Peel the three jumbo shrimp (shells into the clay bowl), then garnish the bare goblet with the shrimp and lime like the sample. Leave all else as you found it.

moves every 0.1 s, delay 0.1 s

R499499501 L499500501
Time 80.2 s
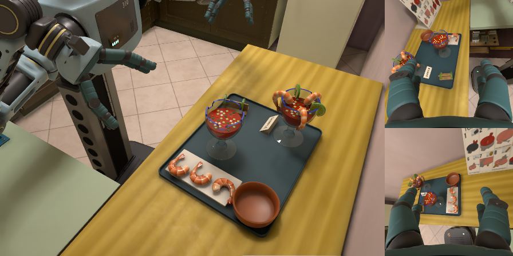C546 R470588356575564486451540423112t519434631i519566631m481566631r481434631e382613359 L530605468479565427410517541112t519566631i519434631m481434631r481566631e516620560

R499497501 L499497501
R499490501e500490500 L499490501e500491499
R499480501e500481500 L499480501e500481499
R499472501e500473500 L499472501e500473500
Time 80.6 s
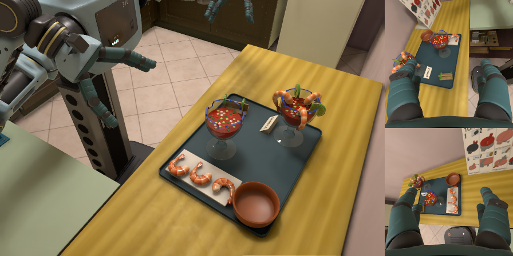C546 R470585356575564486451541423112t519434631i519566631m481566631r481434631e382610359 L530602468479565427410517541112t519566631i519434631m481434631r481566631e517617559

R499470502e500470500 L499470501e500471500
R499471501e500471500 L499472501e500471500
R499478501e500478500 L499478501e500477501
R499487501
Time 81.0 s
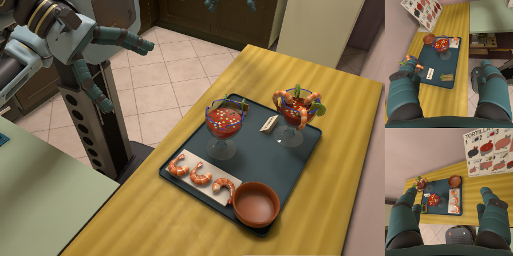C546 R470576356575564486451540423112t519434631i519566631m481566631r481434631e382601359 L530593468479565427410517541112t519566631i519434631m481434631r481566631e517608559

hold
hold
hold
R499499501
L499499501 B501495497
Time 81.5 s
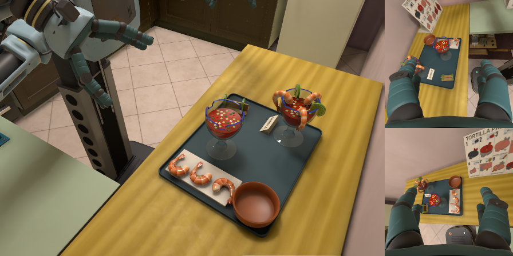C546 R470575356575564486451540423112t519434631i519566631m481566631r481434631e382599359 L530592468479565427410517541112t519566631i519434631m481434631r481566631e517607560

B502484490
B502473484
B502470482
B502477487
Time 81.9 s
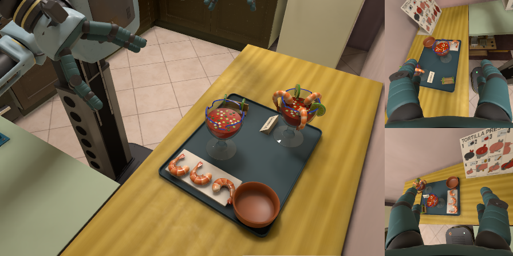C546 R462575346574564483448540425112t519434631i519566631m481566631r481434631e374600352 L526592454476565428412517544112t519566631i519434631m481434631r481566631e516607546

hold
hold
hold
L502500507
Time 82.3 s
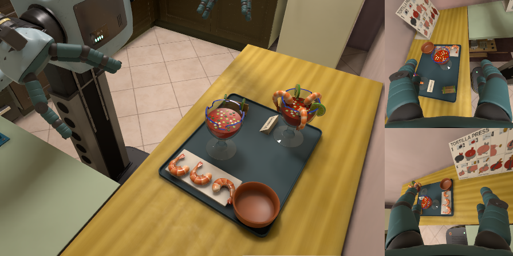C546 R460575343574564482447541426112t519434631i519566631m481566631r481434631e372599350 L525592451476565428413517545112t519566631i519434631m481434631r481566631e516607544

hold
hold
hold
hold
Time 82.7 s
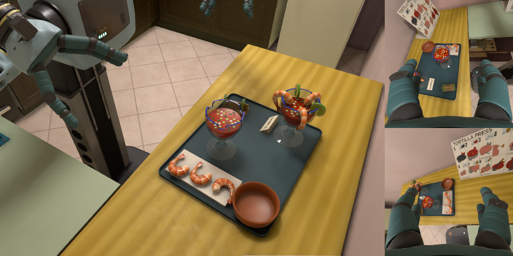C546 R460575342574564482447541426112t519434631i519566631m481566631r481434631e372599350 L525592451476565428413517545112t519566631i519434631m481434631r481566631e516607543

hold
hold
hold
hold
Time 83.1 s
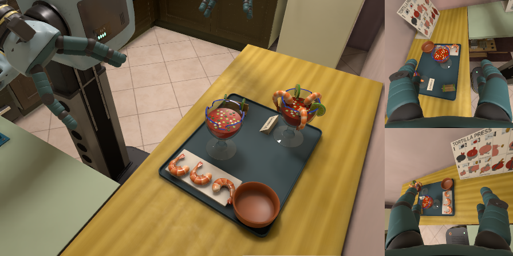C546 R460575343574564482447540425112t519434631i519566631m481566631r481434631e372599350 L525592451476565428413517545112t519566631i519434631m481434631r481566631e516607543

R501504502504499500500t500503500i500497500m500497500r500503500 L494502499500500504500t500497500i500504500m500504500r500496500
R505510506510499499500t500512500i500488500m500488500r500512500 L488506498500499510500t500488500i500512500m500512500r500488500
R512520512520498499500 L478513496501498521500t500488500i500512500m500512500r500488500
R518530517530497498500t500511500i500489500m500489500r500511500 L468520494502496532500t500489500i500511500m500511500r500489500
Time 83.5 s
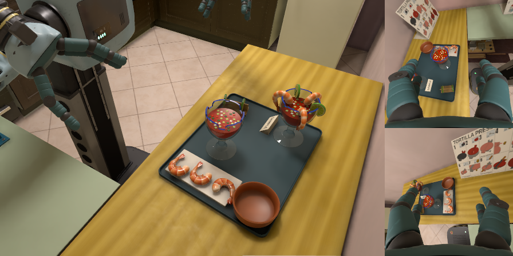C546 R462578345575565489448548429097t519444631i519557632m481557632r481443632e372601350 L522594450470563428411508544097t519556631i519443631m481443631r481557631e515608544

R523538522542497498500t500511499i500490499m500490499r500510499 L458523492504494544500t500489500i500511500m500511500r500489500
R525541526550498498500t500511500i500489500m500489500r500511500 L453523491506492552500t500489500i500511500m500511500r500489500
R524540527557500498500t500511500i500489500m500489500r500511500 L453519492508491558500t500489500i500511500m500511500r500489500
R523537527561503499500t500512500i500488500m500488500r500512500 L455515494511489561500t500489500i500511500m500511500r500489500
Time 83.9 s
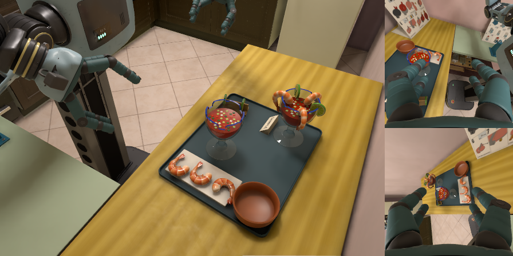C546 R469589352576562520451575456075t519455631i519547631m481547631r481453631e372609352 L509600447449547428414465537075t519545631i519454631m481454631r481546631e511616547

R522531524563506500500t500510500i500489500m500489500r500511500e498532514 L461511495514488564500t500489500i500511500m500511500r500489500
R522527520565508502500t500505500i500496500m500496500r500504500 L467509495516488565500t500489500i500511500m500511500r500489500
R522523514566510503500t500503500i500495500m500495500r500505500 L475507494518488566500t500495500i500511500m500511500r500489500
R522522508566512505500t500503499i500496499m500496499r500504499 L482507493520488566500t500495500i500505500m500505500r500495500e479507520
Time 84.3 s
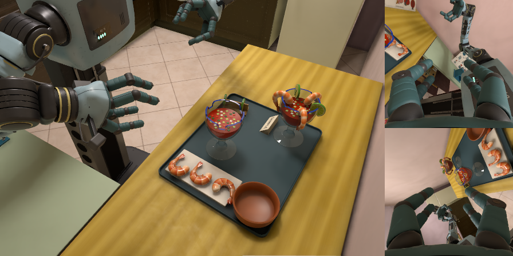C546 R477599360579534551450584521055t519465631i519537631m481537631r481463631e372620357 L496603445436515425458411517050t519532631i519466631m481466631r481534632e503623553

R521521501566514507500t500508498i500488498m500488498r500512498 L490508492522488566500t500496500i500505500m500505500r500495500e481502520
R521521496565514508500t500503500i500496500m500496500r500504500 L496511492523489566500t500493498i500508498m500508498r500492498e483499519
R520521491565515509500t500498501i500501501m500501501r500499501 L500514492524489565500t500499499i500502499m500502499r500498499
R520523487564515509500i500504501m500504501r500496501 L504517492524490565500i500501500m500501500r500499500
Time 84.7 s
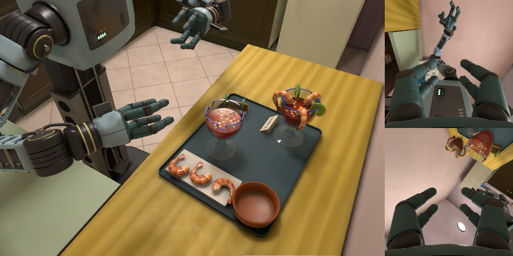C546 R485606360586499551453540579043t519470630i519530631m481530631r481470631e372630365 L493606442446489417533406491037t519526631i519473631m481473631r481527631e497623560

R520526485563515510500 L506521492524490564500t500502501
R519528483562515510500 L508524492523491564500
R518531483562515510500 L509528493523491563500
R517533484562515510500 L508531493522492563500
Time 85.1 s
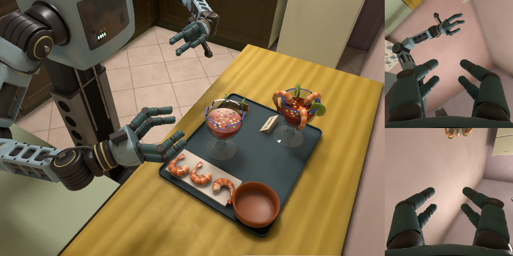C546 R492614354594479527468470590050t519467631i519533631m481533631r481467631e371637372 L496613438468481407589459478039t519528631i519473631m481473631r481527631e493622564

R516536486562515510500 L507534494522492563500
R514537489562515509500 L506536495521492563500
R513538493562516509500 L504537495520492563500
R511538497562516508500 L502538496519491563500
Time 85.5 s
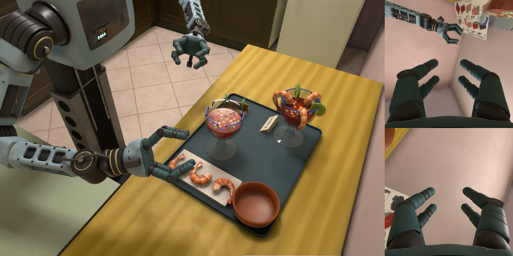C546 R498626348598481495486414549050t519467631i519533631m481533631r481467631e371640375 L499624436489490401593535486039t519528631i519473631m481473631r481527631e492621565

R509537502562517507500 L500537496517491563500
R507535507562518505500 L498537496516490563500
R504533514562519504500 L496535495515490563500
R502530520562521504500e521527535 L493534494515489564500
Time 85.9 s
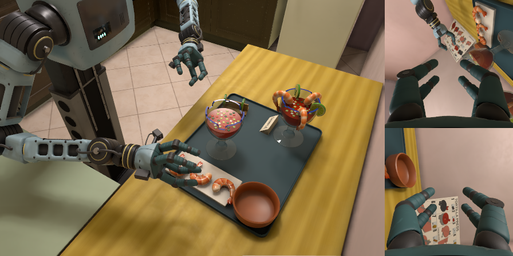C546 R501639348595502469496402480050t519467631i519533631m481533631r481467631e375645381 L500637434501506400545589506039t519528631i519473631m481473631r481527631e492623564

R498526525561523503500e527530546 L492531493514488565500
R493523530560525503500e532529557 L490528492513487565500
R487520535557527502500e535526567 L489523490511485566500
R482519538555529502500e536519572 L488519488511484566500
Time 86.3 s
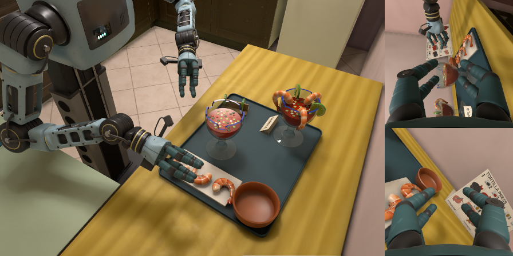C546 R500649357582536456481445419050t519467631i519533631m481533631r481467631e384655399 L497649431503527404460589523039t519528631i519473631m481473631r481527631e490630560

R478519538549529503500 L488514485510483566500
R476520535542528503500 L488509483510483566500
R477524529533524503500 L488503480510482566500
R480527522524519503500 L488499478510481566500
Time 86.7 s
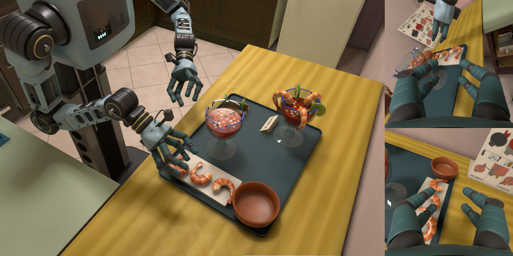C546 R493656369569559457457486411050t519467631i519533631m481533631r481467631e392657421 L494653426498537407411541519039t519528631i519473631m481473631r481527631e483642551

R485526514515513503500 L488494476510481565500
R491523508508507502500 L489491475510481565500
R495515503 L488487475511481565500
L488486475512482564500
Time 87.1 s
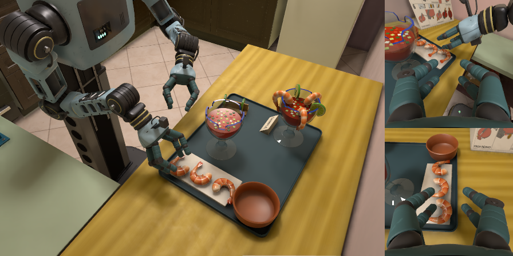C546 R489664373561568459445500417050t519467631i519533631m481533631r481467631e392655429 L490652418487542410406465498039t519528631i519473631m481473631r481527631e476652536

L488487477512484560500
L487490479512487555500
R499500501 L488496483511489547500
L489503487509492538500
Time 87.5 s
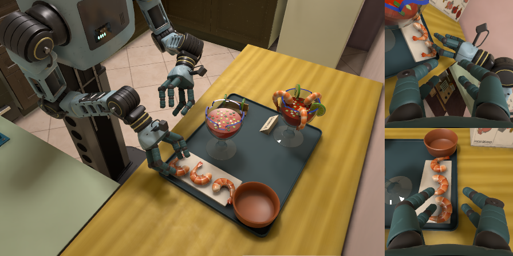C546 R488665373561568459444500417050t519467631i519533631m481533631r481467631e391655429 L486648411473541413452416476039t519528631i519473631m481473631r481527631e471656522

L492510492506495526500
L495514496504497515500
L497512499
L499507500
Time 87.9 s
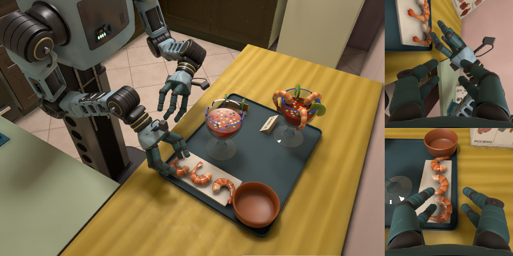C546 R488665374561568459444500417050t519467631i519533631m481533631r481467631e391655429 L483651408466538414480408467039t519528631i519473631m481473631r481527631e468657519

hold
R499499500500501500500
hold
hold
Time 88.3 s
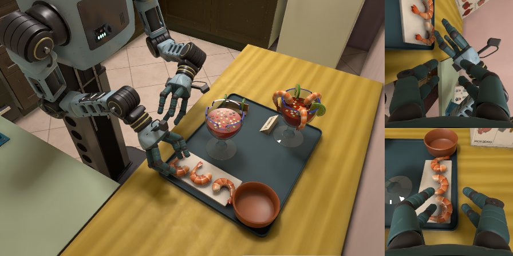C546 R488665373561568459444500417050t519467631i519533631m481533631r481467631e392655429 L483652408466538414481408466039t519528631i519473631m481473631r481527631e468657519

hold
hold
hold
R499499501 L498499501
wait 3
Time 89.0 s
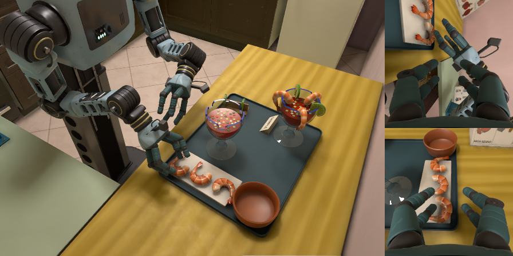C546 R488665374561568459444500417050t519467631i519533631m481533631r481467631e392655429 L483652408466538414481408466039t519528631i519473631m481473631r481527631e468657519

hold
R499505501500498500500t500505500i500495500m500495500r500505500
R499510501500496500500
R499516501500496500500t500505500i500495500m500495500r500505500
R499518500500497500500t500505500i500494500m500494500r500506500e489499494
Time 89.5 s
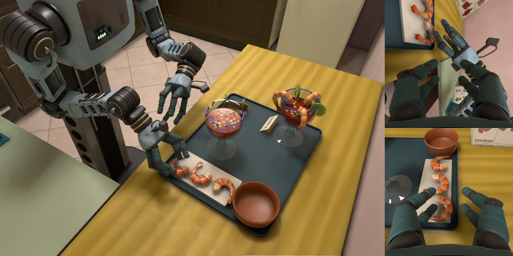C546 R488667374561568460446500416042t519471631i519530631m481530631r481470631e390655429 L483652408466538414481408466039t519528631i519473631m481473631r481527631e468657519

R499518500t500505500i500495500m500495500r500505500e491499495
R498516500t500504499i500494499m500494499r500506499
R499510501t500501500i500499500m500499500r500501500
R499505501t500501500i500499500m500499500r500501500
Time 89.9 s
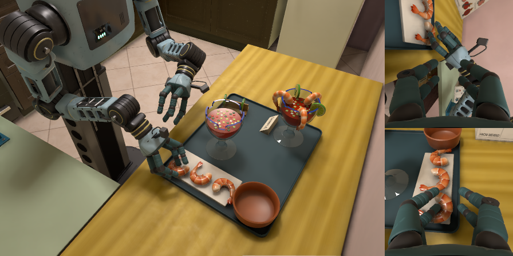C546 R488673374562568462447500415031t519476631i519524631m481524631r481476631e387655427 L483652408466538414481408466039t519528631i519473631m481473631r481527631e468657519

hold
hold
hold
Rt500511500i500488500m500488500r500512500
R499500500t500503499i500495499m500495499r500505499
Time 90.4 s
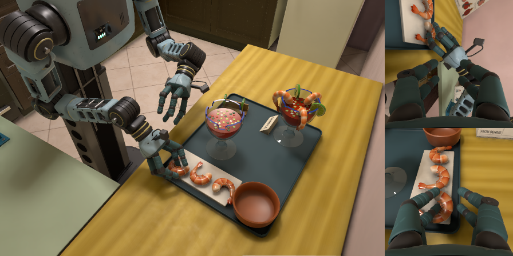C546 R488674374562568462447500415027t519479631i519522631m481522631r481478631e387655428 L483652408466538414481408466039t519528631i519473631m481473631r481527631e468657519

Rt500504500i500496500m500496500r500504500
Rt500505500i500495500
Rt500504500
Rt500505500i500495500
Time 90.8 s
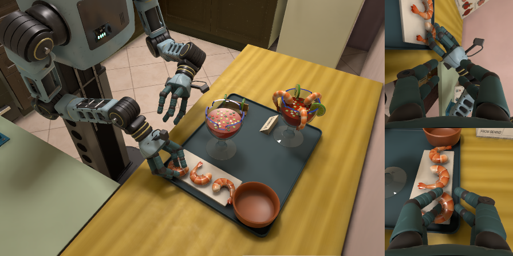C546 R488674374562568462447500415015t519485631i519516631m481519631r481481631e387655428 L483652408466538414481408466039t519528631i519473631m481473631r481527631e468657519

R500493501t500501499i500497498m500495498r500506498
R500486501t500503498i500494497m500490497r500510497
R500478502500497498500m500491497
R499475503499493495500t500503499i500495498m500490497r500510497
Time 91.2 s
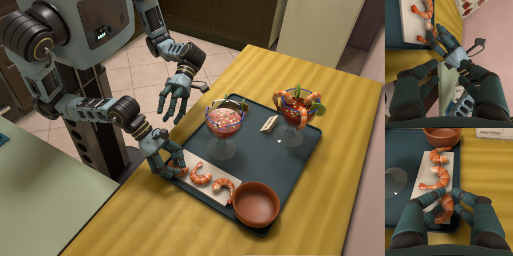C546 R488672374562568462448500415006t519488630i519510629m481517631r481482631e388655427 L483652408466538414481408466039t519528631i519473631m481473631r481527631e468657519

R499479505500486490500
R500484507501479485500
R501486508504473482500t500501500i500499500
R502486508507470482500
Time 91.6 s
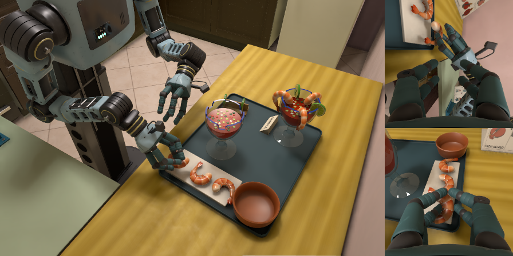C546 R489665376575560474463506407000t519490629i519507628m481517631r481483631e380654419 L483652408466538414481408467039t519528631i519473631m481473631r481527631e468657519

R503484507511469485500 L500500500
R504482506514468489500
R505481506515468494500
R506481507515468498500
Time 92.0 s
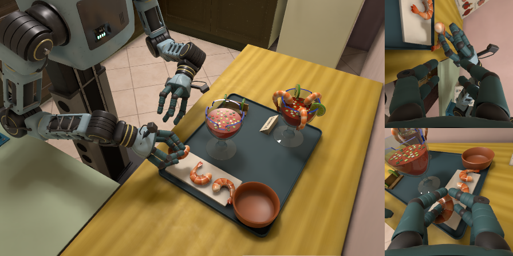C546 R491660379587548510500521402000t519491629i519507628m481517631r481483631e373651397 L483652408466538414481408466039t519528631i519473631m481473631r481527631e468657519

R506483507513472502500
R506485507511476504500
R504489506507482504500
R503492505505487503500
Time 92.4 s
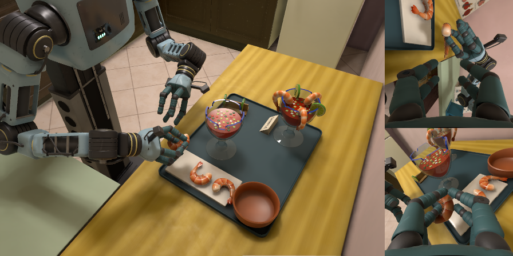C546 R493654382576546545531536412000t519491629i519507628m481517631r481483631e381648382 L483652407467538414481408466039t519528631i519473631m481473631r481527631e468657519

hold
hold
hold
hold
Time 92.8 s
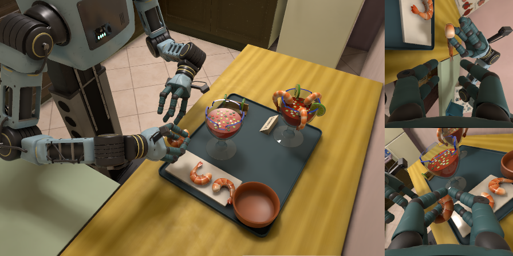C546 R493653383573546551536539415000t519491629i519507628m481517631r481483631e383647379 L483652408466538414481408466039t519528631i519473631m481473631r481527631e468657519

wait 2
L499499501498502497500t500495500i500505500m500505500r500495500
L499499501497504492500
L499499501494507484500t500495500i500505500m500505500r500495500
L500499501492510478500t500495500i500505500m500505500r500495500
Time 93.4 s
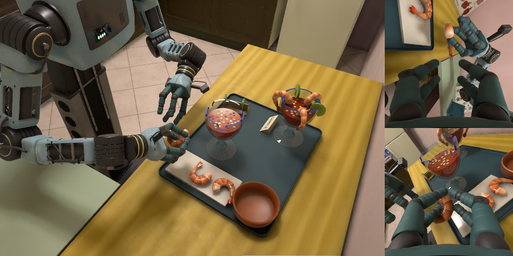C546 R493654383573546551536539415000t519491629i519507628m481517631r481483631e383647380 L483652407466538414475408469031t519524631i519476631m481477631r481524631e469656519

L499499501489513472500t500495500i500505500m500505500r500495500
L499499501488514468500t500497499i500505499m500505499r500495499
L499499501487515466500t500498500i500503500m500503500r500497500
L499499501487516466500t500497499i500505499m500505499r500495499
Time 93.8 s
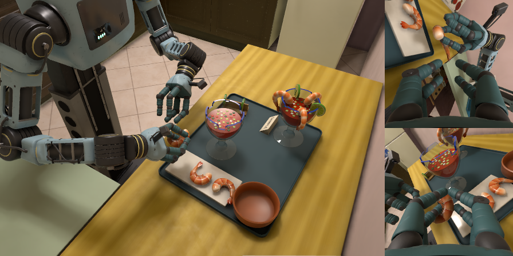C546 R493654383573546551536539415000t519491629i519507628m481517631r481483631e383647380 L483652407466539414439422488020t519519631i519482631m481482631r481518631e474655522

L499499500487516466500t500501500i500499500m500499500r500501500
L500500500487516466500t500499500i500499500m500499500r500501500
L500499500486516465500t500500501
L499500501486516465500
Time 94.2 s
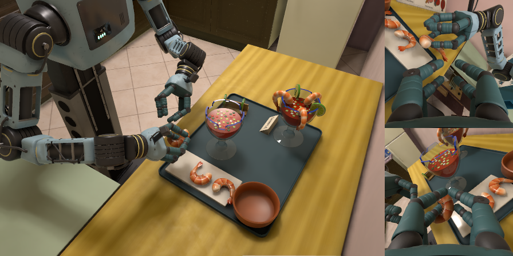C546 R493654383573546551536539415000t519491629i519507628m481517631r481483631e383647380 L483652407466539415413452512019t519518631i519482631m481482631r481518631e479653524

L499499501486516465500
L499499501487516466500
L499499501487516466500
L499499500487516466500
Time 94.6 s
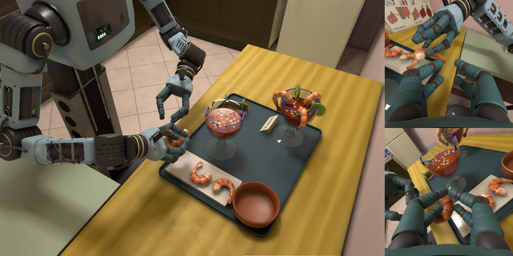C546 R493653383573546551536539415000t519491629i519507628m481517631r481483631e383647380 L483652407466540415406488531019t519517631i519482631m481482631r481518631e484651525

L499499500487516466500
L499499500487516466500
L499499501486516465500
L499499501486516465500
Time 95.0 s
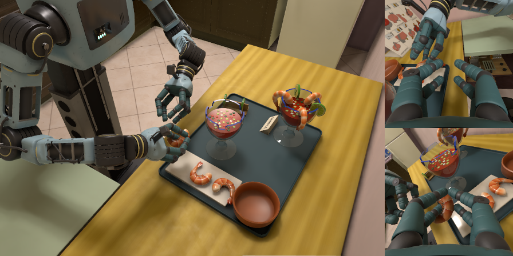C546 R493654383573546551536539415000t519491629i519507628m481517631r481483631e383647380 L483652407466540415417530547019t519517631i519482631m481482631r481518631e488649527

L500499501487516465500
L499499500487516466500
L499499500487516466500
L499500500487516466500
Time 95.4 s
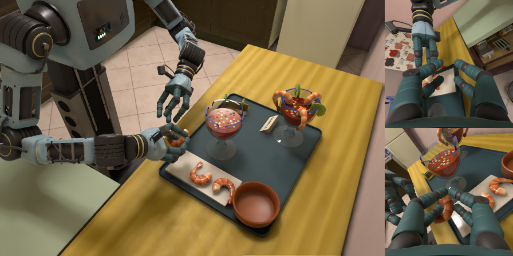C546 R493654383573546551536539415000t519491629i519507628m481517631r481483631e383647380 L482652406467540415446566552019t519517631i519482631m481482631r481518631e492646528

L499499501487516466500
L499499501487516466500
L499499501487516465500
L499499500487516465500
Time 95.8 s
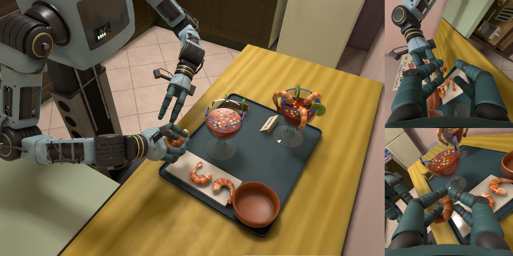C546 R493654383573546551536539415000t519491629i519507628m481517631r481483631e383647380 L482652406467540415486587547019t519517631i519482631m481482631r481518631e496644528

L499500500487517465500
L499499500487517466500
L499499501487517466500
L500499501487516466500
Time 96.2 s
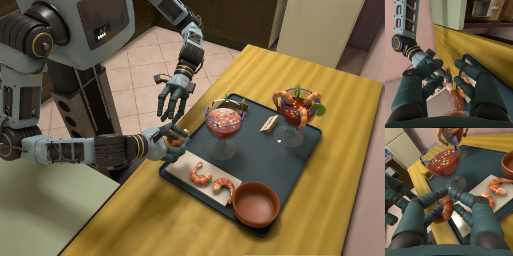C546 R493654383573546551536539415000t519491629i519507628m481517631r481483631e383647380 L482652406467541415531590531019t519517631i519482631m481482631r481518631e499641528

L499499501487516466500
L499499500487516466500
L499499500487516466500
L499499500487517465500
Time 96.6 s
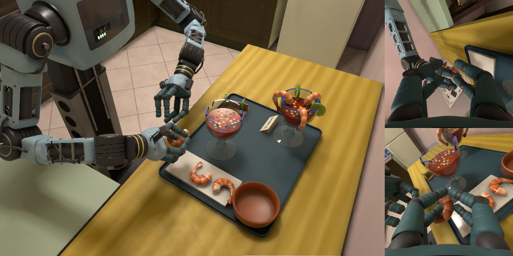C546 R493653383573546551536539415000t519491629i519507628m481517631r481483631e383647380 L482651406467541415568573509019t519517631i519482631m481482631r481518631e503638529

L499499501487517465500
L499499501487517466500
L499499501486517466500
L499499500487516466500
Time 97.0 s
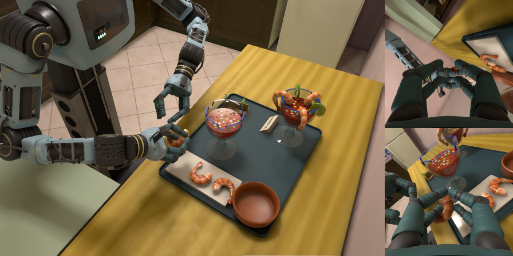C546 R493654383573546551536539415000t519491629i519507628m481517631r481483631e383647380 L482651406467541415590540484019t519517631i519482631m481482631r481518631e506634529

L499500500487516466500
L499499500487516466500
L499499500487517466500
L499499500487517465500
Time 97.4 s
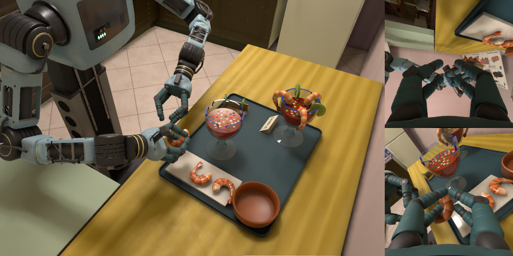C546 R493654383573546551536539415000t519491629i519507628m481517631r481483631e383647380 L482651405467541415593499463019t519517631i519482631m481482631r481518631e509631528

L499499501487517465500
L499499501487517466500
L499499501487517466500
L499499500487517466500
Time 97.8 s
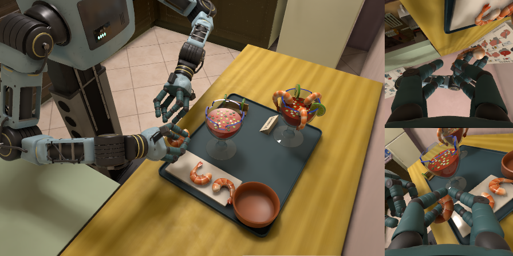C546 R493654383573546551536539415000t519491629i519507628m481517631r481483631e383647380 L482651405467541415575458450019t519517631i519482631m481482631r481518631e511627527

L499499500487516466500
L499500500487516466500
L499499500487517466500
L499499500487517466500e516473493
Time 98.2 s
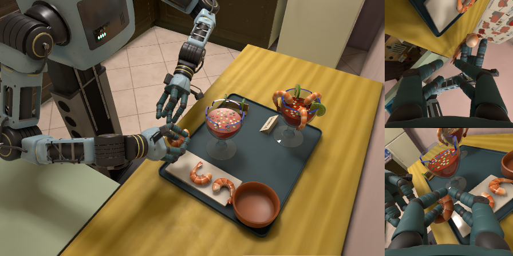C546 R493654383573546551536539415000t519491629i519507628m481517631r481483631e383647380 L482651405467542415542426447019t519517631i519482631m481482631r481518631e514624527

L499499500487517466500e523456488
L499500500488516468500
L498501497490513474500e516461482
L496503493493509482500e509476481
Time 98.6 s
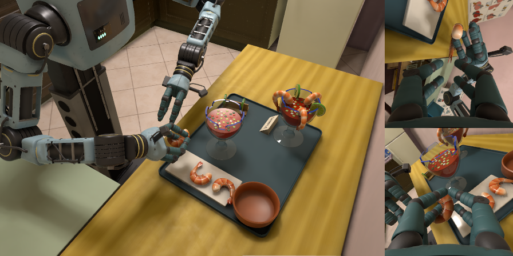C546 R493654383573546551535539415000t519491629i519507628m481517631r481483631e383648379 L482651404467542415500410456019t519517631i519482631m481482631r481518631e520610522

L494506489496505489500e504490480
R499499501 L493507487
L494505490
L497502495500500500500
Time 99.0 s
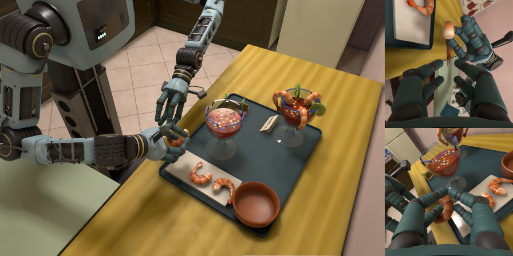C546 R493653383573546551536539415000t519491629i519507628m481517631r481483631e383648380 L480653400467542415486409461019t519517631i519482631m481482631r481518631e521609516

hold
hold
hold
hold
Lt500494499i500504500m500504500r500496500
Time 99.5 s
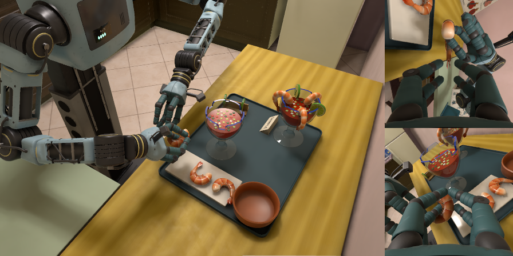C546 R493653383573546551536539415000t519491629i519507628m481517631r481483631e383647379 L480653400467542415486409460019t519517631i519482631m481482631r481518631e521609516

hold
Li500504500m500504500r500496500
Lt500496500i500504500m500504500r500496500
Lt500496500i500504500m500504500r500496500
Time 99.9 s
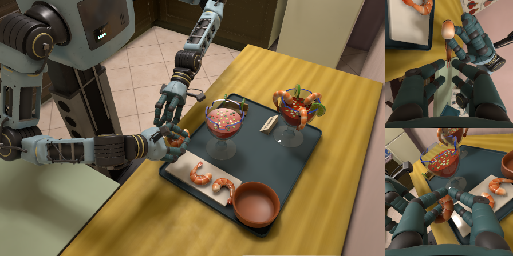C546 R493653383573546551536539415000t519491629i519507628m481517631r481483631e383648379 L480653399467542415486409460009t519511631i519486631m481486631r481514631e521609516

Lt500496500i500504500m500504500r500496500
Lt500496500i500504500m500504500r500496500
Lt500501500i500499500m500504500r500496500
Li500499500m500504500r500496500
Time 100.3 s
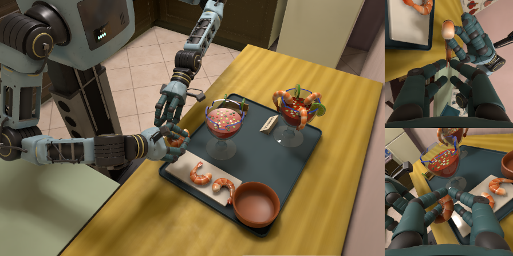C546 R493653383573546551536539415000t519491629i519507628m481517631r481483631e383648379 L480653400467542415486409460004t519508631i519488631m481491631r481509631e521609516

Lm500504500r500496500
Lt500498499i500503499m500501499r500499499
Lt500495498i500508497m500505497r500495497
Lt500496500i500505500m500503500r500497500
Lt500499500i500502499m500502499r500498499
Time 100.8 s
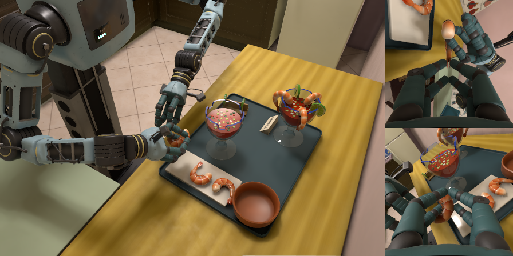C546 R493653383573546551536539415000t519491629i519507628m481517631r481483631e383648379 L480653399467542415486409460003t519508631i519489631m481493631r481507631e521609516

Lt500497498i500507497m500507497r500493497
Lt500495497i500510495m500509495r500491495
Li500509496m500509496r500491496
hold
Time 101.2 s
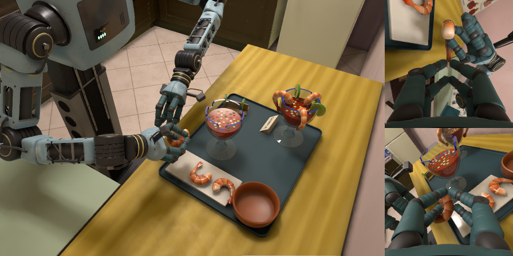C546 R493653383573546551536539415000t519491629i519507628m481517631r481483631e383648379 L480653399467542415486409460002t519508630i519490630m481494630r481506630e521609516

hold
R499498501t500498501i500502501m500493498r500508498 L499498501t500495498
R499497501t500490501i500511502m500502499r500499499 L499497501
R500496501t500481502i500521503m500511500r500489500 L499496501e502492496
R500495500t500481501i500523502m500514500r500486500
R499491498m500513501 L500502503
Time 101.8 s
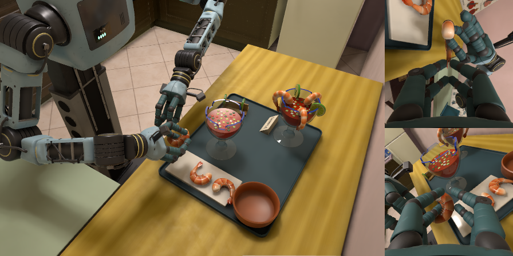C546 R493653383573546551536539415025t519478631i519519631m481522631r481478631e383647379 L480653399467542415486409460002t519508630i519490630m481494630r481506630e522607515

R497486496500498500500t500494500i500509500m500507500 L500507505500500501500
R492486495498492496500 L500509505502497505500e499503501
R487490495496484492500 L499507504504493511500e498506502
R482497497497476487500 L498504502507488519500e496513504
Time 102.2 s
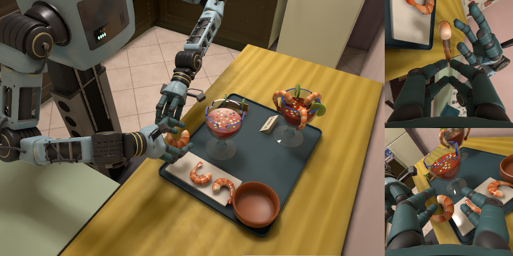C546 R492649382571545554540537416046t519469631i519531631m481531631r481469631e384646377 L480655400467542415490409459002t519508630i519490630m481494630r481506630e521608516

R479503500499471484500 L496502500510484526500e492523506
R478506501503471484500 L496500499511482531500
R478506501507473485500 L496500498511481533500
R482504501508478489500 L497500499511480534500
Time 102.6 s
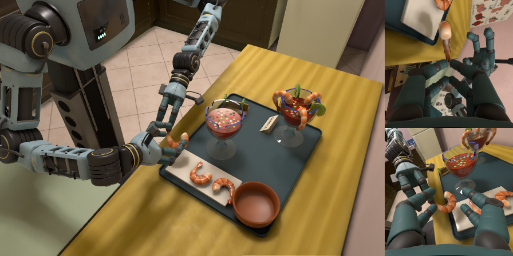C546 R485650381558534574570527433046t519469631i519531631m481531631r481469631e387646375 L479656400470542414524417450002t519508630i519490630m481494630r481506630e518616518

R486503501507484493500 L498501499510480534500e480538509
R492502501 L499501500510480534500
R496501501502496499500 L499501501510480534500
L500500501510480534500
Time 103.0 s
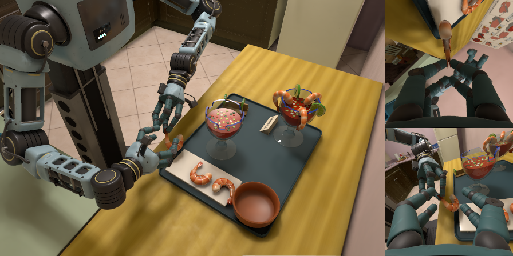C546 R480651381546524585582525449046t519469631i519531631m481531631r481469631e390646374 L479656399473541413565441452002t519508630i519490630m481494630r481506630e512628521

L501500501509481535500
L503501501509481535500
L504502502509481535500
L505503503509481535500
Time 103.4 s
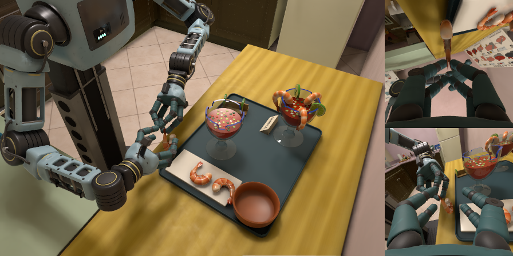C546 R480651381546523586582525449046t519469631i519531631m481531631r481469631e390646374 L480656399476541412593484467002t519508630i519490630m481494630r481506630e506635523

L506504503508482536500e480518506
L507504504508482536500
L508505504508483536500
L510505505508483536500
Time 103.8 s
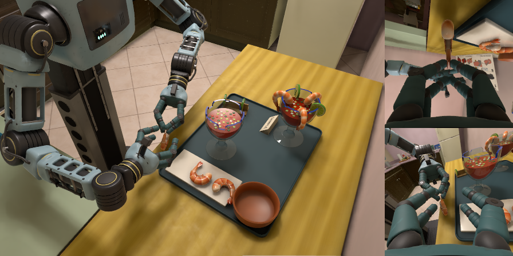C546 R480651381546523586582525449046t519469631i519531631m481531631r481469631e390646374 L482658400477541411596522485002t519508630i519490630m481494630r481506630e500641525

L511505505508483536500
L511506505508484536500
L511506505508485537500
L512506505508485537500
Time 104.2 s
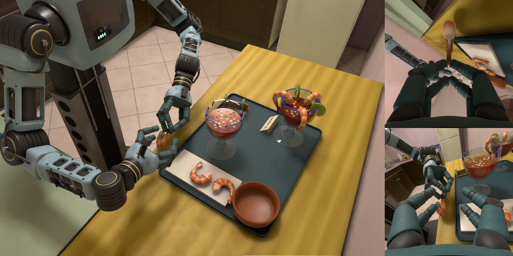C546 R480651381546523586582525449046t519469631i519531631m481531631r481469631e390646374 L485660401477540411580560506002t519508630i519490630m481494630r481506630e496644527

L512506506509485537500
L511506506509486537500
L511506505509487538500
L510506505509488538500
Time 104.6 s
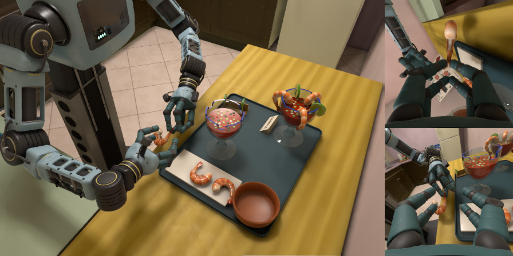C546 R480651381546523586582525449046t519469631i519531631m481531631r481469631e390646374 L489662403475539411544586525002t519508630i519490630m481494630r481506630e493645528

L510506505509488538500
L508505505510489538500
L508505504511489538500
L506504503511490538500
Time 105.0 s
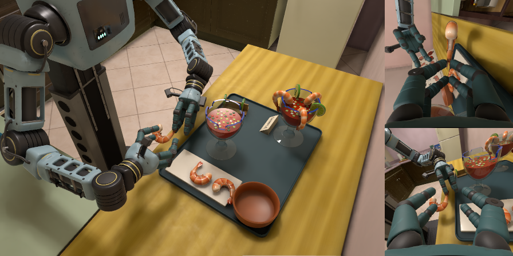C546 R480651381546523586582525449046t519469631i519531631m481531631r481469631e390646374 L493664404470537412499592539002t518508630i519490630m481494630r481506630e491647527

L504503502512491537500
L502502502512492537500
L501501501513492538500
L499501500514493538500
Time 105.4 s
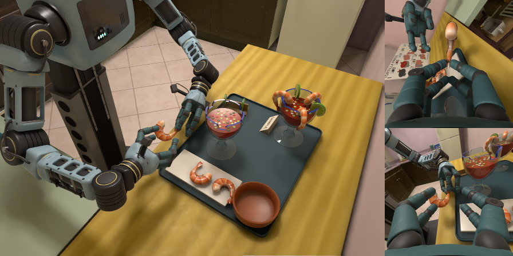C546 R480651381546523586582525449046t519469631i519531631m481531631r481469631e390646374 L494665405464534413457576548002t518508630i519490630m481494630r481506630e491647525

L498500500515493538500
L496499499515494537500
L494499499516495537500
L493498498517495536500
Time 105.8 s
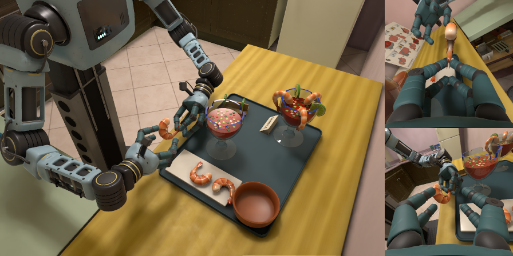C546 R480651381546523586582525449046t519469631i519531631m481531631r481469631e390646374 L493665404455531416424535554002t518508630i519490630m481494630r481506630e491648522

L492498498518496536500
L491497497518496533500
L492497497516497530500
L493498498513498523500
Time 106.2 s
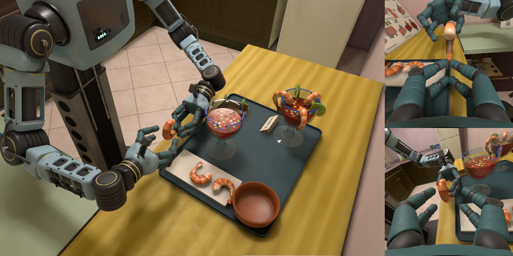C546 R480651381546523586582525449046t519469631i519531631m481531631r481469631e390646374 L490665403447529420416496554002t518508630i519490630m481494630r481506630e492647518

L495499499509499516500
L497498500505499509500
hold
hold
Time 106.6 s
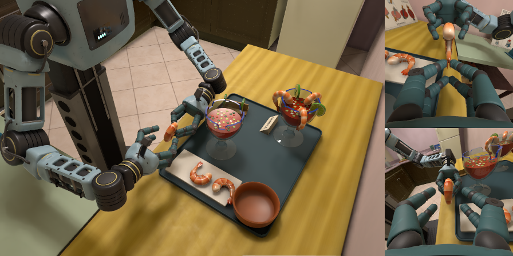C546 R480651381546523586582525449046t519469631i519531631m481531631r481469631e390646374 L489664402444527422418475551002t518508630i519490630m481494630r481506630e492647517

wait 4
L500500502
hold
hold
hold
R500502504502501498500t500505500i500495500m500495500r500505500
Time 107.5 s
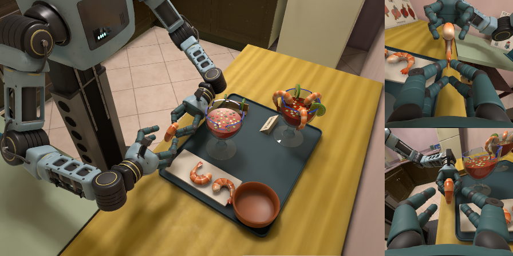C546 R480651381546523586582525449046t519469631i519531631m481531631r481469631e390646374 L489664402444527422418475551002t518508630i519490630m481494630r481506630e492647517

R502505508505501497500
R505507514505502497500t500505500i500495500r500505500
R507507518504501498500t500505500i500495500m500495500r500505500
R508505518t500505500i500495500m500495500r500505500
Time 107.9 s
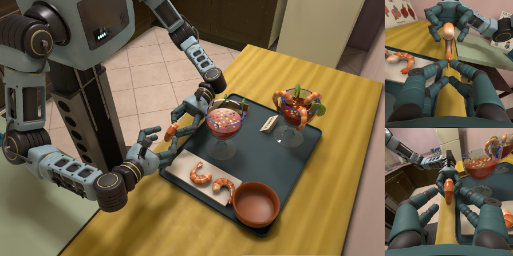C546 R481652384547518586582526449037t519474631i519527631m481527631r481473631e390648377 L489664402444527422418475551002t518508630i519490630m481494630r481506630e492647517

R507503516t500505500i500495500m500495500r500506500
R505501511t500505500i500495500m500495500r500505500
Rt500505500i500495500m500495500r500505500
Rt500505500i500495500m500495500r500505500
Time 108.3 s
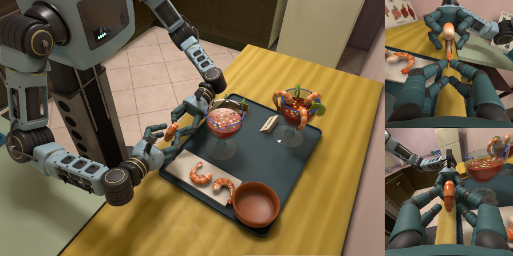C546 R484654389548517586582526450025t519480631i519521631m481521631r481479631e391649379 L489664403444527422418475551002t518508630i519490630m481494630r481506630e492647517

Rt500505500i500495500m500495500r500505500
Rt500505500i500495500m500495500r500505500
Rt500499500i500501500m500495500r500505500
Rm500495500r500505500
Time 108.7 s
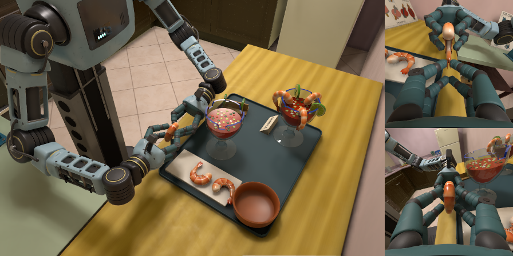C546 R484653389548517586582526449019t519484632i519519632m481515631r481485631e391649379 L489664403444527422418475551002t518508630i519490630m481494630r481506630e492647517

Ri500500499m500500501r500505500
Rt500506499i500492498m500494498r500506498
Rt500513496i500482494m500485493r500515493
R497499497t500518492i500474488m500475487r500524487
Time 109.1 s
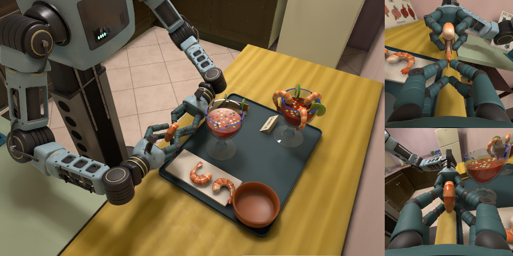C546 R484654389548517586582526449018t519484631i519518631m481515632r481487632e391649379 L489664403444527422418475551002t518508630i519490630m481494630r481506630e492647517

R495498493t500518492i500473487m500475487r500525486
R492497488t500517492
R491496485t500516493r500523487
R489496483
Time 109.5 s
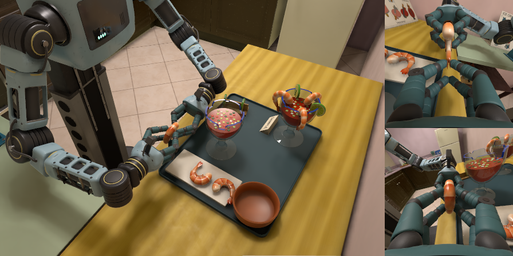C546 R482653386548517586582526449015t519486631i519518631m481514631r481489631e390648378 L489664402444527422418475551002t519508630i519490630m481494630r481506630e492647517

R489496482
R492497488
hold
R498498499
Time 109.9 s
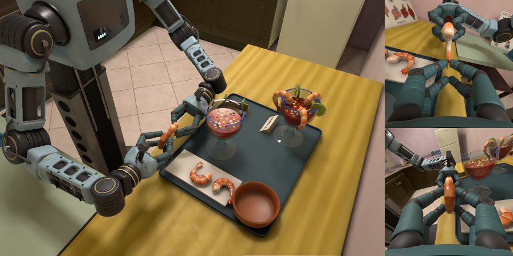C546 R479652380548517586582526449015t519486631i519517631m481514631r481489631e389647376 L489664402444527422418475551002t519508630i519490630m481494630r481506630e492647517

hold
hold
hold
R506500497498504500500 L501500502498500497500
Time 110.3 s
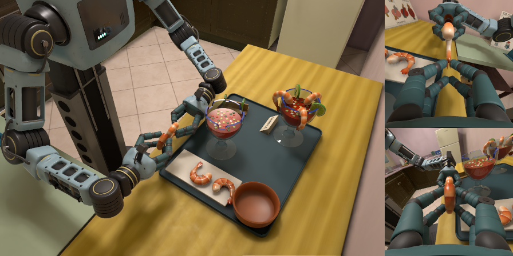C546 R479652380548517586582526449015t519486631i519517631m481514631r481489631e389647376 L489664402444527422418475551002t519508630i519490630m481494630r481506630e492647517

R513500493496508500500 L502500502495499493500
R525499486493515501500 L504501503491497487500
R536499480490521502500 L506502503488496481500
R547499474486527504500 L507502503485495474500
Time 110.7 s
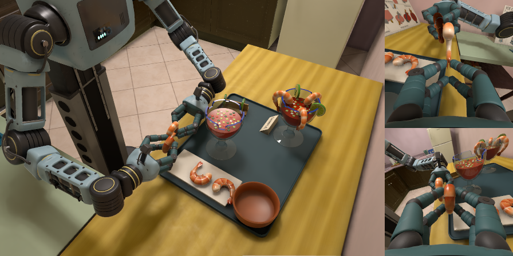C546 R488652375561525575572522434015t519486631i519518631m481514631r481489631e391647376 L491665403451527417413494550002t519508630i519490630m481494630r481506630e491648519

R555500469484532506500 L508502502483494469500
R560499465483535508500 L507502500484493466500
R563499464483536509500 L505501498485493464500
R564498463484536511500 L503500496487494463500
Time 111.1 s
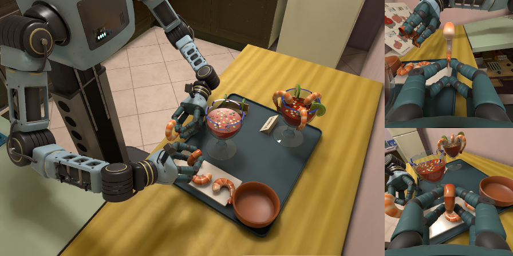C546 R506653364579541546544514412015t519486631i519518631m481514631r481489631e396646373 L493666402466528410415531542002t519508630i519490630m481494630r481506630e487650524

R565498463486536512500 L502499494489495462500
R565498464488535513500 L501498492492495462500
R563500465490533514500 L501497490494496461500
R553506472492527512500 L501496488496496461500
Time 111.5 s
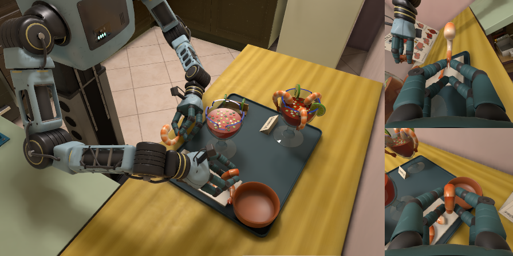C546 R528654350581558508506505400015t519486631i519518631m481514631r481489631e414642370 L495666399484529406436569533002t519508630i519490630m481494630r481506630e484651526

R540514480494520509500 L502496487498497460500
R527524489496512505500 L504496486501498460500
R517530495498507503500 L506495485503499460500
R511530498 L510496485506500461500
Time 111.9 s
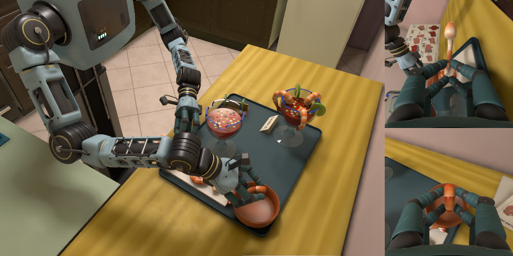C546 R540661344576564491488500401015t519486631i519517631m481514631r481489631e426640373 L496665394500532405473591531002t518508630i519490630m481494630r481506630e481653522

R507525500i500472486r500522488 L513496485508500461500
R503516501 L515496486509501463500
L515497487509501467500
L512503491507501476500
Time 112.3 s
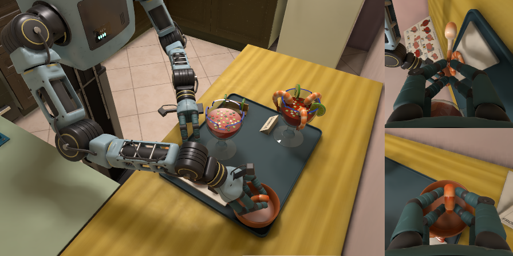C546 R542668344576565490487500401015t519486631i519517631m481514631r481489631e428640374 L502664389516538409517590541002t518508630i519490630m481494630r481506630e481653515

R499500501 L507511495505501484500
L503515498
L501516500
L500511501
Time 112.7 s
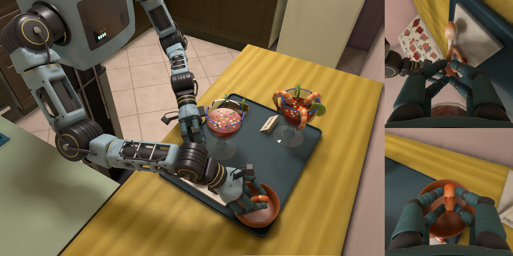C546 R542668344576565490487500401015t519486631i519517631m481514631r481489631e428640374 L504668388519540410526586543002t518508630i519490630m481494630r481506630e482653513

L499506502
hold
hold
hold
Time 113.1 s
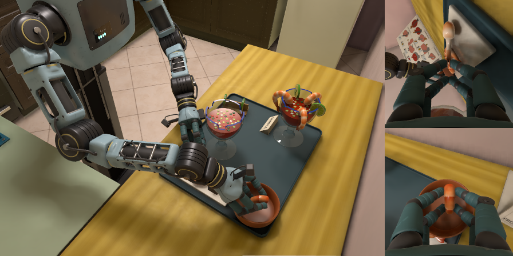C546 R542668344576565490487500401015t519486631i519517631m481514631r481489631e428640374 L503670388519540410526586543002t519508630i519490630m481494630r481506630e481653513

Rt500512495i500479490m500481491r500517492 L499499500502502496500i500505498m500507497r500493497
Rt500504499i500492498m500493498r500506498 L498498499504504492500t500499499i500502499m500502499r500498499
Rt500499500i500501500m500501500r500499500 L496496497508507486500t500501500i500499500m500499500r500501500
R499498501t500497500i500503500m500503500r500497500 L494496496511511480500t500503500i500497500m500497500r500503500
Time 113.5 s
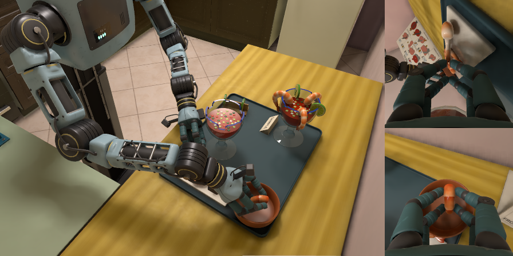C546 R542668344576565490487500401019t519484631i519519631m481515631r481487631e428640374 L503669387518543411537580547004t519509630i519489631m481493631r481507631e483652512

R498491501t500495500i500505500m500505500r500496500 L492496495515516472500t500505500i500495500m500495500r500505500
R495482502t500483499i500517499m500518499r500480499 L491497495518520467500t500509500i500491500m500491500r500509500
R491469502t500484500i500515500m500518500r500480500 L490498496520523464500i500495500m500491500r500509500
R485462505i500510500m500513500r500485500 L490499497520525464500t500505501
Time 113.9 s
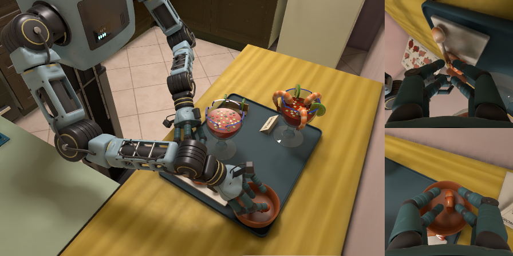C546 R540663344576565490487500401044t519470631i519531631m481528631r481473631e427640374 L500669385517552416569554548018t519517630i519483631m481486631r481514631e493646508

R471473516500504502500t500496500i500503500 L490501498520527464500
R456491528501507504500 L490502499521529465500
R443508537501510504500 L491502500520530466500
R437516540501511504500 L492500502519530469500m500499501r500501501
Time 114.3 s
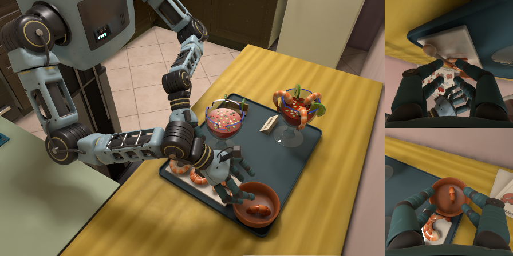C546 R528658351573567485480500402051t519466631i519534631m481533631r481467631e416645375 L497670384516564425595510528021t519519631i519482631m481482630r481518631e504636501

R440518540501510502500 L493495504516525475500
R448517537500509501500 L494488506512519482500
R460513530e462510517 L495479510507512490500
R472510522500504500500e473505512 L496472513502505498500
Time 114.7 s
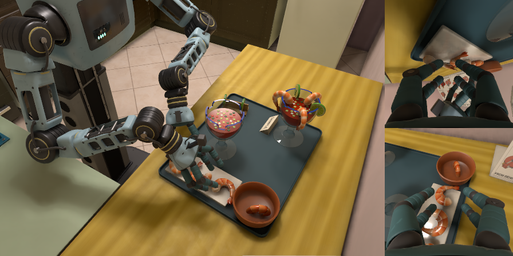C546 R509664364570568478470500405051t519466631i519534631m481533631r481467631e399652383 L495666387514571431598483502020t519519631i519482631m481481631r481519631e510627497

R484506514 L495475520494500507500t500499500
L494482526488496515500
L493488530484495523500
L492490531483495529500
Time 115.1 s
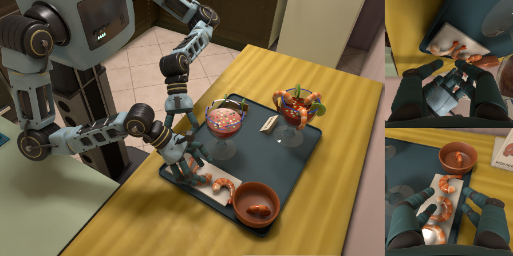C546 R506665366570568477469500405051t519466631i519534631m481533631r481467631e395652384 L493660393507565425600497506020t519518631i519482631m481481631r481518631e512628508

L492491527485495533500
L492492521487496536500
L493493514491496538500
L493494508495497540500
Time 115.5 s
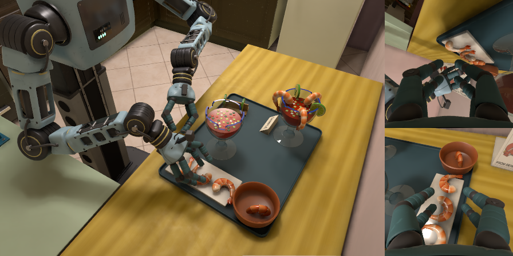C546 R506665366570568477469500405051t519466631i519534631m481533631r481467631e395652384 L490657401487552416593537509019t519518631i519482631m481482631r481518631e510630522

L494494504500497541500
L494494501504498541500
L493493501508498540500
L492492502512498540500
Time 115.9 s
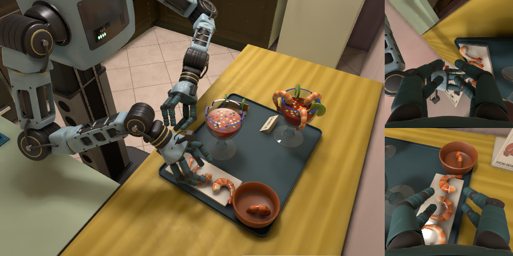C546 R506665366570568477469500405051t519466631i519534631m481533631r481467631e395652384 L487655402467544416565574514019t519518631i519482631m481482631r481518631e511628524

L490490505516498538500
L490490508518498536500
L490490510518498531500
L491491511517498526500
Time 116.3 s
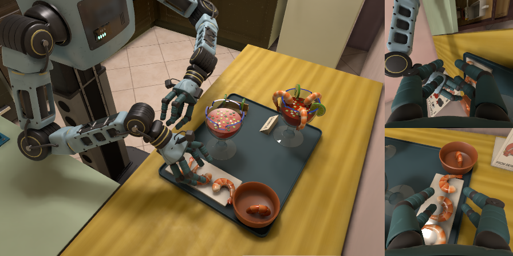C546 R506665366570568477469500405051t519466631i519534631m481533631r481467631e395652384 L484653404451542424529590531019t519518631i519482631m481482631r481518631e512628522

L493493509514499519500
L495495507510499513500
L497497504506500507500
hold
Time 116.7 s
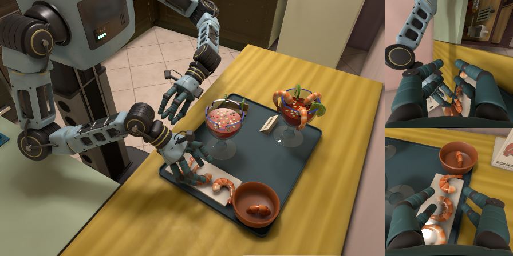C546 R506665366570568477469500405051t519466631i519534631m481533631r481467631e395652384 L482651406445543429512589544019t519518631i519482631m481482631r481518631e512627522

L499499501501500501500
hold
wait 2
R499504500t500510500i500490500m500495500r500505500
R499510500500499501500
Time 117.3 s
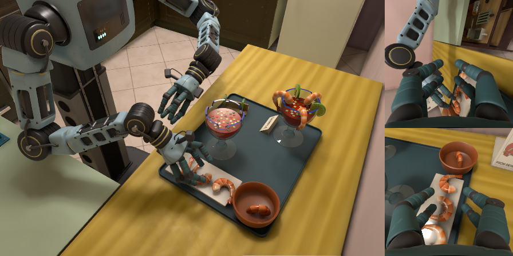C546 R506665366570568477469500405051t519467631i519533631m481533631r481467631e395652384 L482651406444543429511589545019t519518631i519482631m481482631r481518631e513627522

R499516500t500505500i500495500m500495500r500505500
R499519501t500503500i500496500m500495500r500505500
R499519501m500495500r500505500
R499516501t500502500i500496499m500496499r500504499
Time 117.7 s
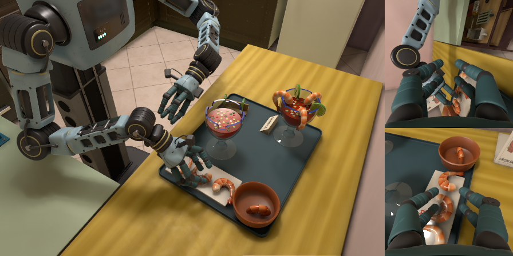C546 R506671366569569478469500405034t519475631i519526631m481527631r481473631e394652385 L482651406444543429511589545019t519518631i519482631m481482631r481518631e513627522

R499510501t500506499i500490498m500492498r500508498
Rt500502500i500497499m500497499r500503499
Rt500499500i500502500m500500501r500500501
Rm500502501r500498501
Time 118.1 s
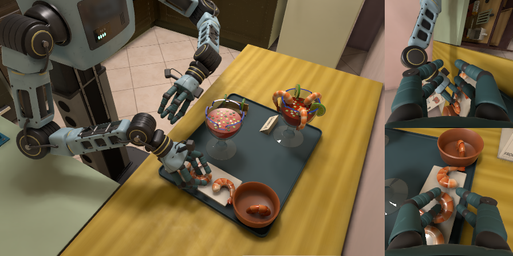C546 R506674366569569478469500405024t519479631i519519630m481522630r481478630e393653386 L482651406444543429511589545019t519518631i519482631m481482631r481518631e513627522

Ri500503501
hold
Rt500511500i500489500m500489500r500511500 Lt500510500i500490501m500491500r500509500
R500500501t500502500i500496499m500495499r500504499
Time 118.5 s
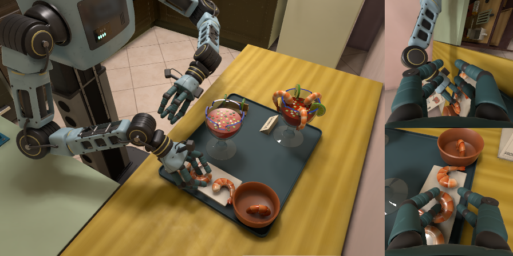C546 R506674366569569478469500405027t519478631i519522631m481522631r481478631e393653386 L482651406444543429511589545023t519520631i519481631m481480632r481520632e512627522

Rt500503500i500496500m500496500r500504500
Rt500505500i500496500 Li500496500
R499500501t500504500m500500501r500499500
Rt500505500i500496500m500499500
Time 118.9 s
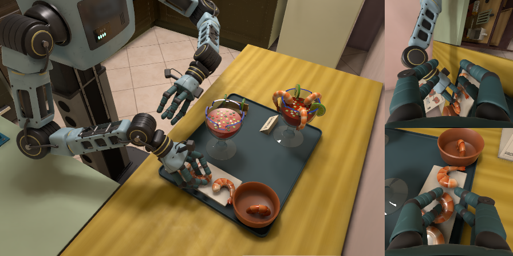C546 R506674366569569478469500405014t519485631i519515631m481519631r481481631e393653386 L482651406444543429511589545039t519528631i519473631m481473632r481527631e513627522

R499496500t500501499i500499499m500497499r500503499
R500489500t500503499i500495498m500492497r500508498
R498481502501499499500t500503499i500494498m500491497r500509498
R495475504502498497500t500503499i500494498m500491497r500509497
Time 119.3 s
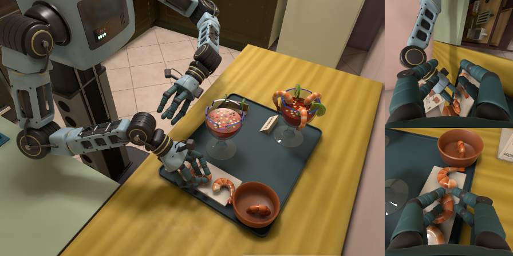C546 R506671366569568478470500405007t519488630i519511629m481517631r481483631e394653386 L482651406444543429511589545039t519528631i519473631m481473632r481527631e512627522

R489475507506494495500
R482479512512490492500e474490488
R476483516518486491500r500508498
R472485519521484491500
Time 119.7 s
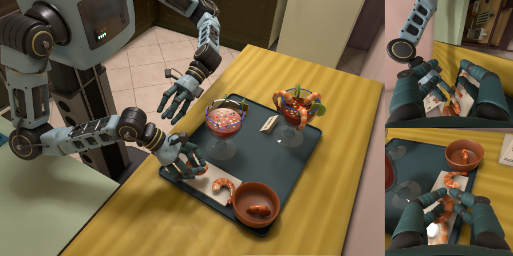C546 R501664370576565493479513403002t519489629i519508628m481517631r481483631e386650383 L482651406444543429511589545039t519528631i519473631m481473632r481527631e512627522

R471486519523483493500
R472486520524482495500 L499500501
R475487518524483497500
R478488516522485499500
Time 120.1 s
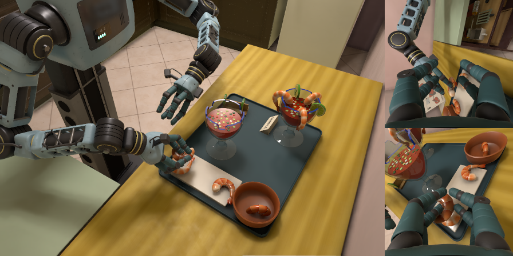C546 R491659377578557528502542409002t519489629i519508628m481517631r481483631e376644379 L482651406444543429511589545039t519528631i519473631m481473632r481527631e512627522

R483490512517487500500
R487492509512490500500r500508497 L499499501
R492495506508493501500
R495497504
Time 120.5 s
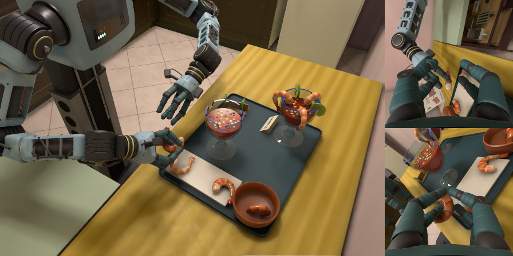C546 R487657380574552543511554416002t519489629i519508628m481517631r481483631e374642377 L482651406444543429511589545039t519528631i519473631m481473632r481527631e512627522

R498498502
hold
hold
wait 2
L497499497501499502500t500495500i500506500m500506500r500494500
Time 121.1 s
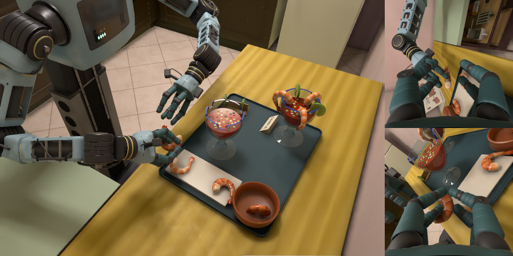C546 R487657381573552545511555417002t519489629i519508628m481517631r481483631e374642377 L482651406444543429511589545039t519528631i519473631m481473632r481527631e513627522

L494499492503498504500
L490501487504497504500t500495500m500506500r500494500
L488503485t500495500i500506500m500506500r500494500
L488505486t500495500i500506500m500506500r500494500
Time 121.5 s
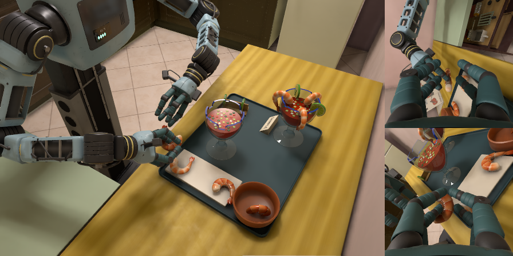C546 R487657381573552545511555417002t519489629i519508628m481517631r481483631e374642377 L480651402444543429507587548027t519522631i519479631m481479631r481521631e512627518

L490506489t500495500i500506500m500506500r500494500
L493504493t500495500i500506500m500506500r500494500
Lt500495500i500506500m500506500r500494500
Lt500495500i500506500m500506500r500494500
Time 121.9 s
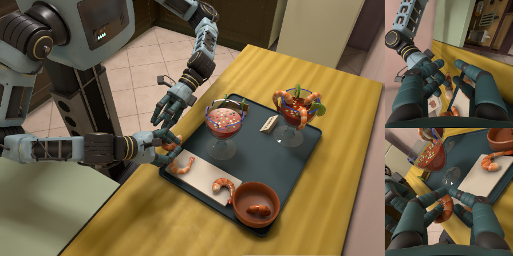C546 R487657381573552545511555417002t519489629i519508628m481517631r481483631e374642377 L477653399444544429506587549014t519516631i519486631m481486632r481514631e512628515

Lt500495500i500506500m500506500r500494500
Lt500495500i500506500m500506500r500494500
Lt500495500i500506500m500506500r500494500
Lt500495500i500505500m500501499r500499499
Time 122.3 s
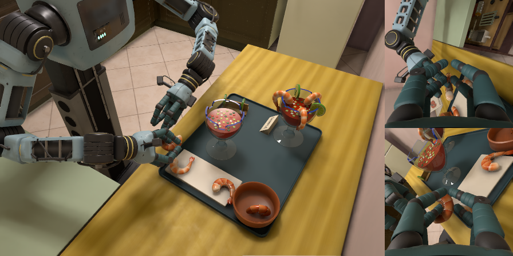C546 R487657381573552545511555417002t519489629i519508628m481517631r481483631e374642377 L477653399445544429506587549001t519510631i519493631m481490632r481509632e512628515

Lt500495500
Lt500498499i500504498m500508497r500492497
Lt500498498i500505497m500509497r500491497
Lr500491497
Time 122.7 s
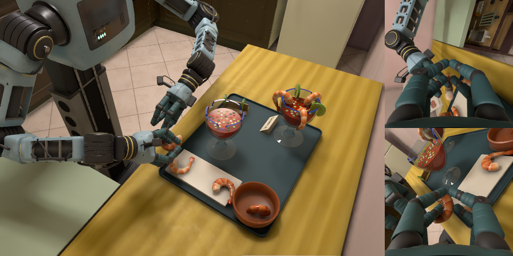C546 R487657381573552545511555417002t519489629i519508628m481517631r481483631e374642377 L477653399445544429506587549000t519508631i519494631m481491632r481509632e512628515

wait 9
R499498502
Rt500497500i500504501m500496498r500504498 L499497501
R499497501t500488502i500514503m500505500r500495500 L500496501t500498499i500503498
R499495500t500481502i500522503m500512501r500487501 L500497502
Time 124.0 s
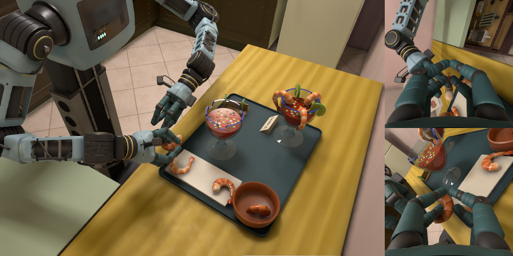C546 R487656381573552545511555417009t519486630i519511629m481518631r481482631e374642377 L477652399445544429506587549000t519508631i519495631m481491632r481509632e512628515

R499490497t500483502i500520502m500514501r500486501 L500502504
R498486495500499499500t500489500m500511500r500489500 L500507507
R495485497500493495500 L503510510496502499500
R491487501500485490500m500502500 L507510512490505496500
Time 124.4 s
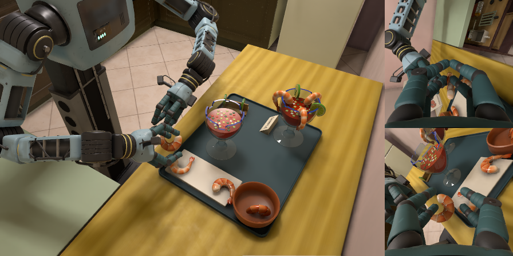C546 R486653379573551546514555418045t519469631i519530631m481531631r481469631e374641375 L477654400444543429507588548000t519508630i519495630m481491632r481509632e511629516

R487490505502477485500 L513510516482510492500
R485492509505472482500 L516510519475513488500
R484493509510472482500 L515508520470515484500
R485493509513474484500 L511506518468515482500
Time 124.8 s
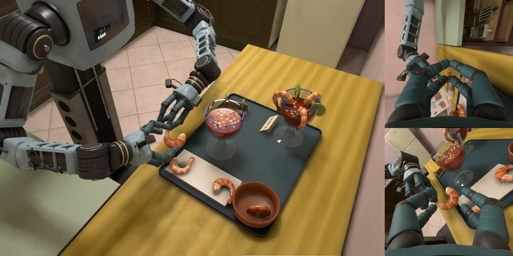C546 R481649382562533571550553432047t519468631i519531631m481532631r481468631e377643375 L483657407438530427525595518000t519508630i519495630m481491632r481509632e506635522

R488495507513480489500 L506504514468515480500
R492497505510486493500 L503503509468515478500e488512498
R495498503506492497500 L502502503470516475500
L502502498472516474500
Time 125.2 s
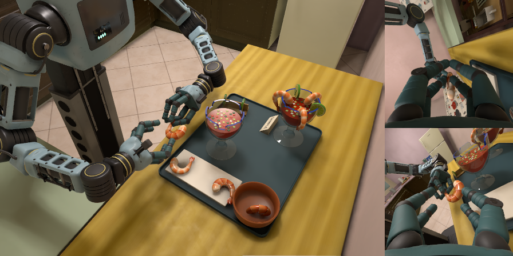C546 R478648383553520582563555446047t519468631i519531631m481532631r481468631e382645375 L484658409433521429546587483000t519508630i519495630m481491632r481509632e501640522

L503503494474515474500
L504504492477513476500
L504504493482511480500
L504503495487508485500
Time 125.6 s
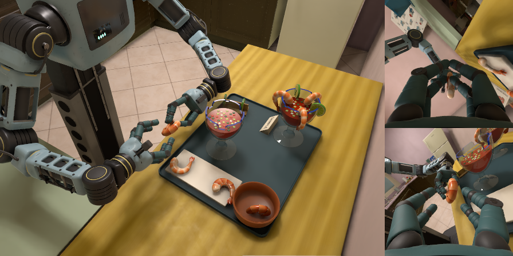C546 R478648384552519583564556447047t519468631i519531631m481532631r481468631e383645375 L485659407428522435562563453000t519508630i519495630m481491632r481509632e501641515

hold
L501501499
hold
hold
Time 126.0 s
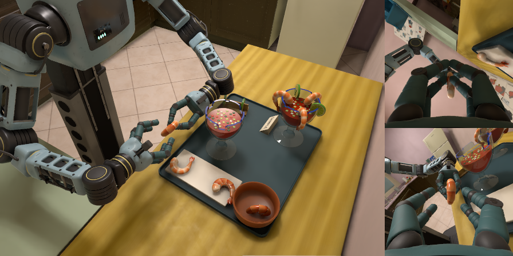C546 R478648384552519583564556447047t519468631i519531631m481532631r481468631e383645375 L486660406427523436564556447000t519508630i519495630m481491632r481509632e501641513

hold
hold
hold
R501503503503500499500t500505500i500495500m500495500r500505500
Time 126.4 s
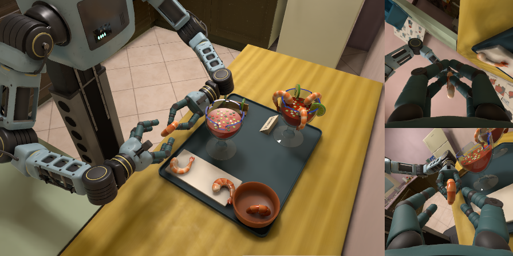C546 R478648384552519583564556447047t519468631i519531631m481532631r481468631e383645375 L486660406427524436564556447000t519508630i519495630m481491632r481509632e501641513

R503506506506500499500
R506508511508500499500t500505500i500495500m500495500
R509508515508500499500t500505500i500495500m500494500r500505500
R510506517t500505500i500495500m500494500r500505500
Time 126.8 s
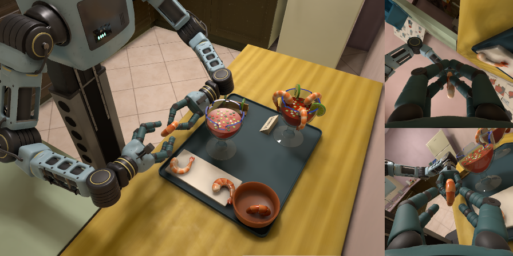C546 R480650386552512585565559452036t519474631i519526631m481526631r481473631e384647377 L486660406427524436564556447000t519508630i519495630m481491632r481509632e501641513

R509503516t500505500i500495500m500494500r500505500
R505501512t500505500i500495500m500494500r500505500
Rt500505500i500495500m500494500r500505500
Rt500505500i500495500m500494500r500505500
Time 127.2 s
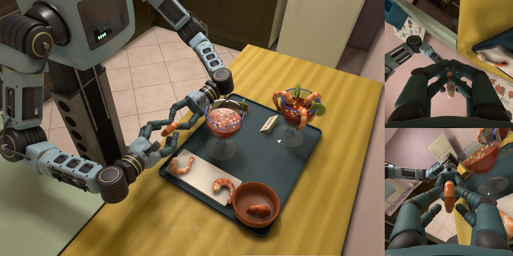C546 R482651390552510585565560453024t519480631i519520631m481519631r481479631e386648379 L486660406427524436564556447000t519508630i519495630m481491632r481509632e501641513

Rt500505500i500495500m500494500r500505500
Rt500505500i500495500m500494500r500505500
Rt500499500i500500499m500494500r500505500
Ri500500499m500499499r500505500
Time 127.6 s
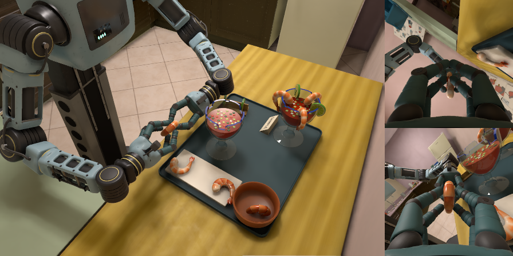C546 R482651390552510585565560453019t519483632i519518632m481514632r481484631e385648379 L486660406427524436564556447000t519508630i519495630m481491632r481509632e501641513

Rm500500499r500502500
Rt500509498i500489497m500489496r500508497
R499499500t500515495i500479492m500479491r500518492
R497499497t500519492i500472487m500472486r500525487
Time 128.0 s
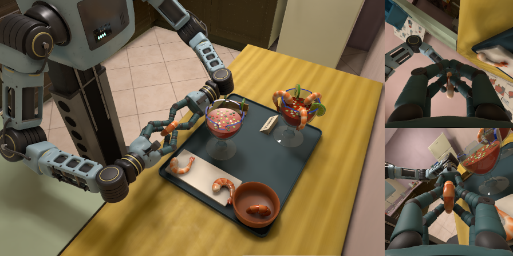C546 R482651390552510585565560453017t519484631i519517631m481512631r481486631e385648379 L486660406427524436564556447000t519508630i519495630m481491632r481509632e501641513

R495498493m500474486
R492498488
R490498485
R489498483
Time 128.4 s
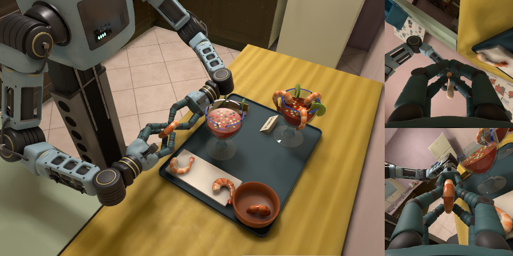C546 R480651386552510585565560453015t519484631i519516631m481512631r481486631e385647378 L486660406427524436564556447000t519508630i519495630m481491632r481509632e501641513

R489497483
R492498488
hold
R498499499
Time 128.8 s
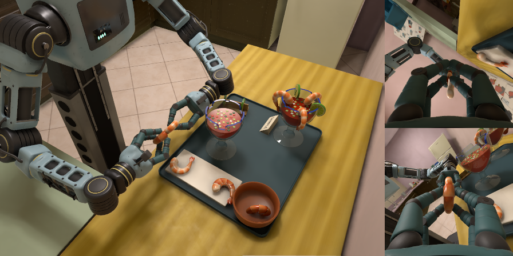C546 R477650382552510585565560453015t519484631i519516631m481512631r481486631e384646377 L486660406427524436564556447000t519508630i519495630m481491632r481509632e501641513

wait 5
R500499502
hold
hold
hold
R505500496498502499500
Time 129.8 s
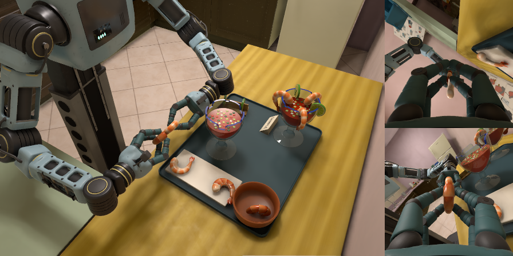C546 R477650382552510585565560453015t519484631i519516631m481512631r481486631e384646377 L486660406427524436564556447000t519508630i519495630m481491632r481509632e501641513

R511500490495506499500
R523501480489512498500
R534502472484518498500
R546502466479523498500
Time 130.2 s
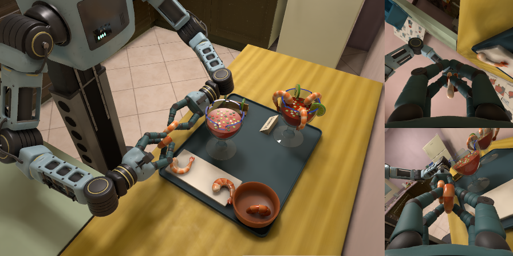C546 R484651376561517577560553441015t519484631i519516631m481512631r481486631e386646375 L486660406427524436564556447000t519508630i519495630m481491632r481509632e501641513

R556502464475527500500
R564501467472530503500
R568500471471531506500
R571498474472531508500e538494487
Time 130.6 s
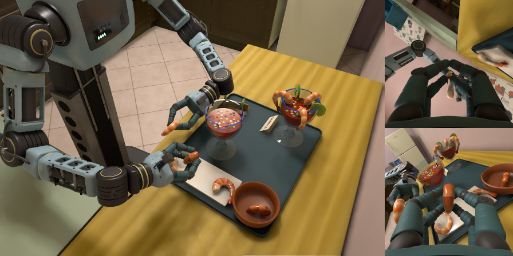C546 R505653364580538547536533413015t519484631i519516631m481512631r481486631e393644371 L486660406427524436564556447000t519508630i519495630m481491632r481509632e501641513

R572497475474531510500e551494490
R571497472476530513500e565492495 Lt500499500
R568498470479528514500e572487500
R555504473484522512500 Lt500499499
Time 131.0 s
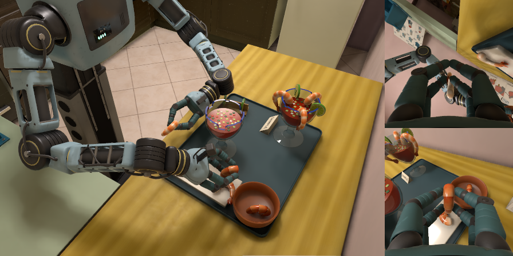C546 R529654353581558507502510401015t519484631i519516631m481512631r481486631e412642369 L486660406427524436564556447000t519508631i519495630m481491632r481509632e501641513

R541513481489516509500
R526524489494509506500
R516531495
R510531498498502501500
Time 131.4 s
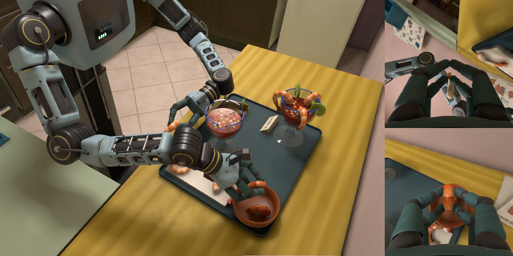C546 R540661347576564491488501401015t519484631i519516631m481512631r481486631e425639371 L486660406427524436564556447000t519508630i519495630m481491632r481509632e501641513

R506527500
R503516501 Lt500498500
R501508501
hold
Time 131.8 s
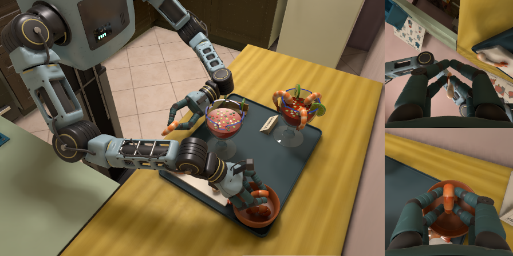C546 R542668347576564490487500401015t519484631i519516631m481512631r481486631e426640373 L486660406427524436564556447000t519508630i519495630m481491632r481509632e501641513

Lt500497499i500504499
hold
Lt500498499
Rt500509497i500486495m500487494r500512495 L499499501501499500500
Rt500501500i500501500m500501500r500501500 L500498500505496500500
Rt500498500i500502500m500502500r500498500 L500497498511491499500
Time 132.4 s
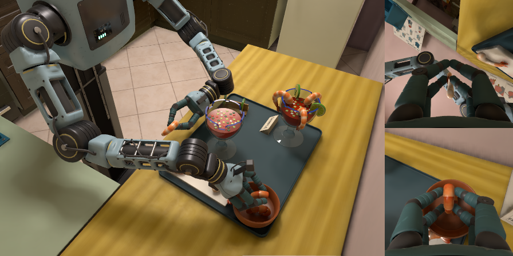C546 R542668347576564490487500401017t519484631i519517631m481513631r481486631e427640373 L486660406428525435565557449000t519508630i519495631m481491632r481509632e501641514

Rt500496500i500504500m500504500r500496500 L501496496518486500500i500503498e514487511
R498495502t500491500i500507500m500511500r500490500 L501494494523481501500
R497489502t500491500i500507500m500512500r500490500 L501493493526476502500
R493480501t500496500i500504500m500508500r500493500 L502492491527473503500
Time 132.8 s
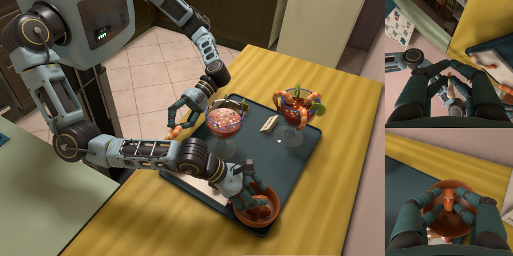C546 R542667347576564490487500401031t519476631i519524631m481522631r481478631e426640373 L487659404441541431572566478000t519508630i519495630m481491632r481509632e506636517

R489469501500499500500r500497500 L502492489527471505500
R481461502500496500500 L502492486525470507500
R471457502500490499500 L503493484524469508500
R459457503500483499500 L504493481522468509500
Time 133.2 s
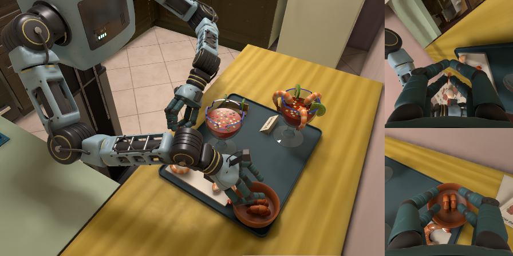C546 R536656348576564493491499400033t519475631i519525631m481525631r481475631e422639369 L488657399461559429567571523000t519508630i519495630m481491632r481509632e512628514

R449457503501477498500 L505493479520466510500
R443458504501473498500 L505493477517465511500
R440458505501470498500 L506494475514464511500
R440459506501470498500 L507495473511463512500
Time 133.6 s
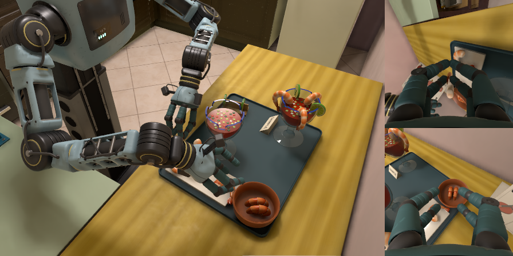C546 R519642349577563514518500402033t519475631i519525631m481525631r481475631e408636362 L490656391481571432542568559000t519508630i519495630m481491632r481509632e512626504

R440459506501469498500 L508496472508462513500
R444461506501471498500 L507498472504462513500
R450465505501474499500 L507500472501462513500
R460472504501479499500 L507502473497462513500
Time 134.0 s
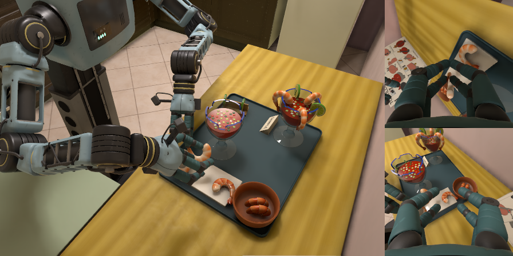C546 R500629351569561538549500413033t519475631i519525631m481525631r481475631e399631357 L494655381499575433503567575000t519508630i519495630m481491632r481509632e507628492

R471479503501485499500 L507504474493462513500
R481486503501490500500 L506506476490462511500
L505508478487463510500
L505509480485464508500
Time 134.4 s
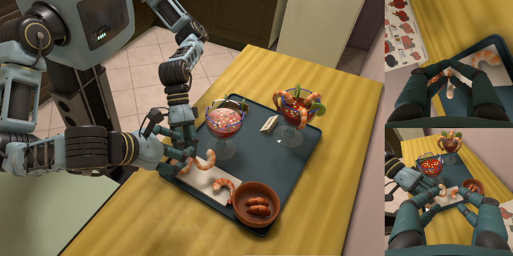C546 R492624352564560548560500420033t519476631i519525631m481525631r481475631e397628355 L497657372519570431463570561000t519508630i519495630m481491632r481509632e498633485

R498498501500499500500 L505511482484465507500i500504499
R499499502 L503513486485470505500
L501517491489479503500
L500519496493488501500
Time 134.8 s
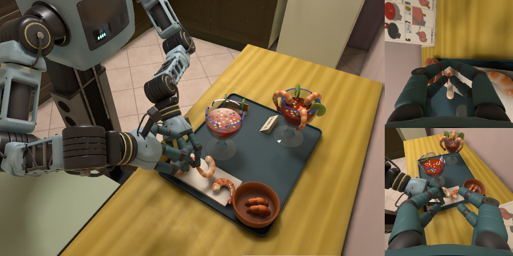C546 R492624352563560549561500421033t519476631i519525631m481525631r481475631e397628355 L499661366539560430441575532000t519508630i519495631m481491632r481509632e487638480

L500520499
L500516501e497502500
L499509502499499500500
L499504502
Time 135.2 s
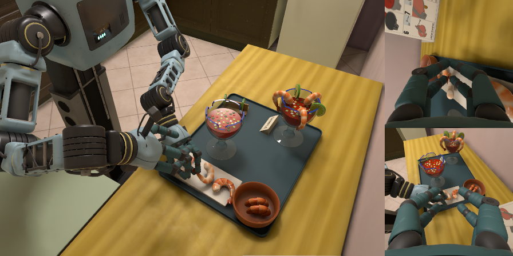C546 R492624352563560549561500421033t519476631i519525631m481525631r481475631e397628355 L499666366542558431440575527000t519508630i519495631m481491632r481509632e485640480

R499499501
hold
hold
Rt500494500i500506500m500506500r500494500 L501498502499498503500i500503498
Rt500491500i500509500m500509500r500491500 L503497502497494507500t500501500i500499499m500504498r500496498
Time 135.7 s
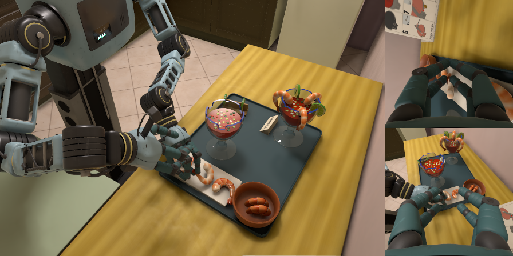C546 R492624352563560549561500421033t519475631i519525631m481525631r481475631e397628355 L499667366542558431440575526000t519508630i519495631m481491632r481509632e485640480

Ri500508500 L505496502494489513500t500507501i500492501m500497499r500504499
L507496502491485519500t500510501i500488501m500492499r500509499
L508497504488479525500i500489501m500491499r500509499e495502499
L509498505485475530500e497501500
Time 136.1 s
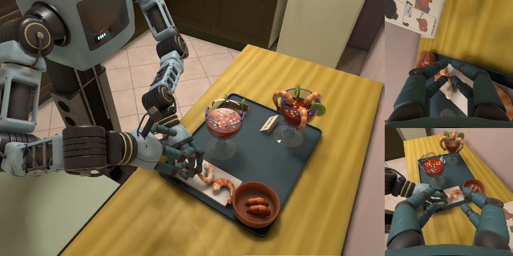C546 R492624352563560549561500421050t519467631i519533631m481533631r481467631e397628355 L501666366542560432426566512012t519515631i519487631m481487631r481514631e482641480

L509499507483471533500m500497500r500503500e500500500
L509500508483470534500e500500501
L508501508483469534500e499502501
L507501508483468534500e500501501
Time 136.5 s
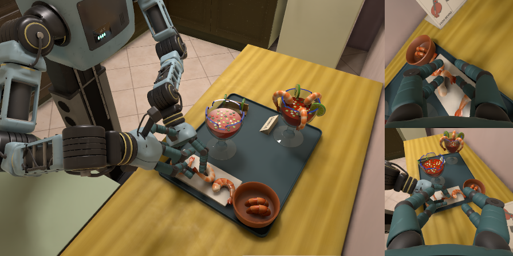C546 R492624352563560549561500421050t519467631i519533631m481533631r481467631e397628355 L504666368540563434409532475020t519518631i519482631m481482631r481518631e482641481

L505501508484469533500e497503501
R500500502 L503500509485471530500e499501502
R504505504500503500500 L501492510489477523500e500501502
R510512507499507501500 L498482511493486515500
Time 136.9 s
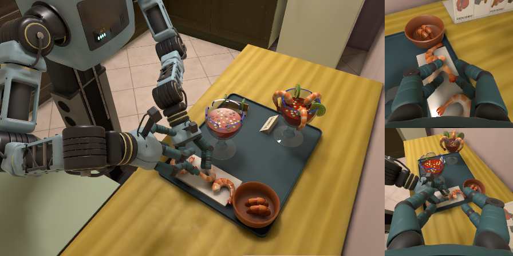C546 R492624352563560549561500421050t519467631i519533631m481534631r481467631e397628355 L505666370539566436419491442020t519518631i519482631m481482631r481518631e482642482

R520524512499513502500 L493475513499498507500
R529534516498518503500 L489473516505510501500
R539545517498523503500 L485477520511523496500
R547552518498526503500 L482482523516535492500
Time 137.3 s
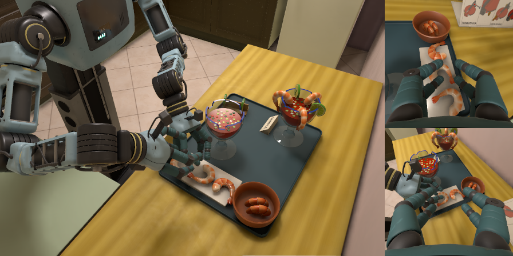C546 R499632355568563538548501412050t519467631i519533631m481534631r481467631e398633358 L503659374534569436421484441020t519518631i519482631m481482631r481518631e485642484

R551556518498528503500 L481487524518542490500
R550557519498529503500 L481488524518546489500
R544554521498527503500 L483488523516547488500
R537548522498524502500 L486486522514548487500
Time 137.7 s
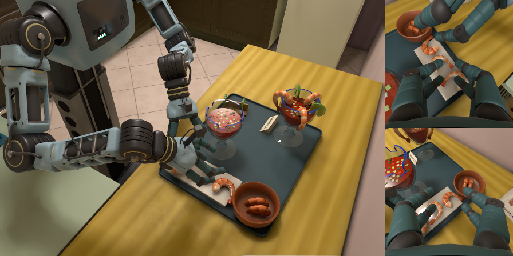C546 R516652359573566514518501402051t519467631i519534631m481534631r481467631e405640366 L497655382513579440402502481020t519518631i519482631m481482631r481518631e494638487

R527537520499519502500 L490486520510548485500
R518526516499514501500 L494485518507548484500
R509515510 L498486517502548484500
R503507506499504500500 L502486516498547483500
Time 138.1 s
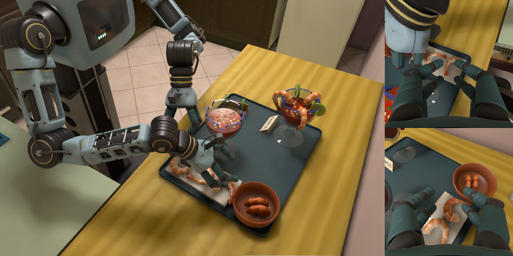C546 R525664365573568499498501400051t519467631i519534631m481534631r481467631e411646374 L493650388497585447408519536020t519518631i519482631m481482631r481518631e502632489

L506488516491546483500
L508490517485544482500
R500499501 L508494520478541482500
L507498523472536482500
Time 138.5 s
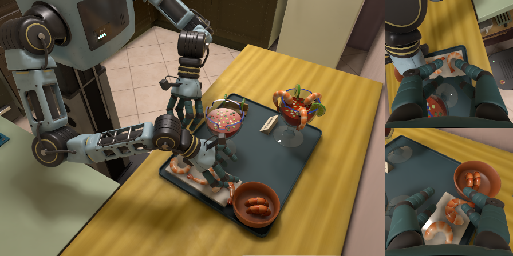C546 R526665365573568497495500400051t519467631i519534631m481534631r481467631e411646374 L495646393485580443444541572020t519518631i519482631m481482631r481518631e507631498

L504504525467530483500
L501508527465525483500
L498510526466518484500
L497510523470513486500
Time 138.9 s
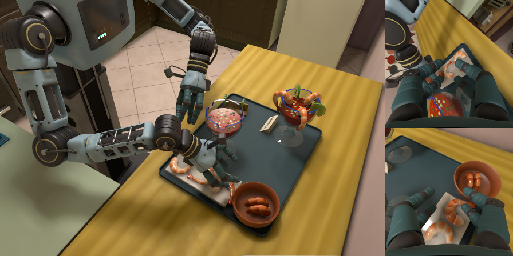C546 R526665366573568497495500400051t519467631i519534631m481534631r481467631e411646374 L496647401475559423480574564020t519518631i519482631m481482631r481518631e504638519

L497509517477508489500
L498507512483505492500
hold
hold
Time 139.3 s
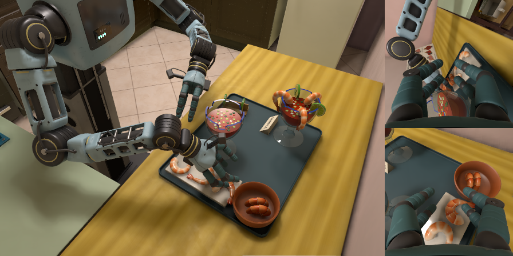C546 R526665366573568497495500400051t519467631i519534631m481534631r481467631e411646374 L495650406474541413496590543020t519518631i519482631m481482631r481518631e500640530

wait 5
R499500500
hold
hold
hold
R499504500t500505500i500495500m500495500r500505500
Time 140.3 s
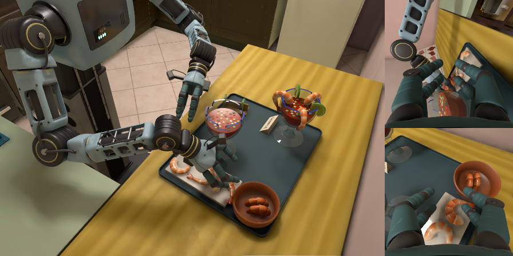C546 R526665365573568496495500400051t519467631i519534631m481534631r481467631e411646374 L495650407473539412496591542020t519518631i519482631m481482631r481518631e499640530

R499509500
R499515500500499500500t500505500i500495500m500495500r500505500
R499519501t500505500i500495500m500495500r500505500
R499519501t500505500i500495500m500494500r500505500
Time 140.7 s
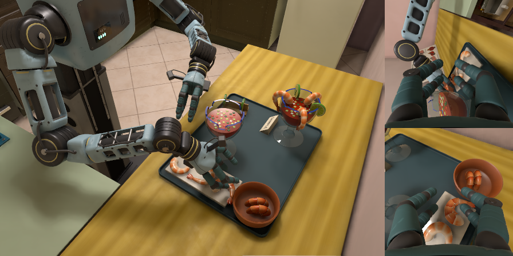C546 R526670365573568497496500400040t519472631i519528631m481529631r481472631e411647375 L495650407473539412496591542020t519518631i519482631m481482631r481518631e499640530

R498516501t500502500i500498500m500498500r500502500
R499509501t500504499i500493499m500493499r500506499
Rt500501500i500499500m500499500r500501500
R499501501t500504500i500494499m500494499r500505499
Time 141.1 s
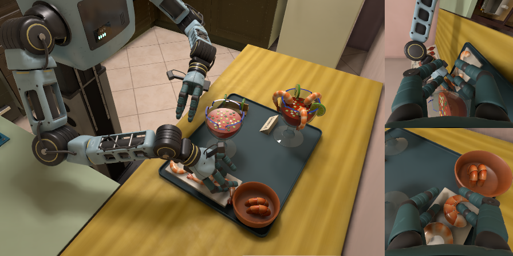C546 R526674365573568497496500400031t519476631i519524631m481524631r481476631e410647376 L495650407473539412496591542020t519518631i519482631m481482631r481518631e499640530

Rt500500501i500501500m500501500r500500501
Ri500501500m500501500
Ri500501500m500501500r500499500
Rt500499500
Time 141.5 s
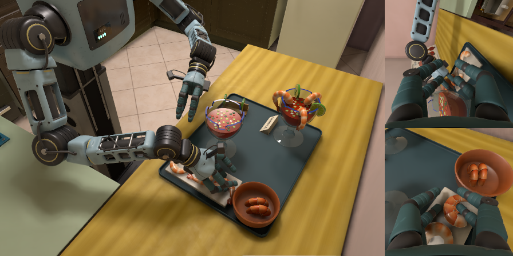C546 R526674365573568497496500400030t519477632i519523631m481524631r481477631e410647376 L495650406473539412496591542020t519518631i519482631m481482631r481518631e499640530

Rt500506500i500496500m500495500r500505500 Lt500504500i500496500m500496500r500504500
Ri500489500m500488500r500511500 L498499501t500509500i500490500m500490500r500509500
Rt500506499 Li500491500m500491500
R500500501t500506499i500495500m500495500r500501500
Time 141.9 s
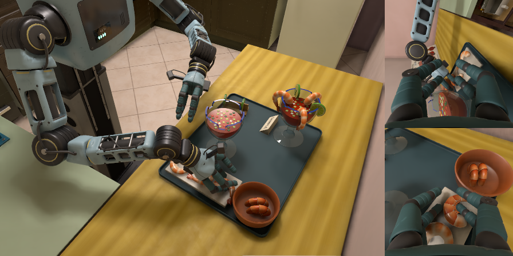C546 R525674365573568497496500400017t519482631i519516631m481518632r481482632e410647376 L495650407473539412497591542034t519525632i519475631m481475631r481525631e499640530

R500501501t500502500r500503499
Rt500504499i500496498m500493497r500508497
R499500501t500504498i500494497m500490496r500511496
R498493501
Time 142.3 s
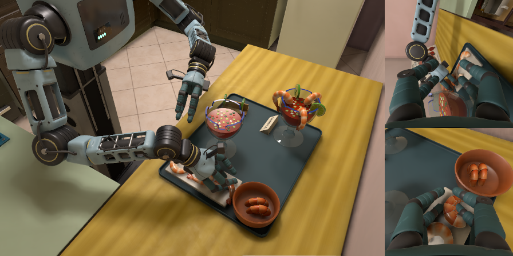C546 R526674365573568497496500400008t519487630i519512630m481517631r481482631e410647376 L495650407473539412496591542038t519527631i519473631m481473631r481527631e499640530

R497485501t500502499
R491476506501497498500
R484472512501493496500i500499500
R470471522503486493500e466494487
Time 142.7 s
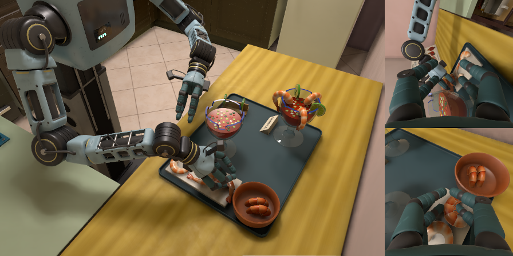C546 R524669366574568499498500400003t519489629i519509628m481517631r481483631e408647374 L495650407473539412496591542038t519527631i519472631m481473631r481527631e499640530

R456473531504479490500e449489484
R444475533506474488500
R436475531507472487500
R432475527508471488500e433470487
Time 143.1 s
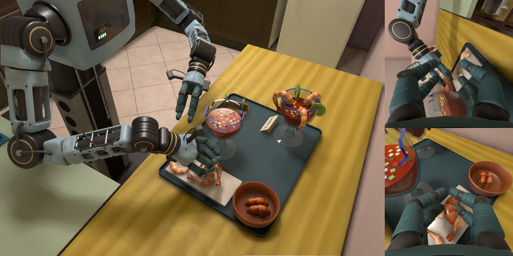C546 R510660376579559519521504402003t519489629i519508628m481517631r481483631e388642369 L495650407473539412496591542038t519527631i519472631m481473631r481527631e499640530

R432474525509470489500e441472495
R436474530510468491500e455480503
R442474537511466491500 L500500501
R453476543512467493500
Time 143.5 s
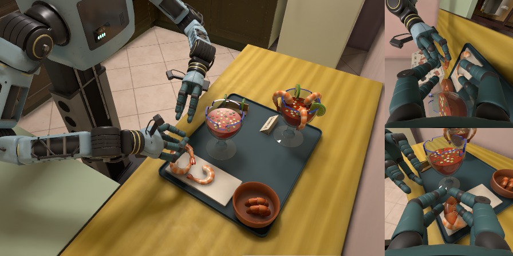C546 R487652386573546550553509416003t519489629i519508628m481517631r481483631e371634369 L495650406473539412496591542038t519527631i519472631m481473631r481527631e499640530

R465480544511470494500
R478485538509477496500
R487489529506483497500
R493494519504489499500
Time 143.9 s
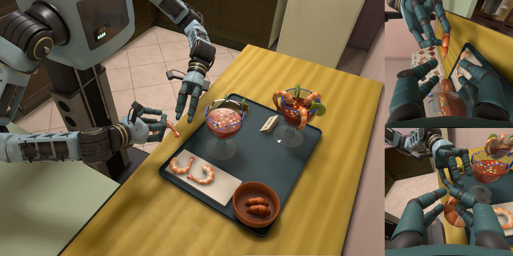C546 R476646400556535575577513437003t519489629i519508628m481517631r481483631e371635370 L495650406473539412496591542038t519527631i519472631m481473631r481527631e499640530

hold
R498499504
hold
hold
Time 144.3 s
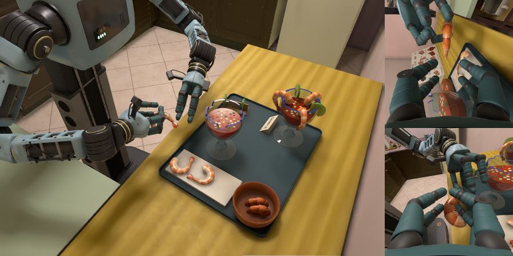C546 R475645403550533580581514443003t519489629i519508628m481517631r481483631e372635370 L495650406473539412496591542038t519527631i519472631m481473631r481527631e499640530

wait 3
L498498496499502497500t500494500i500506500m500505500r500495500
L497498490499504494500
L495500483499505494500t500494500i500506500m500505500r500495500
L494503481500504495500t500494500i500506500m500505500r500495500
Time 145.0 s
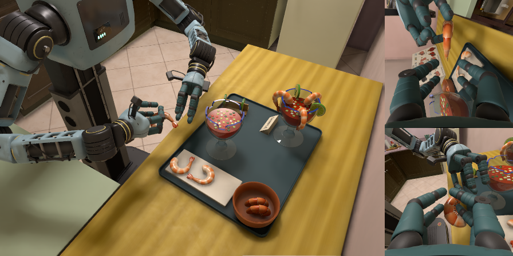C546 R475645403550533580581514443003t519489629i519508628m481517631r481483631e372635370 L494650404472540413502591541028t519521631i519478631m481477631r481523631e500640527

L494505482t500494500i500506500m500505500r500495500
R499499501 L494505485t500494500i500506500m500505500r500495500
L496503491t500494500i500506500m500505500r500495500
Lt500494500i500506500m500505500r500495500
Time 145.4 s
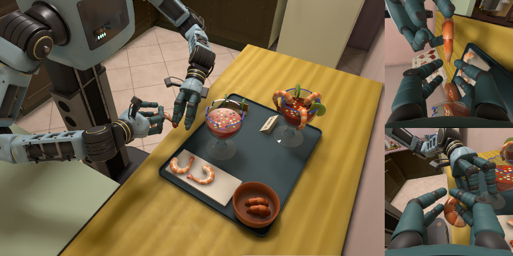C546 R475645403550533580581514443003t519489629i519508628m481517631r481483631e372635370 L493651398471541413505591541016t519515632i519483631m481482631r481518631e500641521

Lt500494500i500506500m500505500r500495500
Lt500494500i500506500m500505500r500495500
Lt500494500i500506500m500505500r500495500
Lt500499499i500501499m500505500r500495500
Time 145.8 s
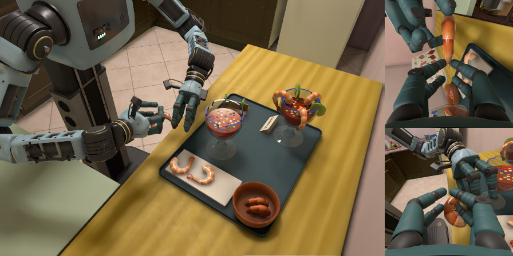C546 R475644403550533580581514443003t519489629i519508628m481517631r481483631e372635370 L492652397472541413505591541004t519509632i519489632m481487631r481513631e500641520

Li500501499m500505500r500495500
Lm500505500r500495500
Lm500505500r500495500
Lt500496499i500506498m500504498r500496498
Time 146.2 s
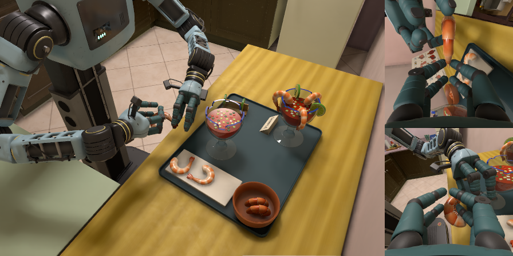C546 R475644403550533580581514443003t519489629i519508628m481517631r481483631e372635370 L492652397472541413505591541004t519509631i519489632m481492631r481507631e500641520

Lt500492497i500511495m500508495r500492495
Li500511495m500508495
Li500511496m500508496r500492496
Li500511496
Lt500493497
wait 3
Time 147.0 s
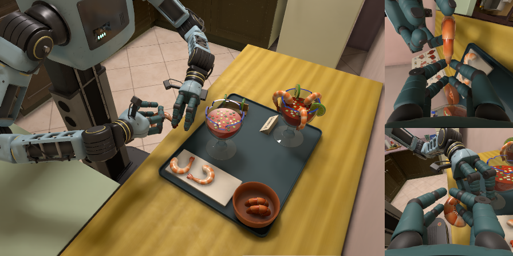C546 R475644403550533580581514443003t519489629i519508628m481517631r481483631e372635370 L492652397472541413505591541001t519508631i519490631m481494630r481506630e500641520

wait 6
R499498501 L500498501
R499497501t500497501i500503501m500494498r500506498 L500497501
R500496501t500489502i500513503m500503500r500497500 L500496501
R500495501t500482502i500521503m500512500r500488500
R499491499t500483501i500520502m500513500r500486500 L500501503
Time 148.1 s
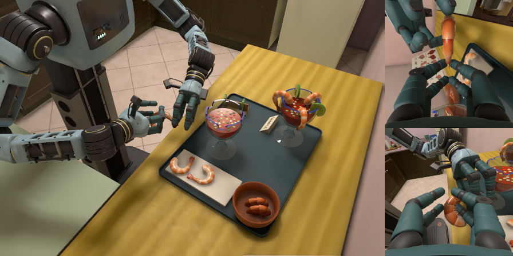C546 R475644403550533580581514443022t519479631i519518631m481521631r481480631e372635369 L493651397472541413505591541001t518508631i519490631m481494630r481506630e500641520

R499486495499500499500m500511500r500488500 L500507506
R500487490494499494500r500494500 L500511507503497501500
R502492486488497488500 L501514508507493502500
R505500482481495481500 L503517509513487503500
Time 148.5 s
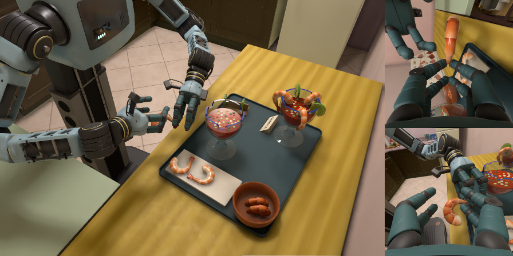C546 R475640400551534579582506444045t519469631i519531631m481531631r481469631e372634368 L493654399474543414503590544001t518508631i519490631m481494630r481506630e499642522

R507506479475494477500 L505520511518481504500
R509510478471494476500 L507519513521475506500
R510512478468495478500 L508516514521471507500
R511513478466496482500 L509511515520469508500
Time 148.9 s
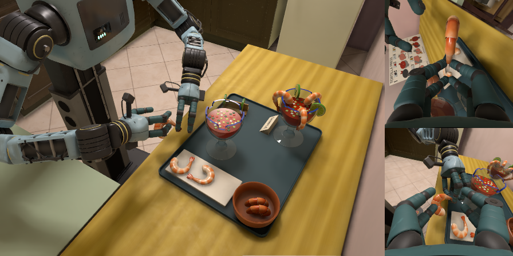C546 R478643392556544570583468454046t519469631i519531631m481531631r481469631e373635368 L495661403491560421485578561001t518508631i519490631m481494630r481506630e497644521

R511512479464498487500 L509507515518467509500
R510510481467499491500 L509501513514465510500
R509507484472500495500 L507497511510464510500
R507505488479500498500 L504494504505463509500
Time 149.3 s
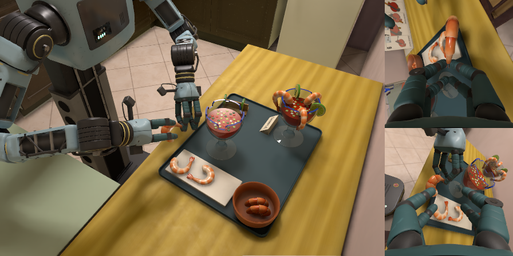C546 R482647384561560552578443473046t519469631i519531631m481531631r481469631e374632365 L499663407512574434452563561001t518508631i519490631m481494630r481506630e492648516

R504503492485500499500 L499493497501463507500
L495494489497464505500
R500500499496501500500 L492496483494467503500
L491496483494473501500
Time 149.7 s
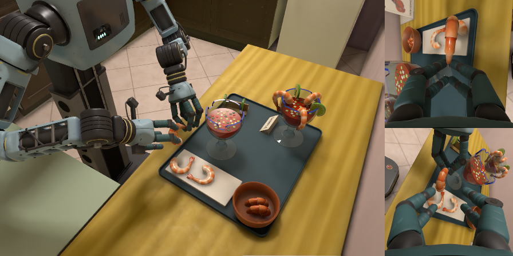C546 R483648382562566544578440481046t519469631i519531631m481531631r481469631e374630363 L499661405533575442427559536001t518508631i519490631m481494630r481506630e483651506

L492498486495481500500
R500499502500500500500 L495498492497489500500
L497499497498495500500
hold
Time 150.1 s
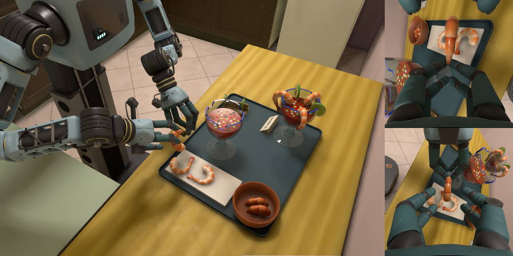C546 R483648382562566543578440481046t519469631i519531631m481531631r481469631e375629362 L497661401542573446422560520001t518508631i519490631m481494630r481506630e478652501

hold
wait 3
R500500502
hold
hold
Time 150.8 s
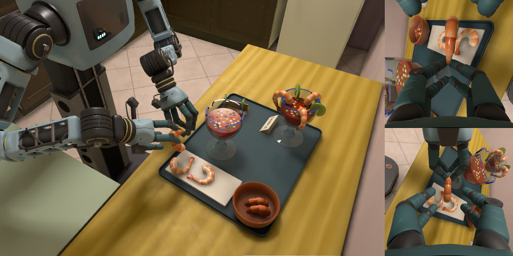C546 R483649382562566543578440480046t519469631i519531631m481531631r481469631e375630362 L497661401542572445422560520001t518508631i519490631m481494630r481506630e478652501

hold
R501504504503502499500t500505500i500495500m500495500r500505500
R502508506505503498500
R506513509506504498500t500505500i500495500m500495500r500505500
R509515510505504498500t500505500i500495500m500494500r500505500
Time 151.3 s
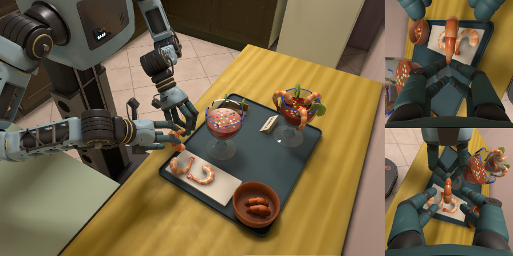C546 R484651383564563544576440476037t519473631i519527631m481527631r481473631e374632365 L497661401542572445422560520001t518508631i519490631m481494630r481506630e478652501

R511514511t500505500i500495500m500494500r500505500
R510511510t500505500i500495500m500494500r500505500
R507506507t500505500i500495500m500494500r500505500
R503503504500500500500t500505500i500495500m500494500r500505500
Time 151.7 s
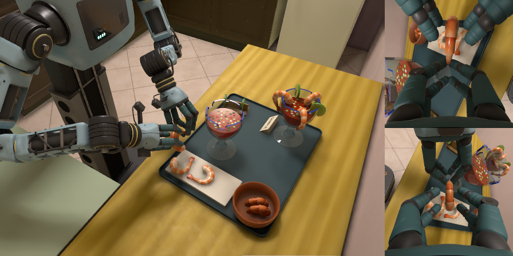C546 R487655386566561545575440472027t519478631i519522631m481522631r481478631e376635366 L497661401542572445422560520001t518508631i519490631m481494630r481506630e478652501

Rt500505500i500495500m500494500r500505500
Rt500505500i500495500m500494500r500505500
Rt500505500i500495500m500494500r500505500
Rt500505500i500495500m500499500r500500499
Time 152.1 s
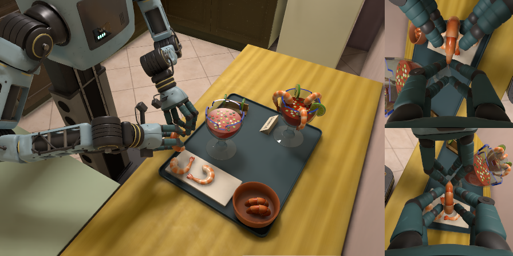C546 R488655386566561545575440472016t519485631i519516631m481517632r481482631e376635366 L497661401542572445422560520001t518508631i519490631m481494630r481506630e478652501

Rt500505500i500495500m500500499r500500499
Rt500503499i500496498m500492497r500506498
Rt500508496i500486494m500482493r500517494
R499499501t500514493i500477488m500473488r500525489
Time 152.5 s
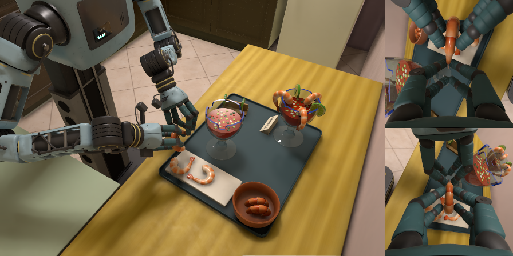C546 R488655386566561545575440472010t519487631i519514631m481516631r481483631e376635366 L497661401542572445422560520001t518508631i519490631m481494630r481506630e478652501

R497496499t500516492i500475487m500472486r500527487
R493493497
R490490494
R487489493
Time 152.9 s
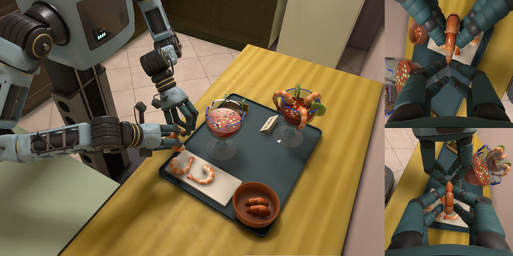C546 R487654386566561545575440472008t519489630i519513631m481515631r481483631e375634366 L497661401542572445422560520001t518508631i519490631m481494630r481506630e478652501

R486487492
R486487492
R490490495
R494494498
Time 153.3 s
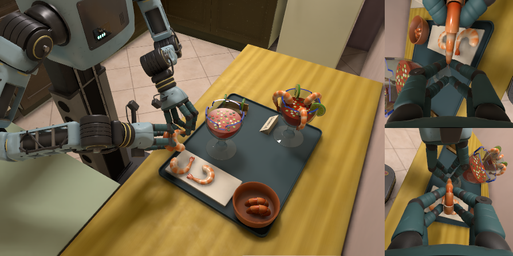C546 R482650382566561545575440472008t519489630i519513631m481515631r481483631e371631366 L497661401542572445422560520001t518508631i519490631m481494630r481506630e478652501

hold
Li499511495
hold
hold
R504497497501503501500
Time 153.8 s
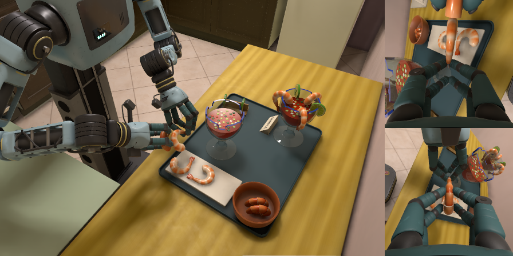C546 R481649382566561545575440472008t519489630i519513631m481515631r481483631e371631366 L497661401542572445422560520001t518508631i519490631m481494630r481506630e478652501

R510494491502508502500
R519489482503515504500
R528486475504521506500
R538487469506528507500
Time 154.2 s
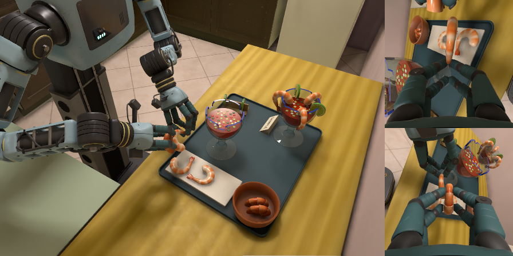C546 R487647376569562537573444460008t519489630i519513631m481515631r481483631e375630363 L497661401542572445422560520001t518508631i519490631m481494630r481506630e478652501

R546491467508533508500
R552499469509536508500
R555506472509537507500
R557513476509538506500 Li499511495
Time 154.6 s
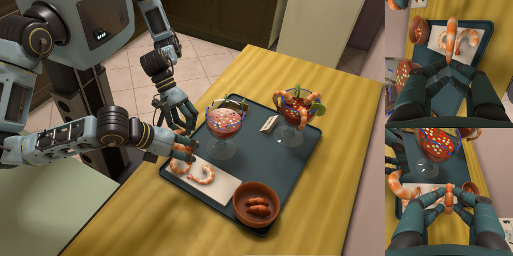C546 R503646365573567516556456430008t519489630i519513631m481515631r481483631e391633359 L497661401542572445422560520001t518508631i519490631m481494630r481506630e478652501

R558516479509538505500 Li499511495
R559516479509538505500 Li499511495
R558513478509538504500 Li499511495
R557508476509538503500 Li499511495
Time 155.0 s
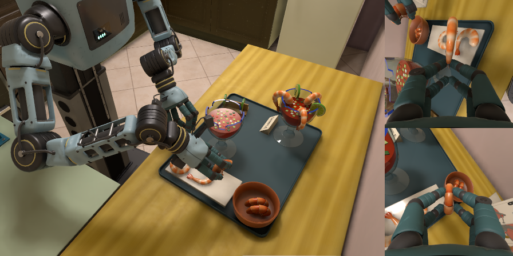C546 R523652356570571493523469408008t519489630i519513631m481515631r481483631e412638365 L497661401542572445422560520001t518508631i519490631m481494630r481506630e478652501

R553505475508536503500 Li499511495
R542510480506528502500 Li499511495
R529519487503518501500 Li499511495
R517528493501510500500 L499499501i499511495
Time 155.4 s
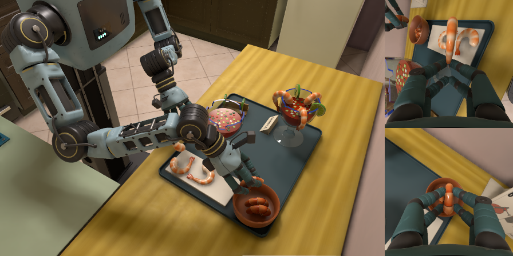C546 R538655348562575477491477403008t519489630i519513631m481515631r481483631e431636371 L497661401542572445422560520001t518508631i519490631m481494630r481506630e478652501

R510533496 Li498511495
R506531498 Lt501494498i498511495
R504525500 Li498511495
R502516501 Li498511495
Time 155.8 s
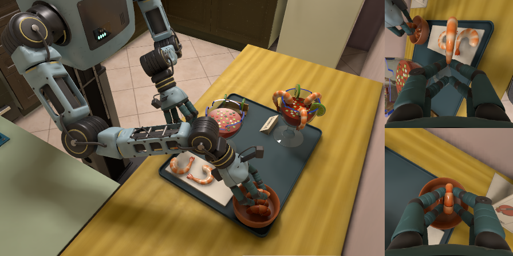C546 R541666346562574474487477403008t519489630i519513631m481515631r481483631e433637374 L497661401542572445422560520001t519508631i519491631m481494630r481506630e478652501

Lt500493497i498511495
Li498511495
Li499511495
Li499511495
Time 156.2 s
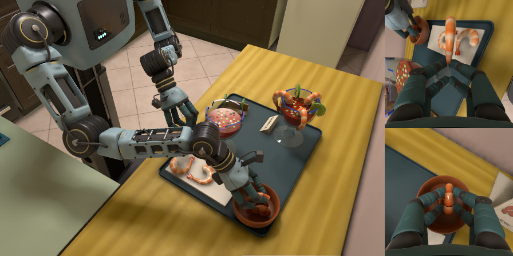C546 R542668346562574474487477403008t519489630i519513631m481515631r481483631e433638375 L497661401542572445422560520001t519508631i519491631m481494630r481506630e478652501

R500499501 Li499511495
Li499511495
Li499511495
Rt500508497i500487494m500486494r500514495 L499500501499501500500i499511495
Rt499500500i500501500m500501500r500501500 L499500501497502501500i499511495
Rt500498500i500502500m500502500r500498500 L498501502494504503500i499511495
Rt500496500i500504500m500504500r500496500 L497502503490506505500i499511495
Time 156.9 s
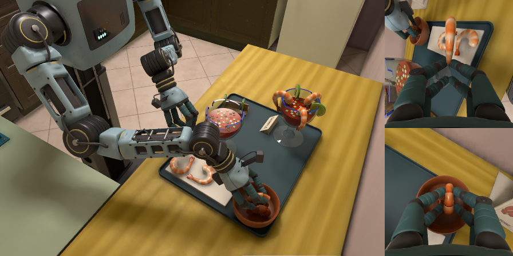C546 R542668346562574474487477403012t518487631i519515631m481517632r481482631e433637375 L497661401540571443422560520001t519508631i519491631m481494630r481506630e478653502

R498495502t500488500i500510500m500509500r500489500 L497502503487509508500i499511495
R497488502t500478500i500519500m500518499r500480500 L496503503484512511500i499511495
R494477503t500483500i500516500m500515499r500486500 L495503503482514515500i499511495e509500536
R492464504r500493500 L495504504482516518500i499511495
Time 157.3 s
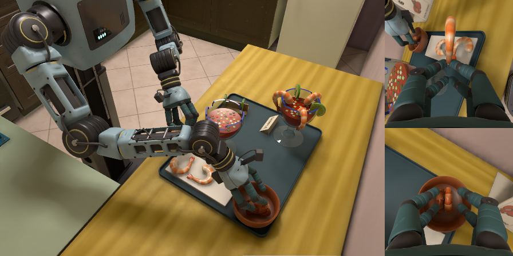C546 R541663346562574474487477404048t519467631i519531631m481532631r481466631e433637374 L495662401521563425417552521001t519508631i519491631m481494630r481506630e478654512

R483461510500494499500m500503500 L495504504483517521500i499511495
R469468519499484496500m500501500e467505483 L496503503485518523500i499511495
R454477527499473494500 L496502502488517523500i499511495
R443483532500466492500 L497502502492516521500i499511495
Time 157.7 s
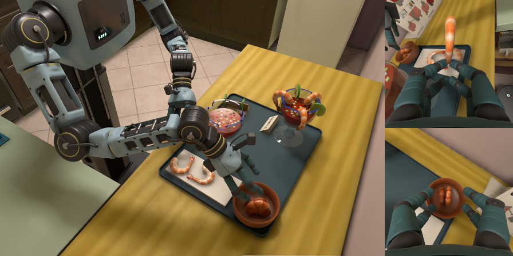C546 R533654351567572483500476403051t519466631i519534631m481534631r481466631e423639370 L493663401493553416411536530001t519508631i519491631m481494630r481506630e484651521

R436484532501462491500 L498501501494513518500
R432483530502461491500 L499501501496510513500
R430482528502460490500 L499500501498506509500
R429481528504460490500e434486492
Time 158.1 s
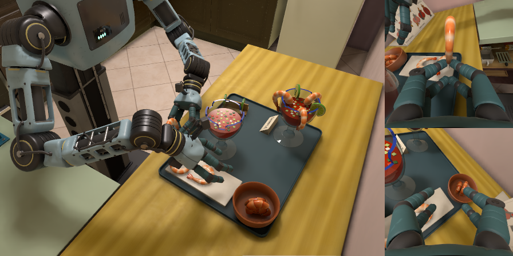C546 R508648363575563519543475413052t519466631i519534631m481534631r481466631e398638364 L492664401473546415411521540001t519508631i519491631m481494630r481506630e489649522

R431483532505461490500e445490500
R435486537507461490500e457496508
R443490541508463491500
R452495542508466492500
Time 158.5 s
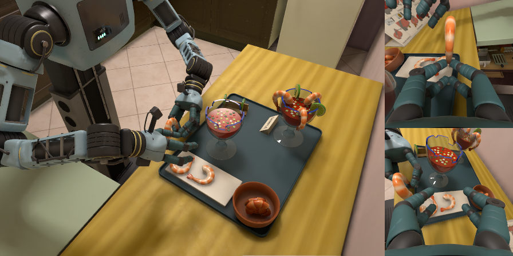C546 R489644374568554550570474433052t519466631i519534631m481534631r481466631e381636365 L492664401472545415411521540001t519508631i519491631m481494630r481506630e489649522

R463498538507472494500
R474500530506479496500
R483500520504486497500
R491500511
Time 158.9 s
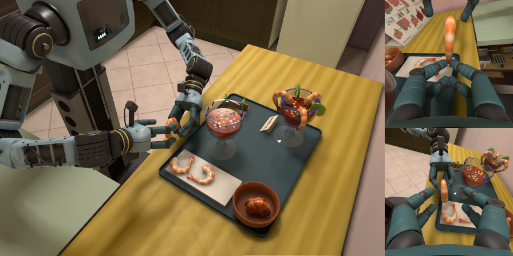C546 R479643385555547569584473452052t519466631i519534631m481534631r481466631e378637368 L492664401473545415411521540001t519508631i519491631m481494630r481506630e489649522

hold
hold
hold
hold
R503500504500498502500t500505500i500495500m500495500r500505500
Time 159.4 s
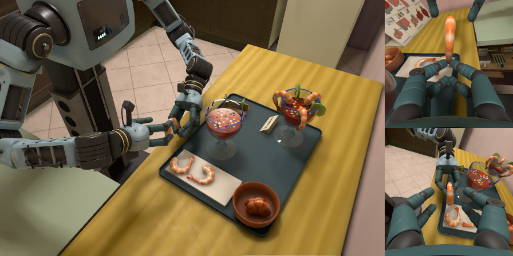C546 R478643386553546571585473454052t519466631i519534631m481534631r481466631e378638368 L492664401473545415411521540001t519508631i519491631m481494630r481506630e489649522

R506501507500497504500
R510504511500497504500t500505500i500495500m500495500r500505500
R511506514500498503500t500505500i500495500m500495500r500505500
R510507515t500504500i500495500m500495500r500506500
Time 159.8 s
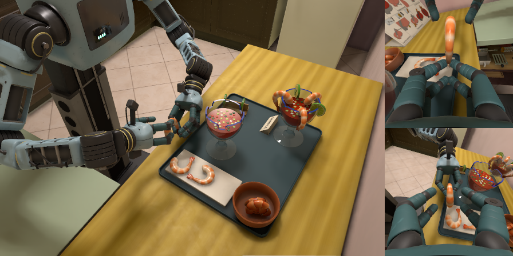C546 R480644388549547573587476457042t519471631i519529631m481530631r481471631e382637366 L492664401473546415411521540001t519508631i519491631m481494630r481506630e489649522

R508506513t500504500i500495500m500495500r500506500
R505504510t500504500i500495500m500495500r500506500
Rt500504500i500495500m500495500r500506500
Rt500504500i500495500m500495500r500506500
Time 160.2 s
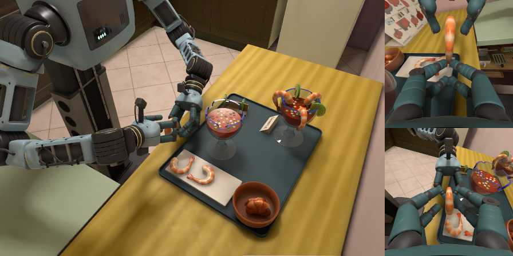C546 R483646392548548573588477457031t519476631i519524631m481524631r481477631e384639367 L492664401473545415411521540001t519508631i519491631m481494630r481506630e489649522

Rt500504500i500495500m500495500r500506500
Rt500504500i500495500m500495500r500506500
Rt500504500i500495500m500495500r500506500
Rt500504500i500495500m500495500r500506500
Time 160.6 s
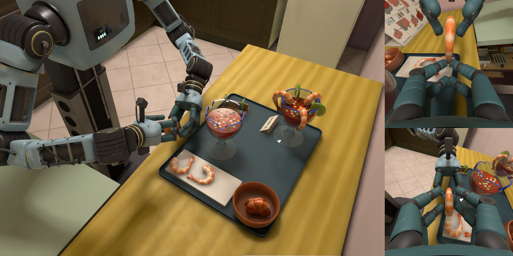C546 R483646392548548573587477457021t519481631i519518631m481518631r481484631e384639367 L492664401473545415411521540001t519508631i519491631m481494630r481506630e489649522

Rt500504500i500495500m500495500r500506500
Rt500504500i500495500m500499500r500501499
Rt500504500i500495500m500500499
Rt500504500i500495500m500500499
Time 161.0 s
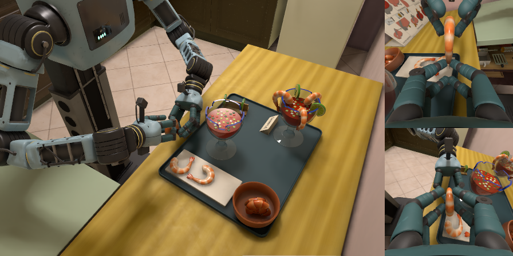C546 R483646392548548573587477457010t519486631i519513631m481517632r481486632e384639367 L492664401473545415411521540001t519508631i519491631m481494630r481506630e489649522

Rt500504500i500495500
Rt500504500i500495500r500501500
Rt500504500i500495500
Rt500504500
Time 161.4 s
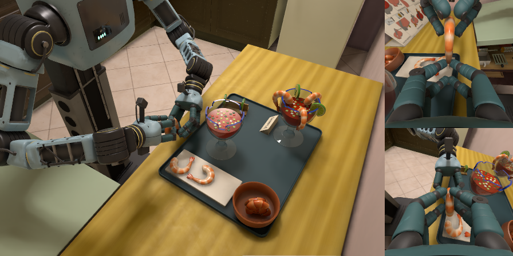C546 R483646392548548573587477457000t518491631i519507631m481517631r481486631e384639367 L492664401473545415411521540001t519508631i519491631m481494630r481506630e489649522

Rt500504500
Rt500501499i500496498m500497499r500504498
Rt500502498i500494497m500495498r500506497
Rr500506498
Rt500503499i500494498m500494499r500506499
R499499501r500506499 Lt500496499i500505498m500504499r500496499
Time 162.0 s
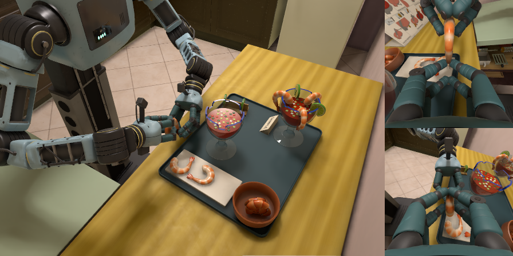C546 R483646392548548573587477457000t518492630i519505631m481516631r481487631e384639367 L492664401473545415411521540001t519508631i519491631m481494630r481506630e489649522

R499498501 L500498501t499500500i500501500m500501500r500501500
R499497501 L500496501t500502500i500498500m500498500r500502500
R499496501 L500495501t500504500i500496500m500496500r500504500
R499498498 L500495504t500511499i500490499m500489500r500510500
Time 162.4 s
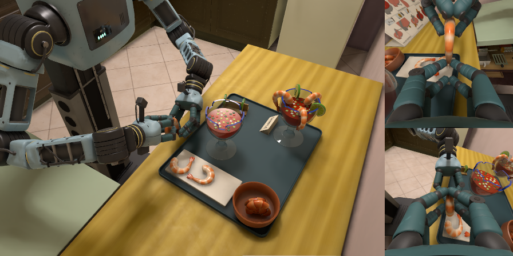C546 R483646392548548573587477457000t518492631i519505631m481516631r481487631e383638367 L492663401473546415411521540006t518510631i519488632m481492631r481508630e490649522

R497501494i500496498 L502493509t500522499i500479499m500478500r500522500
R496499490500502501500 L501493508500499501500t500522500i500479500m500477501r500523501
R494491486499507504500 L499495500501497502500t500515500i500485500m500482500
R498477484498514508500t500502499 L494499484502495505500
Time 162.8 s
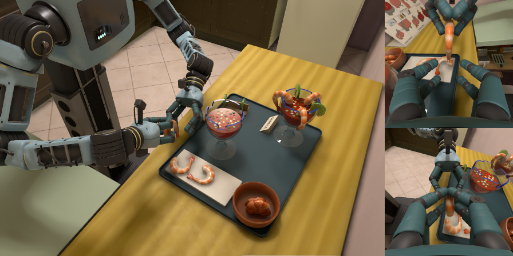C546 R482645389550549572587478455000t518492631i519505631m481517631r481487631e382637366 L492661403473546415410520539048t518533631i519468631m481470631r481530631e490648523

R505460483498522512500 L488504465503492508500r500504500
R520449489498527514500 L485507454503490510500
R537445500499528514500 L484508452503489509500
R552449512500526512500e558478472 L486507460503491508500
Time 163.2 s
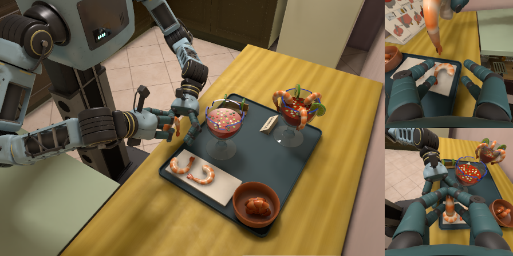C546 R487631384559559556574489434000t518492631i519505631m481517631r481487631e386630358 L488663389477546414405509530052t518534631i519466631m481466631r481533631e486651511

R561456522500523509500e575486483 L490506472502493506500r500501500
R567464529500521507500 L493504483
R569471534501520505500
R570482537501520504500
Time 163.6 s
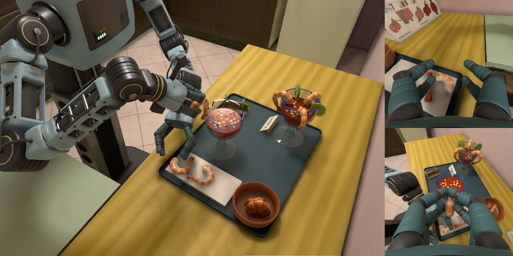C546 R509619391564565540555497417000t518492631i519505631m481517631r481487631e412626354 L486665381479547414403503525052t518534631i519466631m481466631r481534631e483651503

R570494539501521503500 L499499501500499500500
R563509537501520502500 L499499501
R551524531501518501500
R534531522500513500500
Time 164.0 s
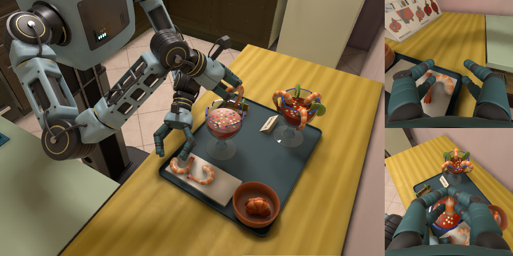C546 R531620401569567526535501406000t518492631i519505631m481517631r481487632e433625363 L486665381480547414403503524052t518534631i519466631m481466631r481534631e482651503

R519531513
R508523507t500502499
R503514503i500497498
hold
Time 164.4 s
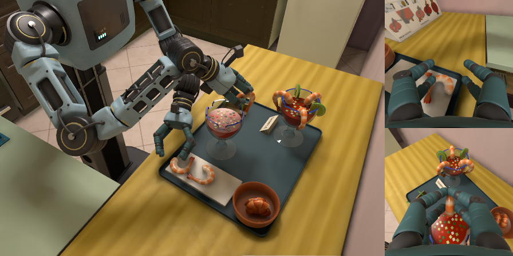C546 R536628404571567522529500404000t518492631i519505631m481517631r481487632e435628366 L486665381480547414403503524052t518534631i519466631m481466631r481534631e482651503

R500502502
hold
hold
hold
R497505501499500497500 L500504501t500490500i500505500m500510500r500495500
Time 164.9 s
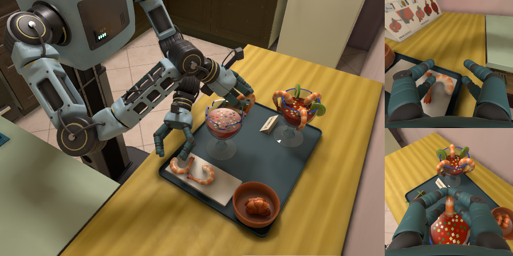C546 R536629404571567522529500404000t518492631i519505631m481517631r481487632e435628366 L486665381480547414403503524052t518534631i519466631m481466631r481534631e482651503

R496511501498499495500 L500510501500501500500
R495516501 L499516501t500495500i500505500m500505500r500495500
R495517501 L499519501t500497500i500505500m500504500r500495500
R496516501499500501500 L499519502t500498500i500505500r500494500
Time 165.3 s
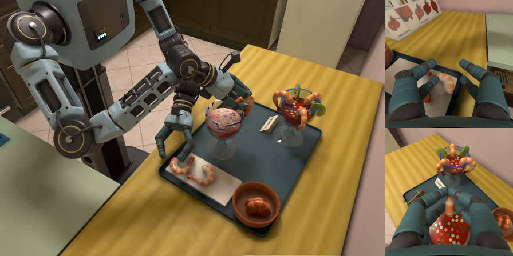C546 R535633404573564521530497405000t518492631i519505631m481517631r481487632e431631366 L486669381479547414403503525040t518526631i519470631m481473631r481530631e482651504

R497515501498500503500 L499515502t500498500i500502500r500497500
R498514501498500506500 L499510502t500495499i500507498m500508498r500493498
R499513501498500507500 Lt500499500i500502500m500501500r500498500
R499511501498500508500 Lr500499500
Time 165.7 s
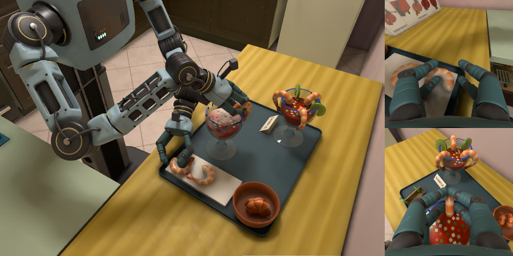C546 R535638404571568520530497405000t518492631i519505631m481517631r481487632e431632367 L486674382479547414403503525031t518523631i519475631m481478630r481524631e481652504

R499509501497500507500
R499506501498500505500 Lt500501500
R499503501
hold
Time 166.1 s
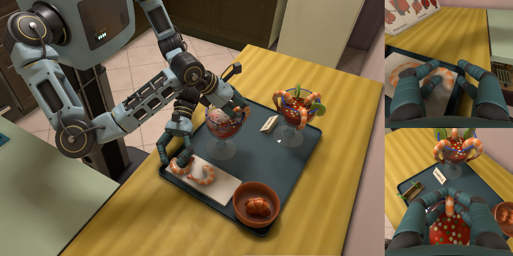C546 R534641404565573518530497405000t518492631i519505631m481517631r481487631e433631367 L486674382479547414403503525032t518524631i519475631m481477631r481524631e481652504

hold
L500500500t500494500i500506500m500506500r500494500
Rt500498500i500502500m500497499r500502499 Lt500497500i500502500m500502500r500498500
Rt500491500i500511500m500501499r500496499 L500501500t500496499i500508498m500507498r500492498
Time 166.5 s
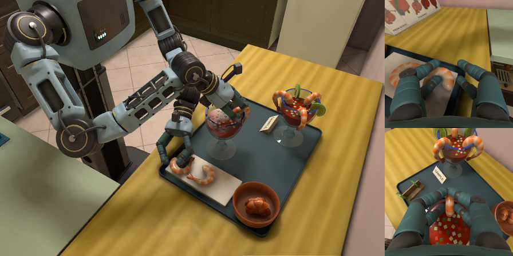C546 R534641404565574518530497405000t518492631i519506631m481517631r481487632e433631367 L486674381479547414403503525026t518520631i519478631m481479631r481521631e481652504

R499498501t500486501i500516501m500504500r500492500 L499502501t500495500i500505500m500505500r500495500
R497492500m500504500r500492500 L499502501t500496500i500505500
R494484499i500509500m500504500r500494500 Lt500496501i500503501m500498501r500502501
R487475497499498499500t500498500m500502500r500497500 Lt500496500i500504500r500502500
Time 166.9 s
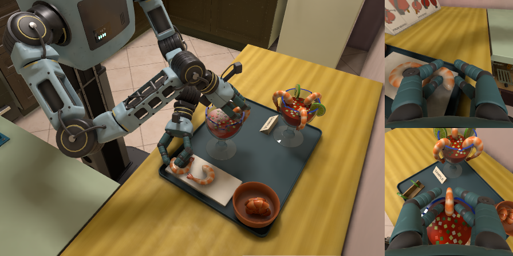C546 R534639404565574519530497405025t519478631i519520632m481520631r481480631e433630367 L486675382479547414403503525017t518516631i519483631m481481631r481518631e481652504

R479470494499493497500r500499500 L499499501t500499500i500503499m500504499r500496499
R464473489497484491500 L499491501t500495498i500508497m500511497r500489497
R451482485495474486500t500501500i500499500 L498482502500500501500r500488497
R443493481494468482500i500499500 L494476506499500502500i500506498m500510497r500490497
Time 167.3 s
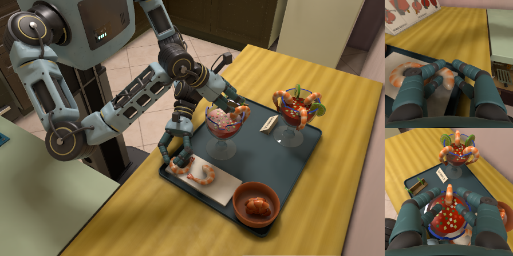C546 R524631401568569526544491410027t519478631i519522631m481521631r481479631e424629360 L486673382479547414403503525006t518511630i519490629m481483631r481516631e481652504

R442503480494465480500 L487476513498499505500
R446515479495464478500 L479482526496498509500
R452525479496464477500 L474487538494497513500
R457534479497465476500 L475487546493498517500
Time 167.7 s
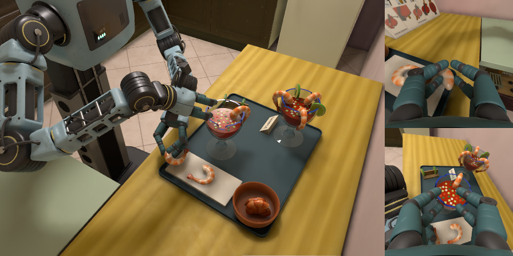C546 R505635394567555551571472436026t519479631i519521631m481521631r481479631e397627354 L480666389477542412403496523002t518510629i519492628m481483631r481516631e478654512

R460540479499466475500 L482484550493500520500
R460543479500467474500 L493477549494503522500
R460542480502467474500 L503472544495506523500
R459537483504469474500 L509468531497510525500
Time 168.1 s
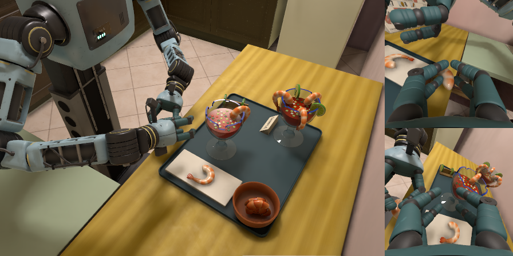C546 R492648388555538574580450466026t519479631i519521631m481521631r481479631e386631359 L476659404468530410407474525001t518510629i519493628m481483631r481516631e476654527

R459530487505471475500 L510466515499513525500
R466522491505477479500 L507469497502515525500
R474515494504483485500 L502474484503516522500
R484508497502490491500 L498481479504514517500
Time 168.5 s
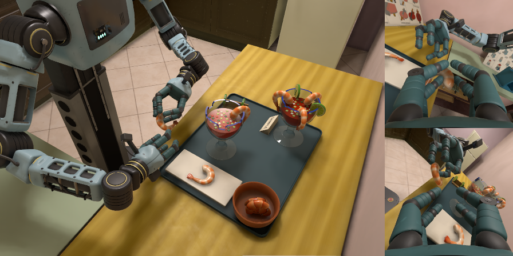C546 R480656384540521589572432484026t519479631i519521631m481521631r481479631e387637364 L478649406447519417423449538001t518510629i519493628m481483631r481516631e483652523

L496486482503511512500
L496492489502506507500
hold
L499498500500501501500
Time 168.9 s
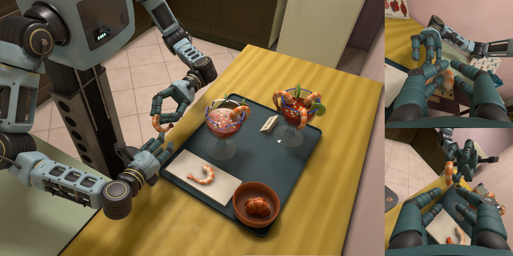C546 R478657384537519591570429487026t519479631i519521631m481521631r481479631e388637364 L477646401438515423433440543001t518510629i519493628m481483631r481516631e486651514

hold
hold
hold
R500500504498501503500t500503499i500497499m500497499r500504499
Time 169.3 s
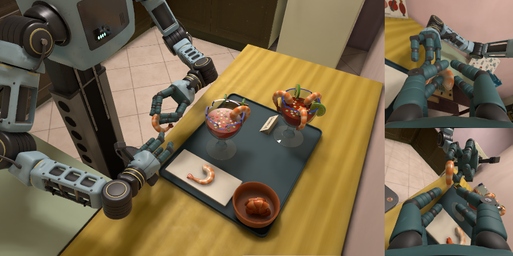C546 R478657384536519591570430487026t519479631i519521631m481521631r481479631e388637364 L477645401437515424433440544001t518510629i519493628m481483631r481516631e486651514

R500500508497502505500t500506499i500492498m500492498r500509498
R502501514497502505500t500502499i500498499m500497499r500503499
R504502518497502504500t500504499i500494498m500494498r500506498
R506503518t500499501i500502501m500502501r500498501
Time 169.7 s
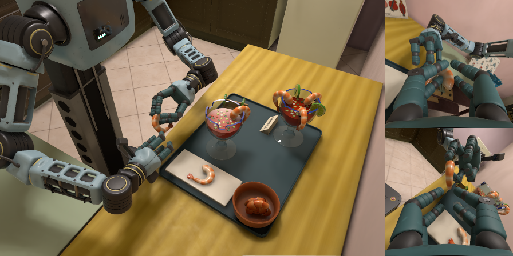C546 R479658388537525589573433488016t519484630i519516629m481515629r481485630e386637364 L477645401437515424433440544001t518510629i519493628m481483631r481516631e486651514

R506503516t500499501
R504502511
hold
hold
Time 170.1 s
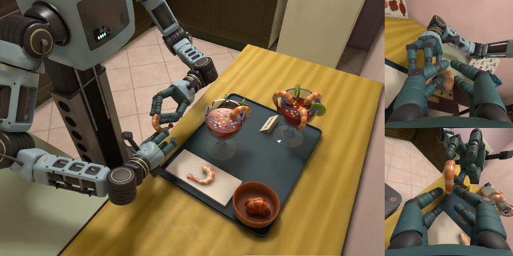C546 R480658391538525589574434488019t519482631i519518631m481518631r481483631e387638365 L477645401437515423433440543001t518510629i519493628m481483631r481516631e486651514

R499499502
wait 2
Rt500505500i500496500m500496500r500505500
hold
Rt500505500i500496500m500496500r500505500
Rt500505500i500496500m500496500r500505500
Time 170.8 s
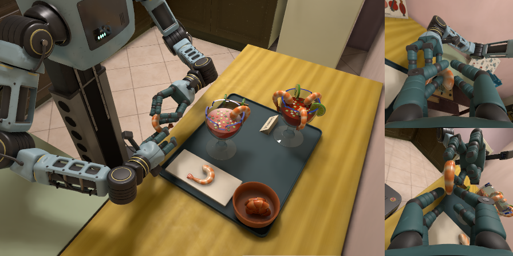C546 R480658391538525589574433488012t518486631i519515631m481515631r481486631e387638365 L477645401437515423433440543001t518510629i519493628m481483631r481516631e486651514

Rt500505500i500496500m500496500r500505500
Rt500505500i500496500m500496500r500505500
Rt500500499i500501500m500496500r500505500
Rt500499499m500496500r500505500
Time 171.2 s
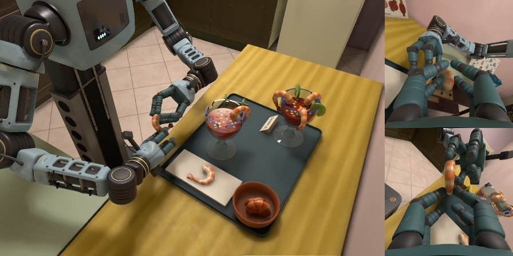C546 R480658391538525589574433488007t518490632i519514632m481511631r481491631e387638365 L477645401437515423433440543001t518510629i519493628m481483631r481516631e486651514

Rm500496500
Rm500496500
Ri500498499m500499499r500502499
Rt500504499i500493498m500494498r500507497
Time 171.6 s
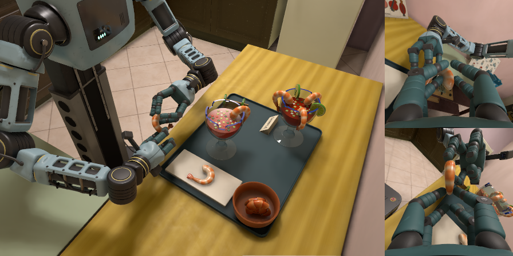C546 R480658391538525589574433488010t518488631i519514631m481508631r481494632e387638365 L477645401437515423433440543001t518510629i519493628m481483631r481516631e486651514

Rt500506498i500491497m500492496r500509496
hold
hold
Rr500508496
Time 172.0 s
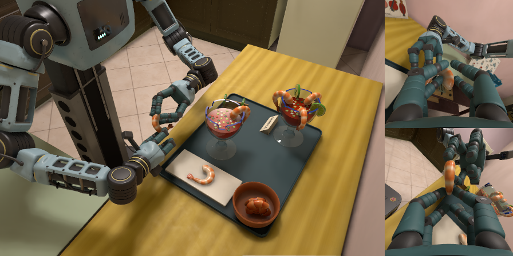C546 R480658391538525589574433488006t518490631i519513631m481507631r481495631e387638365 L477645401437515423433440544001t518510629i519493628m481483631r481516631e486651514

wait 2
L499498501t500501500i500498500m500508497r500493497
R499497501 L499497501t500507501i500492502m500501499r500500499
R499496501 L499496502t500513502i500485503m500494500r500507500
L500496502t500514501i500484502m500492500r500509500
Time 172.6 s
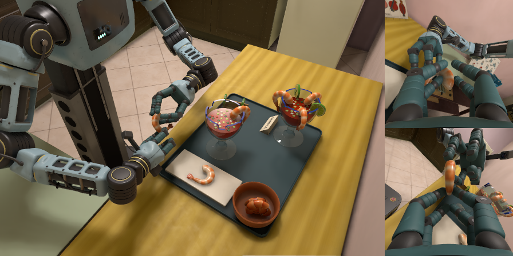C546 R480658391538525589574433488006t518490631i519512631m481507631r481496631e387637365 L477645401437515423433440543019t518519631i519484630m481480631r481519631e486651514

R496501502 L505493501t500509501i500488501m500492500r500509500
R494504502500500501500 L511489502m500495500r500505500
R500503500498500505500 L520489510499499497500m500498500
R510498496496501511500 L529492523499498493500t500501500
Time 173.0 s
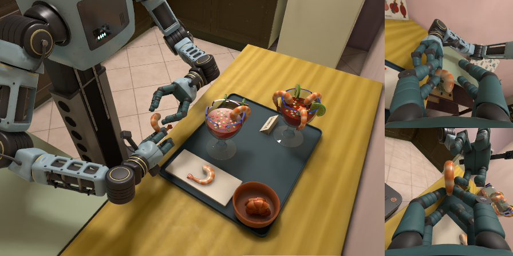C546 R479659391537526589575435488006t518490631i519512631m481507631r481496631e386637365 L480642401438515423432440543034t518525631i519475631m481474631r481525631e488650514

R526488489492502519500 L538498538498496487500
R538478482488503526500 L545504549498495483500
R546467474485506530500 L548509554498495480500
R549459468483508532500 L551513555499495478500
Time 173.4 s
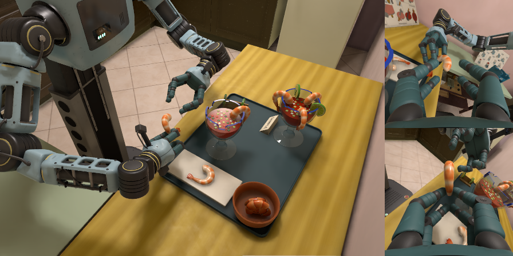C546 R490654385530545584589455492006t518490631i519512631m481507631r481496631e399632358 L495643415445524420421454540035t518526631i519474631m481474631r481525631e491647526

R550456467482511531500 L552518552501495476500
R551457470480512530500 L553522550503495475500
R550465479480513526500 L553523549505496474500
R546475488481512522500 L552522549507496475500
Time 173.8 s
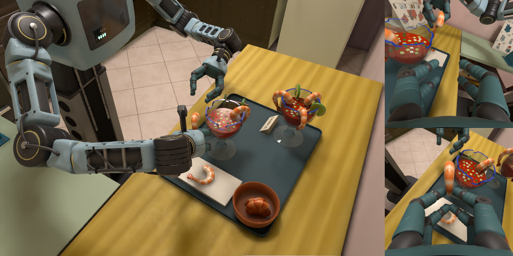C546 R507641374519570569598487487006t518490631i519512631m481507631r481496631e424620355 L513650432459539417409477535035t518526631i519474631m481474631r481525631e492642539

R536485496485510516500 L547518546508497477500
R525491499489508511500 L540514541508497481500
R513496501493505506500 L530509532507498486500
L520506523505499490500
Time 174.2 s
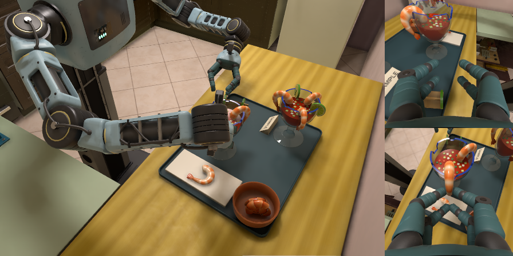C546 R517637373512581557598500478006t518490631i519512631m481507631r481496631e437612358 L528656446473554420405496530035t518526631i519474631m481474631r481525631e494637548

L510503513
L504501506
R499499500500500499500 L501500502501500499500
hold
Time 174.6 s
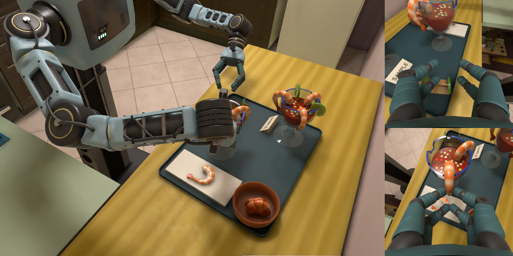C546 R517637373513582556597501477006t518490631i519512631m481507631r481496631e438611358 L531657449475557421405500530035t518526631i519474631m481474631r481525631e494635550

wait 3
L498499500
R498499500 L498499499
hold
hold
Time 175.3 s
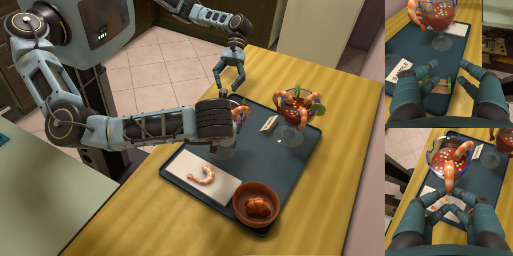C546 R517637373513582556597500477006t518490631i519512631m481507631r481496631e437611358 L531657449475557422405500530035t518526631i519474631m481474631r481525631e494635549

hold
hold
R500505502502498500500t500507497i500488495m500488494r500512494 L497504501500497500500t500495500i500504500m500505500r500496500
R502510503504496500500t500509496i500486494m500486493r500514493 L496509502500495500500
R502513505505496500500 L496515502t500495500i500504500m500505500r500496500
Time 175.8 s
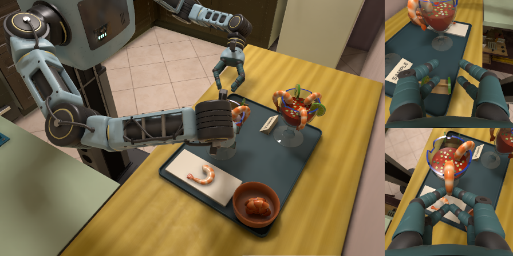C546 R518639373512581558598501479005t518490630i519512630m481507630r481496631e438612358 L530658449477557421404500528029t518522631i519477631m481477631r481523631e493636550

R502514506504496500500 L498519502500497500500t500495500i500504500m500505500r500496500
R501514507 L499519501t500495500i500504500m500505500r500496500
R501514507 L499517501t500495500i500504500m500505500r500496500
R500513506 Lt500495500i500504500m500505500r500496500
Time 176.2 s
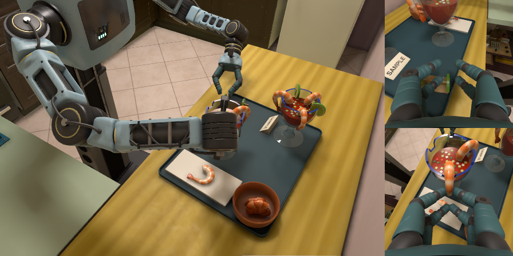C546 R519643375509579561598502483005t518491630i519512630m481507630r481496631e440613360 L530664449479557421403500525019t518517631i519481631m481483631r481519631e491637551

R500512505 Lt500495500i500504500m500505500r500496500
R500511505 L498501500t500495500i500504500m500505500r500496500
R499511504 Lt500495500i500504500m500505500r500496500
R499511504 Lt500495500i500504500m500505500r500496500
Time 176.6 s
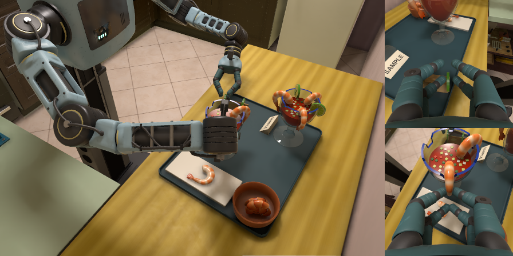C546 R519648377510579561598502483005t518491630i519512630m481507630r481496631e440615361 L530665449479557421403500525009t518511631i519485631m481488631r481514631e490637551

R499509504 Lt500495500i500504500m500505500r500496500
R499506503 Lt500495500i500501500m500505500r500496500
Li500498500m500505500r500496500
Lt500499499i500502499m500503498r500498499
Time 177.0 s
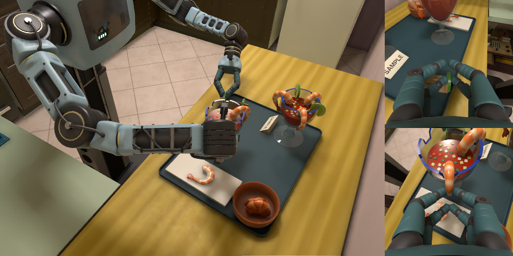C546 R519650377510579561598501483005t518491630i519512630m481507630r481496631e439616362 L530665449479557421403500525001t518505631i519488631m481492632r481511631e490637551

Lt500497498i500508497m500508496r500493497
Lt500494496i500513495m500513493r500488494
Lt500493496i500513495m500514493r500486494
Lt500496498i500507497m500509495r500491496
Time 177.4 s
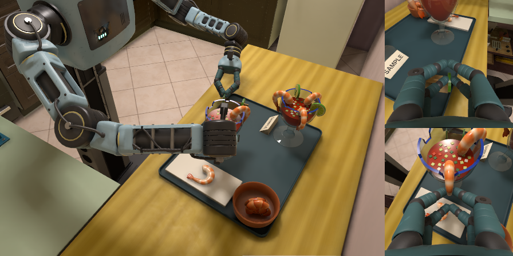C546 R519650377510579561598501483005t518491630i519512630m481507630r481496631e439616362 L530665449479557421403500525000t518503629i519492629m481493631r481510630e490637551

Lt501500500i500501500m500503498r500497499
Lt500501500
Li500501500
Rt500504498i500493497m500493497r500507496 L499495501
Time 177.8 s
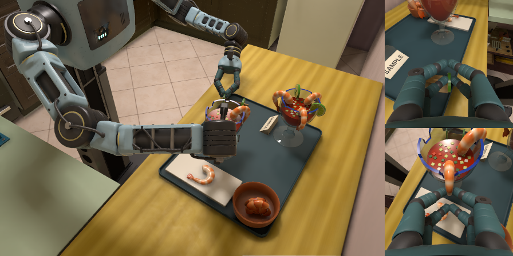C546 R519650377510579561598501483005t518491630i519512630m481507630r481496631e439616362 L530665449479557421403500525000t519505630i519491630m481492630r481511631e490637551

Rt500501500i500501500m500499500r500499500 L499488501t500497499i500504499m500507498r500495498
Rt500498500i500502500m500502500r500498500 L499478500t500494497i500509496m500512495r500489495
Rt500496500i500504500m500504500r500496500 L499469498t500492497i500511495m500514494r500487494
R498496498t500489500i500510500m500512500r500486500 L498463490t500499500i500502499m500505498r500496498
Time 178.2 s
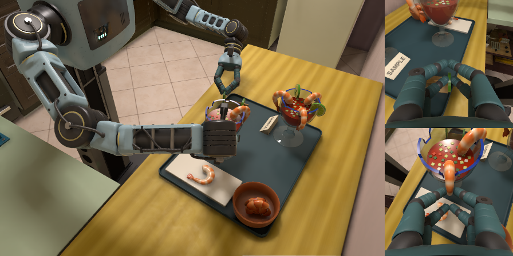C546 R519650377510579561598501483010t518488630i519515631m481509631r481493631e439616362 L530660449479557421403500525000t518504629i519492630m481493630r481510630e492636551

R498490495t500477500i500522500m500523500r500474500 L497460477501499500500i500501500m500503499r500497499
R497486492501503500500i500518500m500522500r500475500 L496455464t501500500i500500499
R496486492502509500500t500487500m500516500 L495448456501499500500t500500499
R494493494504519498500i500504500e474510487 L494443451501499500500t500499499i500502499
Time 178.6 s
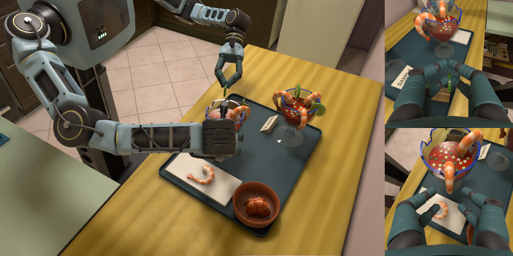C546 R519647375513578561597502477051t518466631i519534631m481532631r481467631e438615360 L529643437480558421403500524000t519505630i519491630m481493631r481511631e499635544

R492503498506529497500e456520484 L494441449500498499500t500497499i500504499m500506497r500494498
R488512500507537495500m500502500 L493446449t500494497i500509496m500511494r500489495
R485516501508542494500 L493457449t500495498i500508497m500510495r500490496
R481518499508544492500 L493471455498499500500t500499500i500501500m500503499r500496499
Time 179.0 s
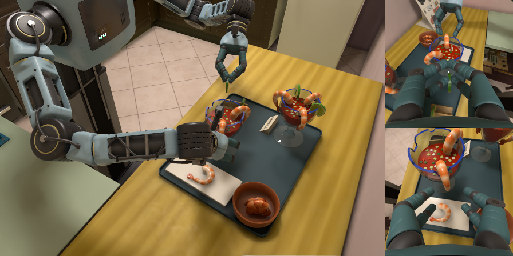C546 R517650374538573556583500444052t518466631i519534631m481534631r481466631e421623355 L528628422481559421403500523000t519504629i519492629m481494630r481511630e509631527

R479518498507544491500 L494482465i500501500
R478518497506544491500 L496491478
R480518498505544490500 L498496489
R483517501504543490500
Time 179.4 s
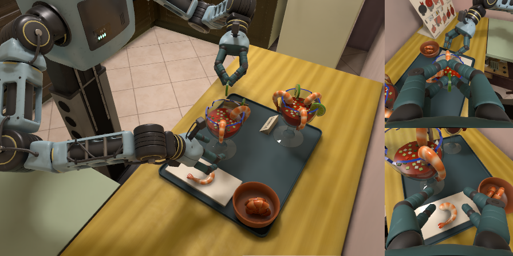C546 R510656372569565532543499410052t518466631i519534631m481534631r481465631e396627354 L526623412482558421403500522000t519504630i519491630m481493631r481511631e511629518

R488516505502542489500e464525525
R495514509501542488500e480548546
R501513510500544488500e495565568
R505512510499543490500
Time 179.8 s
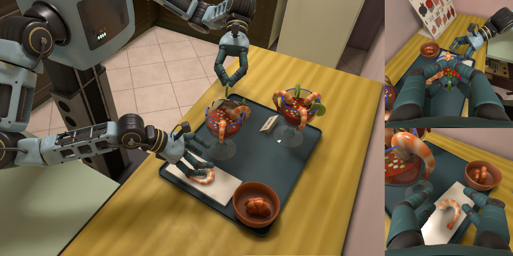C546 R509662374584554491491498400052t518466631i519534631m481534631r481465631e387639366 L526623412482558420403500522000t519504630i519491630m481493631r481511631e511629518

R508510509498539492500
R508508509497532494500
R507506508497524496500
R505504507498515497500
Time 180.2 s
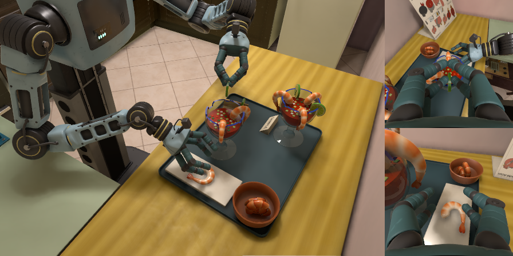C546 R511664375580548463459497409052t518466631i519534631m481534631r481465631e392654390 L526623412482558420403500522000t519504630i519491630m481493631r481511631e511629518

R503503504499508499500
hold
hold
hold
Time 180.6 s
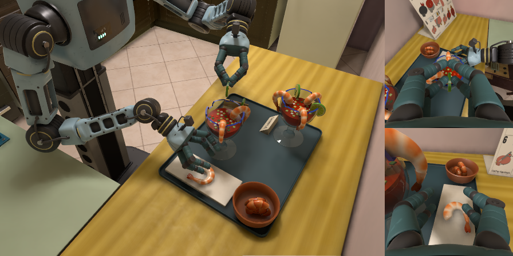C546 R512665376577547457453497412052t518466631i519534631m481534631r481465631e394656395 L526623412482558420403500522000t519504630i519491630m481493631r481511631e511629518

R499499501
R499500501t500506500i500495500m500495500r500506500 L499500501
R499504501t500510500r500510500 L500506501
R499510501t500505500i500495500m500495500r500505500 L500512501
R499515501t500504500i500495500m500495500r500505500 L500516501501500499500
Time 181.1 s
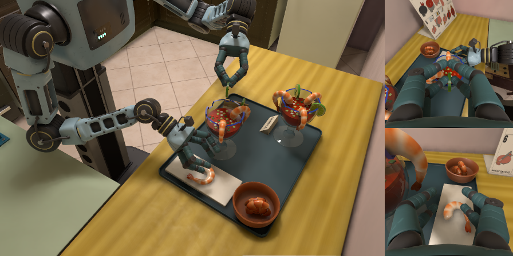C546 R512667376577547457453497412041t518473631i519530631m481530631r481472631e394656395 L526625412482557420402500522000t519504630i519491630m481493631r481511631e511630518

R499518501t500503500i500495500m500495500r500504500e497500501 L499517501
R499518501t500501500i500499500m500499500r500501500e498500500 L499516501
R498516500t500504500i500494499m500494499r500507499 L499515500
Rt500499500i500499500m500499500r500501500 L499514500
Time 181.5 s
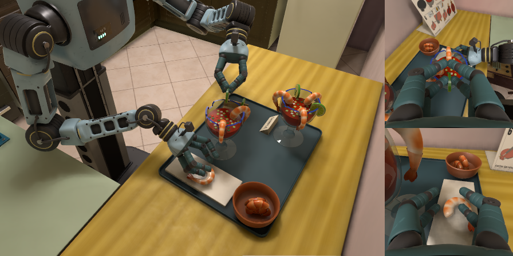C546 R512673376577547457453497412035t518475631i519526631m481527631r481475631e393656396 L527630412482558421403501522000t519504630i519491630m481493631r481511631e509632519

R499505501t500503500i500494499m500494499r500506499 L499514500
Rt500499500i500499500m500499500r500499500 L499513501
L499512500
Ri500501500 L499508500
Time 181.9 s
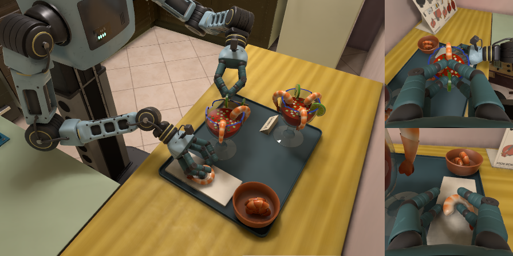C546 R512674376577547457453497412031t518476631i519523631m481523631r481477631e393656396 L527635412482558421403501522000t519504630i519491630m481493631r481511631e508633520

hold
hold
hold
R499500500t500505500i500495500m500495500r500505500 L499499501
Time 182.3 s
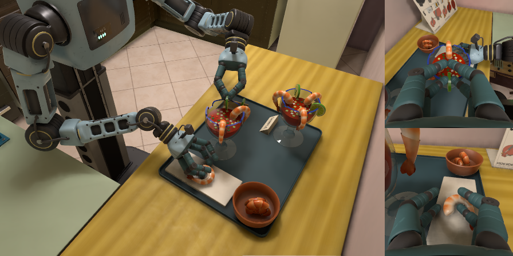C546 R512674377577547457453497412032t518475631i519524631m481523631r481476631e393656396 L527636412482558421403501522000t519504630i519491630m481492631r481511631e508634520

R499501500t500511500i500489500m500489500r500511500 L499498501t500502500i500500499m500501499r500499499
R499502500t500507500i500495500m500495500r500505500 L499495500t500508501i500496501m500496500r500502500
R499502500t500503499i500494499m500494499r500506499 L499490500t500511501i500494501m500492500r500505500
R499502500t500502498i500494497m500493497r500507497 L499480500i500494501m500492500
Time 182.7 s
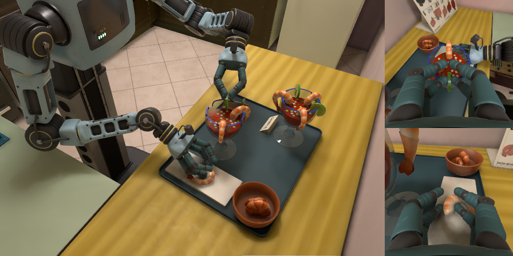C546 R512674376577547457453497412017t518483631i519517631m481518631r481482631e393656396 L527635412482558421403501522007t519511631i519488630m481489631r481513631e508633520

Rt500504499i500492498m500491497r500509497 L498472501499501499500t500505500m500495500
R499502500 L491477501496508492500
R499500500 L484487502492517484500
R499492500i500499500 L478497502488523478500
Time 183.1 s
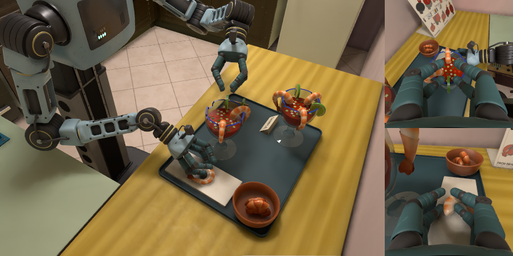C546 R512674377577547457453497412006t518487630i519509629m481517630r481483630e393656396 L524627412481557420405509530016t519516631i519484631m481484631r481516631e510631519

R498483500 L476502502486526475500
R494474501500495501500r500508498 L475506503485526474500
R487472503500490503500 L474506503485526473500
R479476505500482505500e478482458 L473508502484525472500
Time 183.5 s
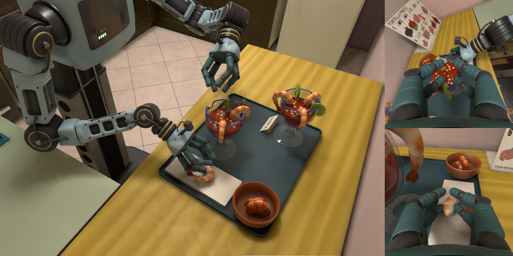C546 R510668377578548461457497410005t518487630i519509629m481517631r481484631e392655393 L516629413472550418425542551016t519516631i519484631m481484631r481516631e507634523

R473481507500476506500e471471446 L473509500483525471500
R470485508499471507500 L474512499483523471500
R469486508498469507500 L474513498482522470500
R470487508498469506500 L475516496482521470500
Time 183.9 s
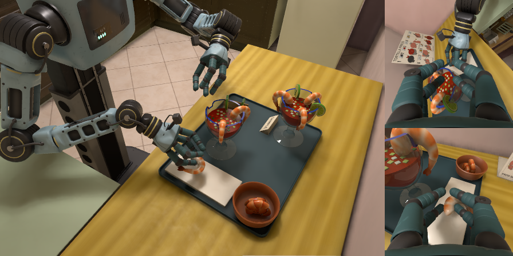C546 R501662380583554484486493401005t518487630i519509629m481517631r481484631e381644375 L508632413466544417459573556016t519516631i519484631m481484631r481516631e503638525

R471488507497469504500 L475517495481520469500
R474489506497469502500 L476519493481518468500
R475491506496468500500 L476521491481516468500
R478491505496469498500 L478522490482514470500
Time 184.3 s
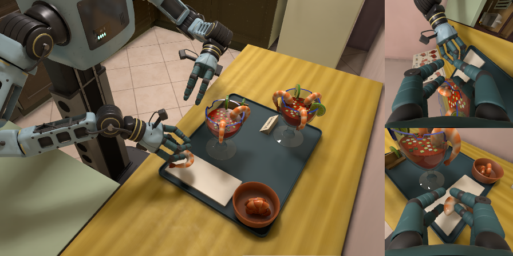C546 R492659383582557512522489403005t518487630i519509629m481517631r481484631e374621357 L499639410463539416501591542016t519516631i519484631m481484631r481516631e499642526

R479492504497470497500 L480520490484513472500
R482493501497473496500 L485516493488509478500
R485494498498477495500 L489511496492506485500
R487494500498478493500 L493507498495504491500
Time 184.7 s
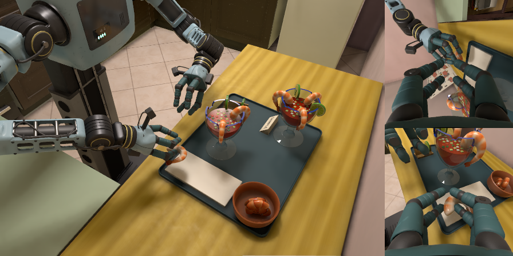C546 R485657384575555538554484417005t518487630i519509629m481517631r481484631e375599349 L494645407463536414531592525016t519516631i519484631m481484631r481516631e495644526

R488493504499476491500 L495503499497502495500
R488492507501473489500e496512503
R488491510502471488500 L499500501
R488491511503471487500
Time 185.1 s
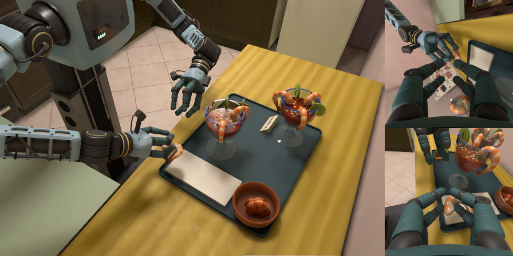C546 R481655387565546560574477437005t518487630i519509629m481517631r481484631e374600349 L493645406463535414534591522016t519516631i519484631m481484631r481516631e495645526

R488491512504471487500
R488492514505472487500
R489493516506472487500
R489494517507472487500
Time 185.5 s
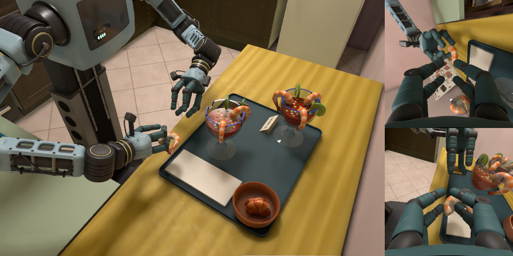C546 R477652391551535579586469459005t518487630i519509629m481517631r481484631e376613352 L493645406463535414534591523016t519516631i519484631m481484631r481516631e495645526

R490494517508473488500
R491494517509474489500
R493495515508479491500
R495496512506484493500
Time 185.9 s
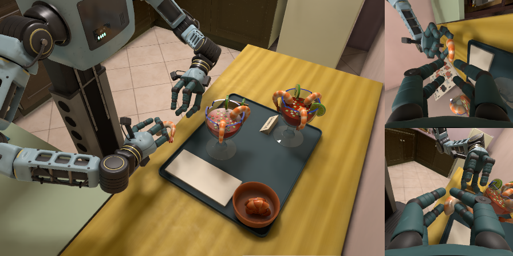C546 R474650396529521593590460481005t518487630i519509629m481517631r481484631e383625355 L493645406463535414534591523016t519516631i519484631m481484631r481516631e495645526

R496497508
hold
hold
hold
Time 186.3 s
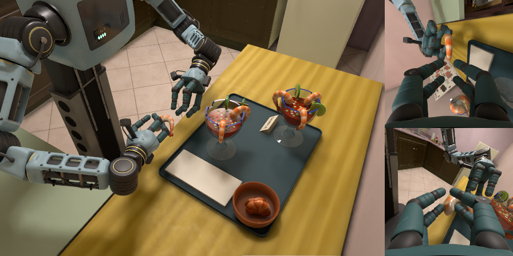C546 R473649398522517596590457487005t518487630i519509629m481517631r481484631e386627356 L493645407463535414534591523016t519516631i519484631m481484631r481516631e495645526

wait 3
R500500502
R501500502 L500499502
hold
hold
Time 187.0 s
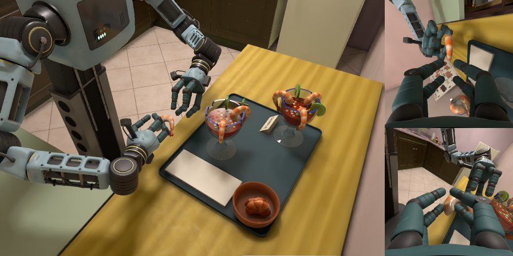C546 R473650398522517596590457487005t518487630i519509629m481517631r481484631e386628356 L493645407463535414534591523016t519516631i519484631m481484631r481516631e495645526

hold
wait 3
L498502497499501500500t500502500i500498500m500498500r500502500
L497504492499502500500
L495506487499502501500
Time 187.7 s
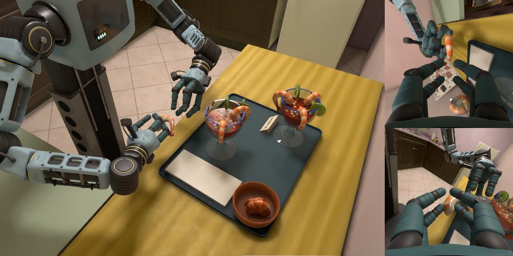C546 R473650398522517596590457487005t518487630i519509629m481517631r481484631e386628356 L493646406462535414534591522018t519517631i519483631m481483631r481517631e495645525

L493506484
L493505484
L493505487
hold
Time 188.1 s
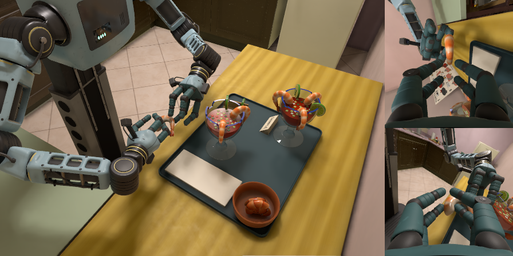C546 R473650398522517596590457487005t518487630i519509629m481517631r481484631e386628356 L491648400461534415534592521020t519518631i519482631m481482631r481518631e494646520

hold
L499500500
hold
hold
hold
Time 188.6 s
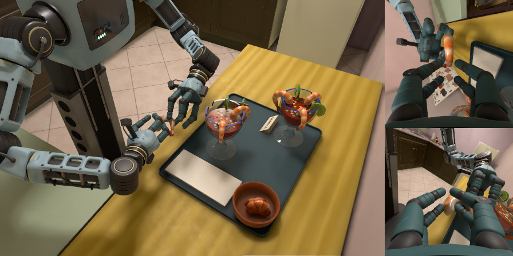C546 R473650398522517596590457487005t518487630i519509629m481517631r481484631e386628356 L490649399461534414534592521020t519518631i519482631m481482631r481518631e494646519

Lt500495500i500505500m500505500r500495500
hold
Lt500495500i500505500
Lt500495500i500505500m500505500r500495500
Lt500495500i500505500m500505500r500495500
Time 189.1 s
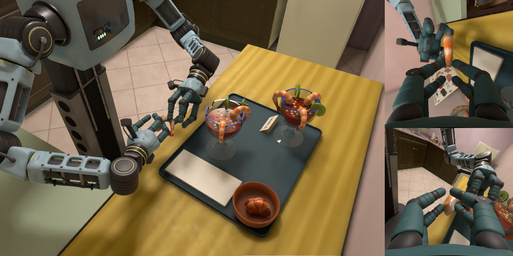C546 R473650398522517596590457487005t518487630i519509629m481517631r481484631e386628356 L490649399461534414534592521009t519512631i519487631m481487631r481513631e494646519

Lt500501500i500501500m500505500
Lm500505500r500495500
Lt500501499i500500499m500505500r500495500
Lm500504500
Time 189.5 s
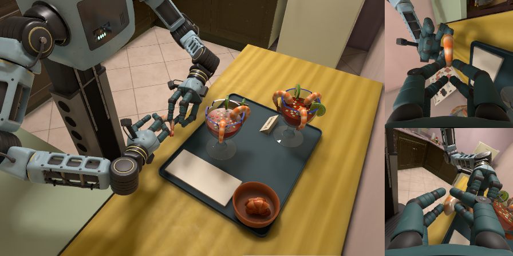C546 R473650398522517596590457487005t518487630i519509629m481517631r481484631e386628356 L490649399461534414534592521010t519513631i519488631m481493631r481508631e494646519

Lt500496499i500505498m500503498r500497498
Lt500494498i500510497m500507496r500493496
hold
Lt500495498
hold
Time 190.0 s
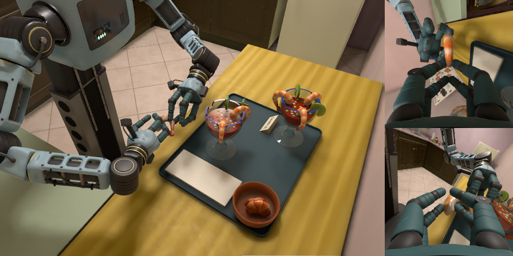C546 R473650398522517596590457487005t518487630i519509629m481517631r481484631e386628356 L490649399461534414534592521006t519512631i519489631m481494630r481506630e494646519

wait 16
R499498501t500499500i500501500m500493498r500507498 L499498502
R499497501t500495500i500506501m500498499r500501499 L499497502
R499496501t500490501i500512502m500505500r500495500 L499496501
R499495501t500490501i500514502m500507500r500492500 L500497501
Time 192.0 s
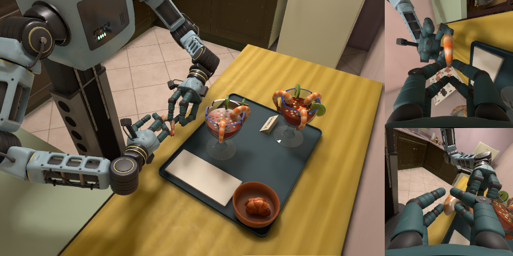C546 R473649398522517596590457487011t518485630i519512629m481518631r481483631e386627356 L490648399461534414534592521006t519512631i519489631m481494630r481506630e494646519

R498492500t500493501m500507500r500492500 L501501502
R496489500r500495500 L503507504
R495488499m500502500r500498500 L506509507504497502500
R494489499 L507509511510494504500
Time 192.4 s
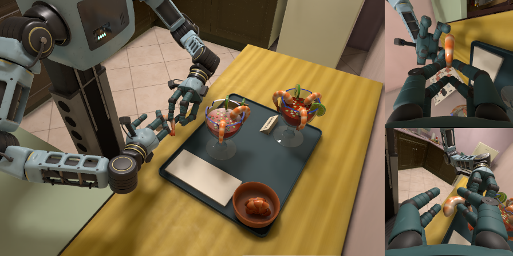C546 R472647398522517596590458487031t518476631i519524631m481524631r481475631e385626355 L491649399461534415534592521006t519512631i519489631m481494630r481506630e494646520

R496493499 L510503515517488508500
L511498519523483511500
L512493521525478513500
L512490521526475514500
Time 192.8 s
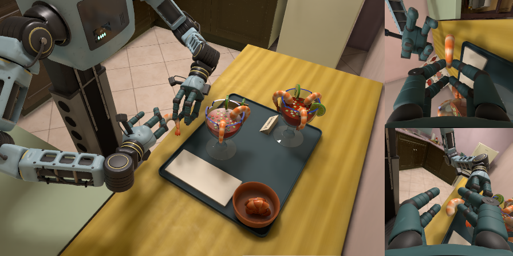C546 R471645397522517596590457487032t518476631i519524631m481525631r481475631e384625355 L494651404469548418521588543006t519512631i519489631m481494630r481506630e497644522

L511488520524472515500
L510487518522470516500
L507486516520469516500
L505484514518468517500
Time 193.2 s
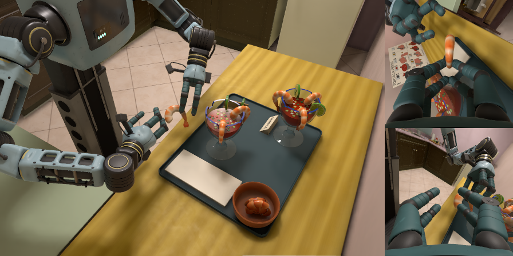C546 R471645397522517596590457487032t518476631i519524631m481525631r481475631e384625355 L498648411484566426488573567006t519512631i519489631m481494630r481506630e500642521

L503483512515467517500
L502483511512466517500
L501483509509465516500
L500483508506464516500
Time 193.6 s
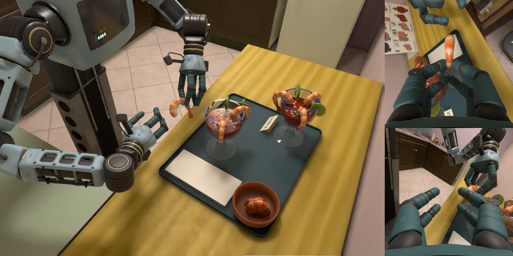C546 R471645397522517596590457487032t518476631i519524631m481525631r481475631e384625355 L500642415497576435450555567006t519512631i519489631m481494630r481506630e500642514

L500485507503463515500
L499486506501463515500
L499489505499463515500
L499491505496462514500
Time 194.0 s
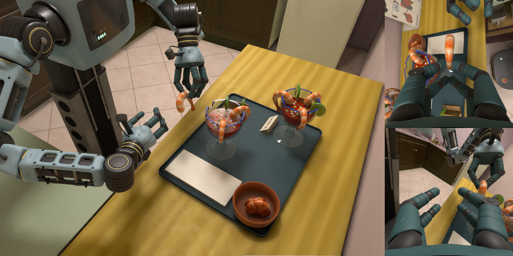C546 R471645397522517596590457487032t518476631i519524631m481525631r481475631e384625355 L500637417510579439418541540006t519512631i519489631m481494630r481506630e497643508

L499494505494462513500
L500495505492463512500
L500498504490463511500
L501500504488463510500
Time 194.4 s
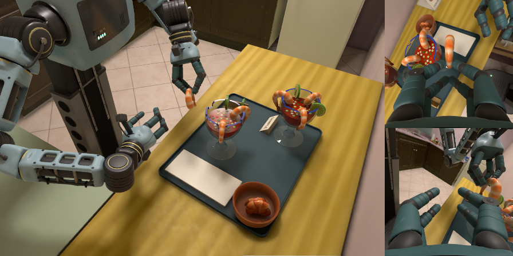C546 R471645397522517596590457487032t518476631i519524631m481525631r481475631e384625355 L501635418526577442404526492006t519512631i519489631m481494630r481506630e491647504

L501503504487463509500
L502504504486464508500
L502505504485465507500
L502506504485467506500
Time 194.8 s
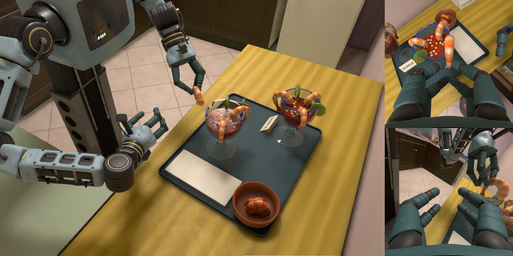C546 R471645397522517596590457487032t518476631i519524631m481525631r481475631e384625355 L502636419540572444412514455006t519512631i519489631m481494630r481506630e482651503

L502505504487472504500
L501504503491480503500e487505501
L501503503495488501500e494502500
hold
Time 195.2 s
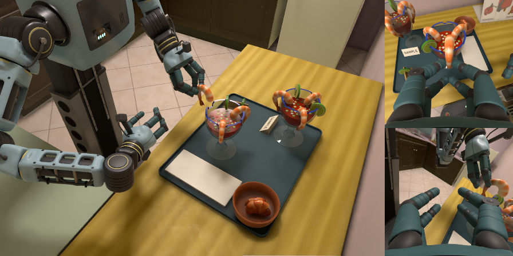C546 R471645397522517596590457487032t518476631i519524631m481525631r481475631e384625355 L503638420554567449430501428006t519512631i519489631m481494630r481506630e476653504

L500500502499498500500
hold
hold
Li500509496
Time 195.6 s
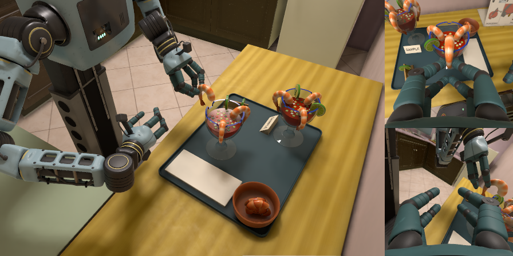C546 R471645397522517596590457487032t518476631i519524631m481525631r481475631e384625355 L503638420554567449432500427006t519512631i519489631m481494630r481506630e476654504

L501503500499500499500
L503510499498499497500
L505515497498499496500
L505517497498499496500
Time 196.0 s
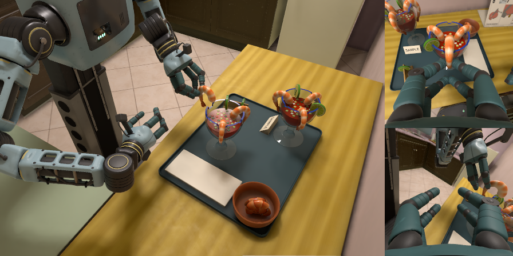C546 R471645397522517596590457487032t518476631i519524631m481525631r481475631e384625355 L504641419556565449432501427006t519512631i519490631m481494630r481506630e476654506

L505516497
L505516497
L504515497
L504514498e502500507
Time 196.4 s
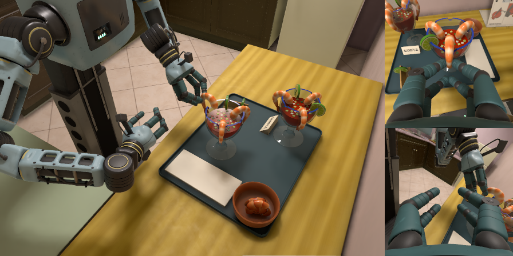C546 R471645397522517596590457487032t518476631i519524631m481525631r481475631e384625355 L506647417558563449433502426006t519512631i519490631m481494630r481506630e475655509

L503513498
L502512499
L501510499
hold
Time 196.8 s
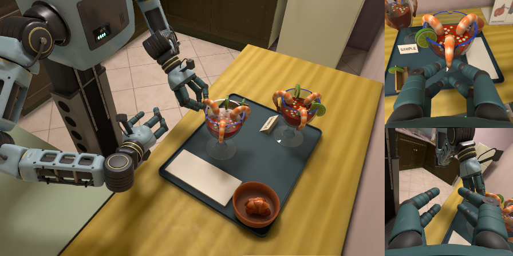C546 R471645397522517596590457487032t518476631i519524631m481525631r481475631e384625355 L507651416558563449433502426006t519512631i519490631m481494630r481506630e475655511

L500502501
hold
hold
hold
Lt500498500i500504499m500503499r500497499
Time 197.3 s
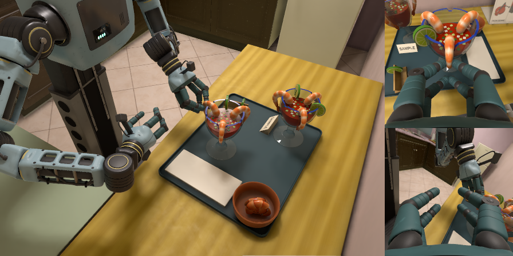C546 R471645397522517596590457487032t518476631i519524631m481525631r481475631e384625355 L507652416558563448433502426006t519512631i519490631m481494630r481506630e475655511

Lt499500500i500499500m500499500r500499500
Lt500502500i500498500m500498500r500502500
Lt500504500i500496500m500496500r500504500
Lt500511500i500490500m500487500r500513500
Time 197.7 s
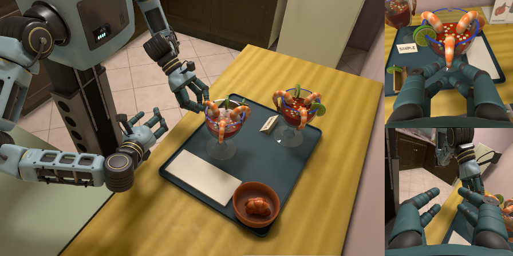C546 R471645397522517596590457487032t518476631i519524631m481525631r481475631e384625355 L507652416558563448433502426011t518514631i519487631m481492631r481508631e475655511

Lt500513500i500487500m500483500r500517500
Lt500509500
Lr500509500
Lm500496500
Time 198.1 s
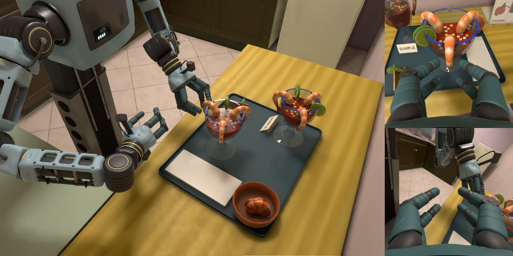C546 R471645397522517596590457487032t518476631i519524631m481525631r481475631e384625355 L507652416558563448433502426034t518526631i519475631m481476631r481524631e475655511

hold
L498496503
L494491506
L493486512500505500500
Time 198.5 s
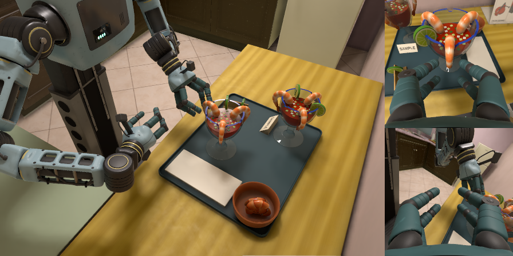C546 R471645397522517596590457487032t518476631i519524631m481525631r481475631e384625355 L507651417558563448433502426035t518526631i519474631m481475631r481525631e475655511

L495483519501512500500
L506488526502523500500
L521495532502534500500e532484561
L538504535502541500500e539471575
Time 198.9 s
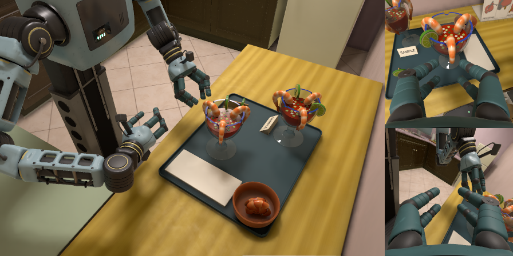C546 R471645397522517596590457487032t518476631i519524631m481525631r481475631e384625355 L508647424545565438418503443035t518526631i519474631m481475631r481525631e480653522

L554510536500543500500e541461574
L566514535498540501500e537457560
L573515533495537501500e532462539
L573514532493533501500e527471517
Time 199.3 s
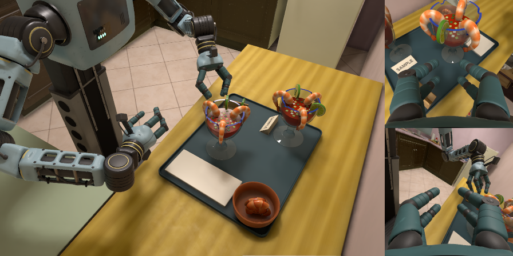C546 R472645397522517596590457487032t518476631i519524631m481525631r481475631e384625355 L526653434510565425401502488036t518526631i519474631m481475631r481526631e493641543

L567512532492530502500e524481498
L552509528492526502500
L536505521493520502500
L520503514496513501500
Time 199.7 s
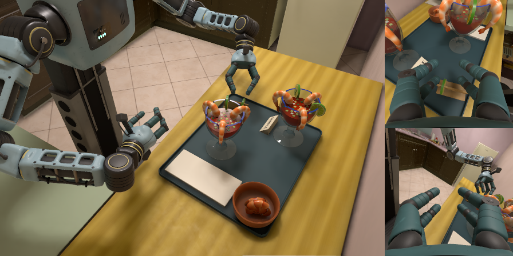C546 R472645397522517596590458487032t518476631i519524631m481525631r481475631e384624355 L545656443484559421402500520036t518526631i519474631m481475631r481526631e500636541

L509501508498507500500
hold
hold
hold
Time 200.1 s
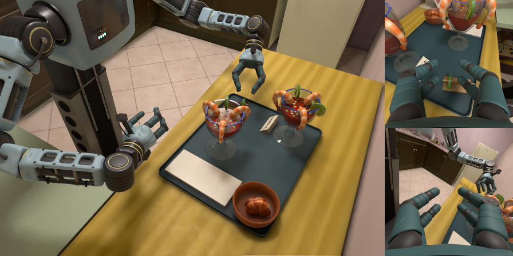C546 R472645397522517596590458487032t518476631i519524631m481525631r481475631e384624355 L547657445479557421403500526036t518526631i519474631m481475631r481526631e501635539

hold
hold
L499500500
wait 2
L497503497500503500500t500495500i500505500m500504500r500496500
L496507495500507500500
L495514494500508500500t500495500i500505500m500504500r500496500
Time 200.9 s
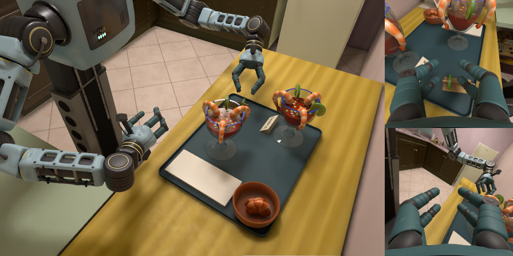C546 R471645397522517596590457487032t518476631i519524631m481525631r481475631e384624355 L547658444477557421404500528029t518522631i519477631m481477631r481523631e502635537

L495518495500507500500t500495500i500505500m500504500r500496500
L496519497t500495500i500505500m500504500r500496500
L498517499t500495500i500505500m500504500r500496500
L498512500t500495500i500505500m500504500r500496500
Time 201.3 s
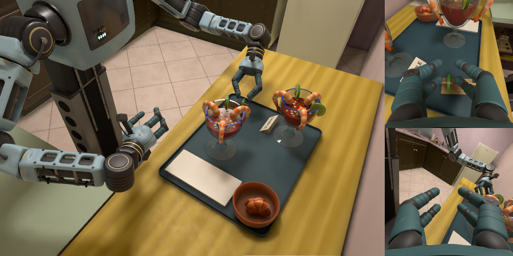C546 R472645397522517596590457487032t518476631i519524631m481525631r481475631e384624355 L546664443472557423406500534018t518517631i519483631m481481631r481519631e502636534

Lt500495500i500505500m500504500r500496500
Lt500495500i500505500m500504500r500496500
Lt500495500i500505500m500504500r500496500
Lt500495500i500505500m500504500r500496500
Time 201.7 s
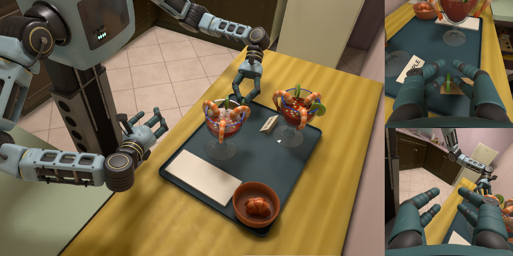C546 R471645397522517596590457487032t518476631i519524631m481525631r481475631e384624355 L546666443472557423406500534006t518511631i519488631m481486631r481514631e502637534

Lt500495500i500505500m500504500r500496500
Lt500495500i500505500m500501501r500496501
Li500505500m500498501r500496501
Lm500498500r500496500
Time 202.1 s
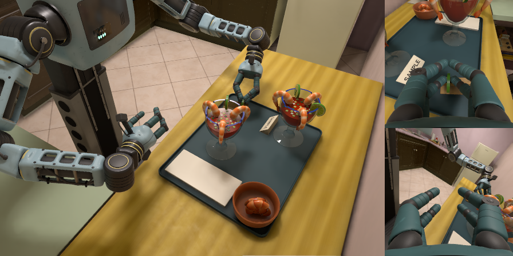C546 R471645397522517596590457487032t518476631i519524631m481525631r481475631e384624355 L546666443472557423406500534000t518506632i519492632m481488631r481510631e502637534

Lm500498500r500494500
Lt500496498i500506497m500506498r500496498
Lt500495498i500507497m500508498r500496498
hold
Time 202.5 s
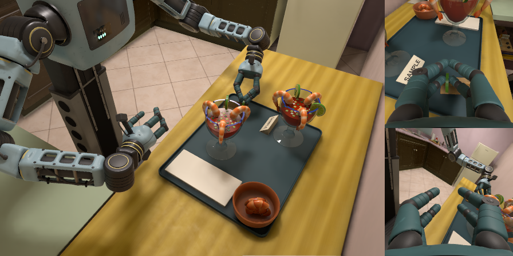C546 R472645397522517596590457487032t518476631i519524631m481525631r481475631e384624355 L546666443472557423406500534000t518506631i519493632m481488631r481507631e502637534

Li500507497r500496498
hold
Li500506497
L500495501
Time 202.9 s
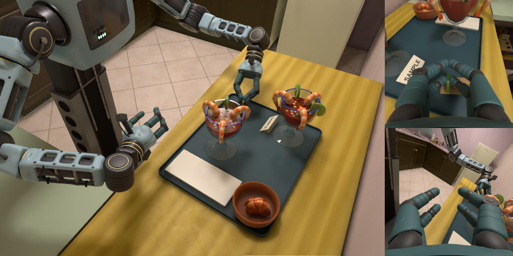C546 R471645397522517596590457487032t518476631i519524631m481525631r481475631e384624355 L546666443472557423406500534000t518505632i519493632m481489631r481508631e502637534

L500487501t500496498
L500477500
L499468499500499500500t500497498i500506497
L497463489501493500500
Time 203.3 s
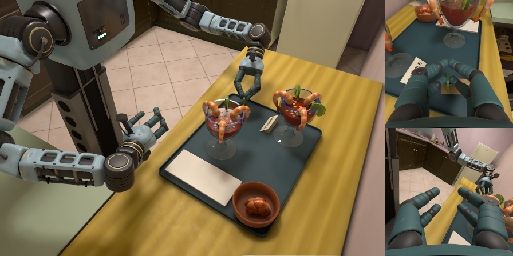C546 R472645397522517596590457487032t518476631i519524631m481525631r481475631e384624355 L546659443472557423406500534000t518505631i519493632m481489631r481508631e503635535

L494461473502482500500i500505497
L491457458503472500500
L487451449502465500500
L484444446501463500500t500497499i500505498
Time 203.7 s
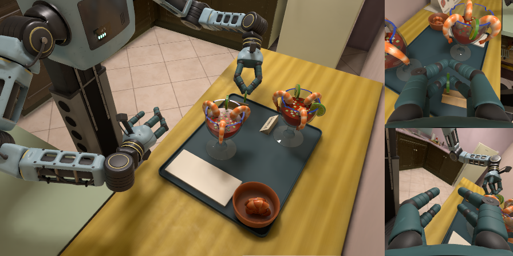C546 R472645397522517596590458487032t518476631i519524631m481525631r481475631e384625355 L544646431493561421400499508000t518505631i519493631m481489631r481508631e504634534

L483439445500463500500
L483441443498462500500t500498499
L482447440497460499500i500505498
L482461438497460498500
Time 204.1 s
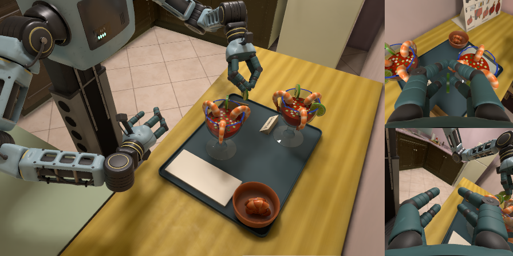C546 R472645397522517596590458487032t518476631i519524631m481525631r481475631e384625355 L539626409531561427408499460000t518506631i519493631m481489631r481508631e509632517

L483477438497462497500
L484490446497468497500
L487498459497475497500
L491501475498484497500i500504498
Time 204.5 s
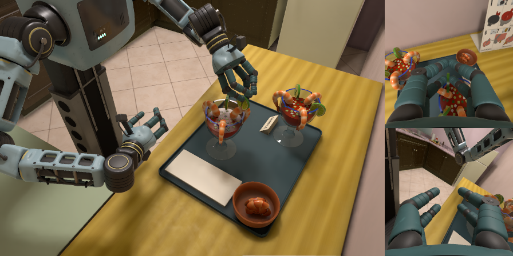C546 R471645397522517596590457487032t518476631i519524631m481525631r481475631e384624355 L535622393554559440426499433000t518506631i519493631m481489631r481508631e505630492

hold
L498502497
hold
hold
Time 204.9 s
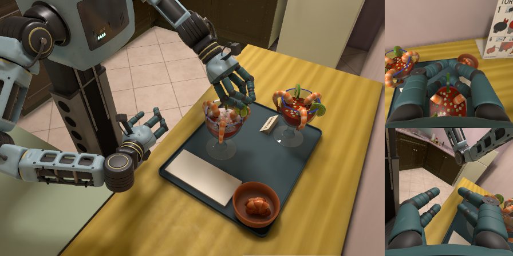C546 R471645397522517596590457487032t518476631i519524631m481525631r481475631e384624355 L534623390559557443431500428000t518506631i519493631m481489631r481508631e503629488

Lt500498499
hold
hold
L500506502499499499500
L501512502
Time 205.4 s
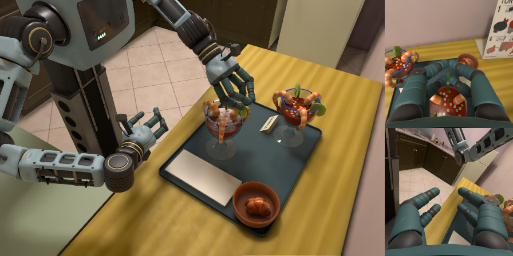C546 R471645397522517596590457487032t518476631i519524631m481525631r481475631e384624355 L534624390559557443431500428000t518506631i519493631m481489631r481508631e503630488

L501516501
L500517501e499505506
L500516502
L500515502
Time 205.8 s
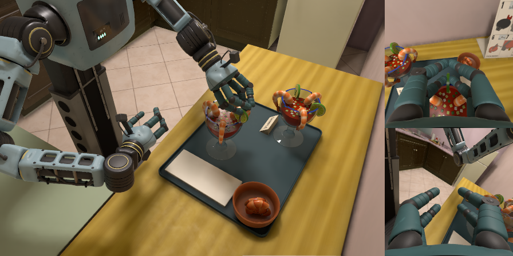C546 R471645397522517596590457487032t518476631i519524631m481525631r481475631e384624355 L535629390560556444432500427000t518506631i519493631m481489631r481508631e502632490

L500513502
L499514501
L499513501t500499499
L499512501
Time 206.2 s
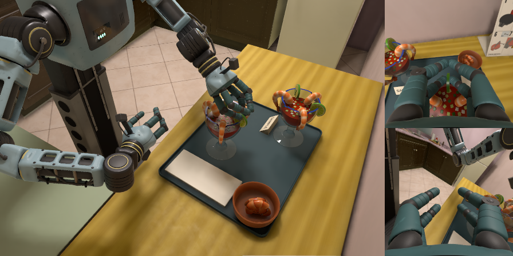C546 R471645397522517596590457487032t518476631i519524631m481525631r481475631e384625355 L535634390560556443432500427000t518506631i519493631m481489631r481508631e501634491

L500508502
Lt500498499i500503498
hold
hold
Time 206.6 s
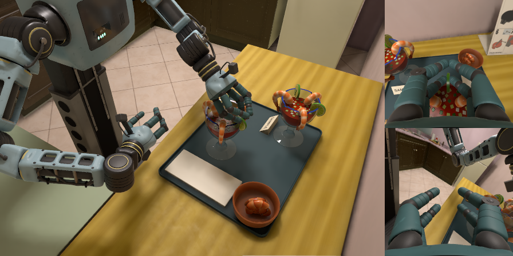C546 R471645397522517596590457487032t518476631i519524631m481525631r481475631e384625355 L535636390560556443432500427000t518506630i519493630m481489631r481508631e501634492

L499499501
L499497501t500502500i500499500m500502499r500499499
L500493501t500508501i500493501m500498500r500504500
L500487501t500512501i500488501m500495500r500507500
L499477502i500490501m500495500r500507500
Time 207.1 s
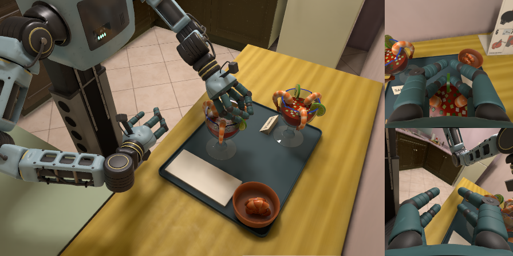C546 R471645397522517596590457487032t518476631i519524631m481525631r481475631e384625355 L535634390560556443432500427009t518513631i519488631m481488631r481511631e501634491

L499472507501501502500i500494500e508488495
L499478524506504509500t500501500i500498500e512489505
L499490543512508517500e515493517
L500500560514512518500t500499500i500501500e514500532
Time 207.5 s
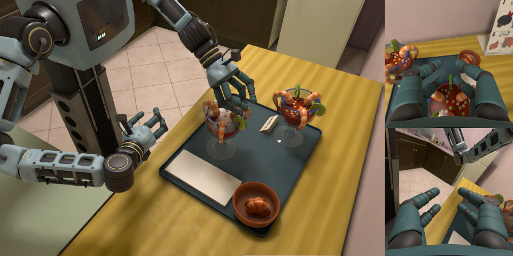C546 R471645397522517596590457487032t518476631i519524631m481525631r481475631e384624355 L534628396553564445429498430020t518518631i519482631m481484631r481516631e505631493

L503506570512515515500e511506545
L505512574506517507500t500499500e504514564
L505518573500519500500
L502522566493519493500t500499500i500501500
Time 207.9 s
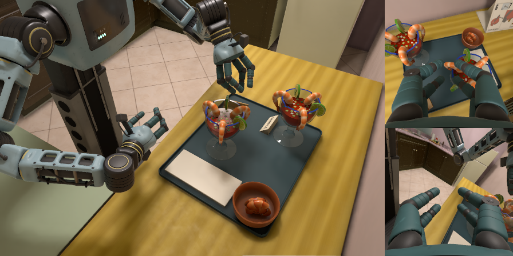C546 R471645397522517596590457487032t518476631i519524631m481525631r481475631e384624355 L536632422534573441416496446018t518517631i519483631m481484631r481516631e506635512

L499523556489518490500
L497519543489514490500
L497514530491510492500
L498509516495506495500
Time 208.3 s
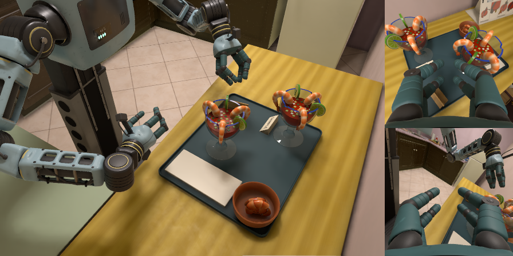C546 R471644397522517596590457487032t518476631i519524631m481525631r481475631e384625355 L535638434531563428409499459017t518516631i519484631m481484631r481516631e497639537

L499504507
L499502502499501499500
hold
hold
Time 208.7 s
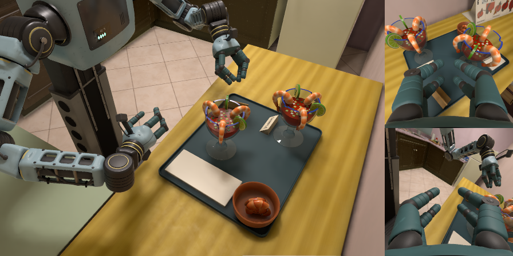C546 R472645397522517596590458487032t518476631i519524631m481525631r481475631e384625355 L535639436530560426408500462017t518516631i519484631m481484631r481516631e495639541

L499499502
hold
hold
hold
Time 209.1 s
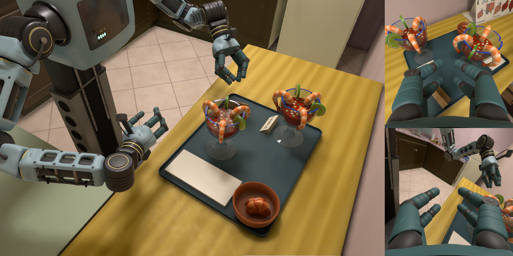C546 R471645397522517596590457487032t518476631i519524631m481525631r481475631e384625355 L535639436531560426408500462017t518516631i519484631m481484631r481516631e495639541

hold
hold
hold
hold
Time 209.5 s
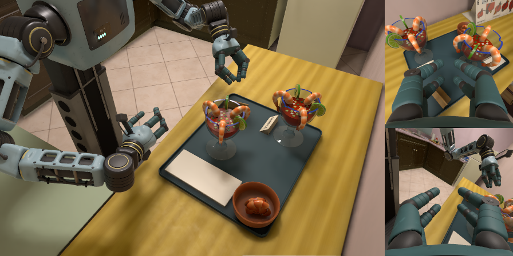C546 R471645397522517596590457487032t518476631i519524631m481525631r481475631e384625355 L535639436531560426408500462017t518516631i519484631m481484631r481516631e495639541

hold
hold
hold
hold
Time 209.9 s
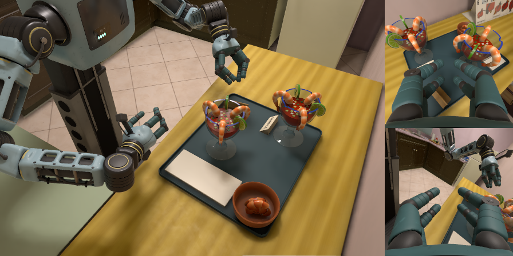C546 R471645397522517596590457487032t518476631i519524631m481525631r481475631e384625355 L535639436531560426408500462017t518516631i519484631m481484631r481516631e495639541

done
